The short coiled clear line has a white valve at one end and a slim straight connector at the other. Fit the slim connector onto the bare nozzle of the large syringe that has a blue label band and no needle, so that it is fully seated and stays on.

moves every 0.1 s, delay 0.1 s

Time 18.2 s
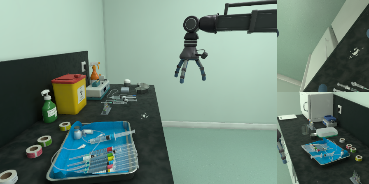C516 R559540453500600500400500504142t500418647i571541647m429541647e581478441

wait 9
R498500499500499500500
R485500493500493500500t500506500i495497500m505497500
R470500487500485500500t500512500i490494500m510494500
R457500481500479500500i490494500m510494500
R451500479500476500500t500509499i491495499m509495499
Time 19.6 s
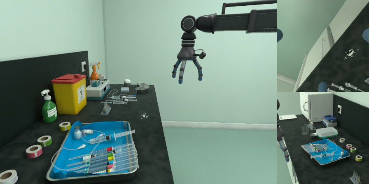C516 R552540450500600500400500491127t500429647i562536647m438536647e575478439

R450500478500476500500t500506500i491495500m509495500
R450500478500475500500t500505500i490495500m510495500
R450500478500475500500t500506500i490494500m510494500
R450500478500475500500t500507500i490494500m510494500
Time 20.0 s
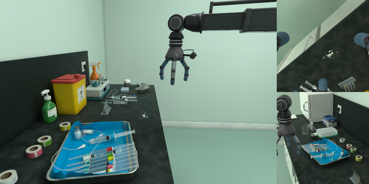C516 R536540443500600500406500465106t500436647i551530647m449530647e559478434

R450500478500476500500t500508500i490494500m510494500
R450500478499476501500t500508500i490494500m510494500
R450500478499476501500t500508500i490494496m510494496
R450500479499476501500t500508500i490494492m510494492
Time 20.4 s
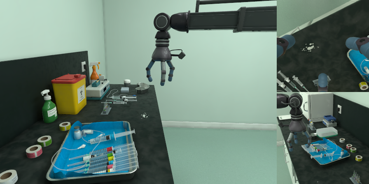C516 R520540436500600500419500441081t500445647i539523646m461523646e544478429

R450500478500475500500t500509500i490494488m510494488
R450500478500476500500t500509498i490494489m510494489
R450500478500475500500t500512493i490495493m510495493
R451500479500476500500t500512489i491495497m510495497
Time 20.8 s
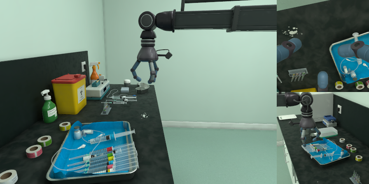C516 R504540429500600500438500422053t500457644i526515634m474515634e528478423

R451500478500476500500t500512488i491495499m509495499
R451500478500476500500t500511492
R450500478500475501500t500508496m504497500
R450500478500475501500t500507499i496497500m504497500
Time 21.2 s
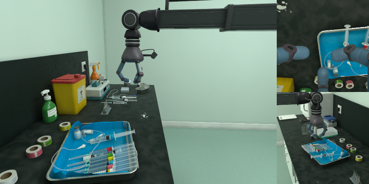C516 R488540422501600500461500408031t500472633i518511633m482511633e513478417

R450500479500476501500t500505500i497498500m503498500
R450500478500476500500t500505500
R450500478500476500500t500507500
R450500478500475500500
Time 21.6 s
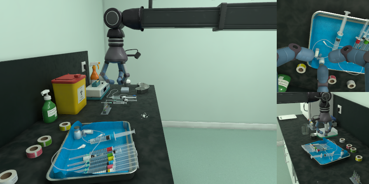C516 R472540415500600500487500401022t500478633i515509633m485509633e497478411

R450500478500475500500t500500499i499500500m501500500
R453500479500477500500t500501499i496498498m504498498
R466500485500483500500t500502500i499500500m501500500
R481500491t500503499i498498498m502498498
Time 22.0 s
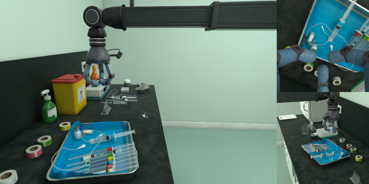C516 R457540409500600500512500401017t500481632i513508632m487508632e482478406

Rt500502501i502501501m498501501
hold
Rt500500501
hold
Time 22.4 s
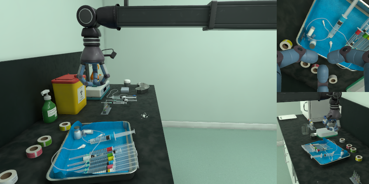C516 R456540408500600500516500401018t500483633i515508632m485508633e481478405

R500501501
R500506501e501506501
R500514501e501514501
R500523500e501522501
R500531500e501528501
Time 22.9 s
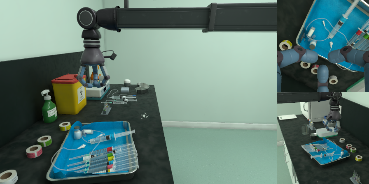C516 R456543408500600500516500401018t500483633i515509632m485508633e481481405

R500537500e501530500
R500538500e501531500
R500537500e501531500
R501537500e501530500
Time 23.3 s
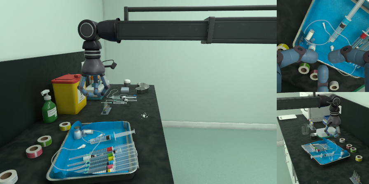C516 R456553408500600500516500401018t500483633i515509632m485508633e480491405

R501537500e501530500
R501536500e501530500
R500537500e500530500
R500537500e500530501
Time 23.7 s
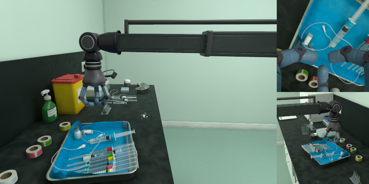C516 R456563408500600500516500401018t500483633i515509632m485508633e481501405

R500535500e500530501
R500530500e500530501
R500522500e500522500
hold
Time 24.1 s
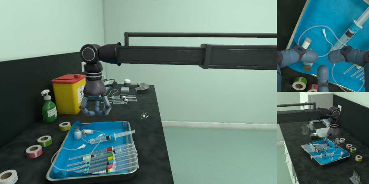C516 R456572408500600500516500401018t500483633i515509632m485508633e481511405

hold
hold
hold
R501499499496493504500
R502499499493487507500
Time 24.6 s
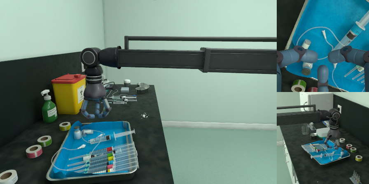C516 R456573408500600500516500401018t500483633i515509632m485508633e481512405

R504498499491481510500
R504496499490479511500
R504495498490478511500
R503494499490479510500
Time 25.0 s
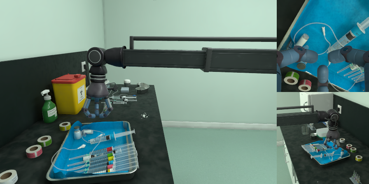C516 R456573407491599490535493407018t500483633i515509632m485508633e488512411

R502495499493485507500
hold
R500499499498497502500
hold
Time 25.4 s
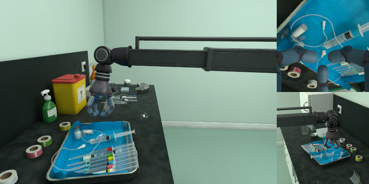C516 R457571407486597481550490414018t500483633i515509632m485508633e490512414

hold
hold
R501502500
R501509500e500509500
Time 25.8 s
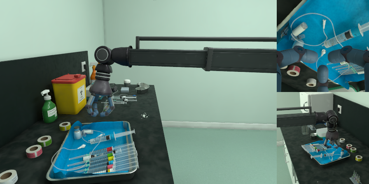C516 R457571406486597480550490414018t500483633i515509632m485508633e490512415

R501518500e500518500
R500527500e499525499
R500534500e498529499
R500537500e497530498
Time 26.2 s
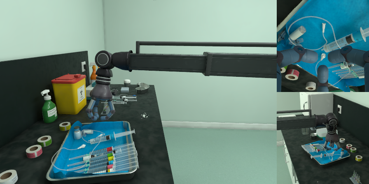C516 R457578407486597480550490414018t500483633i515509632m485508633e490518415

R500536500e498531499
R500533500e499531500
R500526500e501527502
hold
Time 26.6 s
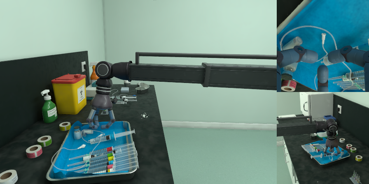C516 R457588406486597480550490414018t500483633i515509632m485508633e490528414

hold
hold
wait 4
R500501500
R500502500
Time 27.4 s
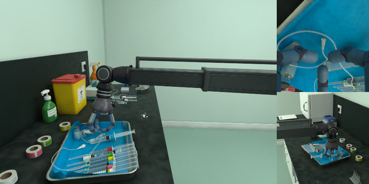C516 R457590406486597480550490414018t500483633i515509632m485508633e491530415

R500503500
R500504500
R500505500
R500505500
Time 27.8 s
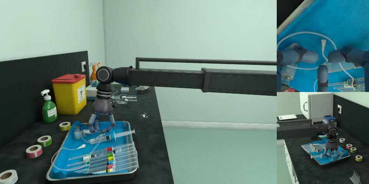C516 R457591406486597480550490414018t500483633i515509632m485508633e490531415

R500506500
R500506500
R500506500
R500506500
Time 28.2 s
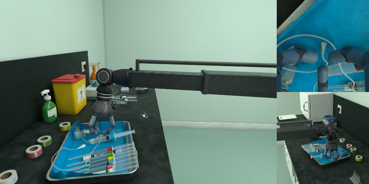C516 R457593406486597480550490414018t500483633i515509632m485508633e490533415

R501506500
R501506500
R501506500
R500505501
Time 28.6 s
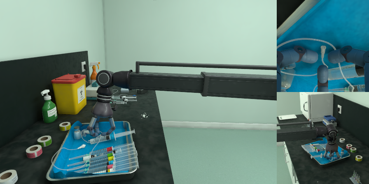C516 R457595406486597480550490414018t500483633i515509632m485508633e491535415

R500504501
R500503501
R500502500
hold
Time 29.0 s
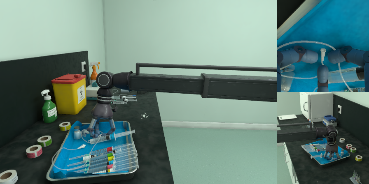C516 R457596406485597480550490414018t500483633i515509632m485508633e491537415

hold
hold
hold
hold
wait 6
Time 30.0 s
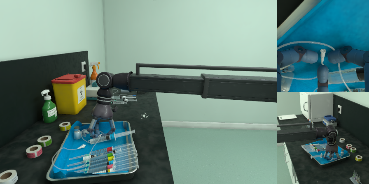C516 R457596406486597481550490414018t500483633i515509632m485508633e491537414

hold
Rt500499499i500500501
hold
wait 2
Rt500499501i501501501
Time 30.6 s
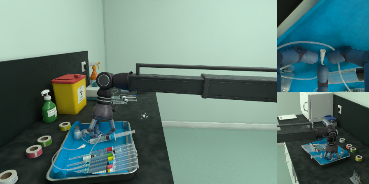C516 R457596406486597481550490414018t500483632i514508633m485508633e491537414

hold
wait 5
Rt500499501i502501501
hold
hold
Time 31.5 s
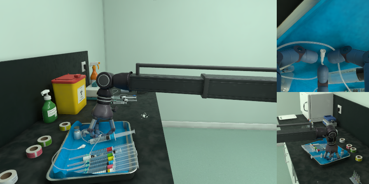C516 R457596406486597481550490414019t500482633i515509633m485508633e491537414

hold
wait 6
Rt500500499
hold
hold
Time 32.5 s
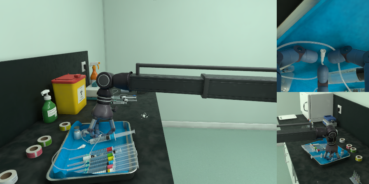C516 R457596406486597481550490414018t500483633i515509633m485508633e491537414

hold
Rt500502500i499499500m502499500
Rt500504501i496498500m504498500
hold
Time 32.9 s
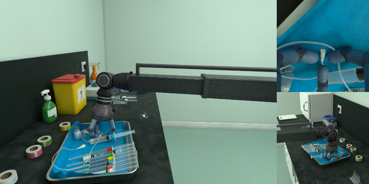C516 R457596406486597481550490414015t500485632i514508632m486508633e491537414

Rt500504500i496497500m504497500
R500500500t500505500i496497500m504497500
Ri496497500m504497500
Rt500504500i496498500m505498500
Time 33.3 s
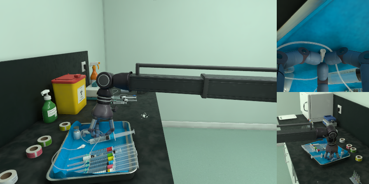C516 R457596407486597480550490414005t500490633i509505633m491505633e490537415

Rt500500499i500500499m505498500
Rt500499500i501500500m505498500
Rt500502499i498498499m502499499
Rt500504498i494497497m503498496
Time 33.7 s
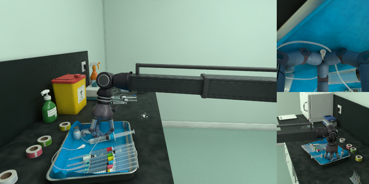C516 R457596407486597480550490414002t500490633i509505633m495503634e490537415

Rt500505497m504498495
Ri494497496
Rm504498497
hold
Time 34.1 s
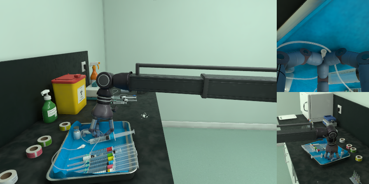C516 R457596407486597480550490414001t500491633i508505633m495503632e490537415

Ri494496496
hold
Rt500505497
hold
R500498500m505497496
R500491500e500492500
R500483500e500483500
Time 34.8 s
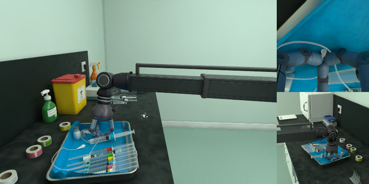C516 R457596407486597480550490414001t500491633i508505633m495503632e490536415

R500475500e500476500
R500474500e500475500
R500480500e500480500
hold
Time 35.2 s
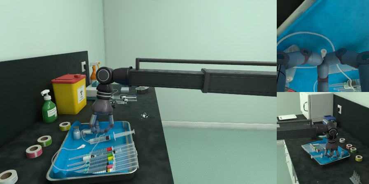C516 R457589407486597480550490414001t500491633i508505633m495503632e490529415

hold
hold
hold
hold
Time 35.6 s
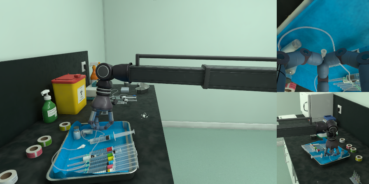C516 R457587407486597480550490414001t500491633i508505633m495503632e490528415

hold
hold
hold
R497500497499506499500
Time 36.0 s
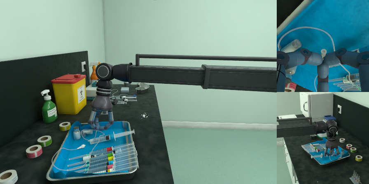C516 R457587407486597480550490414001t500491633i508505633m495503632e490528415

R493499493498513498500
R489499490496518498500
R487499489496520498500
R487499489496521497500
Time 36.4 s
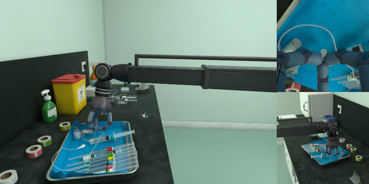C516 R455587405485597479539487409001t500491633i508505633m495503632e488528413

R487499489496521497500
R487499488496521497500
R487499489496521498500
R487499489496521498500
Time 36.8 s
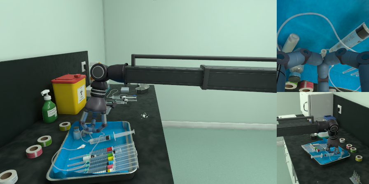C516 R450587401483596479516482403001t500491633i508505633m495503632e485528410

R487499489496521497500
R487499489496521497500
R487499489496521497500
R487499489496521497500
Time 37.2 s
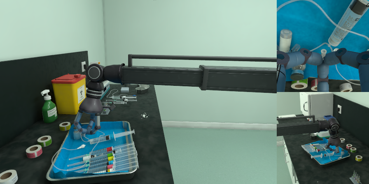C516 R446587397481596479493477403001t500491633i508505633m495503632e482528407

R488499489496520498500
R491499492497515498500
hold
hold
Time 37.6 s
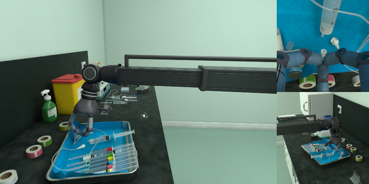C516 R442587394479596479473474407001t500491633i508505633m495503632e480528404

hold
hold
hold
hold
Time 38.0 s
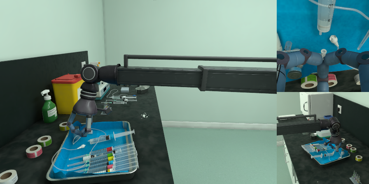C516 R442587394479596479471474408001t500491633i508505633m495503632e480528404

hold
hold
R500500500
R500505500e501506500
R500512500e501512500
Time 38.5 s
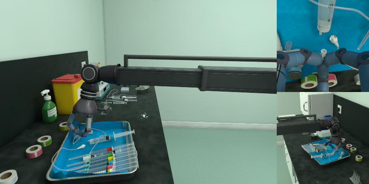C516 R442587394479596479471474408001t500491633i508505633m495503632e480528404

R500518500e501518500
R500517500e501517500
hold
hold
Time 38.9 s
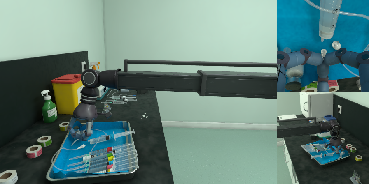C516 R442592394479596479471474408001t500491633i508505633m495503632e480533404

hold
hold
hold
hold
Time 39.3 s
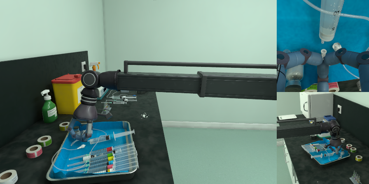C516 R442592394479596479471474408001t500491633i508505633m495503632e480533404

R501501500
R500506500e501506500
R500509500e501510500
R500510500e501510500
R500506500
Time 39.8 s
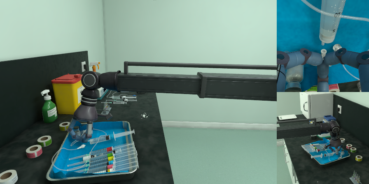C516 R442594394479596479471474408001t500491633i508505633m495503632e480535404

hold
hold
hold
hold
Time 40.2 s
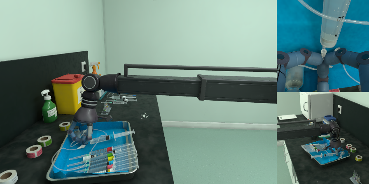C516 R442595394479596479471474408001t500491633i508505633m495503632e480536404

R501499500
R503499501500500501500
R504499501
R505499501
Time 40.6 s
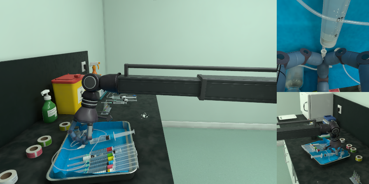C516 R443595394479596479471474408001t500491633i508505633m495503632e481536404

R505500501
R504500501
R503500501
hold
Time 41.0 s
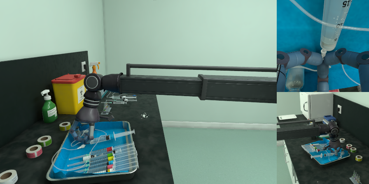C516 R444595394478595479472474408001t500491633i508505633m495503632e482536404

hold
hold
hold
hold
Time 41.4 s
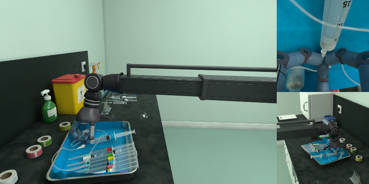C516 R444595394478595479472474408001t500491633i508505633m495503632e482536404

hold
hold
hold
R499500500
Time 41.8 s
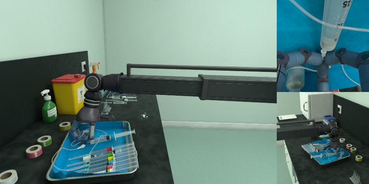C516 R444595394478595479472474408001t500491633i508505633m495503632e482536404

R498500500
hold
R498500500
hold
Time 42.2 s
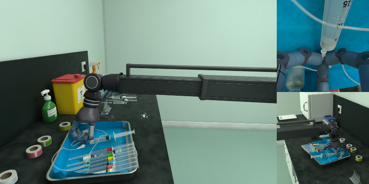C516 R444595394479595479471474408001t500491633i508505633m495503632e482536404

hold
hold
hold
hold
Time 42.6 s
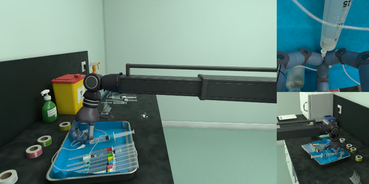C516 R443595394478595479472474408001t500491633i508505633m495503632e482536404

hold
hold
hold
Rt500502498i497498498m502499498
Rt500499500i500500501m499500500
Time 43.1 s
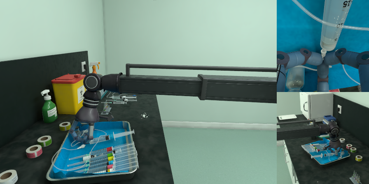C516 R443595394478595479472474408001t500491633i508505633m495503632e482536404

Ri501501500
Rt500498500i502501500m498501500
Rt500496500i504502500m495503500
Rt500494500i505502500m493504500
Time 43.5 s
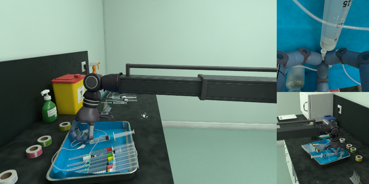C516 R443595394478595479472474408005t500489633i510506633m492504632e482536404

hold
hold
hold
hold
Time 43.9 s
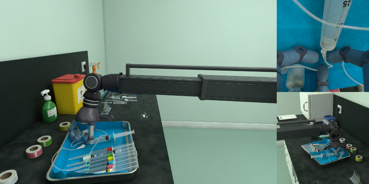C516 R443595394478595479472474408016t500484633i514508633m487508632e482536404

Ri500500499
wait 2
R500499500
R500495500e501496500
R500487500e501488500
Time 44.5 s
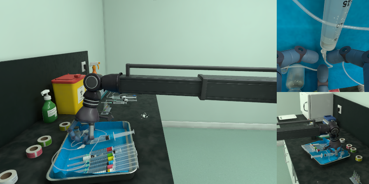C516 R443594394478595479472474408016t500484633i514508632m486508632e482536404

R501478500e501479500
R501469500e503473501
R501463500e504470502
R500462500e503469503
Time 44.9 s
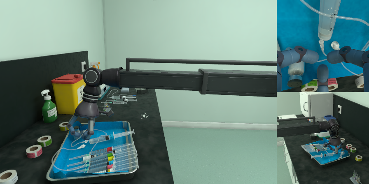C516 R443587394478595479472473408016t500484633i514508632m486508632e482528405

R500463500e502469502
R500464500e501470501
R500464500e501470500
R500466500e500470499
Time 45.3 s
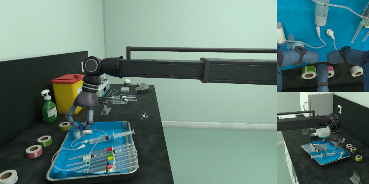C516 R443577394477595478472472408016t500484633i514508632m486508632e482518405

R500472499e498472498
hold
hold
hold
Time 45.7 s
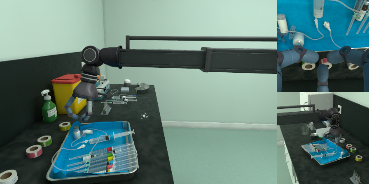C516 R443570394478595479472474408016t500484633i514508632m486508632e482511404

hold
Ri501501501m499501501
Rt500488507i511506508m489506508
Rt500457513i537522515m463522515
Rt500430506i564537506m436537506
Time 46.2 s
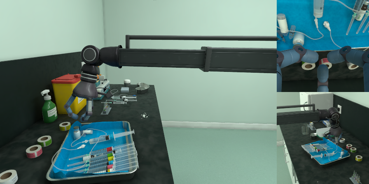C516 R443570394478595479472474408027t500478637i519511637m481511637e482511404

Rt500425490i569540490m430541488
Rt500446482i550529481m450529481
Rt500473485i526515484m474515484
Rt500490492
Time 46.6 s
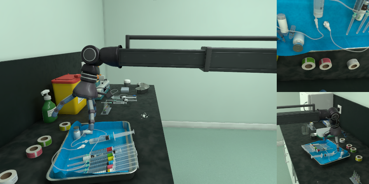C516 R443570394478595479472474408142t500397632i590552634m410552633e482511404

hold
R501500501501499500500t500502501i498499501m502498501
R504503504505495498500t500508507i492495505m508495505
R507505506511491495500t500512511i489493508m511494508
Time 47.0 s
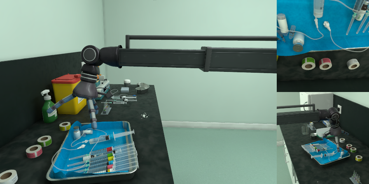C516 R443570394479596480472474408142t500393628i594554630m406554630e482511404

R509507508515488493500t500512510i490494507m511494508
R509506509518486492500t500502501i498499501m503499502
R510504510518485492500t500511505i486492507m515491508
R511502509519485491500t500501501i497499502m502499502
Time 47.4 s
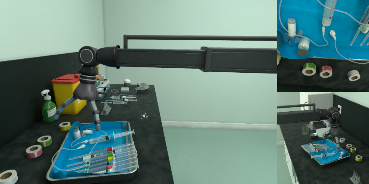C516 R446572397487599493483491402142t500403637i585549637m416549637e479511399

R511500510519485491500t500510505i487493507m513492507
R511498510519486492500t500516506i478488508m522487508
R511496510518486492500t500499500i503501499m498501499
R511494509518486492500t500498501i504502500m495503499
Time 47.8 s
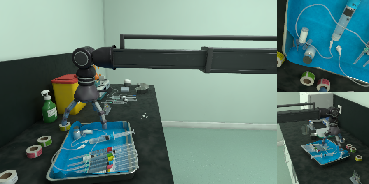C516 R450572401496599512499512401142t500417644i567539645m433538646e478511392

R511492509518486491500t500490496i514508494m485509493
R510490510519485491500m493504496
R511487510519485491500
R510486509518486492500i502501499
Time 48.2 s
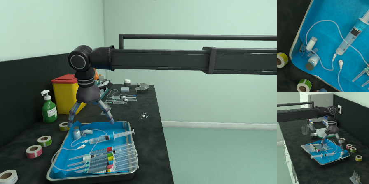C516 R453570405502595531517530406142t500408641i579546641m421546641e478511384

R508489506513490494500t500499500
hold
hold
hold
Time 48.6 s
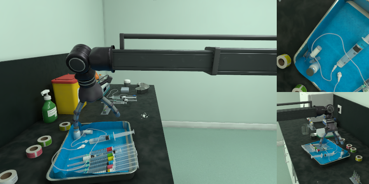C516 R456566407503590544529541414142t500407640i581547640m420546640e479511380

hold
hold
R500505500e500506500
R500513500e500514500
R500523500e500522501
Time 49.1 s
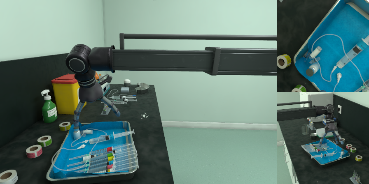C516 R456567407504590544529541414142t500407640i581547640m420546640e479512380

R500527500e500527500
R500525500e500526500
R500517500e500517500
hold
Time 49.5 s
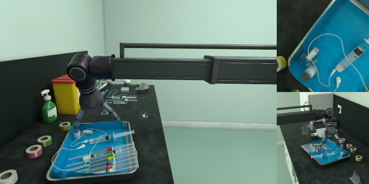C516 R456575407504590544529542414142t500407640i581547640m420546640e479520380

hold
hold
hold
R500500504t500502501i499499501
R499500507500501500500t500506503i493496504m505497503
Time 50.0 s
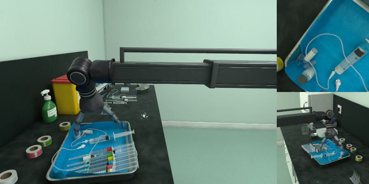C516 R456576407504590544529542414142t500407640i581546640m420546640e479521380

Rt500503502i498499502m501499501
R499500504t500504502i494497503m505497503
Rt500509504i487493506m512493506
Rt500499499i501501499m500501500
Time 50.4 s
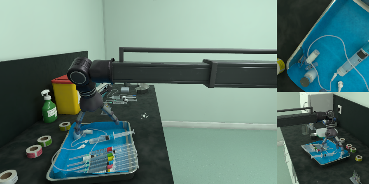C516 R455576409504590544529541414142t500413643i574543644m425543643e478521381

Rm497502499
Ri508504496
hold
R500502500t500499500
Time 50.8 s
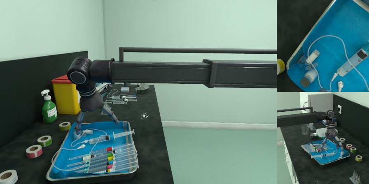C516 R455576409504590544528541414142t500410642i578545642m423545642e478521381

R500509500e500510500
R500519500e501518500
R500526500e501526500
R500528500e501529500
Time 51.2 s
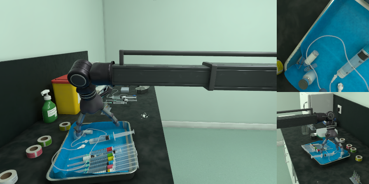C516 R455580409504590544528541414142t500410642i578545642m422545642e478525381

R500523500e501524500
R500514500e501515500
hold
hold
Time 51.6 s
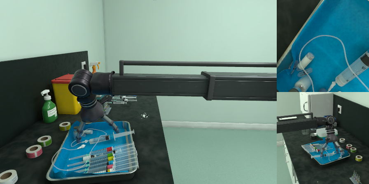C516 R455586409504590544528542414142t500410642i578545642m422545642e478531381

hold
hold
R501500498
R501500497
R501500495
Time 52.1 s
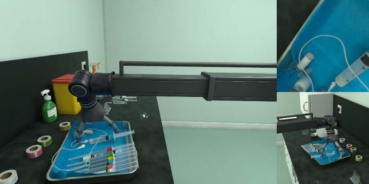C516 R455586409504590544528541414142t500410642i578545642m422545642e478531381

R501500495t500504502i498499501m503498502
Rt500506504i496498503m505497504
Rm505497503
Rt500504502i497498503
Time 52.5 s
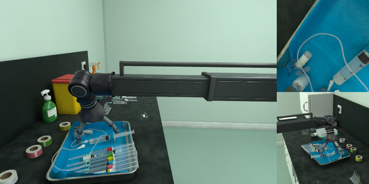C516 R456586407504590544529541414142t500414644i576544643m425543644e478531380

Rt500501500i497499501m505497502
Rt500504501i493496503m509495504
Rt500499499i497498501m501499500
Rt500499500i501500500m497501499
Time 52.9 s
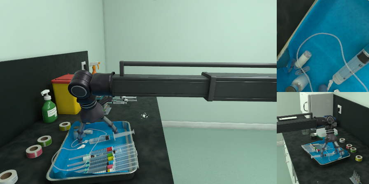C516 R456586407504590544528541414142t500418646i571541646m431540647e478531380

Rt500498500m495503498
Ri502501499
hold
hold
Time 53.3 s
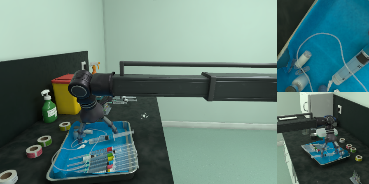C516 R456586407504590544528541414142t500416646i572542646m427542646e478531380

hold
hold
hold
hold
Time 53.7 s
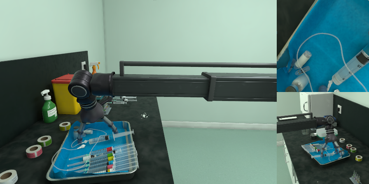C516 R456586407504590544528541414142t500416646i573542645m427542646e478531380

R500496500e501496500
R500488500e501489500
R500478500e501480499
R501471500e501473499
R501468500e501470499
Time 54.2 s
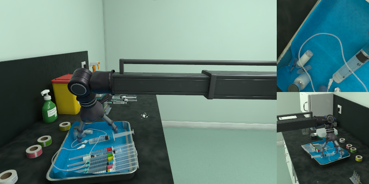C516 R456583407504590544529542414142t500416646i573542645m427542646e478526380

R500472500e501472500
R500480500e500480500
hold
hold
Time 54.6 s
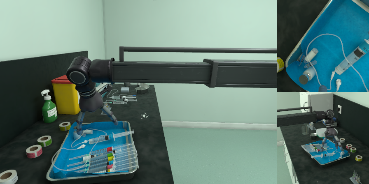C516 R456574407504590544528542414142t500416646i573542645m427542646e478519380

hold
R500500500500501501500t500502501i501501500m502499501
R499502498498504503500t500508501i496498501m507496501
R498505496495508505500t500514501i491495502m512493501
R498506494493511507500t500512500i490494501m511494500
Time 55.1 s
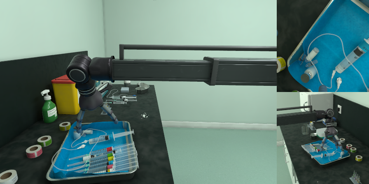C516 R456574407503590543526541413142t500421647i571541646m431540647e479519380

R497507494491513508500t500509499i490494500m509495499
R497507493491514509500t500506499i490495499m509495499
R497506494491514509500t500505500i490494500m510494500
R497506493491513509500t500505500i489494500m511494500
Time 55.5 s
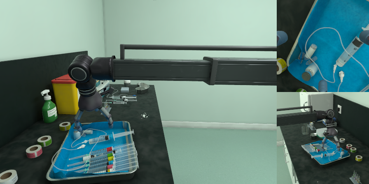C516 R454576404501594535510534407116t500433647i558533646m444532646e479519383

R498505493491513508500t500506500i489494500m511494500
R498504493491513508500t500507500i489494500m511494500
R497504493491514508500t500508500i489494500m511494500
R497503493491514509500t500508500i490494500m510494500
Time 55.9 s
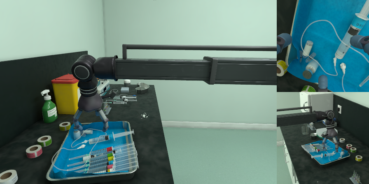C516 R453578402496597526493525404092t500441647i545526646m457525646e481519386

R497502493491514509500t500509500i490494500m510494500
R497502493492513509500t500509500i490494500m510494500
R498501493492513508500t500509500i490494500m510494500
R497501493491513508500t500511500i490494500m504497500
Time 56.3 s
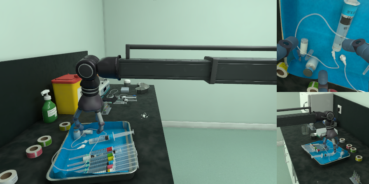C516 R452579399490598517477515404067t500451647i534520647m468518647e484519388

R498500493491514508500t500512500i496497500m504497500
R497499494491514509500t500512500i496498500
R498498493491514509500t500502500m502499500
R498498493491513509500t500506498i489494497m510494497
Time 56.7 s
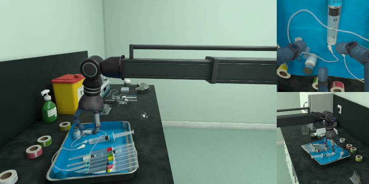C516 R451579397483598510462503408048t500465647i527515647m473515646e487519390

R498497494492513508500t500503500i499500500m501500500
R498498495494509506500t500505500
Rt500503501
hold
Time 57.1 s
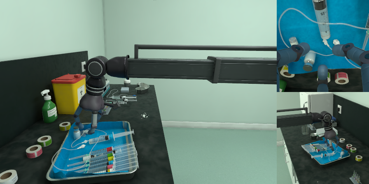C516 R450578395476597505450492414042t500469646i524514646m476514646e490519391

Ri501500500
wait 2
R501502500
R501508500e500508500
R500514500e500514500
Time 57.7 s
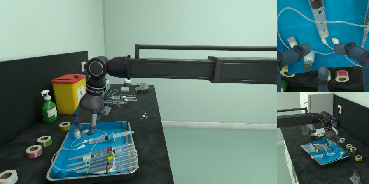C516 R450579395476597504450491414043t500470647i525515646m475515646e490519391

R500517500e500517500
R500514500e500514500
hold
hold
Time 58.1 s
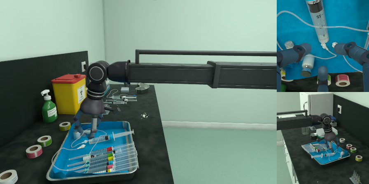C516 R450583395476597504450491414043t500470647i525515646m475515646e490524391

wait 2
R500500500
R500506500e500506500
R500514500e500514500
R500521500e500522500
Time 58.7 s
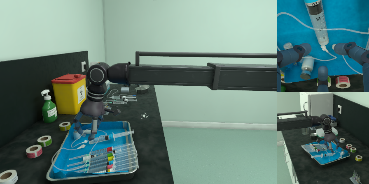C516 R450585395476597504450491414043t500470647i525515646m475515646e490525391

R500522500e500522500
R500516501e500516500
hold
hold
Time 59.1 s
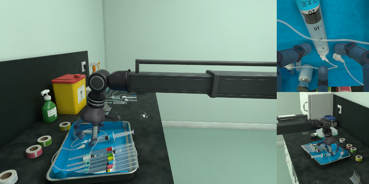C516 R450591395476597504450491414043t500470647i525515646m475515646e490531391

R500500500
hold
hold
hold
hold
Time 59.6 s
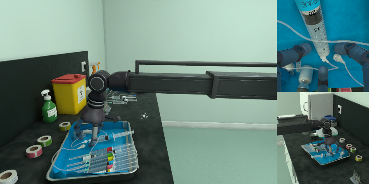C516 R450591395476597504450491414043t500470647i525515646m475515646e490531391

hold
Rt500504500i498499500m502499500
Rt500505500i496498500m504498500
Rt500505500
Rt500505500i496498500m504498500
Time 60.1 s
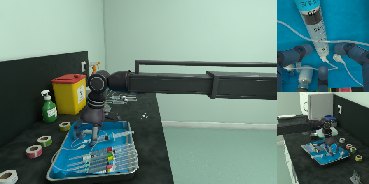C516 R450591395476597504450491414037t500474647i523514646m477514646e490531391

Rt500505500i496498500m504498500
Rt500504500i496498500m504498500
Rt500501500i499499500m501499500
Rt500505498i495497498m505497498
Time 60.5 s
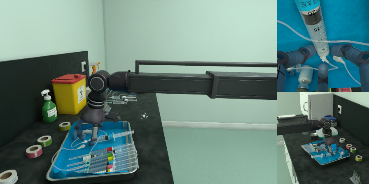C516 R450591395476597504450491414027t500479647i519511646m481511646e490531391

Rt500501500i498499500m501499500
Rt500503499i497498499m503498499
Rt500505498i494496497m505497497
Rt500507497i492495496m508496496
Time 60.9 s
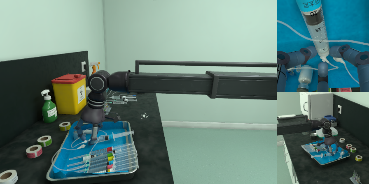C516 R450591395476597504450491414023t500481646i517510646m484510646e490531391

Rt500505498i494496497m505497498
Rt500505498i496495498
Rt500504499i498495499m500500501
Rt500503499i499495499m499500501
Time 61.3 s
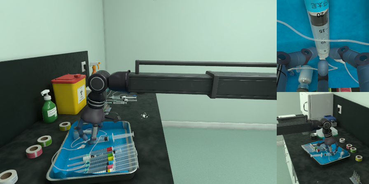C516 R450591395476597504450491414016t500483646i514511645m489507643e490531391

Rm498501501
Rt500502499i500496499m497501501
Rt500501500i501497500m497502502
Ri502498501m497502502
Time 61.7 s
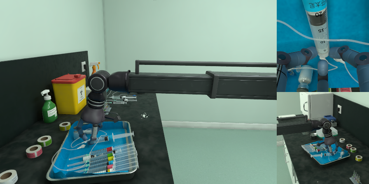C516 R450591395476597504450491414018t500482646i516510645m487507644e490531391

R504500499500496500500t500501500m497502501
R508500497500491500500i501499500
R512500495500486500500t500500499
R514500495500484500500m499501501
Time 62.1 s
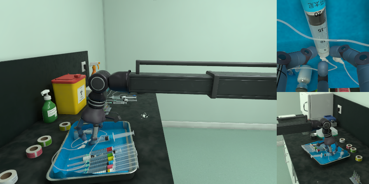C516 R451591394476597503454491412021t500482646i517510646m484509645e492531391

R514500494500483500500t500499500m499501501
R514500494500484500500t500501500i499498499m501500500
R510500496500488500500t500504499i495497498m504497498
R506500497
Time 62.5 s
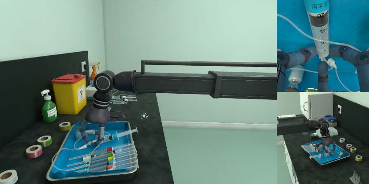C516 R456591392475597499471491405022t500481646i517510646m484510646e496531392

Rt500503499i497498499m502498499
R501500500500499500500i499498499
Rt500501500i500498500m498501501
Ri500499500
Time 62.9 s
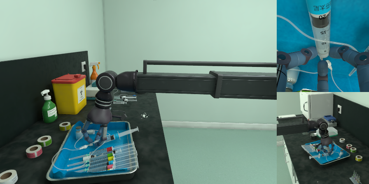C516 R457591392476597497475491404019t500482646i516510646m486508645e497531392

Ri500499500m498502501
Rt500501500
Ri500499500
hold
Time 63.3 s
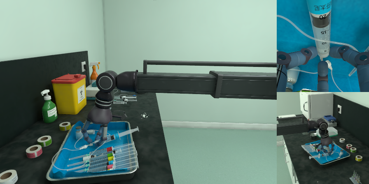C516 R457591392476597497475491404021t500482646i516511646m485509646e497531392

Rm499500501
hold
Rt500499500i501499500
Rt500498500i502500500m498501500
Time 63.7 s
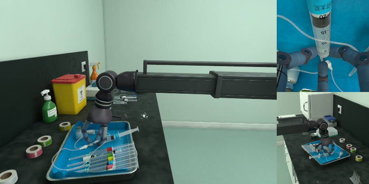C516 R457591392476597497475491404022t500482647i516511646m484509647e497531392

Rt500496500i503501500m497502500
Rt500496500i504501500m496502500
hold
Rt500498500
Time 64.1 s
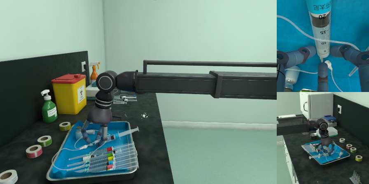C516 R457591392476597497475491404029t500478647i520512646m480511647e497531392

hold
hold
hold
R500497500
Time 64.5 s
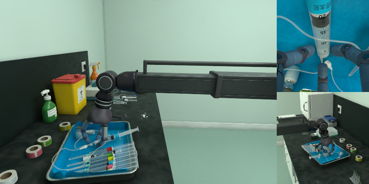C516 R457591392476597497475491404031t500477647i520512646m480512647e497531392

R500492500e500493500
R500488500e500488500
R500488500e500489500
hold
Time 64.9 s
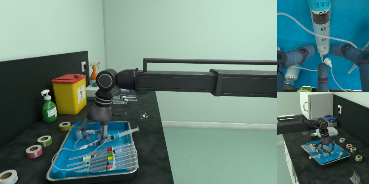C516 R457588392476597497475491404031t500477647i520512646m480512647e497529392

hold
hold
hold
R504500504
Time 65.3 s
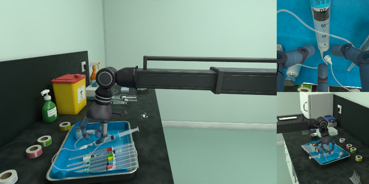C516 R457588392476597497475491404031t500477647i520512646m480512647e497528392

R507500508
R506500512
R503500513
R499500514
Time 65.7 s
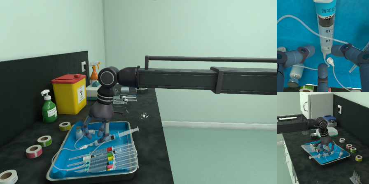C516 R458587395476597497475491404031t500477647i520512646m480512647e498528395

R497500514
R496500513
R496500512
hold
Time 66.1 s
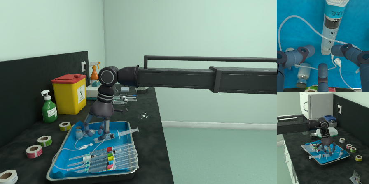C516 R457588399476597497475491404031t500477647i520512646m480512647e497528398

hold
hold
hold
R501498501497499502500
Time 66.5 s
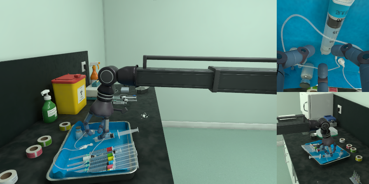C516 R457588400476597497475491404031t500477647i520512646m480512647e497528399

R501497503495499505500
R501496505494499506500
R501496507496499505500
R500500505499500500500
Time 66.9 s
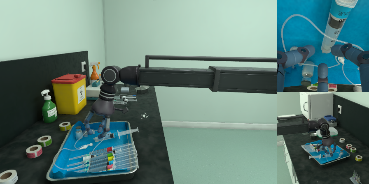C516 R457587401471595492477485404031t500477647i520512646m480512647e500528403

R499503504501500496500
R498503501502500495500
R499502501
R500500504500500499500
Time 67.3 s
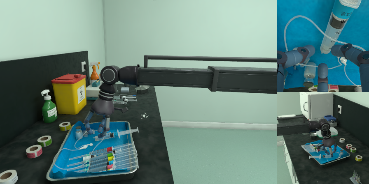C516 R457587402474596493476487404031t500477647i520512646m480512647e497528403

R500499508
R499499511499500501500
R499499513
R499500514500500500500
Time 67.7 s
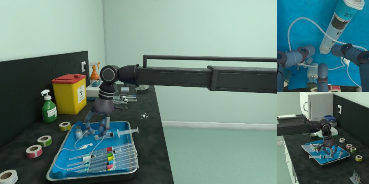C516 R456587405474596493476486404031t500477647i520512646m480512647e497528406

R499501514501500499500
R499501510
hold
hold
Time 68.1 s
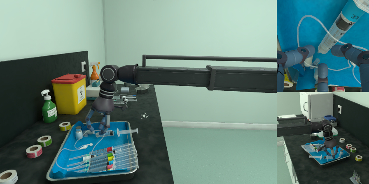C516 R456587408475597493476487404031t500477647i520512646m480512647e497528409

R500499501
hold
hold
hold
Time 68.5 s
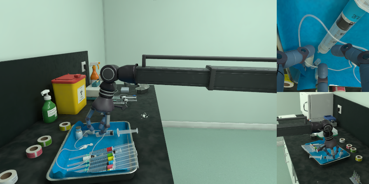C516 R456587408475597493476487404031t500477647i520512646m480512647e496528409

R500500500500508499500t500499500
R499500499500515499500
R499501498500522499500
R498500498500525499500
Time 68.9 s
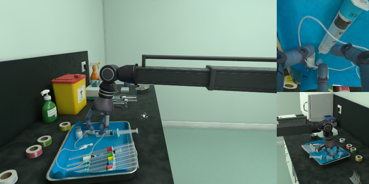C516 R456587408475597496464487407031t500476647i520512646m480512647e496528407

R499500498500526499500
R498500498499524499500
R499500498499517499500
R499500499500510500500
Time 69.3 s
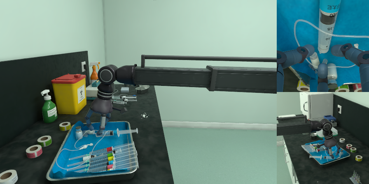C516 R455588408476597502441487420031t500476647i520512646m480512647e495528404

R500500500500504500500
hold
hold
hold
R500504500e500505500
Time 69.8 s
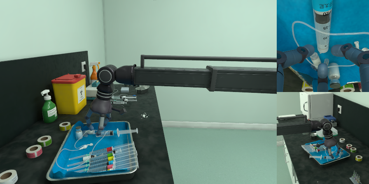C516 R455588408476597503438488422031t500476647i520512646m480512647e495528403

R500510500e500510500
R500513500e500514500
R500511500e500511500
hold
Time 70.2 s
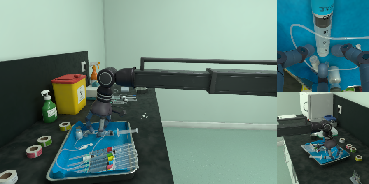C516 R455591408476597503438488422031t500476647i520512646m480512647e495531403

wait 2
Rt500502500m502499500
Rt500505500i497498500m504498500
hold
Rt500504500
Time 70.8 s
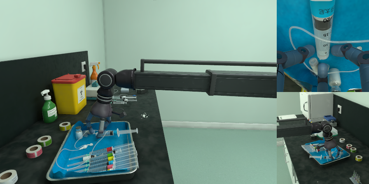C516 R455591408476597503439487422027t500479647i519511646m482510647e495532403

Rt500502499m502499499
Rt500505498i495497498m506497497
hold
Rt500503499
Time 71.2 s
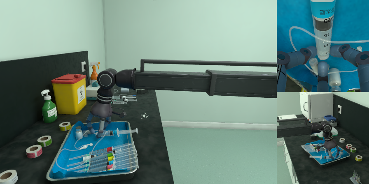C516 R455591408476597503439488422020t500482646i517510646m486508645e495532403

hold
Ri496496498
hold
Rt500503499
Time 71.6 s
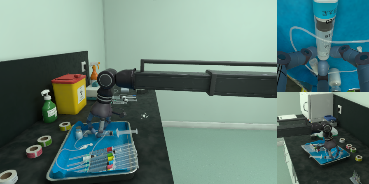C516 R455591408476597503439488422019t500482646i517511646m488507644e495532403

hold
hold
R502498499501499503500
R504497496501495504500
R507497491501489505500
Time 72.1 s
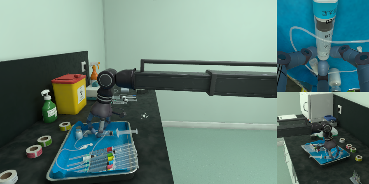C516 R455591408475597503439487422018t500482646i516511646m488507644e496532403

R510498487501484504500
R512498484500480502500
R513499483500478501500i497495498
R514499482500477500500
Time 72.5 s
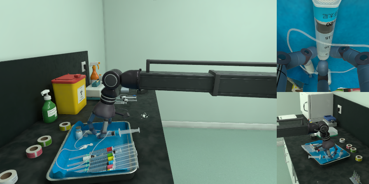C516 R458590404471596500454486413018t500482646i516511646m488507644e502531401

R513500483500478500500
R512501483500480499500i496497498
R510502486500483498500
R507502490501488496500
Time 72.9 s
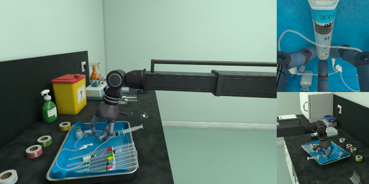C516 R462590398472596493476486404018t500482646i517510646m488507644e504532400

R504502495501493496500
R502501498501497497500
R501501499
hold
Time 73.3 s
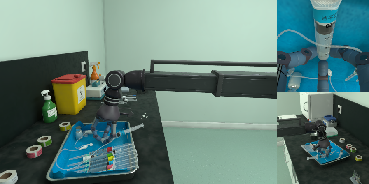C516 R464591396477597492483488402018t500482646i516511646m488507644e503531399

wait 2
Rm501499500
Rt500502499i498498499m500500501
Rt500498500i501500500m495502502
Rt500494501i504501501m492505502
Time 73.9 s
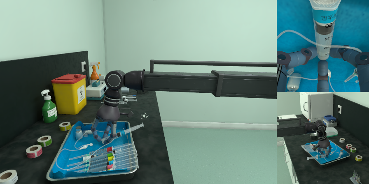C516 R464591396477597492483488402019t500482646i516511646m488507645e503532399

Ri505501501m492505502
Rt500495500i504501501
Rt500498500
hold
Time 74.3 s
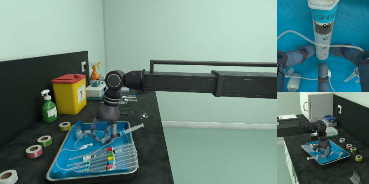C516 R464591396477597492483488402031t500476647i521512647m480512647e503532399

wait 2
R500498500
R500493500e499493500
R500484500e499484500
R500474500e500477500
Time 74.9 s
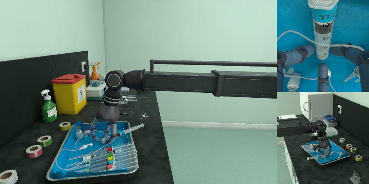C516 R464590396477597492483488402032t500476647i521512647m479512647e503530399

R500466500e502472500
R500463500e502470501
R500463500e502469501
R500465500e500469500
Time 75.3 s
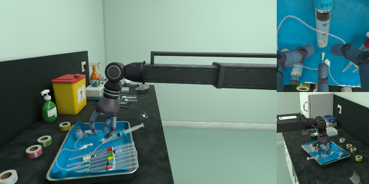C516 R464581396476597491483487402032t500476647i521512647m479512647e504521399

R500471500e497470499
R500480500e497479499
hold
hold
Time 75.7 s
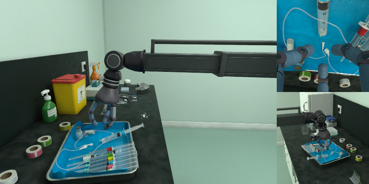C516 R464573396477597492483488402032t500476647i521512647m479512647e503513399

hold
hold
Rt500498501i502501501m498501501
Rt500485504i513508504m487507504
Rt500466505i530518504m469518504
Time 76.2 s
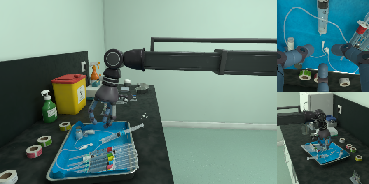C516 R464573396477597492483488402039t500472648i524513648m477514648e503513399

Rt500452501i540523501m460523501
Rt500459497i539522496m461522496
Rt500475495
Rt500487496
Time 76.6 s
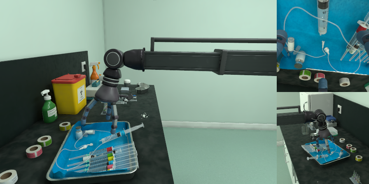C516 R464573396477597492483488402138t500423649i567538649m434538649e503513399

Rm495503498
hold
Rt500501500i500500499m500500499
R496500499500501500500t500510500i495497500m505497500
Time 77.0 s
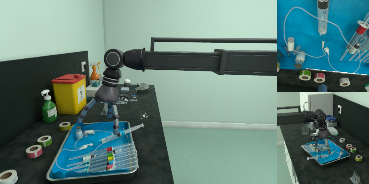C516 R464573396477597492483488402142t500417647i571540647m429541647e503513399

R490500497500504500500t500513500i490495500m510494500
R483500494500506500500t500511500i490494500m510494500
R480500493500508500500t500508500i490495500m510495500
R478500492500508500500t500506500i491495500m509495500
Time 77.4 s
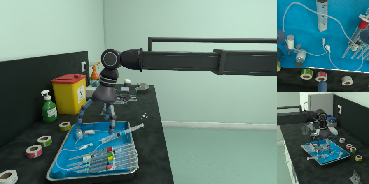C516 R460573395477597493478488403121t500431647i559534647m441534647e499513397

R478500493500508500500t500505500i490495500m510495500
R478500493500508500500t500505500i491495500m510494500
R478500493500509500500t500506500i491495500m510494500
R483500494500507500500t500507500i491494500m510494500
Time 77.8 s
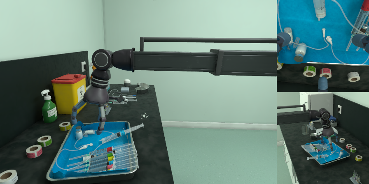C516 R453573392476597495469488406100t500438647i549528647m452528647e492513394

R489499496t500508500i490494500m510494500
Rt500508499i490494497m510494495
Rt500509499i490494493m510494491
Rt500509500i490494489m510494488
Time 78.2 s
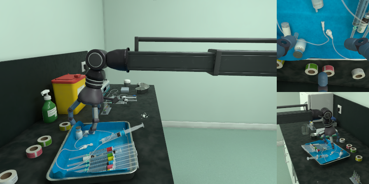C516 R450572391476597496466488407074t500448646i537521644m465520643e490513392

Rt500509499i489494489m510494490
Rt500511494i490495492m510494494
Rt500512489i491495496m509495497
Rt500512488i492495498m509495499
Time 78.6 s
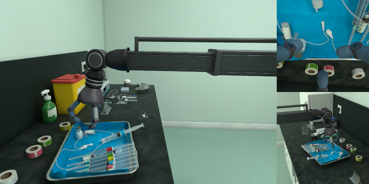C516 R450572391476597496466488407047t500461641i524514633m476513633e490513392

Rt500511491i490494499m505497499
Rt500509496i495497500m505497500
Rt500507499i496497500m505498500
Rt500505500i498499500m504498500
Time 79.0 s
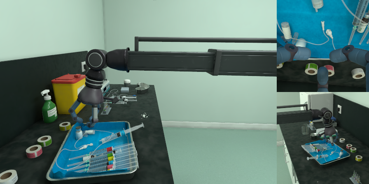C516 R450572391476597496466488407028t500473633i517510633m483510633e490513392

Rt500505500i498499500
Rt500507500
hold
Rt500502500
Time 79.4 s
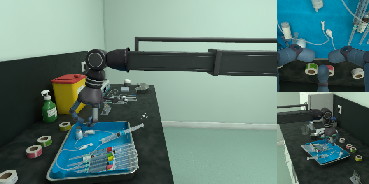C516 R450572391476597496466488407020t500481633i515509633m485509633e490513392

R500502500t500502498i496497497m504497497
R500507500t500500499i499499499m501499499e500508499
R500516500t500503499i496498498m504498498e499516499
R500525500t500501501i502501502m498501502e499523499
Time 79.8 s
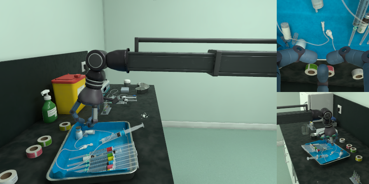C516 R450574391476597496466488407015t500482632i513507631m488507631e490514392

R500532500e498528499
R501533500e499530499
R501529500i501501500e500529499
R501520500e501520499
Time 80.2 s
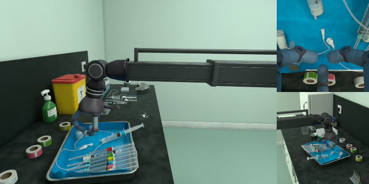C516 R450584391476597496466488407017t500483633i515508633m486508633e489524392

hold
hold
hold
hold
hold
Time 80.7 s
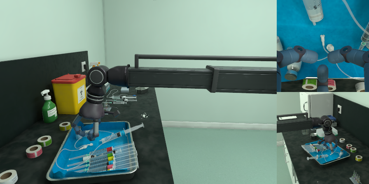C516 R450586391476597496466488407018t500483633i514508632m486508633e490527392

R500500500
R500501500
R500502500
R500503500
R500503500
R500504500
R500504500
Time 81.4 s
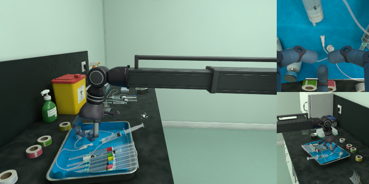C516 R450587391476597496466488407018t500483633i514508632m486508633e490528392

R500505500
R500506500
R500506500
R500506500
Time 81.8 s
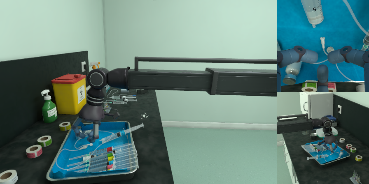C516 R450589391476597496466488407018t500483633i514508632m486508633e490530392

R500506500
R501507500
R500507500
R500507500
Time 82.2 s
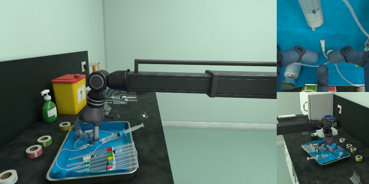C516 R450591391476597496466488407018t500483633i514508632m486508633e490532392

R500506500
R500506500
R501506500
R500506500
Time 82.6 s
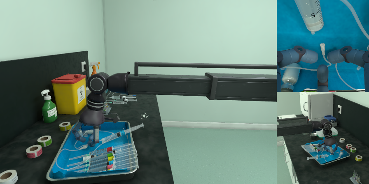C516 R450593391476597496466488407018t500483633i514508632m486508633e490534392

R500506500
R500505500
R500504500
R501503500
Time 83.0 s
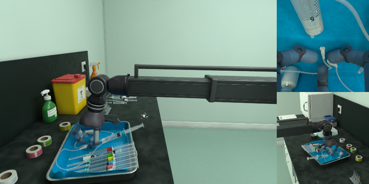C516 R450595391476597496466488407018t500483633i514508632m486508633e490536392

R501502500
R500502500
hold
hold
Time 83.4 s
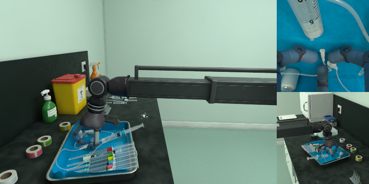C516 R450596391476597496466488407018t500483633i514508632m486508633e490536392

hold
hold
hold
Rt500505500i496498500m504498500
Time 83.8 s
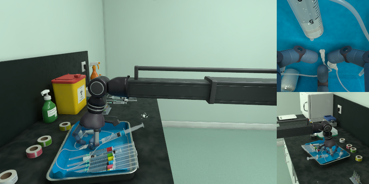C516 R450596391476597496466488407018t500483633i514508632m486508633e490536392

Rm505497500
Rt500505500i496498500
Rt500505500i496497500m505497500
Rt500504500i496497500m505497499
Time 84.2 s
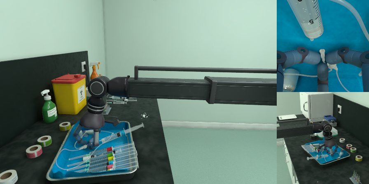C516 R450596391476597496466488407008t500488633i511506632m490506633e490536392

Rt500505500i496497500m505497499
Rt500499500i499500500m505497500
Ri500500499m505497500
Rt500502499i498499499m501499499
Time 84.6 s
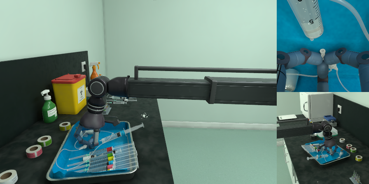C516 R450596391476597496466488407002t500490633i509505634m494503634e490536392

Rt500505498i495497497m503499497
Rt500506497i493496496m504498495
Ri495497496m504498496
Ri495496496
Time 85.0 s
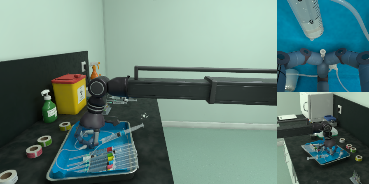C516 R450596391476597496466488407001t500491633i508505633m494503633e490536392

hold
hold
hold
R501497500
R501495500
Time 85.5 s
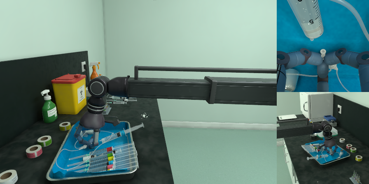C516 R450596391476597496466488407001t500491633i508505633m494503633e490536392

Rm505497496
hold
hold
Ri494495495
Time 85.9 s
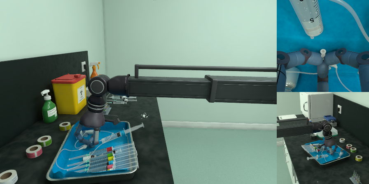C516 R450595391476597496466488407001t500491633i508505633m494503633e490535392

Rt500505497
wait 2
R503500503500497499500
R505500505501495498500
R508501507501492498500
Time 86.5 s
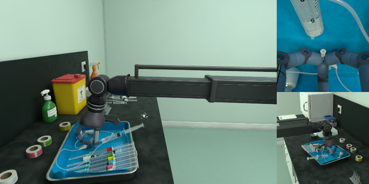C516 R451595392477597496468488406001t500491633i508505633m494503633e490535393

R509501506501491497500
R509501506500491497500
R509501506500491497500
R507500505
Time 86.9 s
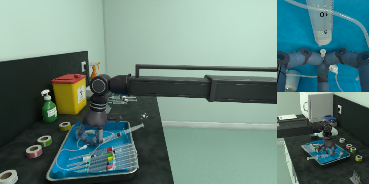C516 R453595394480598494477490403001t500491633i508505633m494503633e491535395

hold
hold
R500500501
hold
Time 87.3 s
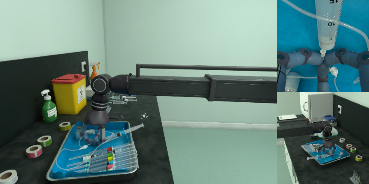C516 R454595394481598494480490403001t500491633i508505633m494503633e491535396

hold
hold
hold
R501500500
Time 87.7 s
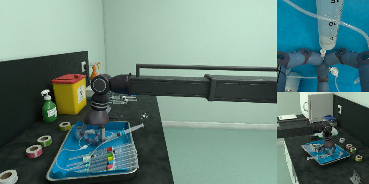C516 R454595395481598494480490403001t500491633i508505633m494503633e491535396

R502500500501500501500
R503500500
R504500501
R505499502500500501500
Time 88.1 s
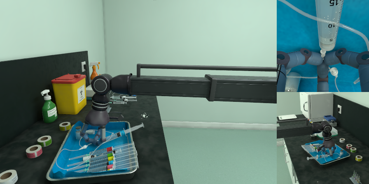C516 R455595395481598495480491403001t500491633i508505633m494503633e492535396

R505499502
R504499501499500501500
hold
hold
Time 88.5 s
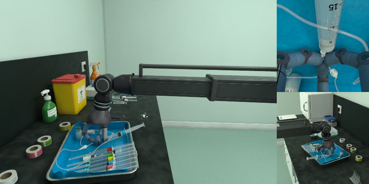C516 R456595395480598494480490403001t500491633i508505633m494503633e494535397

hold
R505500502
R509500503500499499500
R513501504
R513501504
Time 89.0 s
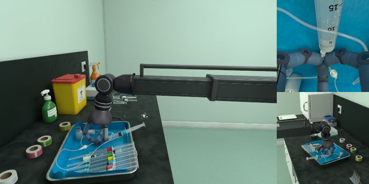C516 R458595396480598494480490403001t500491633i508505633m494503633e495535397

R509500503500500499500
R506500502
hold
R501500500
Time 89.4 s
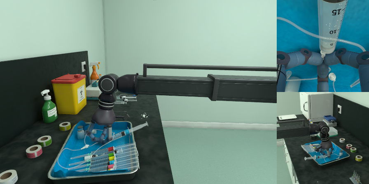C516 R461595396481598494480490402001t500491633i508506633m494503633e497535398

hold
hold
hold
hold
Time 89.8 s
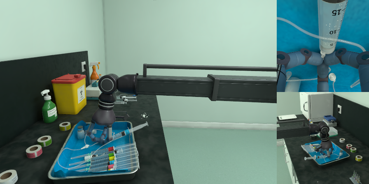C516 R461596396481598494480490402001t500491633i508506633m494503633e497535398

hold
Rt500504497i495496496m504497496
Rt500499498i499499497m499500498
Rt500494499i505502499m493504499
Rt500492500i507503500m491505500
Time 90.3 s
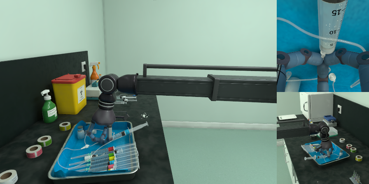C516 R461596396481598494480490402002t500491632i508506632m494503632e497535398

Rt500492501
Rt500496501
Rt500499500
hold
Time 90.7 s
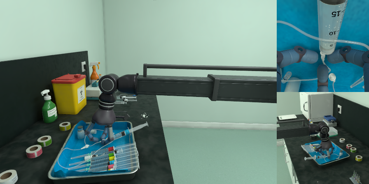C516 R461596396481598494480490402018t500483633i515509633m485508633e497535398

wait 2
R500497500
R500491500e500492500
R500482500e500483500
R500473500e501476500
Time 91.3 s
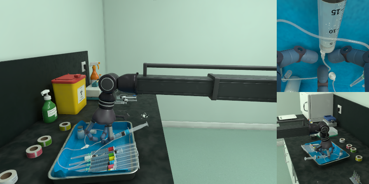C516 R461594396481598494480490402018t500483633i515509633m485508633e497533398

R500465500e503471500
R501462500e503470500
R501462500e503469500
R501463500e502469500
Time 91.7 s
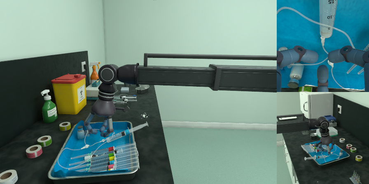C516 R461584396480598493480489403018t500483633i515509633m485508633e498524398

R500466500e499470500
R500472500e497472499
hold
R500491500
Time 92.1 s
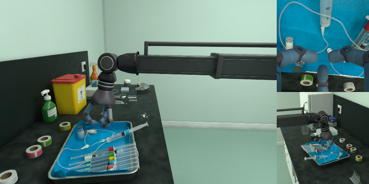C516 R461575396481598494480490402018t500483633i515509633m485508633e497514398

hold
hold
hold
Rt500492506i506504506m494504506
Rt500474515i524514515m476514515
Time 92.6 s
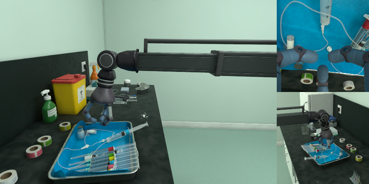C516 R461574396481598494480490402020t500482634i516509634m484509634e497514398

Rt500452516i540523516m459524516
Rt500447508i548527508m452528508
Rt500460500i533519500m467519500
Rt500479496i521512496m480512496
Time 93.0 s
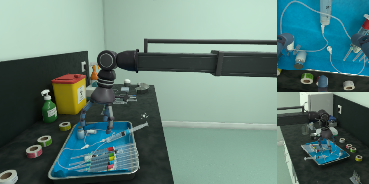C516 R461574396481598494480490402130t500426649i563536649m437536649e497514398

Rt500492498
hold
Rt500498500m498501500
Rt500507500i497498500m503498500
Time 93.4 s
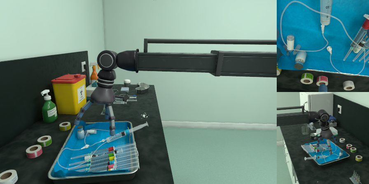C516 R461574396481598494480490402142t500418647i571541647m429541646e497514398

R500500500501500498500t500513500i492495500m509495500
R501501500501501496500i490494500m510494500
R501501500502501495500t500509500i490495500m510494500
R501502500502502494500t500506500i491495500m510494500
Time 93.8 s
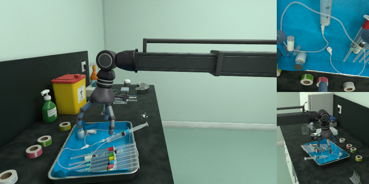C516 R461575396484599495479492403123t500431647i561535647m439535647e496514398

R501501500502502494500t500505500i490495500m510494500
R501501500502502494500t500505500i491494500m510494500
R501501500502502494500t500505500i491495500m510494500
R501501500502502494500t500507500i491494500m510494500
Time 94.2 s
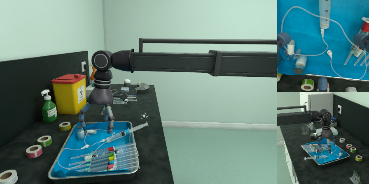C516 R461575396491600497477495403102t500438647i550529647m451528647e492514396

R501501500501502494500t500508500i490495500m510494500
R501500500501501494500t500508500i490494500m510494500
R501500500501501494500t500508500i490494500m510494500
R501500500502501494500t500508500i490494500m510494500
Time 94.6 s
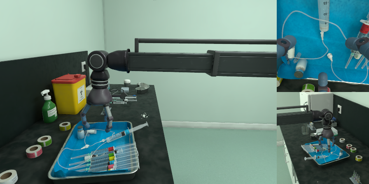C516 R462575396497600499475498403078t500447647i539522647m463521647e489514395

R500500500502502494500t500508500i489494500m510495500
R500500500502502494500t500511500i495497500m505497500
R500499500502502494500t500512500i495497500m504498500
R501499500502501494500t500512500
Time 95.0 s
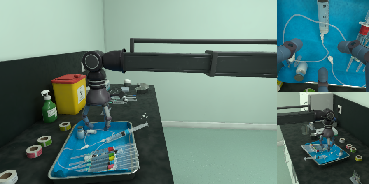C516 R462575397504600501473502404057t500459647i530517647m471517647e485514394

R501499500502501494500t500503499i493496498m506496498
R501499500501501495500t500511496i484491494m515491494
Rt500504499i497498499m503498499
R501499499500501498500t500502500i504502501m496503501
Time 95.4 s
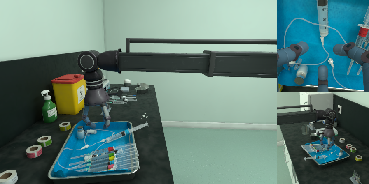C516 R462575397509600502472505404033t500470645i519511644m481511643e482514394

Rt500498502m491505503
hold
R500500500
hold
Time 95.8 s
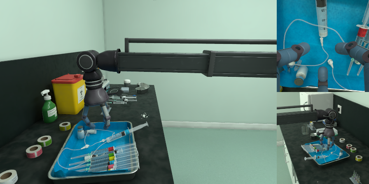C516 R463575396510599502472505404048t500468647i527516646m472516646e482514393

R500503500
R500509500e500510500
R500517500e500517500
R500522500e500522500
R500520500e500520500
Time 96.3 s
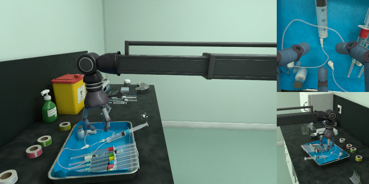C516 R463579396510599502472505404048t500468647i527516646m472516646e482518393

hold
hold
hold
hold
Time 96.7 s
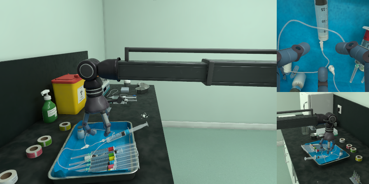C516 R463582396510599502472505404048t500468647i527516646m472516646e481521393

R500501500
R500506500e500507500
R500514500e500514500
R500521500e500521500
R500522500e500522500
R500516500e500516500
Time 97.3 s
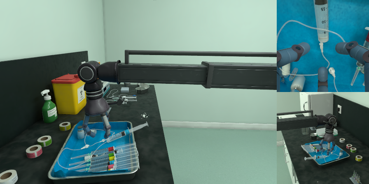C516 R463587396510599502472505404048t500468647i527516646m472516646e481526394

hold
hold
hold
R505499502
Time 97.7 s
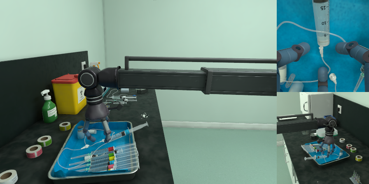C516 R463590396510599502472505404048t500468647i527516646m472516646e481528393

R509499503
R513499504
R513500503
R510500502
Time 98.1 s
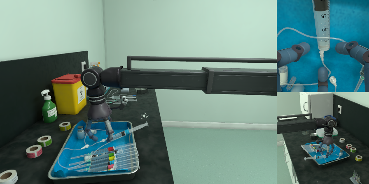C516 R466589397510599502472505404048t500468647i527516646m472516646e485528394

hold
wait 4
R500500500
R500502500
R500503500
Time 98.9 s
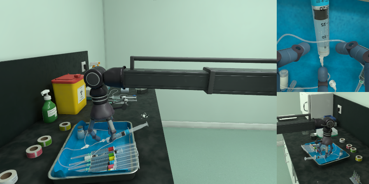C516 R467590398510599502472505404048t500468647i527516646m472516646e486528395

R500505500
R500505500
R500505500
R500504500
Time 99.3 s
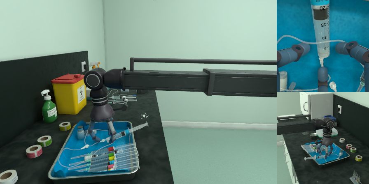C516 R467591398510599502472505404048t500468647i527516646m472516646e486530395

hold
hold
hold
hold
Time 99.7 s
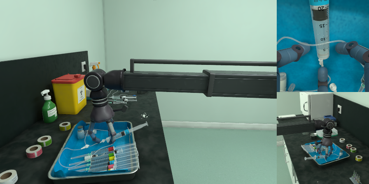C516 R467592398510599502472505404048t500468647i527516646m472516646e486531394

hold
R501501501
hold
Rm500501501
R500501500
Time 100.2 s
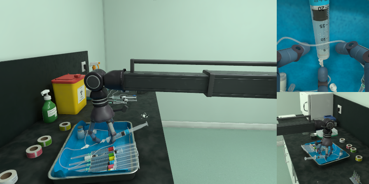C516 R467592398510599502472505404048t500468647i527516646m472516646e486531395

hold
hold
hold
hold
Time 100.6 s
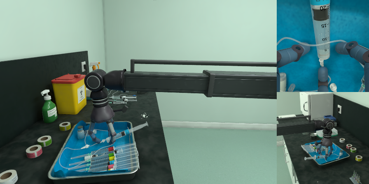C516 R467592398510600502472505404047t500468647i527516646m473516646e486531395

Rt500504500i497499501m502498501
Rt500505500i496498501m503498501
Rt500502500i499499500m501499500
Rt500504499i495497498m505497499
Rt500504499m506497499
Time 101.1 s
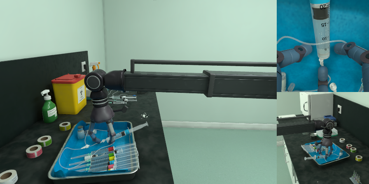C516 R467592398509600502472505404042t500472647i525514647m474515646e486531395

hold
hold
Rt500497501i502501502m501499501
Rt500497501m501499501
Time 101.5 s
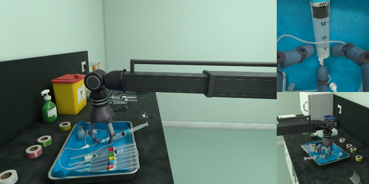C516 R467592397509600502472505404036t500476646i521512645m476514646e486531395

Ri502501501
Rm502499501
hold
Rm503498501
R502501501
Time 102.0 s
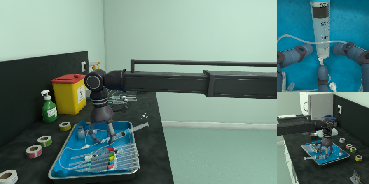C516 R467592397509600502472505404039t500473647i523513646m475514646e486531395

hold
R502501501
Rm503498501
hold
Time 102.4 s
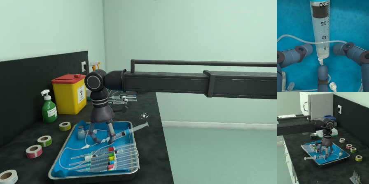C516 R467593397508600502472504404038t500473647i523513646m476514646e486531395

hold
Rt500505500i496498500m505497500
hold
Rt500505500i496498500m504498500
Rt500505500i496498500
Ri496498500
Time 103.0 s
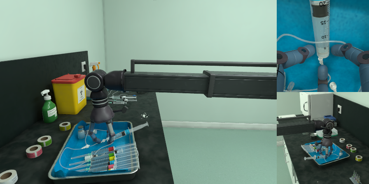C516 R466593397508600502472504404032t500478647i520511646m477513646e486531395

hold
Rt500503499i497498499m504498500
Rt500506498i493496497m508495498
hold
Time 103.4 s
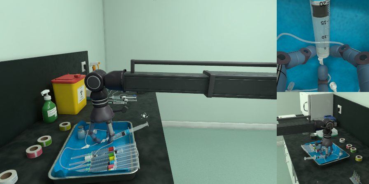C516 R466593397508600502472504404028t500481647i517510647m477514646e486531395

Rt500506498
hold
hold
Rt500507497i491494496m511493497
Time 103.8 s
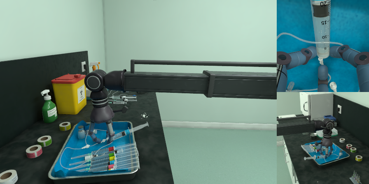C516 R466593397509600502472504404027t500482647i516510646m477514646e486531395

Rt500511495i486491493m516491494
Rt500512494i486491492
hold
Rm516490494
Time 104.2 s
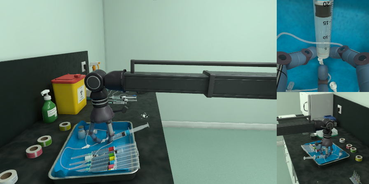C516 R467593397509600502472504404025t500483646i515510646m478513646e486531395

hold
hold
R500500500500500500500
hold
hold
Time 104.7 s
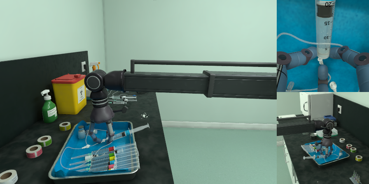C516 R466593397508600502472504404024t500483646i514510646m478513645e486531395

hold
Rt500510495i488491493m514492494
Rt500506497i493494496m511494496
Rt500498499i501499499m504498499
Rt500493501i507502501m500500501
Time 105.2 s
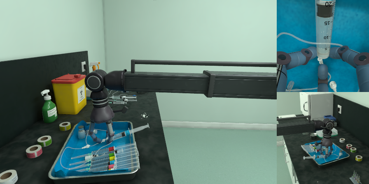C516 R466593397508600502472504404024t500482646i515510646m479512645e486531395

R501500501t500493501i507503501
Rt500494501i506503501
R501500501t500498500i503501500m499501502
Ri501500500
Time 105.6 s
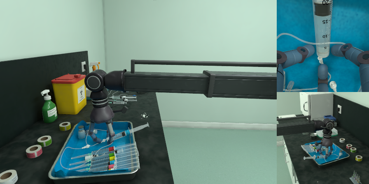C516 R466593397508600502472504404034t500474647i522513647m479512645e486531395

hold
Rm498501502
hold
Rm498501503
hold
R501498501
R501494501m497501503e499494500
R501491501e499491500
R501491500e499491500
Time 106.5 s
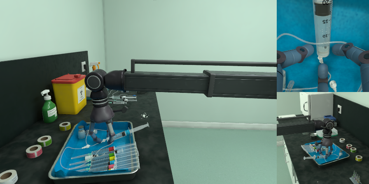C516 R466592397508600502472504404035t500475647i522513646m478513648e486530395

Rm499500500
Rm501499498
Rm502499498
R500500500
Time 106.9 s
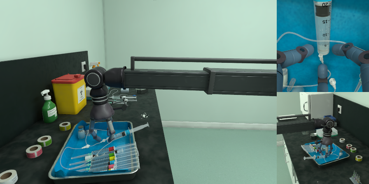C516 R466590397509600502472504404035t500475647i522513646m478512647e486529395

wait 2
R502501501498500507500
R504501501496500515500
R506499501495500521500
R507496501495500523500
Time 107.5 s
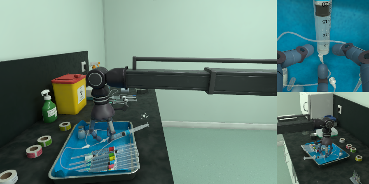C516 R467590398500600500472500404035t500475647i522513646m478512647e494529396

R506493501495499524500
R506490501495499523500
R505491501496500517500
hold
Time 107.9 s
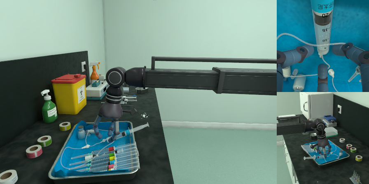C516 R468588398475597494474488404035t500475647i522513646m478512647e510529399

hold
hold
hold
R500500500
R500504500e500504501
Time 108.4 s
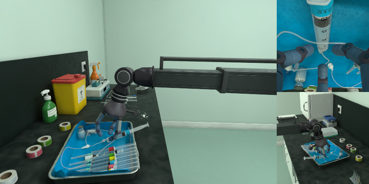C516 R468587398470595493474485405035t500475647i522513646m478512647e512529399

R500509500e500510501
R500513500e500513501
R500511500e500512501
hold
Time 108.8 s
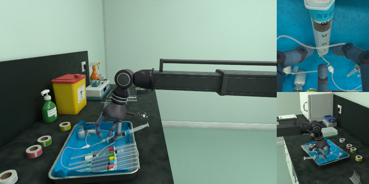C516 R468590398470595493474485405035t500475647i522513646m478512647e512532399

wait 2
Rt500501500i499500500m502499500
Rt500505500i496498500m505497500
hold
Rt500505500i496498500
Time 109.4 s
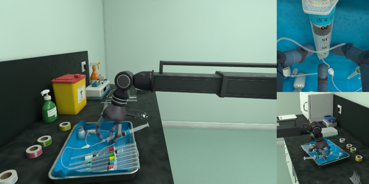C516 R468591398470595493474485405030t500477647i521512646m481511647e512532399

Rt500502499i498499499m503499498
Rt500504498i494497498m507496497
Rt500504498
Ri495497498
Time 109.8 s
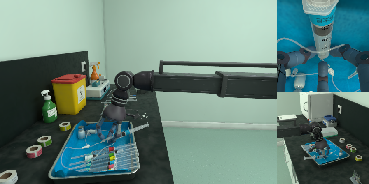C516 R468591398470595493474485405021t500481646i517510646m486508645e512532399

hold
hold
R498499499500500501500
R496498499499500503500
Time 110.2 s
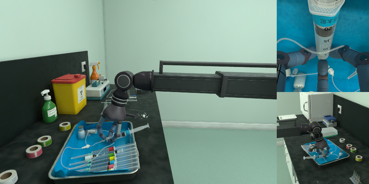C516 R468591398470595493474485405017t500482645i516511646m489506644e512532399

R491498497499501503500
R486499496
R482499494500502501500
R480500493
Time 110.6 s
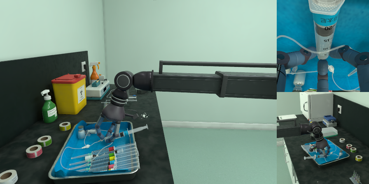C516 R465590397468594492474483405017t500482646i516511646m489506644e509532399

R480500493500502500500t500502500i498497499
R482500494500502499500m499501501
R486501495i498498499
R490501497501501498500
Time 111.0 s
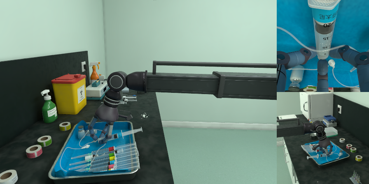C516 R459591395468594493472483405018t500481646i516510646m489506645e503532397

Rt500503499i498497499m501500500
hold
Rm501500500
Rt500502499i499498499m499500500
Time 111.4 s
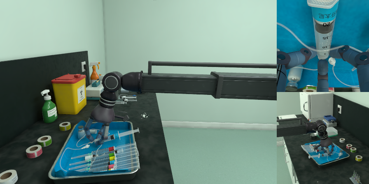C516 R457591394469595494471485406018t500481646i516510646m489507645e501532396

Ri499498500m499501501
Rt500501500m498501501
Ri500499500
Rt500499500i500499500m497502501
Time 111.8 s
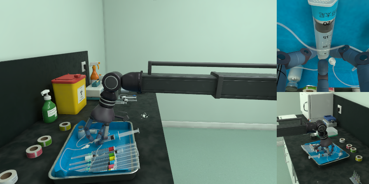C516 R457591394469595494471485406019t500481646i517511646m488507646e501532396

Rt500495500i504501500m493504501
Rt500491500i508504500m489506501
Rt500490500i509504500m489506500
hold
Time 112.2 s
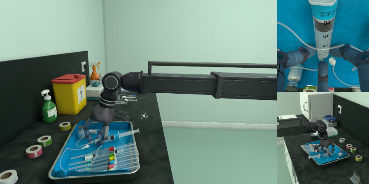C516 R457591394469595494471485406032t500475647i521512646m480511647e501532396

Rt500497500
Ri501501500
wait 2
R500499500
R500494500e499494500
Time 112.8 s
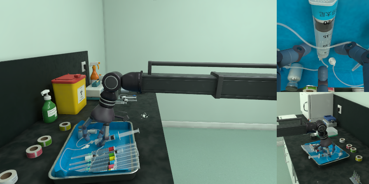C516 R457591394469595494471485406044t500470647i526515647m474515646e501532396

R500486500e499486500
R500479500e499479500
R500477500e499478500
R500483500e500483500
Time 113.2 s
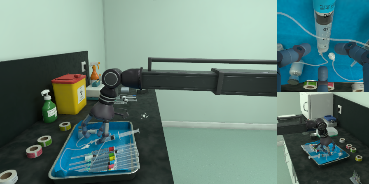C516 R457586394469595494471485406044t500470647i526515647m474515646e501527396

hold
hold
hold
R504503500501501494500
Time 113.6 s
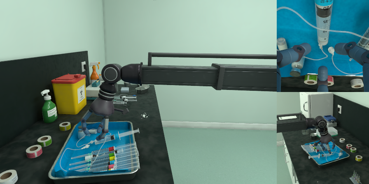C516 R457584394469595494471485406044t500470647i526515647m474515646e501525396

R507506499502501489500
R509508499502501484500
R510507499503501482500
R511505499503502482500
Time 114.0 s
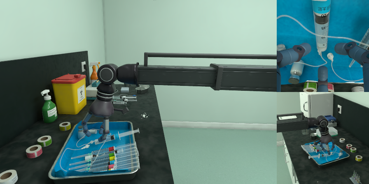C516 R460586394482598496468491406044t500470647i526515647m474515646e496525395

R511503499503502482500
R511502499503501482500
R510500499503501482500
R507499499503501487500
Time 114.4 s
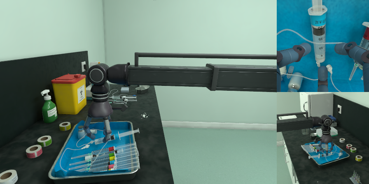C516 R464587394502600500466501406044t500470647i526515647m474515646e488525393

R504499499
hold
R501499500500500499500
hold
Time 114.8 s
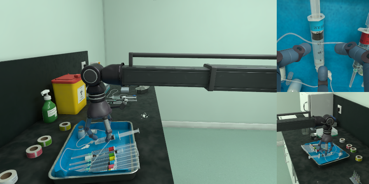C516 R465587394508600502465504406044t500470647i526515647m474515646e485525391

hold
R502500501
R504500501
hold
hold
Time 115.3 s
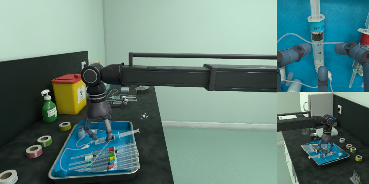C516 R466587394509600501465504406044t500470647i526515647m474515646e485525392

hold
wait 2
R500503500e500503500
R500504500e500505500
R500504500
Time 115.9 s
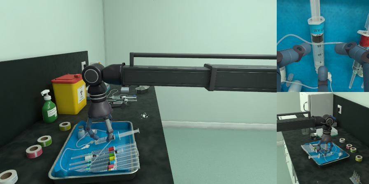C516 R466587394509600501465504406044t500470647i526515647m474515646e486526392

hold
Rm499501501
hold
hold
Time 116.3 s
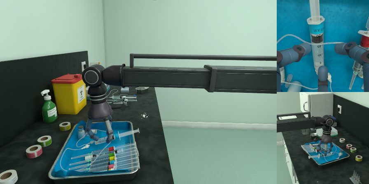C516 R466588394508600501465504406043t500470647i526515647m475515645e486526392

Rm498500502
Rm497500502
hold
hold
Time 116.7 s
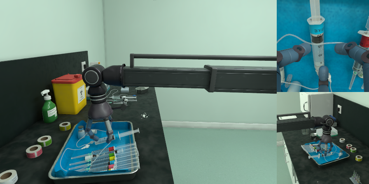C516 R466587393508600501466504406043t500470647i526515647m476516646e486526392

R500501504496500499500m496499502
R500500507492500498500
R499500510490500498500
R499499512491500498500m495499502
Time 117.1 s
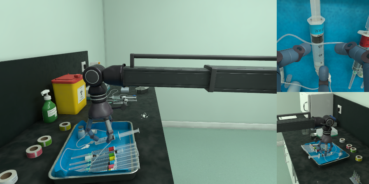C516 R466587394508600496466499406043t500470647i526515647m476516646e485526396

R499499513494500498500
R499500513m494498503
R499500513
R498501512501500499500m496499502
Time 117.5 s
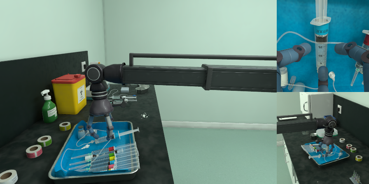C516 R465587398509599490466493406044t500470647i526515647m474514646e484526402

R498501512503500499500
R498502511506500499500
R499502509508500500500m496500502
R499501507510500500500m497501502
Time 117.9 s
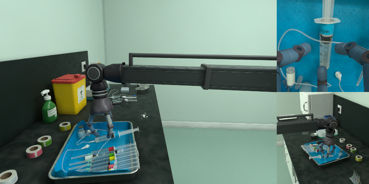C516 R465587402509599493466496406044t500470647i526515647m473513647e484526403

R500501505508500500500m497502502
Rm502501499
R500499501m503501498
Rm503501498
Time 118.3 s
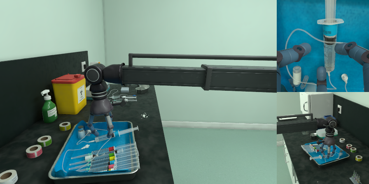C516 R465588403509600501466504406045t500470647i526515647m472514648e484526400

hold
hold
hold
R495500498500500502500
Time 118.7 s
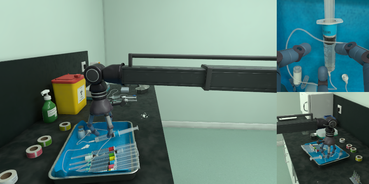C516 R464588403509600501466504406044t500470647i526515647m474515646e484526400

R491500495500500504500t500502500i498499500m502499500
R486500491499500506500t500504499i495497499m505497499
R484500489499500507500t500502500i498499500m501499500
R485500489499500507500t500503499i497498499m503498499
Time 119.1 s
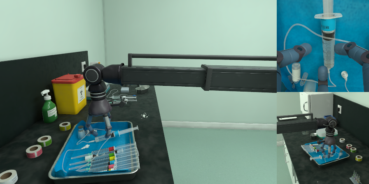C516 R461588402505600501466502406039t500472646i523514646m476514646e484526399

R487500490499500506500t500510497i489493496m511493496
R492499493t500502499i497498499m502499499
Rt500507498i491495497m509495497
Rt500495502i506503502m495503502
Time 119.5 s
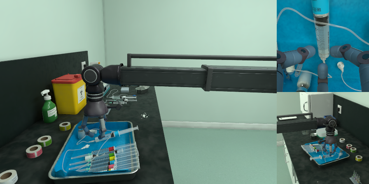C516 R457588399499600500466499406026t500478645i517510644m482510644e483526397

hold
R500500500t500495502m494504503
hold
Rt500497500i503502501m497502501
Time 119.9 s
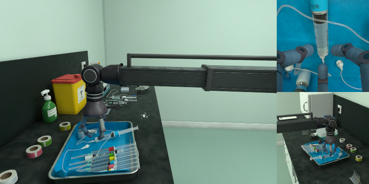C516 R457588398499600500466499406035t500474646i522512646m478513646e483526397

R500500500500501500500
R500500500500502501500
R500500500500503501500
hold
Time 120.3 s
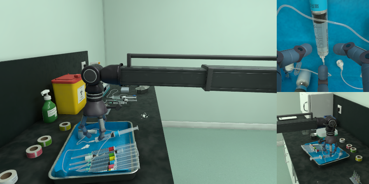C516 R457588398498600500464499407040t500472646i524514647m476514647e483526397

hold
hold
R500501500
R500505500e499505499
R500510500e499511499
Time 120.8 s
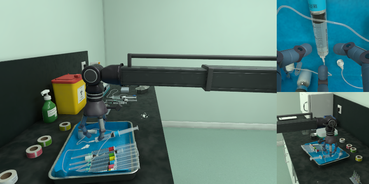C516 R457588398498600500463499407040t500472646i524514647m476514647e484527397

R500514500e499514499
R500513500e499513499
hold
hold
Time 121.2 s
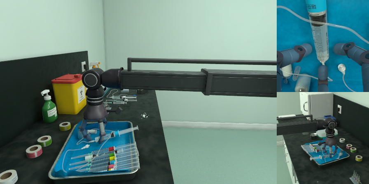C516 R457592398498600500463499407040t500472646i524514647m476514646e483531397

hold
hold
hold
R501501500m499501501
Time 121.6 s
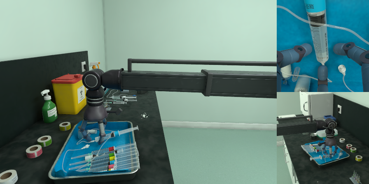C516 R457592398497600500463499407040t500472646i524514647m476514646e484531397

hold
hold
R500502500
hold
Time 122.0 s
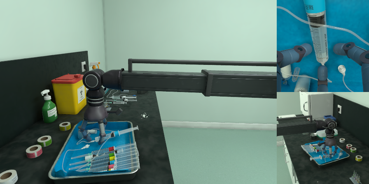C516 R457592398497600500463498407040t500472646i524514647m475514646e484531397

R500501500
Rm499502502
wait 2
Rt500504500i495498500m503499501
Rt500510500i491495500m508496501
Rt500511500i489494500m509495501
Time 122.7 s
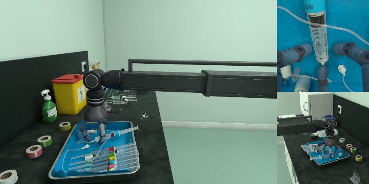C516 R457592398496600500463498407038t500473646i522513647m476513646e484531397

Rt500511501i495497500m510495501
Rt500498500i495497500m511495500
Rt500503498i495497497m505498498
Rt500507495i490493494m510495495
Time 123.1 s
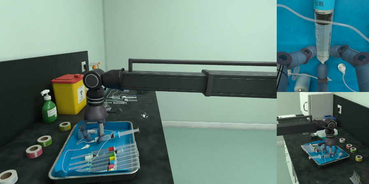C516 R456592398495600499463498407027t500480648i516510648m478512647e484531396

Rt500512494i485491491m515493492
Rt500511495i487492492m515493494
Ri488490493m509495497
Rm508496498
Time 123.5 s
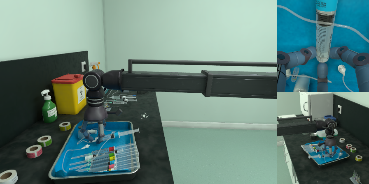C516 R457593398497600500463498407020t500482645i513510646m483509644e484531396

Ri489489493
hold
hold
R501501501i489488493m508497497
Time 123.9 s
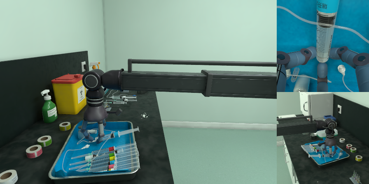C516 R457593398497600500463498407020t500482645i513510646m483509644e484531396

R501502501
R501503501
R501503501i490487493
hold
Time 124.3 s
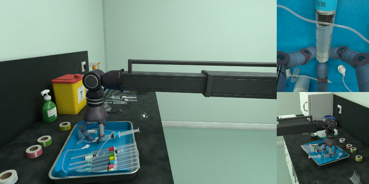C516 R457593398497600500463498407020t500482646i514510646m483509643e484532396

Ri488491493m510495497
hold
hold
R500502502501495496500
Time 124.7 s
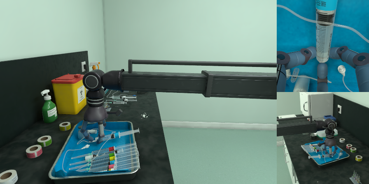C516 R457593398496600500463498407020t500482646i514510646m483509643e484532396

R500502502501491494500
R500502502501491494500
hold
hold
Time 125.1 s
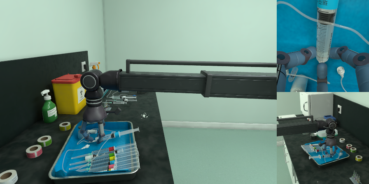C516 R457593398500600500471500404020t500482646i514510646m482509643e481532396

hold
hold
Rt500515493i482488489m516493494
Rt500517492i479486486m519491492
Rt500518491m520490491
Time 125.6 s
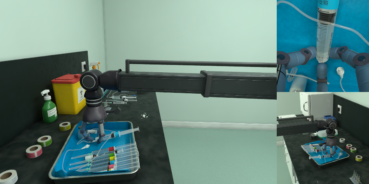C516 R457593398500600500472500404020t500482645i513510646m482508643e481532396

hold
Ri479485486
hold
hold
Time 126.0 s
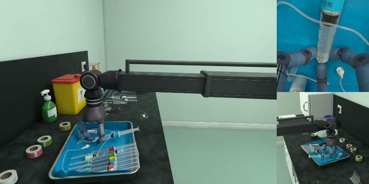C516 R457593398500600500472500404019t500483645i512511645m482508643e481532396

R500502503500497498500t500520489i476482481m524488487
R500502503500493498500t500521488i475481480m525488486
R500502503501489498500
R500502503501488498500
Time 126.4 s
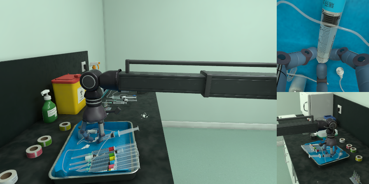C516 R457593398500600500476500403019t500483645i512511645m482508643e481532396

hold
R500502503500495498500
hold
hold
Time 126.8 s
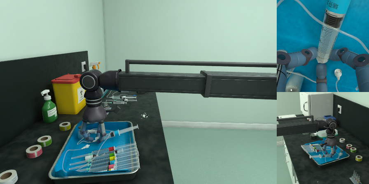C516 R457593398500600501485501401019t500484645i511512645m482507642e481532396

hold
hold
hold
R500503503
hold
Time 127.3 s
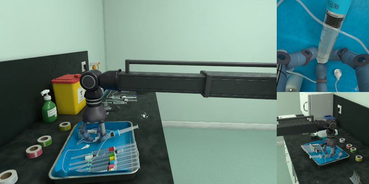C516 R457593398500600501485501401019t500484645i511512645m482507642e481532396

hold
hold
R499503503500497499500
R499503504500493500500
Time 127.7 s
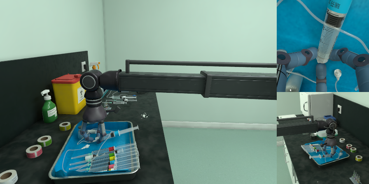C516 R457593398500600501486500401019t500484645i511512645m482507642e481532396

R499503504499489501500
R499503505499488501500
R498503505499488501500
R498502505499488501500
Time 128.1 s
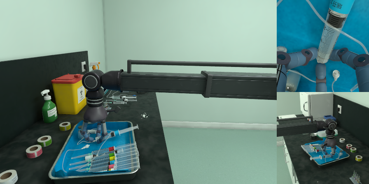C516 R457593399497600499498499400018t500484645i511512645m482506642e483532398

hold
R498502504
R498502503500498499500
hold
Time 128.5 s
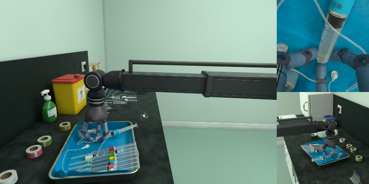C516 R457593399496600498505498400018t500484644i511512645m482507642e484532399

R498502503
hold
R498502500500500500500
hold
hold
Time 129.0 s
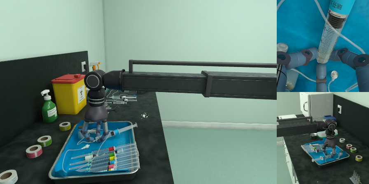C516 R457593399495600497506498400018t500484644i511512645m482506642e484532399

R498502501
Rt500513494i485487490m516493493
Rt500502499i497498499m503499499
Rt500499500i501500500m499500500
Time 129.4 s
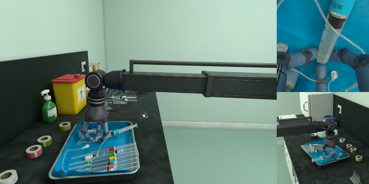C516 R457593399495600497506497400019t500483645i511513645m482507642e485532399

Rt500498500i501500500m499501500
Rt500498500i502500500m497501501
Rt500497500i503500500m496502502
Rt500492501i510502501m492505504
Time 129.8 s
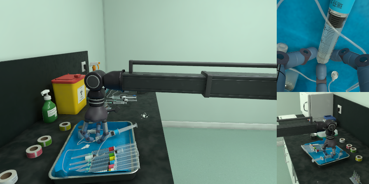C516 R456594399495600497506498400021t500482644i512514645m482507641e484532399

Rt500489502i512502502m488509506
Rt500488503i514502502m485512507
Rt500489503i513501503m483514508
Rt500491502i512500502m481515507
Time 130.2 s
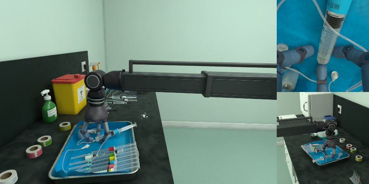C516 R457593399495600497506498400034t500474645i522514645m480510642e484532399

Rt500493502i508500502m486511507
Rt500501500i500499500m496504503
Rt500509498i490495497m508496500
Rt500518494i479489491m519490494
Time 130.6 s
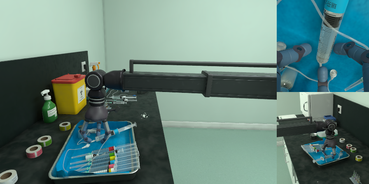C516 R456593399494600497506497400039t500472646i523512645m475514644e485532399

Rt500521491i475486486m524486489
Rt500494502i507505503m497503504
R501500501t500489504i513506505m489507507
R501495501t500488504i515507506m487508508e498495500
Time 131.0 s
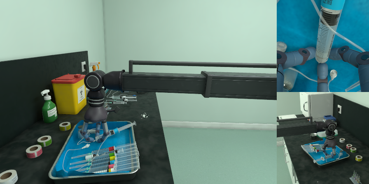C516 R456594399495600497506497400026t500477645i519512645m484509641e484532399

R500489501t500490503i509504503m486509508e498488500
R499483500t500492502i507503502m485510507e498482500
R499481499t500499500i501500500m487508505e497481499
Rt500503499i498499499m499500500
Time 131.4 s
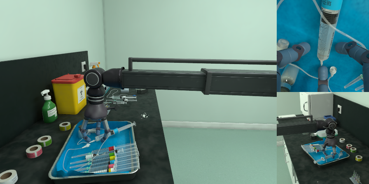C516 R456590399495600497506498400050t500468648i528516648m470518649e484528399

R500493500t500504499i497499499m505497498
Ri497499499m507496497
Rt500502500
Rt500501500
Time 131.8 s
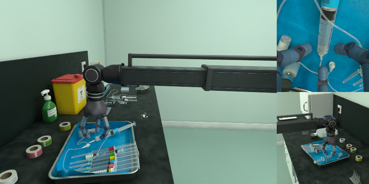C516 R456588399496600497506498400042t500471647i525514646m475515647e484526399

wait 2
R500498500
R500493500e500493500
R500488500e500488500
R501486500e500487500
hold
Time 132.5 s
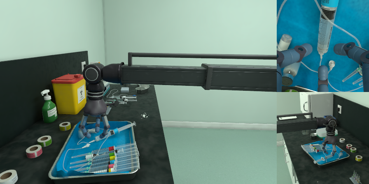C516 R456586399496600497506498400041t500472647i524514646m475514647e484524399

hold
R500499500
hold
hold
R500500500499522499500
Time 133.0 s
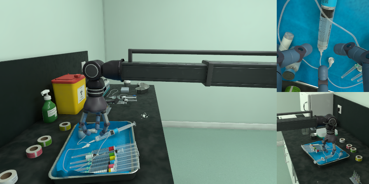C516 R456584399496600497506498400041t500472647i524514646m475514647e484523399

R500500500498544499500
R500500500497562498500
R500500500497568498500
R500500500497570498500
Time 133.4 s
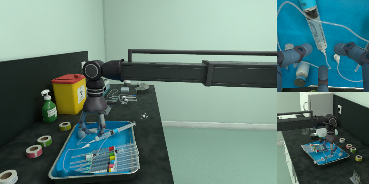C516 R456584399496600497454496411041t500472647i524514646m475514647e484523399

R500500500497571498500
R500500500497572498500
R500500500497572498500
R500500500497572498500
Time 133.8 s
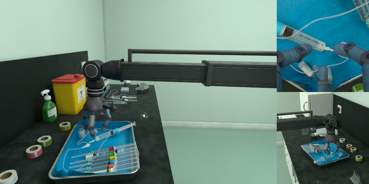C516 R456584399496600497405495470041t500472647i524514646m475514647e484523399

R501500500497572498500
R501500500497572499500
R501500500497572499500
R500500500497571499500
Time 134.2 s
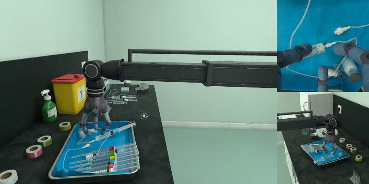C516 R456584399496600497411497546041t500472647i524514646m475514647e484523399

R500500500497571498500
R500500500497571498500
R500500500497572498500
R500500500497572498500
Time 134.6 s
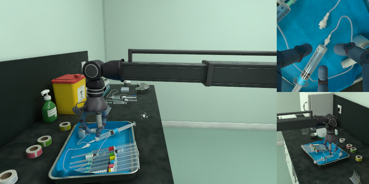C516 R456584399496600498469501595041t500472647i524514646m475514647e484523398

R500500500497572498500
R500500500497572499500
R500500500497572499500
R500500500497572499500
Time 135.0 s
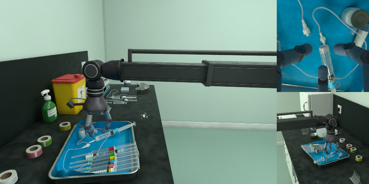C516 R456584399496600498546504589041t500472647i524514646m475514647e484523398

R501500501496568499500
R501499501494550503500
R501497501492528509500
R501495501492511514500
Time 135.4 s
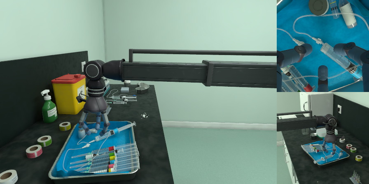C516 R456584399491600495588510547041t500472647i524514646m475514647e487523400

R502494501492503516500
R501494501494501512500
hold
hold
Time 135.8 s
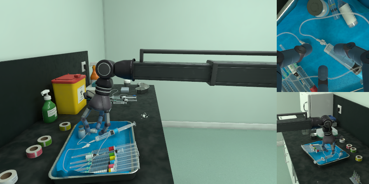C516 R456582399478597489587525543041t500472647i524514646m475514647e495523403

hold
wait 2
R500502500
R500509500e501509499
R500516500e501516499
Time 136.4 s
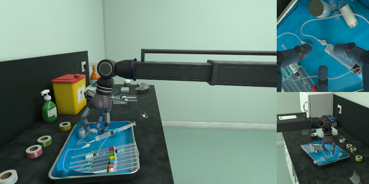C516 R456582399477597488587526543041t500472647i524514646m475514647e495523404

R500521500e501521499
R500519500e501519500
hold
hold
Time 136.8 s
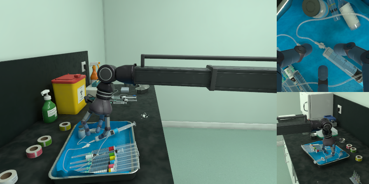C516 R456588399477597488587526543041t500472647i524514646m475514647e495529404

hold
hold
R501501500
R501505500e501505500
R501509500e501509500
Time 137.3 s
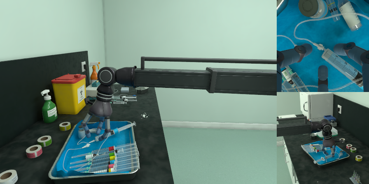C516 R456589399477597488587526543041t500472647i524514646m475514647e495530404

R500510500e500510500
hold
hold
hold
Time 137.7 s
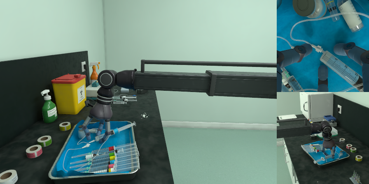C516 R456592399477597488587526543041t500472647i524514646m475514647e495532404

hold
Rt500504500i497498500m503498500
Rt500505500i496498500m504497500
Rt500505500i496498500m504497500
Rt500505500i496498500m504497500
Rt500505500i496497500m505498500
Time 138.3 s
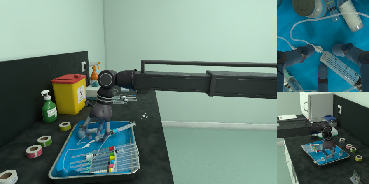C516 R456592399477597488587526543032t500477647i521512646m479512647e495532404

Ri496497500m504498500
Rt500503499i496498499m504498499
Rt500500499i499499500m501499500
Rt500499500i499499500
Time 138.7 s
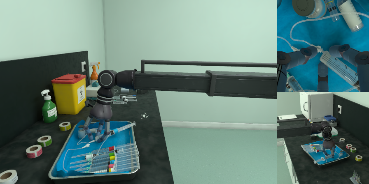C516 R456592399477597488587526543023t500482646i517510646m483510647e495532404

Rt500499501m501500500
hold
Ri498500500
Rm502500500
hold
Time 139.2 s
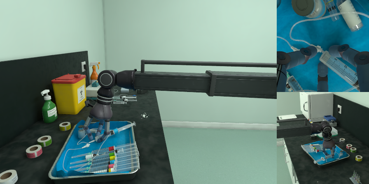C516 R456592399477597488587526543023t500481647i517510647m483510647e495532404

Rt500502500
Rt500503499i496498498m504498498
Rt500505498i493496497m507496497
hold
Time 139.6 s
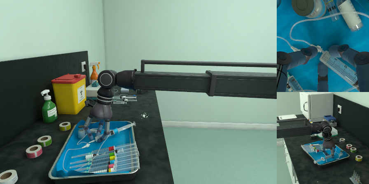C516 R456592399477597488587526543021t500483647i517509647m483509647e495532404

hold
hold
hold
hold
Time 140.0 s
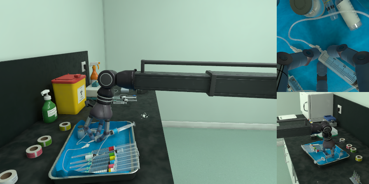C516 R456592399477597488587526543017t500486645i516507646m484507646e495532404

hold
R501500501500500501500
R502499501500500502500
R503499502499500502500
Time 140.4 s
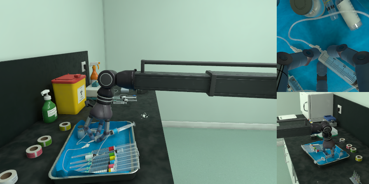C516 R456592399477597488587526543017t500486645i516507646m484507646e496532404

R504498502499500502500
hold
hold
hold
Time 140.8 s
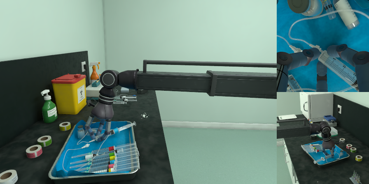C516 R457591400475596488586528543017t500486645i516507646m484507646e498532405

hold
R501500500500503501500
R503500500500506501500
R504500500500509500500
R505499501500510500500
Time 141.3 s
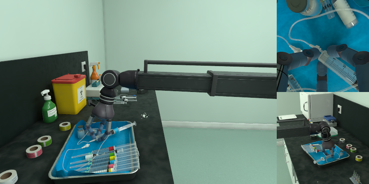C516 R457591400473596489587529539017t500486645i516507646m484507646e499532404

R505499501500510500500
R505499501500509500500
R504500501500507500500
R502500500
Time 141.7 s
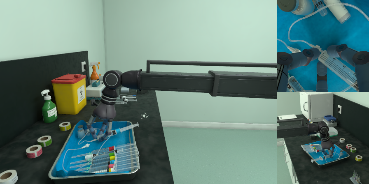C516 R459591400473596491591529530017t500486645i516507646m484507646e501532403

hold
hold
hold
R500500500500500498500
R500501500501500497500
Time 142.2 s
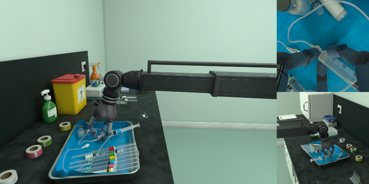C516 R459591400472596492592529528017t500486645i516507646m484507646e501532402

hold
R500501500
hold
hold
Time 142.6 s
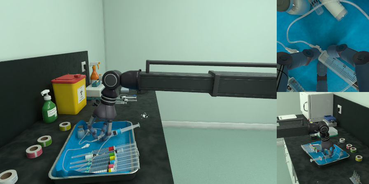C516 R459592400475597493592526528017t500486645i516507646m484507646e500532402

Ri497500499m503499499
Ri499500500m501500500
Rt500499500i501501500m499501500
Rt500498500i502501500m498501500
Rt500497500m498501500
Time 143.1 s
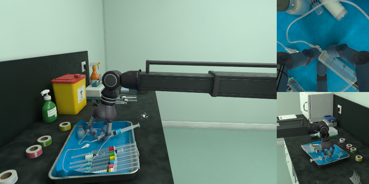C516 R459592400475597493592526528019t500485645i517507647m483508647e500532402

Rt500496500i503502500m497502500
Rt500493501i504504500m496503500
Rt500493501i503504500m497503500
Rm498503500
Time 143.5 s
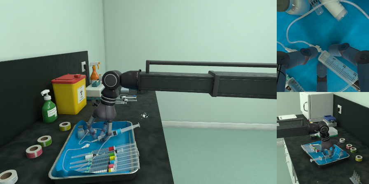C516 R459592400475597493592526528028t500479646i521510646m479510647e500532402

hold
Ri500501500
Rt500499500
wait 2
R500498500
R500494500e499494501
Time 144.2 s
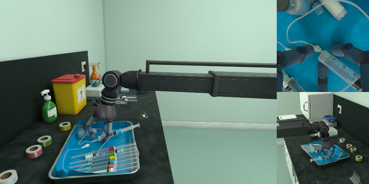C516 R459592400475597493592526528034t500475646i521512646m478512647e500532402

R500489500e499489501
R500489500e499489501
hold
hold
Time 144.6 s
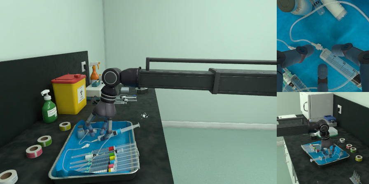C516 R459589400475597493592526528034t500475646i521512646m478512647e500529402

hold
hold
R500503501502498493500
R499505501505496486500
R498506501507494480500
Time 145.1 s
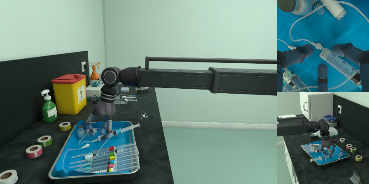C516 R459589401480598494593521530034t500475646i521512646m478512647e497529402

R498505500508493478500
R498502500508493478500
R499499500507494479500
R500498500505495485500
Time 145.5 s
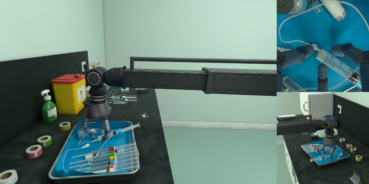C516 R459591401504600502593496537034t500475646i521512646m478512647e482529398

hold
hold
R500499500501500499500
hold
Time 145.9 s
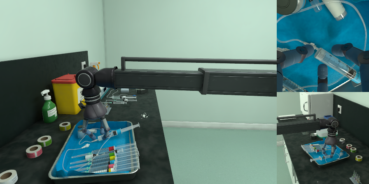C516 R460590401511599505591488539034t500475646i521512646m478512647e478529396

hold
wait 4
R501501500
R501502500
R500504500
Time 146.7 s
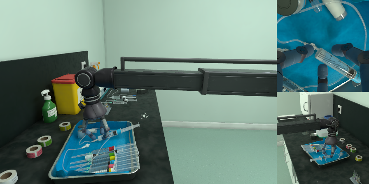C516 R460590401511599505591488539034t500475646i521512646m478512647e478529396

R500505500
R500505500
R500505500
R501506501t500498502
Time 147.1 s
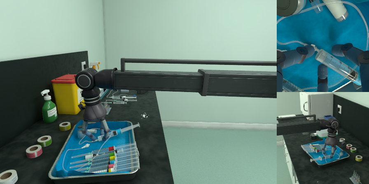C516 R459592401511599505591488539033t500477645i521512646m478512647e478531396

R501507501
R499501500500500500500t500495504e500499500
R500500501t500493505
Rt500491506
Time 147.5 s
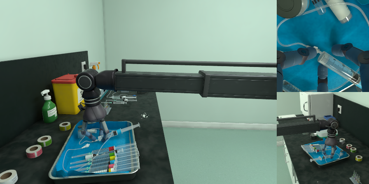C516 R459592400508600504592491539030t500481643i521512646m478512647e478531396

Rt500489506
Rt500489506
Rt500495504i498499500m503499500
Rt500503503i493496500m508496500
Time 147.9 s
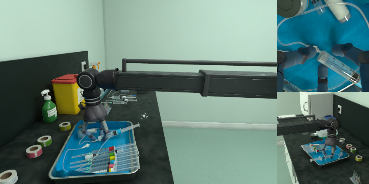C516 R459592400508600504592491539031t500480645i521512646m478512647e478531396

Rt500498501i499499499m502499499
Rt500501500i495497498m506497497
Rt500503498i492495495m510494494
Rt500506498i489494494m513493493
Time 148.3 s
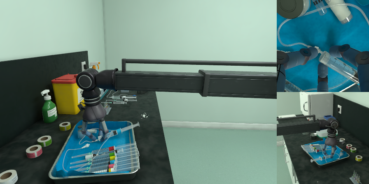C516 R458592400508600504592491539023t500482644i517510645m482510646e478531396

hold
Ri491496496m510495495
hold
hold
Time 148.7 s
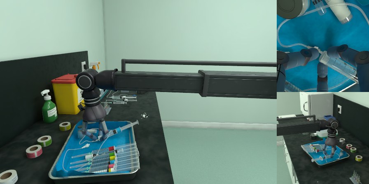C516 R459592400509600504591490539018t500484643i515507644m484508644e478531396

hold
hold
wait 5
Rm510496496
hold
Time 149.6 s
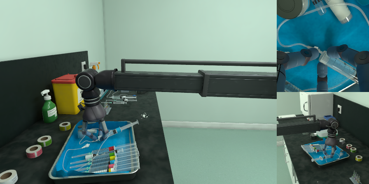C516 R459592400509599504591490539018t500484643i515507644m484508644e478531396

hold
hold
hold
hold
hold
hold
Ri491497496
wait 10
Rm510497495
hold
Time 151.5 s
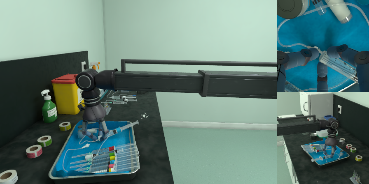C516 R459592400509599504591490539018t500484643i515507644m484508645e478531396

hold
hold
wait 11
Ri490497496
hold
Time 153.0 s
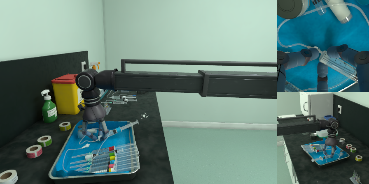C516 R459592400509599504591490539018t500484643i516507644m484508645e478531396

Rm510496496
hold
hold
Rm510496495
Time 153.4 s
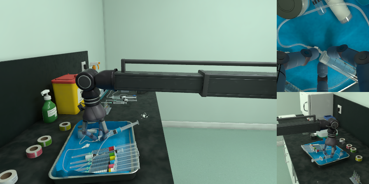C516 R459592400509599504591490539018t500484643i515507645m484508645e478531396

hold
hold
hold
Ri490497495
hold
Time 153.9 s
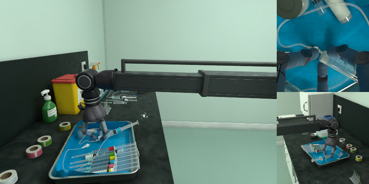C516 R459592400509599504591490539018t500484643i515507645m484508645e478531396

R501498501
R501496501
R501495501
hold
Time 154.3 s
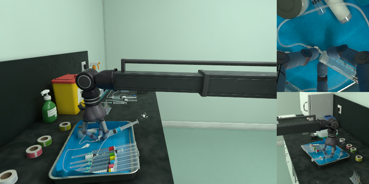C516 R459592401510599505591489539018t500484644i515507644m484508645e478530396

hold
R500500500m510497495
R500500500
Rt500505498
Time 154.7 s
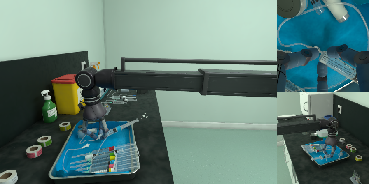C516 R459591401510599505591489539018t500484644i515507644m484508645e478530396

hold
hold
Rt500504498
R502499501
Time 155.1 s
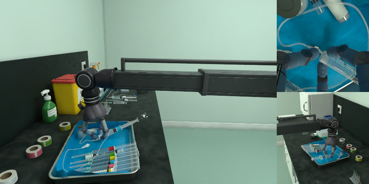C516 R459591401510599505591489539018t500485644i515507644m484508645e478530396

R506499503
R509499504
hold
hold
Rt500505498i490496495m511495495
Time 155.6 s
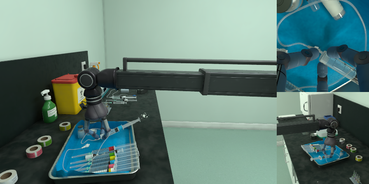C516 R461591402510599505591489539018t500484644i515507644m484508645e480530397

hold
hold
Rm511495495
Rt500506498
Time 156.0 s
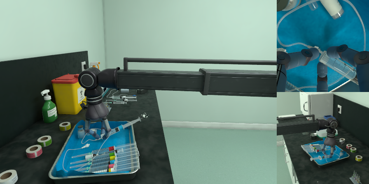C516 R461591402510599505591489539017t500484644i515507644m484508645e480530397

hold
hold
Rt500505498i490496496
Rt500501499i495499498m506498498
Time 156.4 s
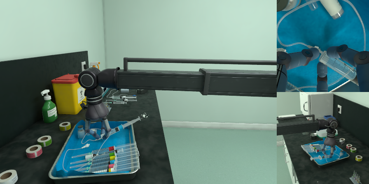C516 R461591402510599505591489539017t500485645i515507644m484508645e480530397

Rt500495501i502503501m499502501
Rt500492502i505505502m496504502
Rt500491502i505505502m496504501
hold
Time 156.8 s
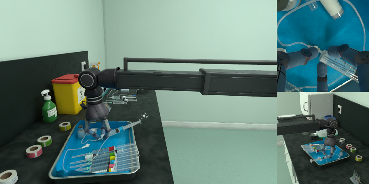C516 R461591402510599505591489539025t500479646i518510646m482510646e480530397

Rt500498501
hold
Rt500501500
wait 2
R501501500497501507500
R502501500494501514500
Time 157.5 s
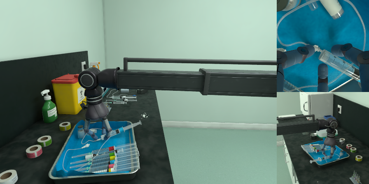C516 R461591402510599505591489539032t500476647i521512647m479512646e481530397

R503500501491502520500
R503497501490502522500
R501497500493502517500
R500497500496501510500
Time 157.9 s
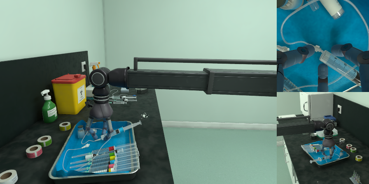C516 R461591402490599496592511537032t500476647i521512647m479512646e494530402

hold
hold
hold
hold
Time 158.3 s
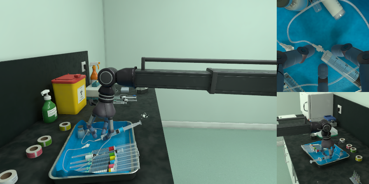C516 R461590402484599494591517537032t500476647i521512647m479512646e496530403

R501501500
R501504500
R501505500
R500504500
hold
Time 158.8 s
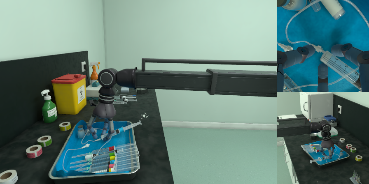C516 R461592402484599494592517537032t500476647i521512647m479512646e496531403

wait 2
Rt500505500i496497500m504498500
hold
Rt500505500i496497500m504498500
Rt500505500i495497500m504498500
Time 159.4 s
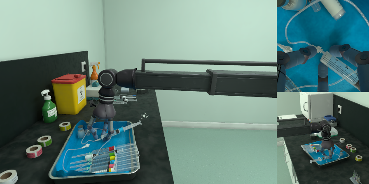C516 R461592402484599494592517537024t500481647i518510647m482510647e496531403

Rm504497500
Rt500503499i495498498m504497498
Rt500506497i490495495m510495496
Rt500508497i488494494m512494495
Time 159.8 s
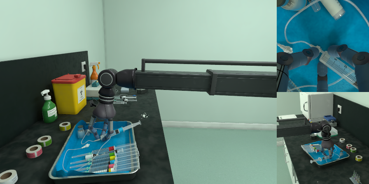C516 R461592402484599494592517537017t500486646i516507647m483508647e496531403

Rm512495495
hold
Ri488496495
hold
Rt500503498i489496495m511496495
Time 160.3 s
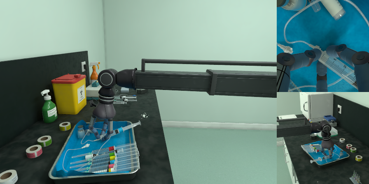C516 R461592402484599494592517537014t500489645i516506646m484507647e496531403

Ri489497496m510497496
Rt500502499i490497496m509497496
R500498500t500503499m510497496
R500496500t500504498i488496495m511496495
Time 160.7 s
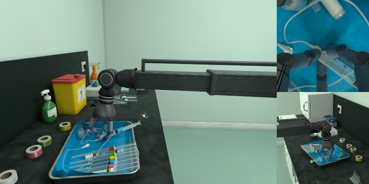C516 R461592402484599494592517537015t500488645i516506647m484507647e496531403

Rt500504498i489497495
Rm510497496
Rt500503499i490497496
hold
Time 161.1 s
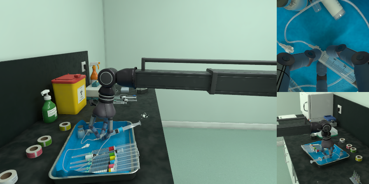C516 R461591401484599494592517537014t500489645i515506647m484507647e496530403

hold
R500501500502500495500
R499502500503500492500t500502499m509497496
R499502499503500492500i491498497m508498497
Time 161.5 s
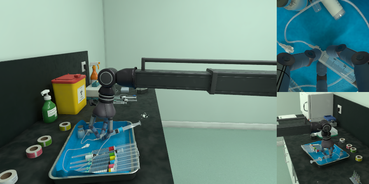C516 R461591402486599495592515537014t500489645i516506647m484507647e494530402

Rt500501499i492498497
R500500500
Rt500501500m507498497
Rm508498497
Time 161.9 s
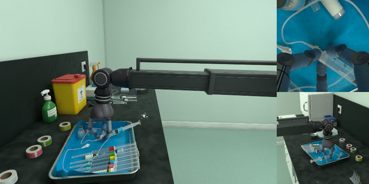C516 R461592401492600497593509537015t500488645i516506647m484507647e491530401

Rt500503499i490497496m509497496
Rt500502499
Rt500501499i492498497m507498497
R500498500i493499498m507499498
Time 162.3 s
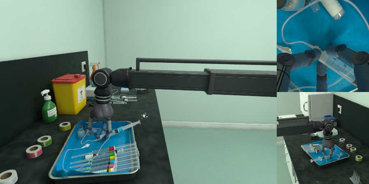C516 R461592402492600497593509537015t500488645i516506647m484507647e491530401

R500497500
Rt500501500i492498497m508498497
hold
hold
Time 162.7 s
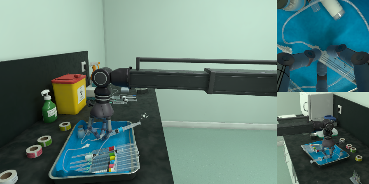C516 R461591402492600497593509537015t500488645i516506647m484507647e491530401

Rm507498497
Ri493499497
Rt500504498i489496495m511496495
Rt500506497i486495493m514495493
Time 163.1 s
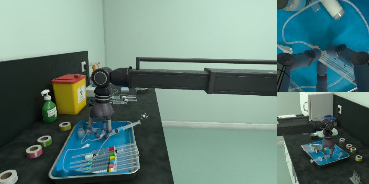C516 R461591402492600497593509537015t500488645i516506647m484507647e491530401

hold
hold
R497499498500497499500
R494500496500495499500
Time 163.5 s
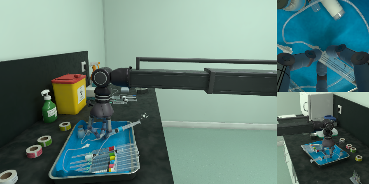C516 R461591402492600497593509537014t500489645i515506647m484507647e491530401

R491500494500492499500
R489500494501491499500
R489499494501491500500
R489499494501491500500
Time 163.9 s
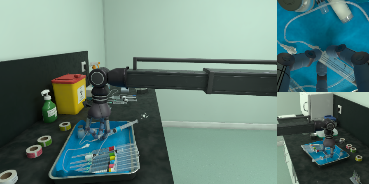C516 R458591400493600496589508544014t500489645i515506647m484507647e487529400

R489500494500491500500
R489500494500491499500
R489500494500491499500
R489500495500492499500
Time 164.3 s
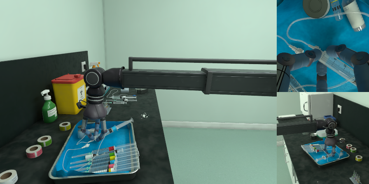C516 R454591398494600496584507553014t500489645i515506647m484507647e483529398

R492500496500494500500
hold
hold
hold
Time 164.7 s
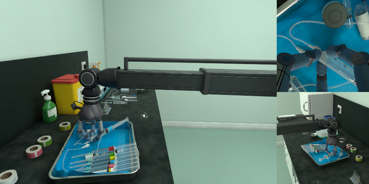C516 R452591397495600496581507558014t500489645i515506647m484507647e480529397

R501499501498500503500
R501498502496500506500
R501497502494500508500
R501496502493500509500
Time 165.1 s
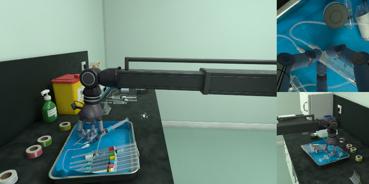C516 R452591397491599494581511558014t500489645i515506647m484507647e483529399

R501496501493500509500
R501495501494500509500
R501496501495500507500
hold
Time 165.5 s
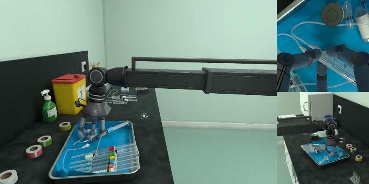C516 R452589397481597486579523557014t500489645i515506647m484507647e489529403

hold
hold
hold
hold
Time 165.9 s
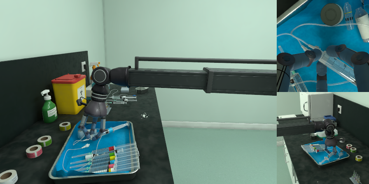C516 R452589397479597485578526557014t500489645i515506647m484507647e490529404

R501501500
R501502500
R501503500
R500504500
R500505500
R500506500
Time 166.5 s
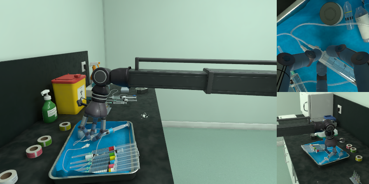C516 R452590397479597485578526557014t500489645i515506647m484507647e490531404

R500506500
R500505500
hold
R500502500
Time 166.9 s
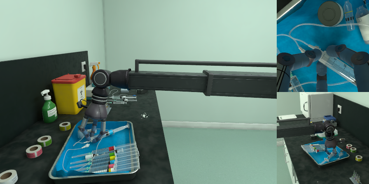C516 R452592397479597485578526557014t500489645i515506647m484507647e490532404

hold
hold
hold
hold
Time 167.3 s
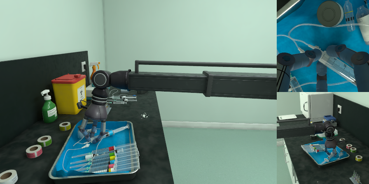C516 R452592397479597485578526557014t500489645i515506647m484507647e490533404

Rt500502499i489496495m511496496
Rt500496501i496500498m504500498
Rt500490502i502504500m499503500
Rt500490502i503505500m498504500
Rt500491501i503505499m498504499
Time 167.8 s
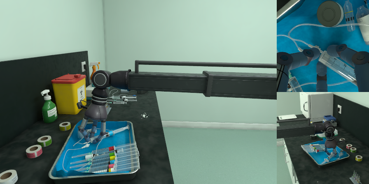C516 R452592397479597485578526557023t500481647i517509647m482509647e490533404

Rt500496500m498503499
Rt500499500i501501500m499501500
Rt500501500
hold
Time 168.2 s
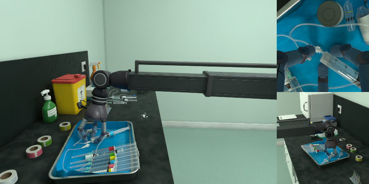C516 R452592397479597485578526557029t500478647i519511647m481511646e490533404

Ri499499500
hold
hold
hold
hold
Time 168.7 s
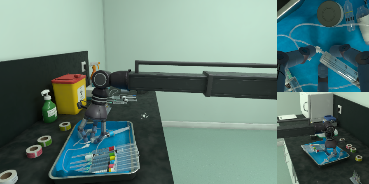C516 R452592397479597485578526557027t500479647i518511647m481511647e490533404

R500499500
R500496500e500496500
R500493500e500493500
R501493500e500493500
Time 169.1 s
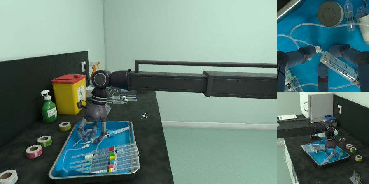C516 R452591397479597485578526557027t500479647i518511647m481511647e490532404

hold
hold
hold
R498503499504502495500
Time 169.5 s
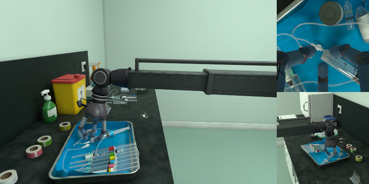C516 R452590397479597485578526557027t500479647i518511647m481511647e490531404

R497505499508504490500
R496505498508504490500
R497503499505503493500
hold
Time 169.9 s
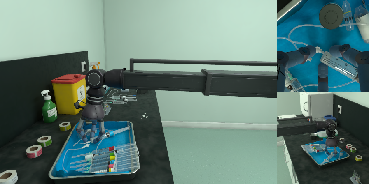C516 R451592397487599492582515555027t500479647i518511647m481511647e484531400

hold
hold
hold
hold
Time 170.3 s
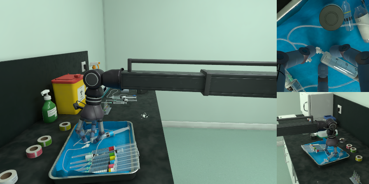C516 R451592397488599493583514555027t500479647i518511647m481511647e483531399

Rt500503500i497498500m503498500
Rt500505500i496498500m504497500
Rt500505500i496498500m504497500
Rt500505500i499500500m501500500
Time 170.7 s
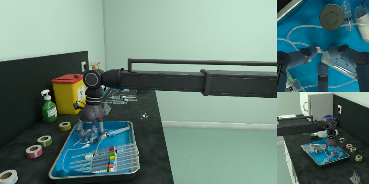C516 R451592397488599492583514555021t500483647i516509647m483509647e483531399

Rt500505500
Rt500505500m500501499
Rt500505500
Rt500505500
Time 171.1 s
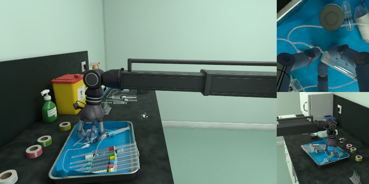C516 R451592397488599492583514555019t500488647i517510647m482510647e483531399

Rt500506500
Rt500503498i495497497m504497498
Rt500505496i490494495m509495496
Ri489494495m510495496
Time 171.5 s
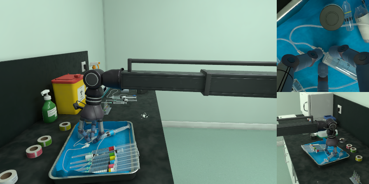C516 R451592397488599492583514555015t500491646i516509646m483509646e484531399

Rt500505497
Ri492496497
hold
hold
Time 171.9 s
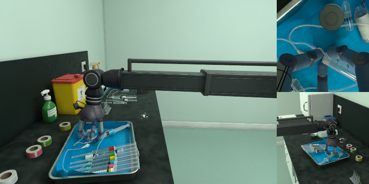C516 R451592397488599492583514555014t500491646i515508646m483509646e484531399

Ri491496496
hold
Rm510497496
hold
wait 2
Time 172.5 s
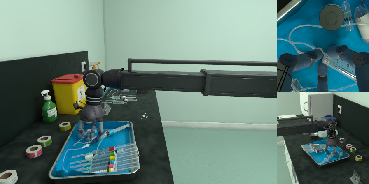C516 R451592397488599492583514555014t500491646i515508646m483509646e484531399

hold
Rm510497496
hold
Ri491497496
hold
hold
hold
Rt500504498
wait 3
Ri490496496m511498496
hold
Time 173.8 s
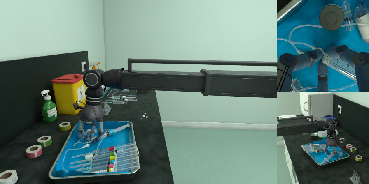C516 R451592397488599492583514555014t500491646i515508646m483509646e484531399

hold
Rm510497496
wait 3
Rt500503499
hold
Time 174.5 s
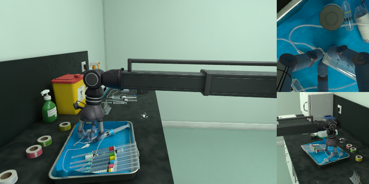C516 R451592397488599492583514555014t500491646i515508647m484509646e484531399

hold
Ri490497495
Rm511497495
hold
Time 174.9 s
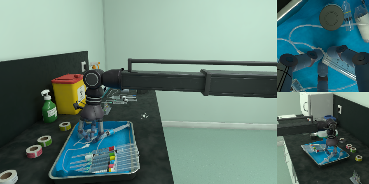C516 R451592397488599492583514555014t500491646i515508646m484509646e484531399

Ri490497496m511498496
hold
hold
hold
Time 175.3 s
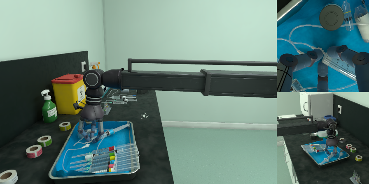C516 R451592397488599492583514555014t500491646i515508646m484509646e484531399

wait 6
Rt500502499
Ri489497495
hold
Ri489498495
hold
Ri490498496
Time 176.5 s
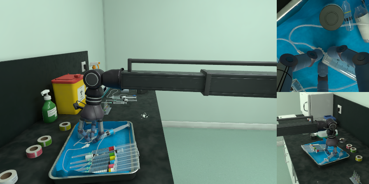C516 R451592397488599492583514555014t500491646i515509646m484509646e484531399

hold
Rm511498495
hold
hold
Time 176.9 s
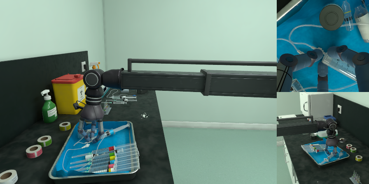C516 R451592397488599492583514555014t500491646i515509646m484509646e484531399

hold
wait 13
Ri489498495
hold
hold
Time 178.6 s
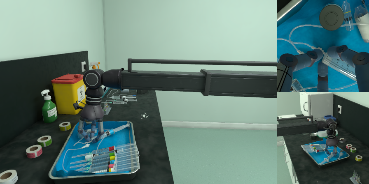C516 R451592397488599492583514555014t500491646i515509646m484509646e484531399

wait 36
Ri490498496
hold
hold
hold
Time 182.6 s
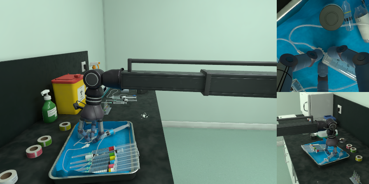C516 R451592397488599492583514555014t500491646i515509646m484509646e484531399

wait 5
R501499500499500502500m510498496
R501498500497500504500t500501500i496499499m505499499
R501498500497500504500t500499500i501500500m499500500
R501498500498500503500i501501500m499501500
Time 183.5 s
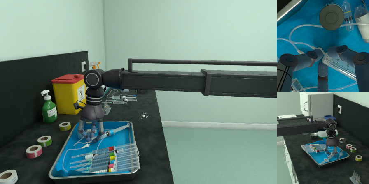C516 R451592397486599491582517554015t500491646i515509647m483510647e485531400

R500499500t500498500i501501500m499501500
Rt500497500i502501500m498501500
Rt500495500i503502500m497502500
Rt500486501i508505500m492505500
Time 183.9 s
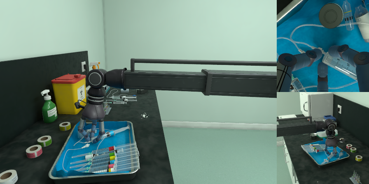C516 R451591397484598490582519554019t500489646i517510647m481510647e486531401

Rt500485501i508505500m491505500
Rt500488500i505503500m494504500
Rm499501500
Rm502499500
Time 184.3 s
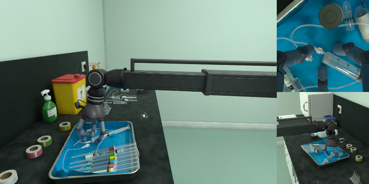C516 R451591397484598490582519554041t500474647i524514647m473515647e486531401

Rt500499500
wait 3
R500495500e501495500
R500488500e501488500
R501483500e501483500
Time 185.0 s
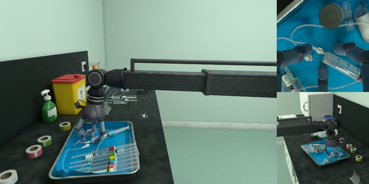C516 R451591397484598490582519554040t500472646i524514647m476514647e486530401

R501484500e501484500
hold
hold
hold
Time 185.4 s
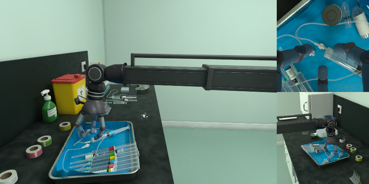C516 R451586397484598490582519554040t500472646i524514647m476514647e486526401

hold
R501500501501493501500t500499500i501500500m499501500
R502500502502485502500
R503500503503479502500
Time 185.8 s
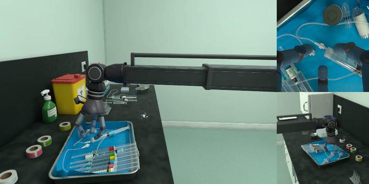C516 R452586397484598490579519559041t500472646i525514647m475514647e486526401

R503500504504477502500
R503500503504477502500
R503500503504476502500
R504500503503476502500
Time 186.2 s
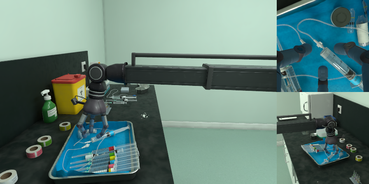C516 R452586398484598490561518578042t500471646i525514647m475515647e487526402

R504500504503476502500
R504500504503477502500
R503500503504477503500
R503500503504476503500
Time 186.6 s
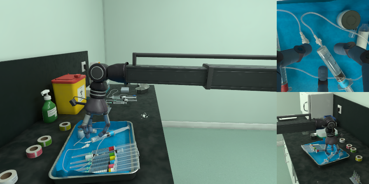C516 R454586399485598489538516591042t500471646i525514647m475515647e488526403

R503500503504476503500
R503500504503476502500
R503500503503477502500
R504500503503477502500
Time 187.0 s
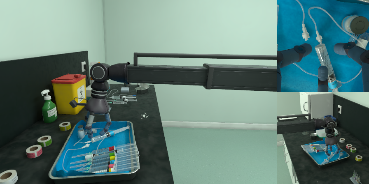C516 R454586400485598489512513598042t500471646i525514647m475515647e489526404

R504500503504477502500
R504500503504476502500
R503500503504476502500
R503500503504476502500
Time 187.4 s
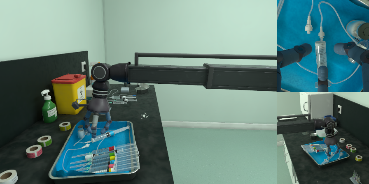C516 R456586401485598490486508599042t500471646i525514647m475515647e490526404

R503500503503477502500
R503500503503477502500
R503500503503477503500
R503500503504476503500
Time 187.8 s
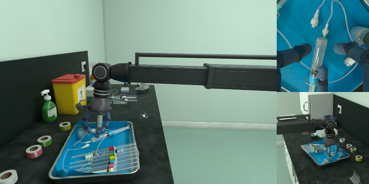C516 R457587402486598490461504592042t500471646i525514647m475515647e490526405

R504500503504477503500
R503500502503483501500
hold
hold
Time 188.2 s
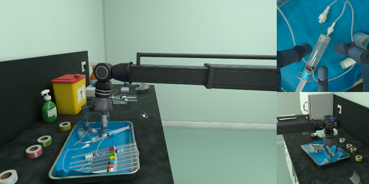C516 R458587403486599490443500582042t500471646i525514647m475515647e491526406

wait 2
R501499502500499500500
R501499503
hold
R501500502500499501500
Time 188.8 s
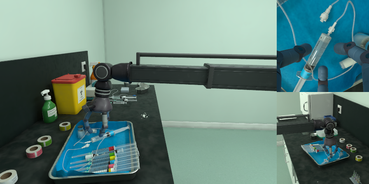C516 R458586403486599490442500581042t500471646i525514647m475515647e491526406

hold
hold
hold
hold
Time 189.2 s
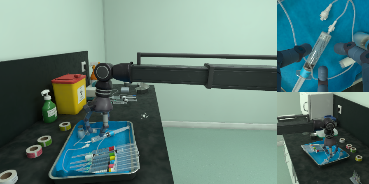C516 R458587404486598490441500581042t500471646i525514647m475515647e492526407

hold
R500501500
R500502500
R500503500
R500504500
R500504500
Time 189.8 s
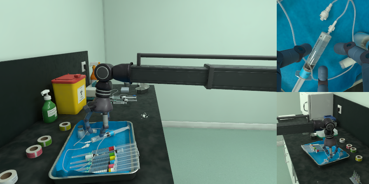C516 R458587404486598490441500581042t500471646i525514647m475515647e492527407

R500505500
R500506500
R500506500
R500506500
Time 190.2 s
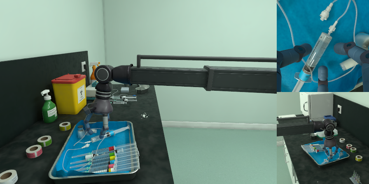C516 R458589404486598490441500581042t500471646i525514647m475515647e492529407

R501506500
R501506500
R501506500
R500505500
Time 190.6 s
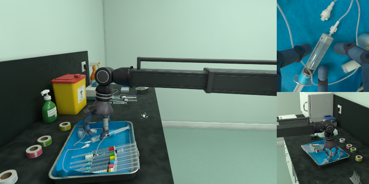C516 R458591404486598490441500581042t500471646i525514647m475515647e492531407

R500504500
R500503500
R500502500
hold
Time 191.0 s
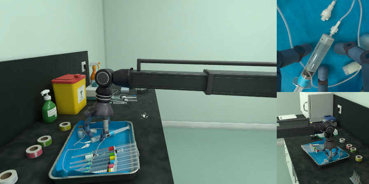C516 R458592404486598490441500581042t500471646i525514647m475515646e492532407

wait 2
Rm499500501
Rt500502500i497498500m501499501
Rt500504500i495497499m503498500
Rt500504500
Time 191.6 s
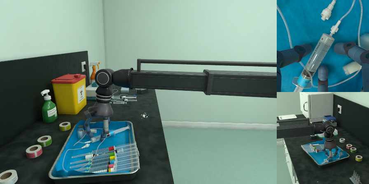C516 R458592404486598490441499581040t500472646i524513647m476514646e492532407

R500501499499500500500t500504500i495498499m503498500
Rt500504500i496498500m503498500
Rt500504500i496498500
Rt500499500i501500500m503498501
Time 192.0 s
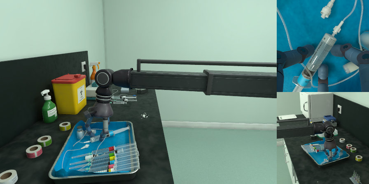C516 R458593404486598490441500581030t500477647i519511646m480512646e492532407

Rt500499500
Rm503498501
Rm503497500
Rm503497500
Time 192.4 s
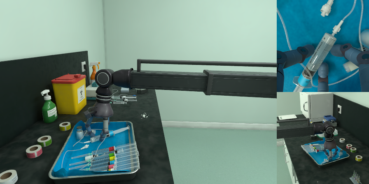C516 R458593404486598490441500581029t500476647i520511646m483511646e492532407

Rt500501500i499500500m500499500
Rt500511496i488493495m511493494
Rt500520491i477487487m521487486
Rt500525487i472484481m528483480
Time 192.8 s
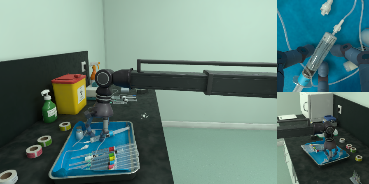C516 R458593403486598490441500581023t500478646i516510645m486510645e492532407

Rt500524487i477485484
Rt500525487i484486487m518484485
Ri485487488
hold
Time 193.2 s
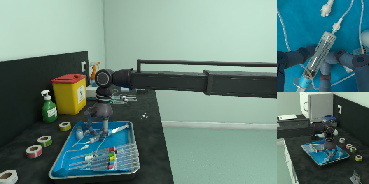C516 R458593403486598489441500581012t500478646i506508641m495509642e492532407

Rt500519491i491490493m512488491
Rt500518492i492491495m510489493
hold
hold
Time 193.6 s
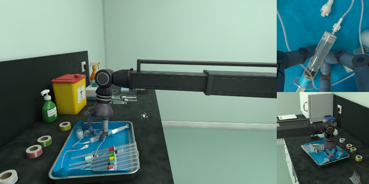C516 R458593403486598489441500581013t500478646i506509641m494509642e492532407

hold
R500499500i491490493m511487491
R500494500e499494500
R500485500e499486500
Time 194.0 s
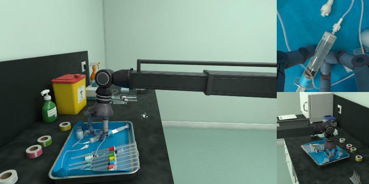C516 R458593403486598489441500581013t500478646i506509642m494509643e492532407

R500477500e499477500
R500473500e499473500
R500475500e499476500
hold
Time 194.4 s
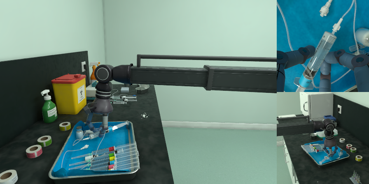C516 R458586403486598489441500581013t500478646i506508642m494509643e492524407

R500492500
hold
hold
R502501504503496497500
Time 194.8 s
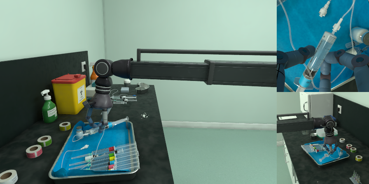C516 R458583403486598489441500581013t500478646i506508642m494509643e492523407

R504501507505492494500
R504502509507488491500
R504502510508486491500
R503501509509485491500
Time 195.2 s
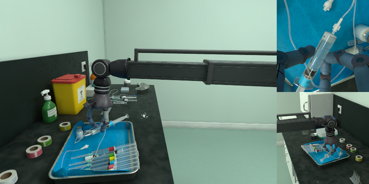C516 R459584406494600495433500574013t500478646i506508642m494509643e488522406

R502501509509485491500
R501499508510485491500
R500499508510485491500
R500498508510485492500
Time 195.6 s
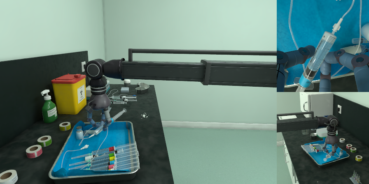C516 R460584409504600505421500562013t500478646i506508642m494509643e483522403

R499497507511484493500
R499496506511484493500
R498494505512483494500
R497493504512483494500
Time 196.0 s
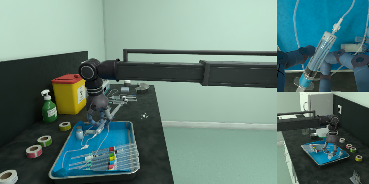C516 R460583411509598518412500547013t500478646i506508642m494509643e479523399

R497492504512483495500
R496492503512483495500
R496491502513482495500
R495490501513482496500
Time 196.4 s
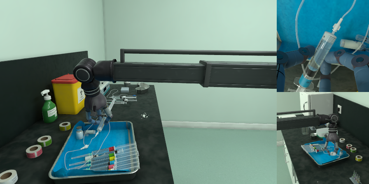C516 R458580413510594532404500529013t500478646i506508642m494509643e477522392

R495489501513482497500
R495488501513481498500
R495487500514481499500
R496486498514480499500
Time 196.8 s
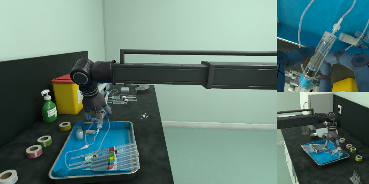C516 R457577414504588547400500509013t500478646i506508642m494509643e479522384

R496485498514480500500
R496484498514480501500
R496483497514480501500
R496482497514480502500
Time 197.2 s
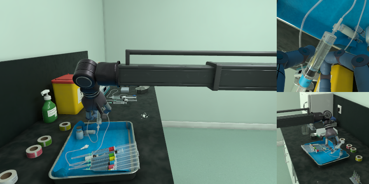C516 R455572413492580560401500487013t500478646i506508642m494509643e485522377

R497482497513481503500
R498486498510486503500
hold
hold
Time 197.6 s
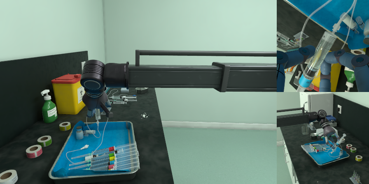C516 R454567413479572566404500470013t500478646i506508642m494509643e491522373

R500499500501499500500
hold
hold
hold
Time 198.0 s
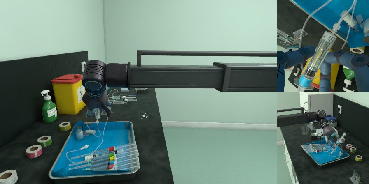C516 R454567413479572567405500469013t500478646i506508642m494509643e492522373

R501496497503493501500
R502492493505487502500
R503488490507481504500
R504486489508480504500
R504485489508479505500
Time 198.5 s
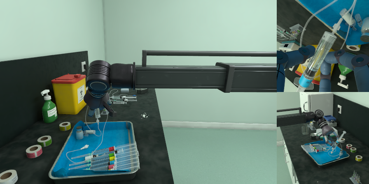C516 R454564411468568566410500457013t500478646i506508642m494509643e500522371

R503485489508479505500
R503484489508479506500
R502484490508480506500
R502484490507480506500
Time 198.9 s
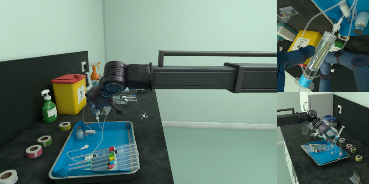C516 R454559407450560563422500437013t500478646i506508642m494509643e511522370

R502484490507480507500
R502484491506480507500
R501484491505481507500
R500484492505481507500
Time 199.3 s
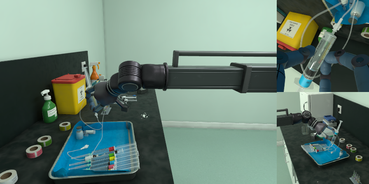C516 R454554404433551554437500422013t500478646i506508642m494509643e521522372

R499484491505481508500
R499484492504481508500
R499484492504482508500
hold
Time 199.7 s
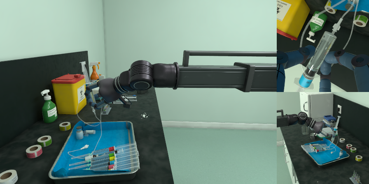C516 R453549401420543541455500411013t500478646i506508642m494509643e529522377

R500493497502493503500
R500497499
R500499500500499501500
hold
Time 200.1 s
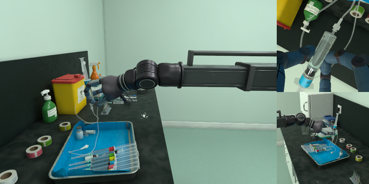C516 R453547399415539535463501407013t500478646i506508642m494509643e531522378

hold
hold
hold
R500502500
R500508500e500508500
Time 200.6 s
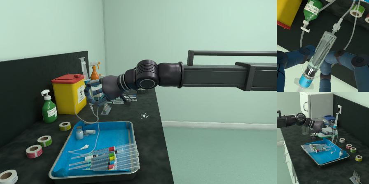C516 R453547400415539534463500407013t500478646i506508642m494509643e531523379

R500516500e500517500
R500526500e499523500
R500534500e499528500
R500537500e498530500
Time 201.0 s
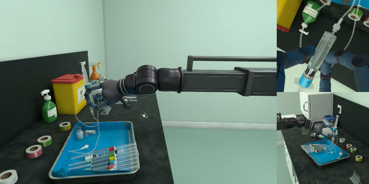C516 R453553399415540534463500407013t500478646i506508642m494509643e530529379

R500536500e499531500
R501534500e500531500
R501533500e500530500
R501530500e501530500
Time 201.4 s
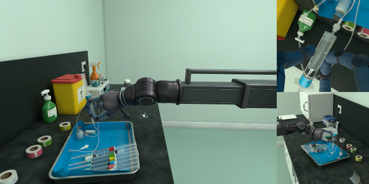C516 R453564399415541534463500407013t500478646i506508642m494509643e530539379

R500523500e501527499
R500514500
hold
hold
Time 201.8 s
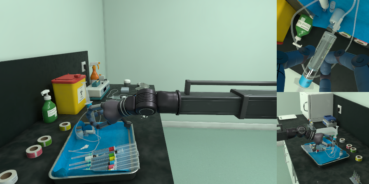C516 R453570400415539534463500407013t500478646i506508642m494509643e531546378

hold
R494500501
R490500503
R489500503
hold
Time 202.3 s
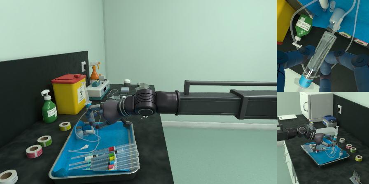C516 R451570400415539534463500407013t500478646i506508642m494509643e528546379

hold
hold
hold
R500502500
R500508500e500508500
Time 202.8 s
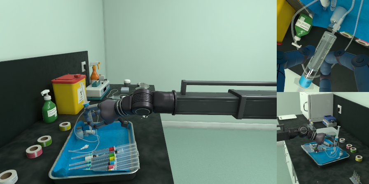C516 R450570400415539534463500407013t500478646i506508642m494509643e528546379

R500515500e500515500
R500519500e500519500
R501516500e500516500
hold
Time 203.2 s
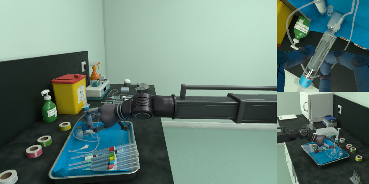C516 R450575400415539534463500407013t500478646i506508642m494509643e528551379

hold
hold
R500500500
hold
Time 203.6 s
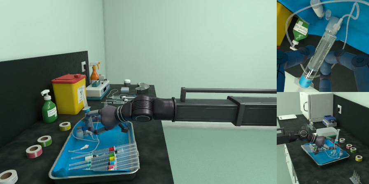C516 R450576400415539534463500407013t500478646i506508642m494509643e528552379

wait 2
R500501500
R500502500
R500503500
R500504500
R500505500
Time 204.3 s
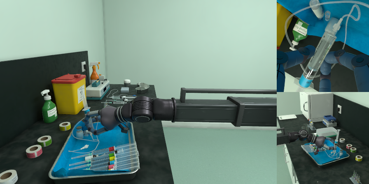C516 R450577400415539534463500407013t500478646i506508642m494509643e528552379

R500506500
R500506500
R500505500
R500505500
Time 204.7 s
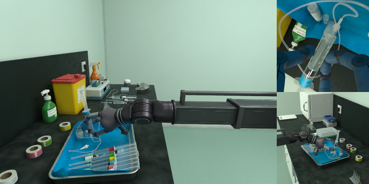C516 R450578400415539534463500407013t500478646i506508642m494509643e528554379

R501505500
hold
R501503500
hold
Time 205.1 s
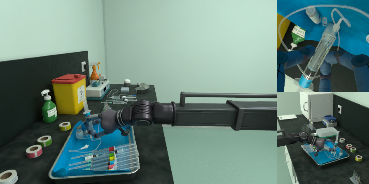C516 R450580400415539534463500407013t500478646i506508642m494509643e528556379

hold
hold
R500501500t500521490i489489491m514486489
R500503500t500524488i486487489m517485486
R500504500t500526487i484486487m519483484
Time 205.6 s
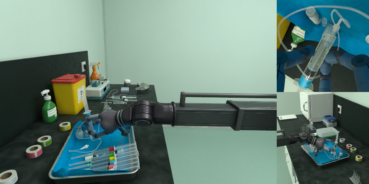C516 R450580400415539534463500407012t500479646i506509642m494509643e528556379

hold
hold
hold
hold
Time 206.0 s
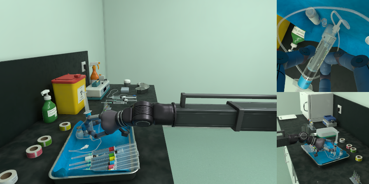C516 R450580400414539534463500407012t500479646i505509641m494509643e528557379

R501503500
R502503499
R502502499
R502502499
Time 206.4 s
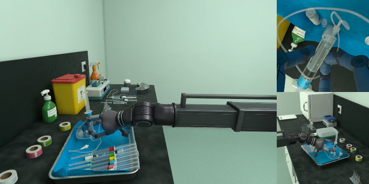C516 R451580400414538535463500407012t500479646i504509641m494509643e528557379

hold
hold
hold
R499502500
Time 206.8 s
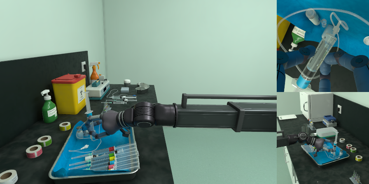C516 R451580400414538535463500407012t500479646i504509641m493509643e529557379

hold
R499502501
R500502502
R500502503
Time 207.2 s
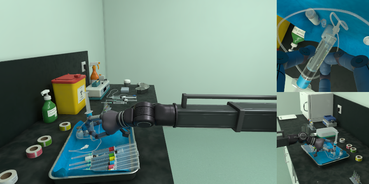C516 R451580400414538535463500407012t500479646i504509641m493509643e529557379

hold
hold
hold
hold
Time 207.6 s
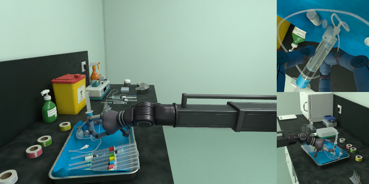C516 R451580401414538534463500407012t500479646i504509641m493509643e529557379

R500503500
R500505500
hold
hold
hold
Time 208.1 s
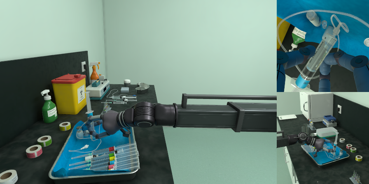C516 R452581401414538534463500407012t500479646i503509641m493508643e529558379

hold
R499503500
R499505500
R499506500
hold
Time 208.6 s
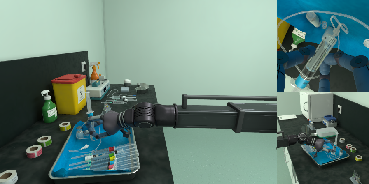C516 R452581401414538535463500407012t500479646i503509641m493508643e529558379

hold
hold
hold
R498500500e499497501
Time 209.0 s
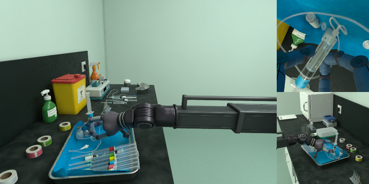C516 R452582401414538535463500407012t500479646i503509641m493508643e529558379

R498493500e499491501
R499484500e499482500
R500474500e500475500
R500465500e501471500
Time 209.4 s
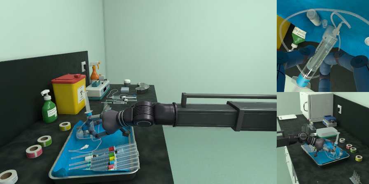C516 R451578401415539535463500407012t500479646i504509641m493509643e529554379

R500462500e501469500
R500464500e501469500
R500465500e501469500
R500466500e500469500
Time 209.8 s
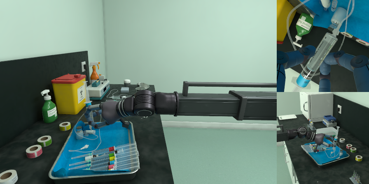C516 R451567400414538535463500407012t500479646i504509641m493509643e529544379

R500466500e500469500
R500467500e500469500
R500466500e501469500
R500467500e500470500
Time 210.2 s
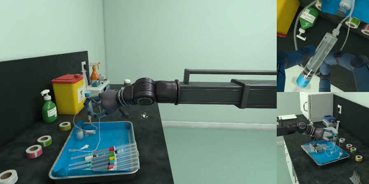C516 R451557400414538535463500407012t500479646i504509641m493509643e529534379

R500469500e500470501
R501474500e499471501
R501482500e499479501
hold
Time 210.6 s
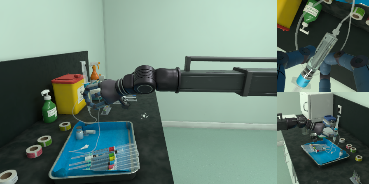C516 R451549401415539534463500407012t500479646i504509641m493509643e529525379

R500497500
hold
hold
hold
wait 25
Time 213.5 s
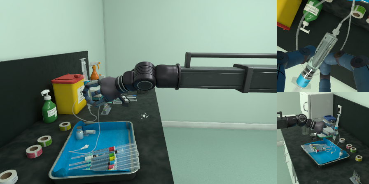C516 R451548401415539534463500407012t500479646i504509641m493509643e529524379

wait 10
R502503503499505498500
R504506505499510497500
R506509506498515495500
R506511507497517495500
R506512507497517494500
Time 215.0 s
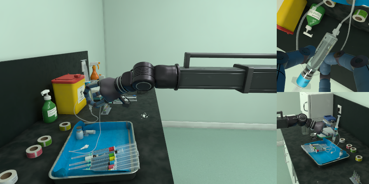C516 R453550402420542542453500412012t500479646i504509641m493509643e526524376

R506512507496517494500
R505513507496518494500
R505513506495518494500
R504514507495518494500
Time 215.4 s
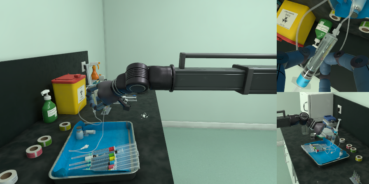C516 R455554405432549555437500422012t500479646i504509641m493509643e521524372

R503514507494518494500
R503515507493518494500
R503515507493518494500
R503516506492518494500
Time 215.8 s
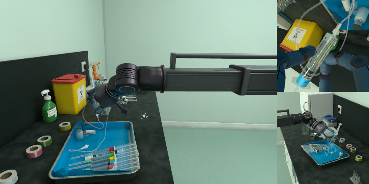C516 R456559407447557563423500436012t500479646i504509641m493509643e513524370

R502516506492519494500
R502516506491519494500
R502516506491519495500
R503516506490519495500
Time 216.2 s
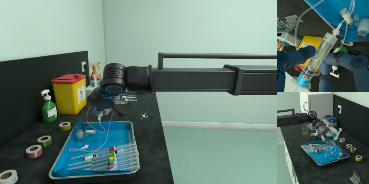C516 R457564409464566567412500453012t500479646i504509641m493509643e503524370

R503516506489519496500
R502517506489519496500
R502517506488519496500
R503516505488519497500
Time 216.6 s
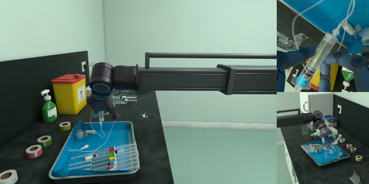C516 R459570411481575564404500472012t500479646i504509641m493509643e494524373

R503516504487519498500
R504515503487520499500
R504515504486520499500
R504514503486520499500
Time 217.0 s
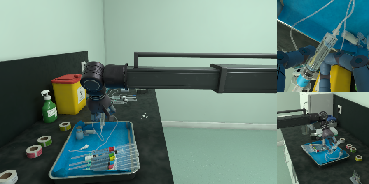C516 R460575412496583555400499493012t500479646i504509641m493509643e487524379

R504513502486520500500
R504512501486520501500
R505511501487520502500
R505510500487520503500
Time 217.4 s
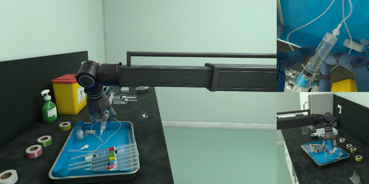C516 R462580412506591542401500516012t500479646i504509641m493509643e483524387

R505509499488520503500
R505508498489520504500
R505507498489520504500
R505506497490520505500
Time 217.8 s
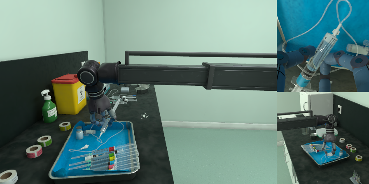C516 R463583412511596528407500537012t500479646i504509641m493509643e482524394

R504504496490520505500
R504503495491519505500
R503503495492519505500
R503503494492519506500
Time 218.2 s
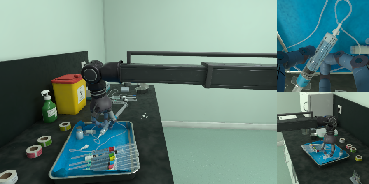C516 R465584410510598515417500556012t500479646i504509641m493509643e484524399

R502502493493520506500
R502501492494520506500
R501501491494520506500
R500501491495519506500
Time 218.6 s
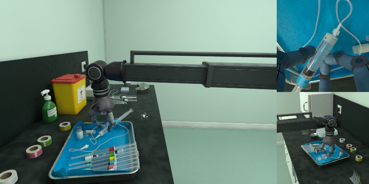C516 R465585407506600506431500573012t500479646i504509641m493509643e487524402

R499501491495519506500
R498500491496519506500
R498499490497520505500
R497499489497520505500
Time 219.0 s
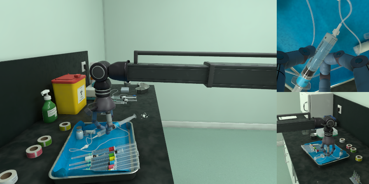C516 R465586404500600500448500586012t500479646i504509641m493509643e490524402

R496499488498520505500
R495499489498519505500
R494500489499518504500
R496500492499513503500
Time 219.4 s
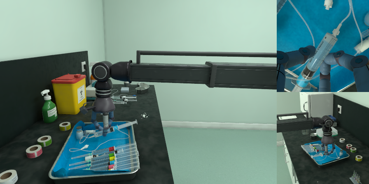C516 R463585401494600498468500595012t500479646i504509641m493509643e492524399

R497500495
hold
hold
hold
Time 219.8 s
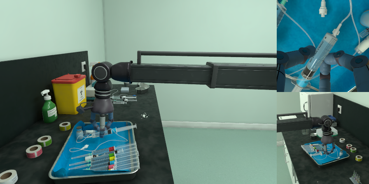C516 R462585399492600498477500597012t500479646i504509641m493509643e492524398

hold
hold
hold
hold
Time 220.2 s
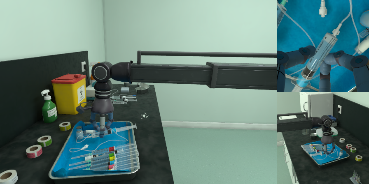C516 R462585399492600498477500597012t500479646i504509641m493509643e492524398

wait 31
R500501500
R500506500e500506500
R500511500e500512500
R501514500e500514500
hold
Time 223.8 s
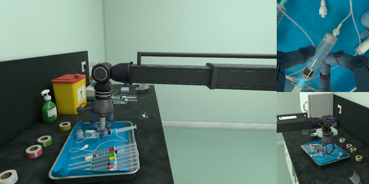C516 R462587399492600498477500597012t500479646i504509641m493509643e492527398

hold
hold
hold
hold
hold
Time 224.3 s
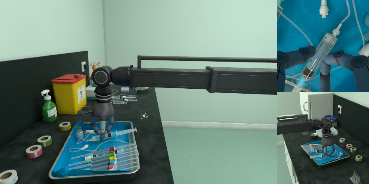C516 R462589399492600498477500597012t500479646i504509641m493509643e492528398

R500500500
R500502500
R500503500
R500505500
R500505500
R500504500
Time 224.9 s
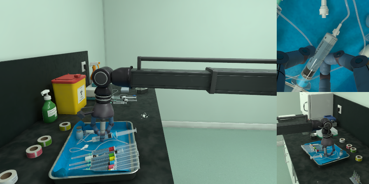C516 R462591399492600498477500597012t500479646i504509641m493509643e492529398

R500503500
hold
hold
hold
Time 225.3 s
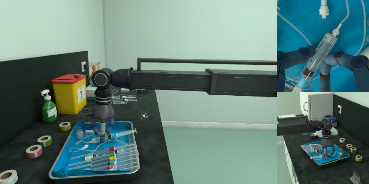C516 R462591399492600498477500597012t500479646i504509641m493509643e492530398

Ri484487487m521484484
Rt500520490i490491492m514488489
Rt500506497i505499501m499497499
Rt500496500i517503505m486504503
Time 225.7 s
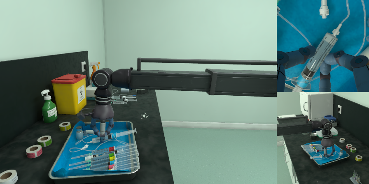C516 R462591399492600498477500597013t500479646i505509642m493509643e492530398

Rt500494500i518507505m483506503
Rt500494500i519507505m482506504
Ri513503502m489503502
Rt500499500i505499501m497500501
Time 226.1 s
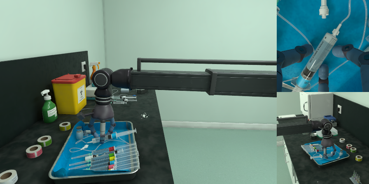C516 R462591399492600498477500597041t500472646i524516647m476515647e492530398

Ri500498500
Rm502499500
Ri498499500
hold
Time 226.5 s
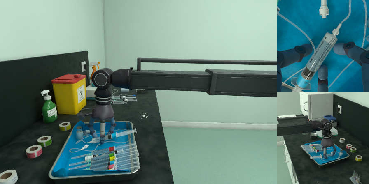C516 R462591399492600498477500597039t500472646i524514647m476514647e492530398

hold
hold
hold
R500498500
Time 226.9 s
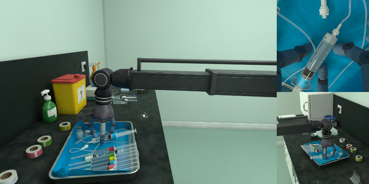C516 R462591399492600498477500597039t500472646i524513647m477514647e492530398

R500494500e499494500
R500486500e499487500
R500478500e500479500
R500469500e500473500
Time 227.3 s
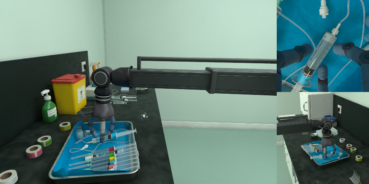C516 R462588399492600498477500597039t500472646i524513647m477514647e492527398

R501464500e501470500
R501463500e501470500
R500462500e501469500
R500462500e500470500
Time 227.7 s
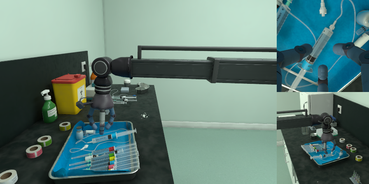C516 R462578399492600498477500597039t500472646i524513647m477514647e492517398

R500462500e499470500
R500463500e500470500
R500462500e500470500
R500463500e499470500
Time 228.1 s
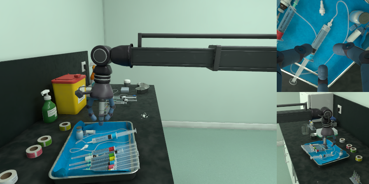C516 R462568399492600498477500597039t500472646i524513647m477514647e492507398

R500466500e499470500
R500472500e498473500
hold
hold
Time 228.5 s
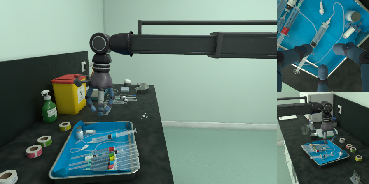C516 R462559399492600498477500597039t500472646i524513647m477514647e492498398

hold
hold
hold
hold
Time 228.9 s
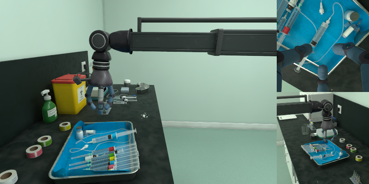C516 R462559399492600498477500597039t500472646i524513647m477514647e492498398

hold
hold
hold
hold
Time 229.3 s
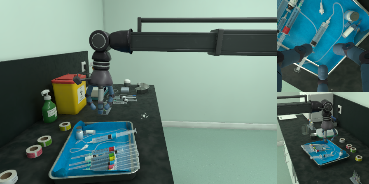C516 R462559399492600498477500597039t500472646i524513647m477514647e492498398

done
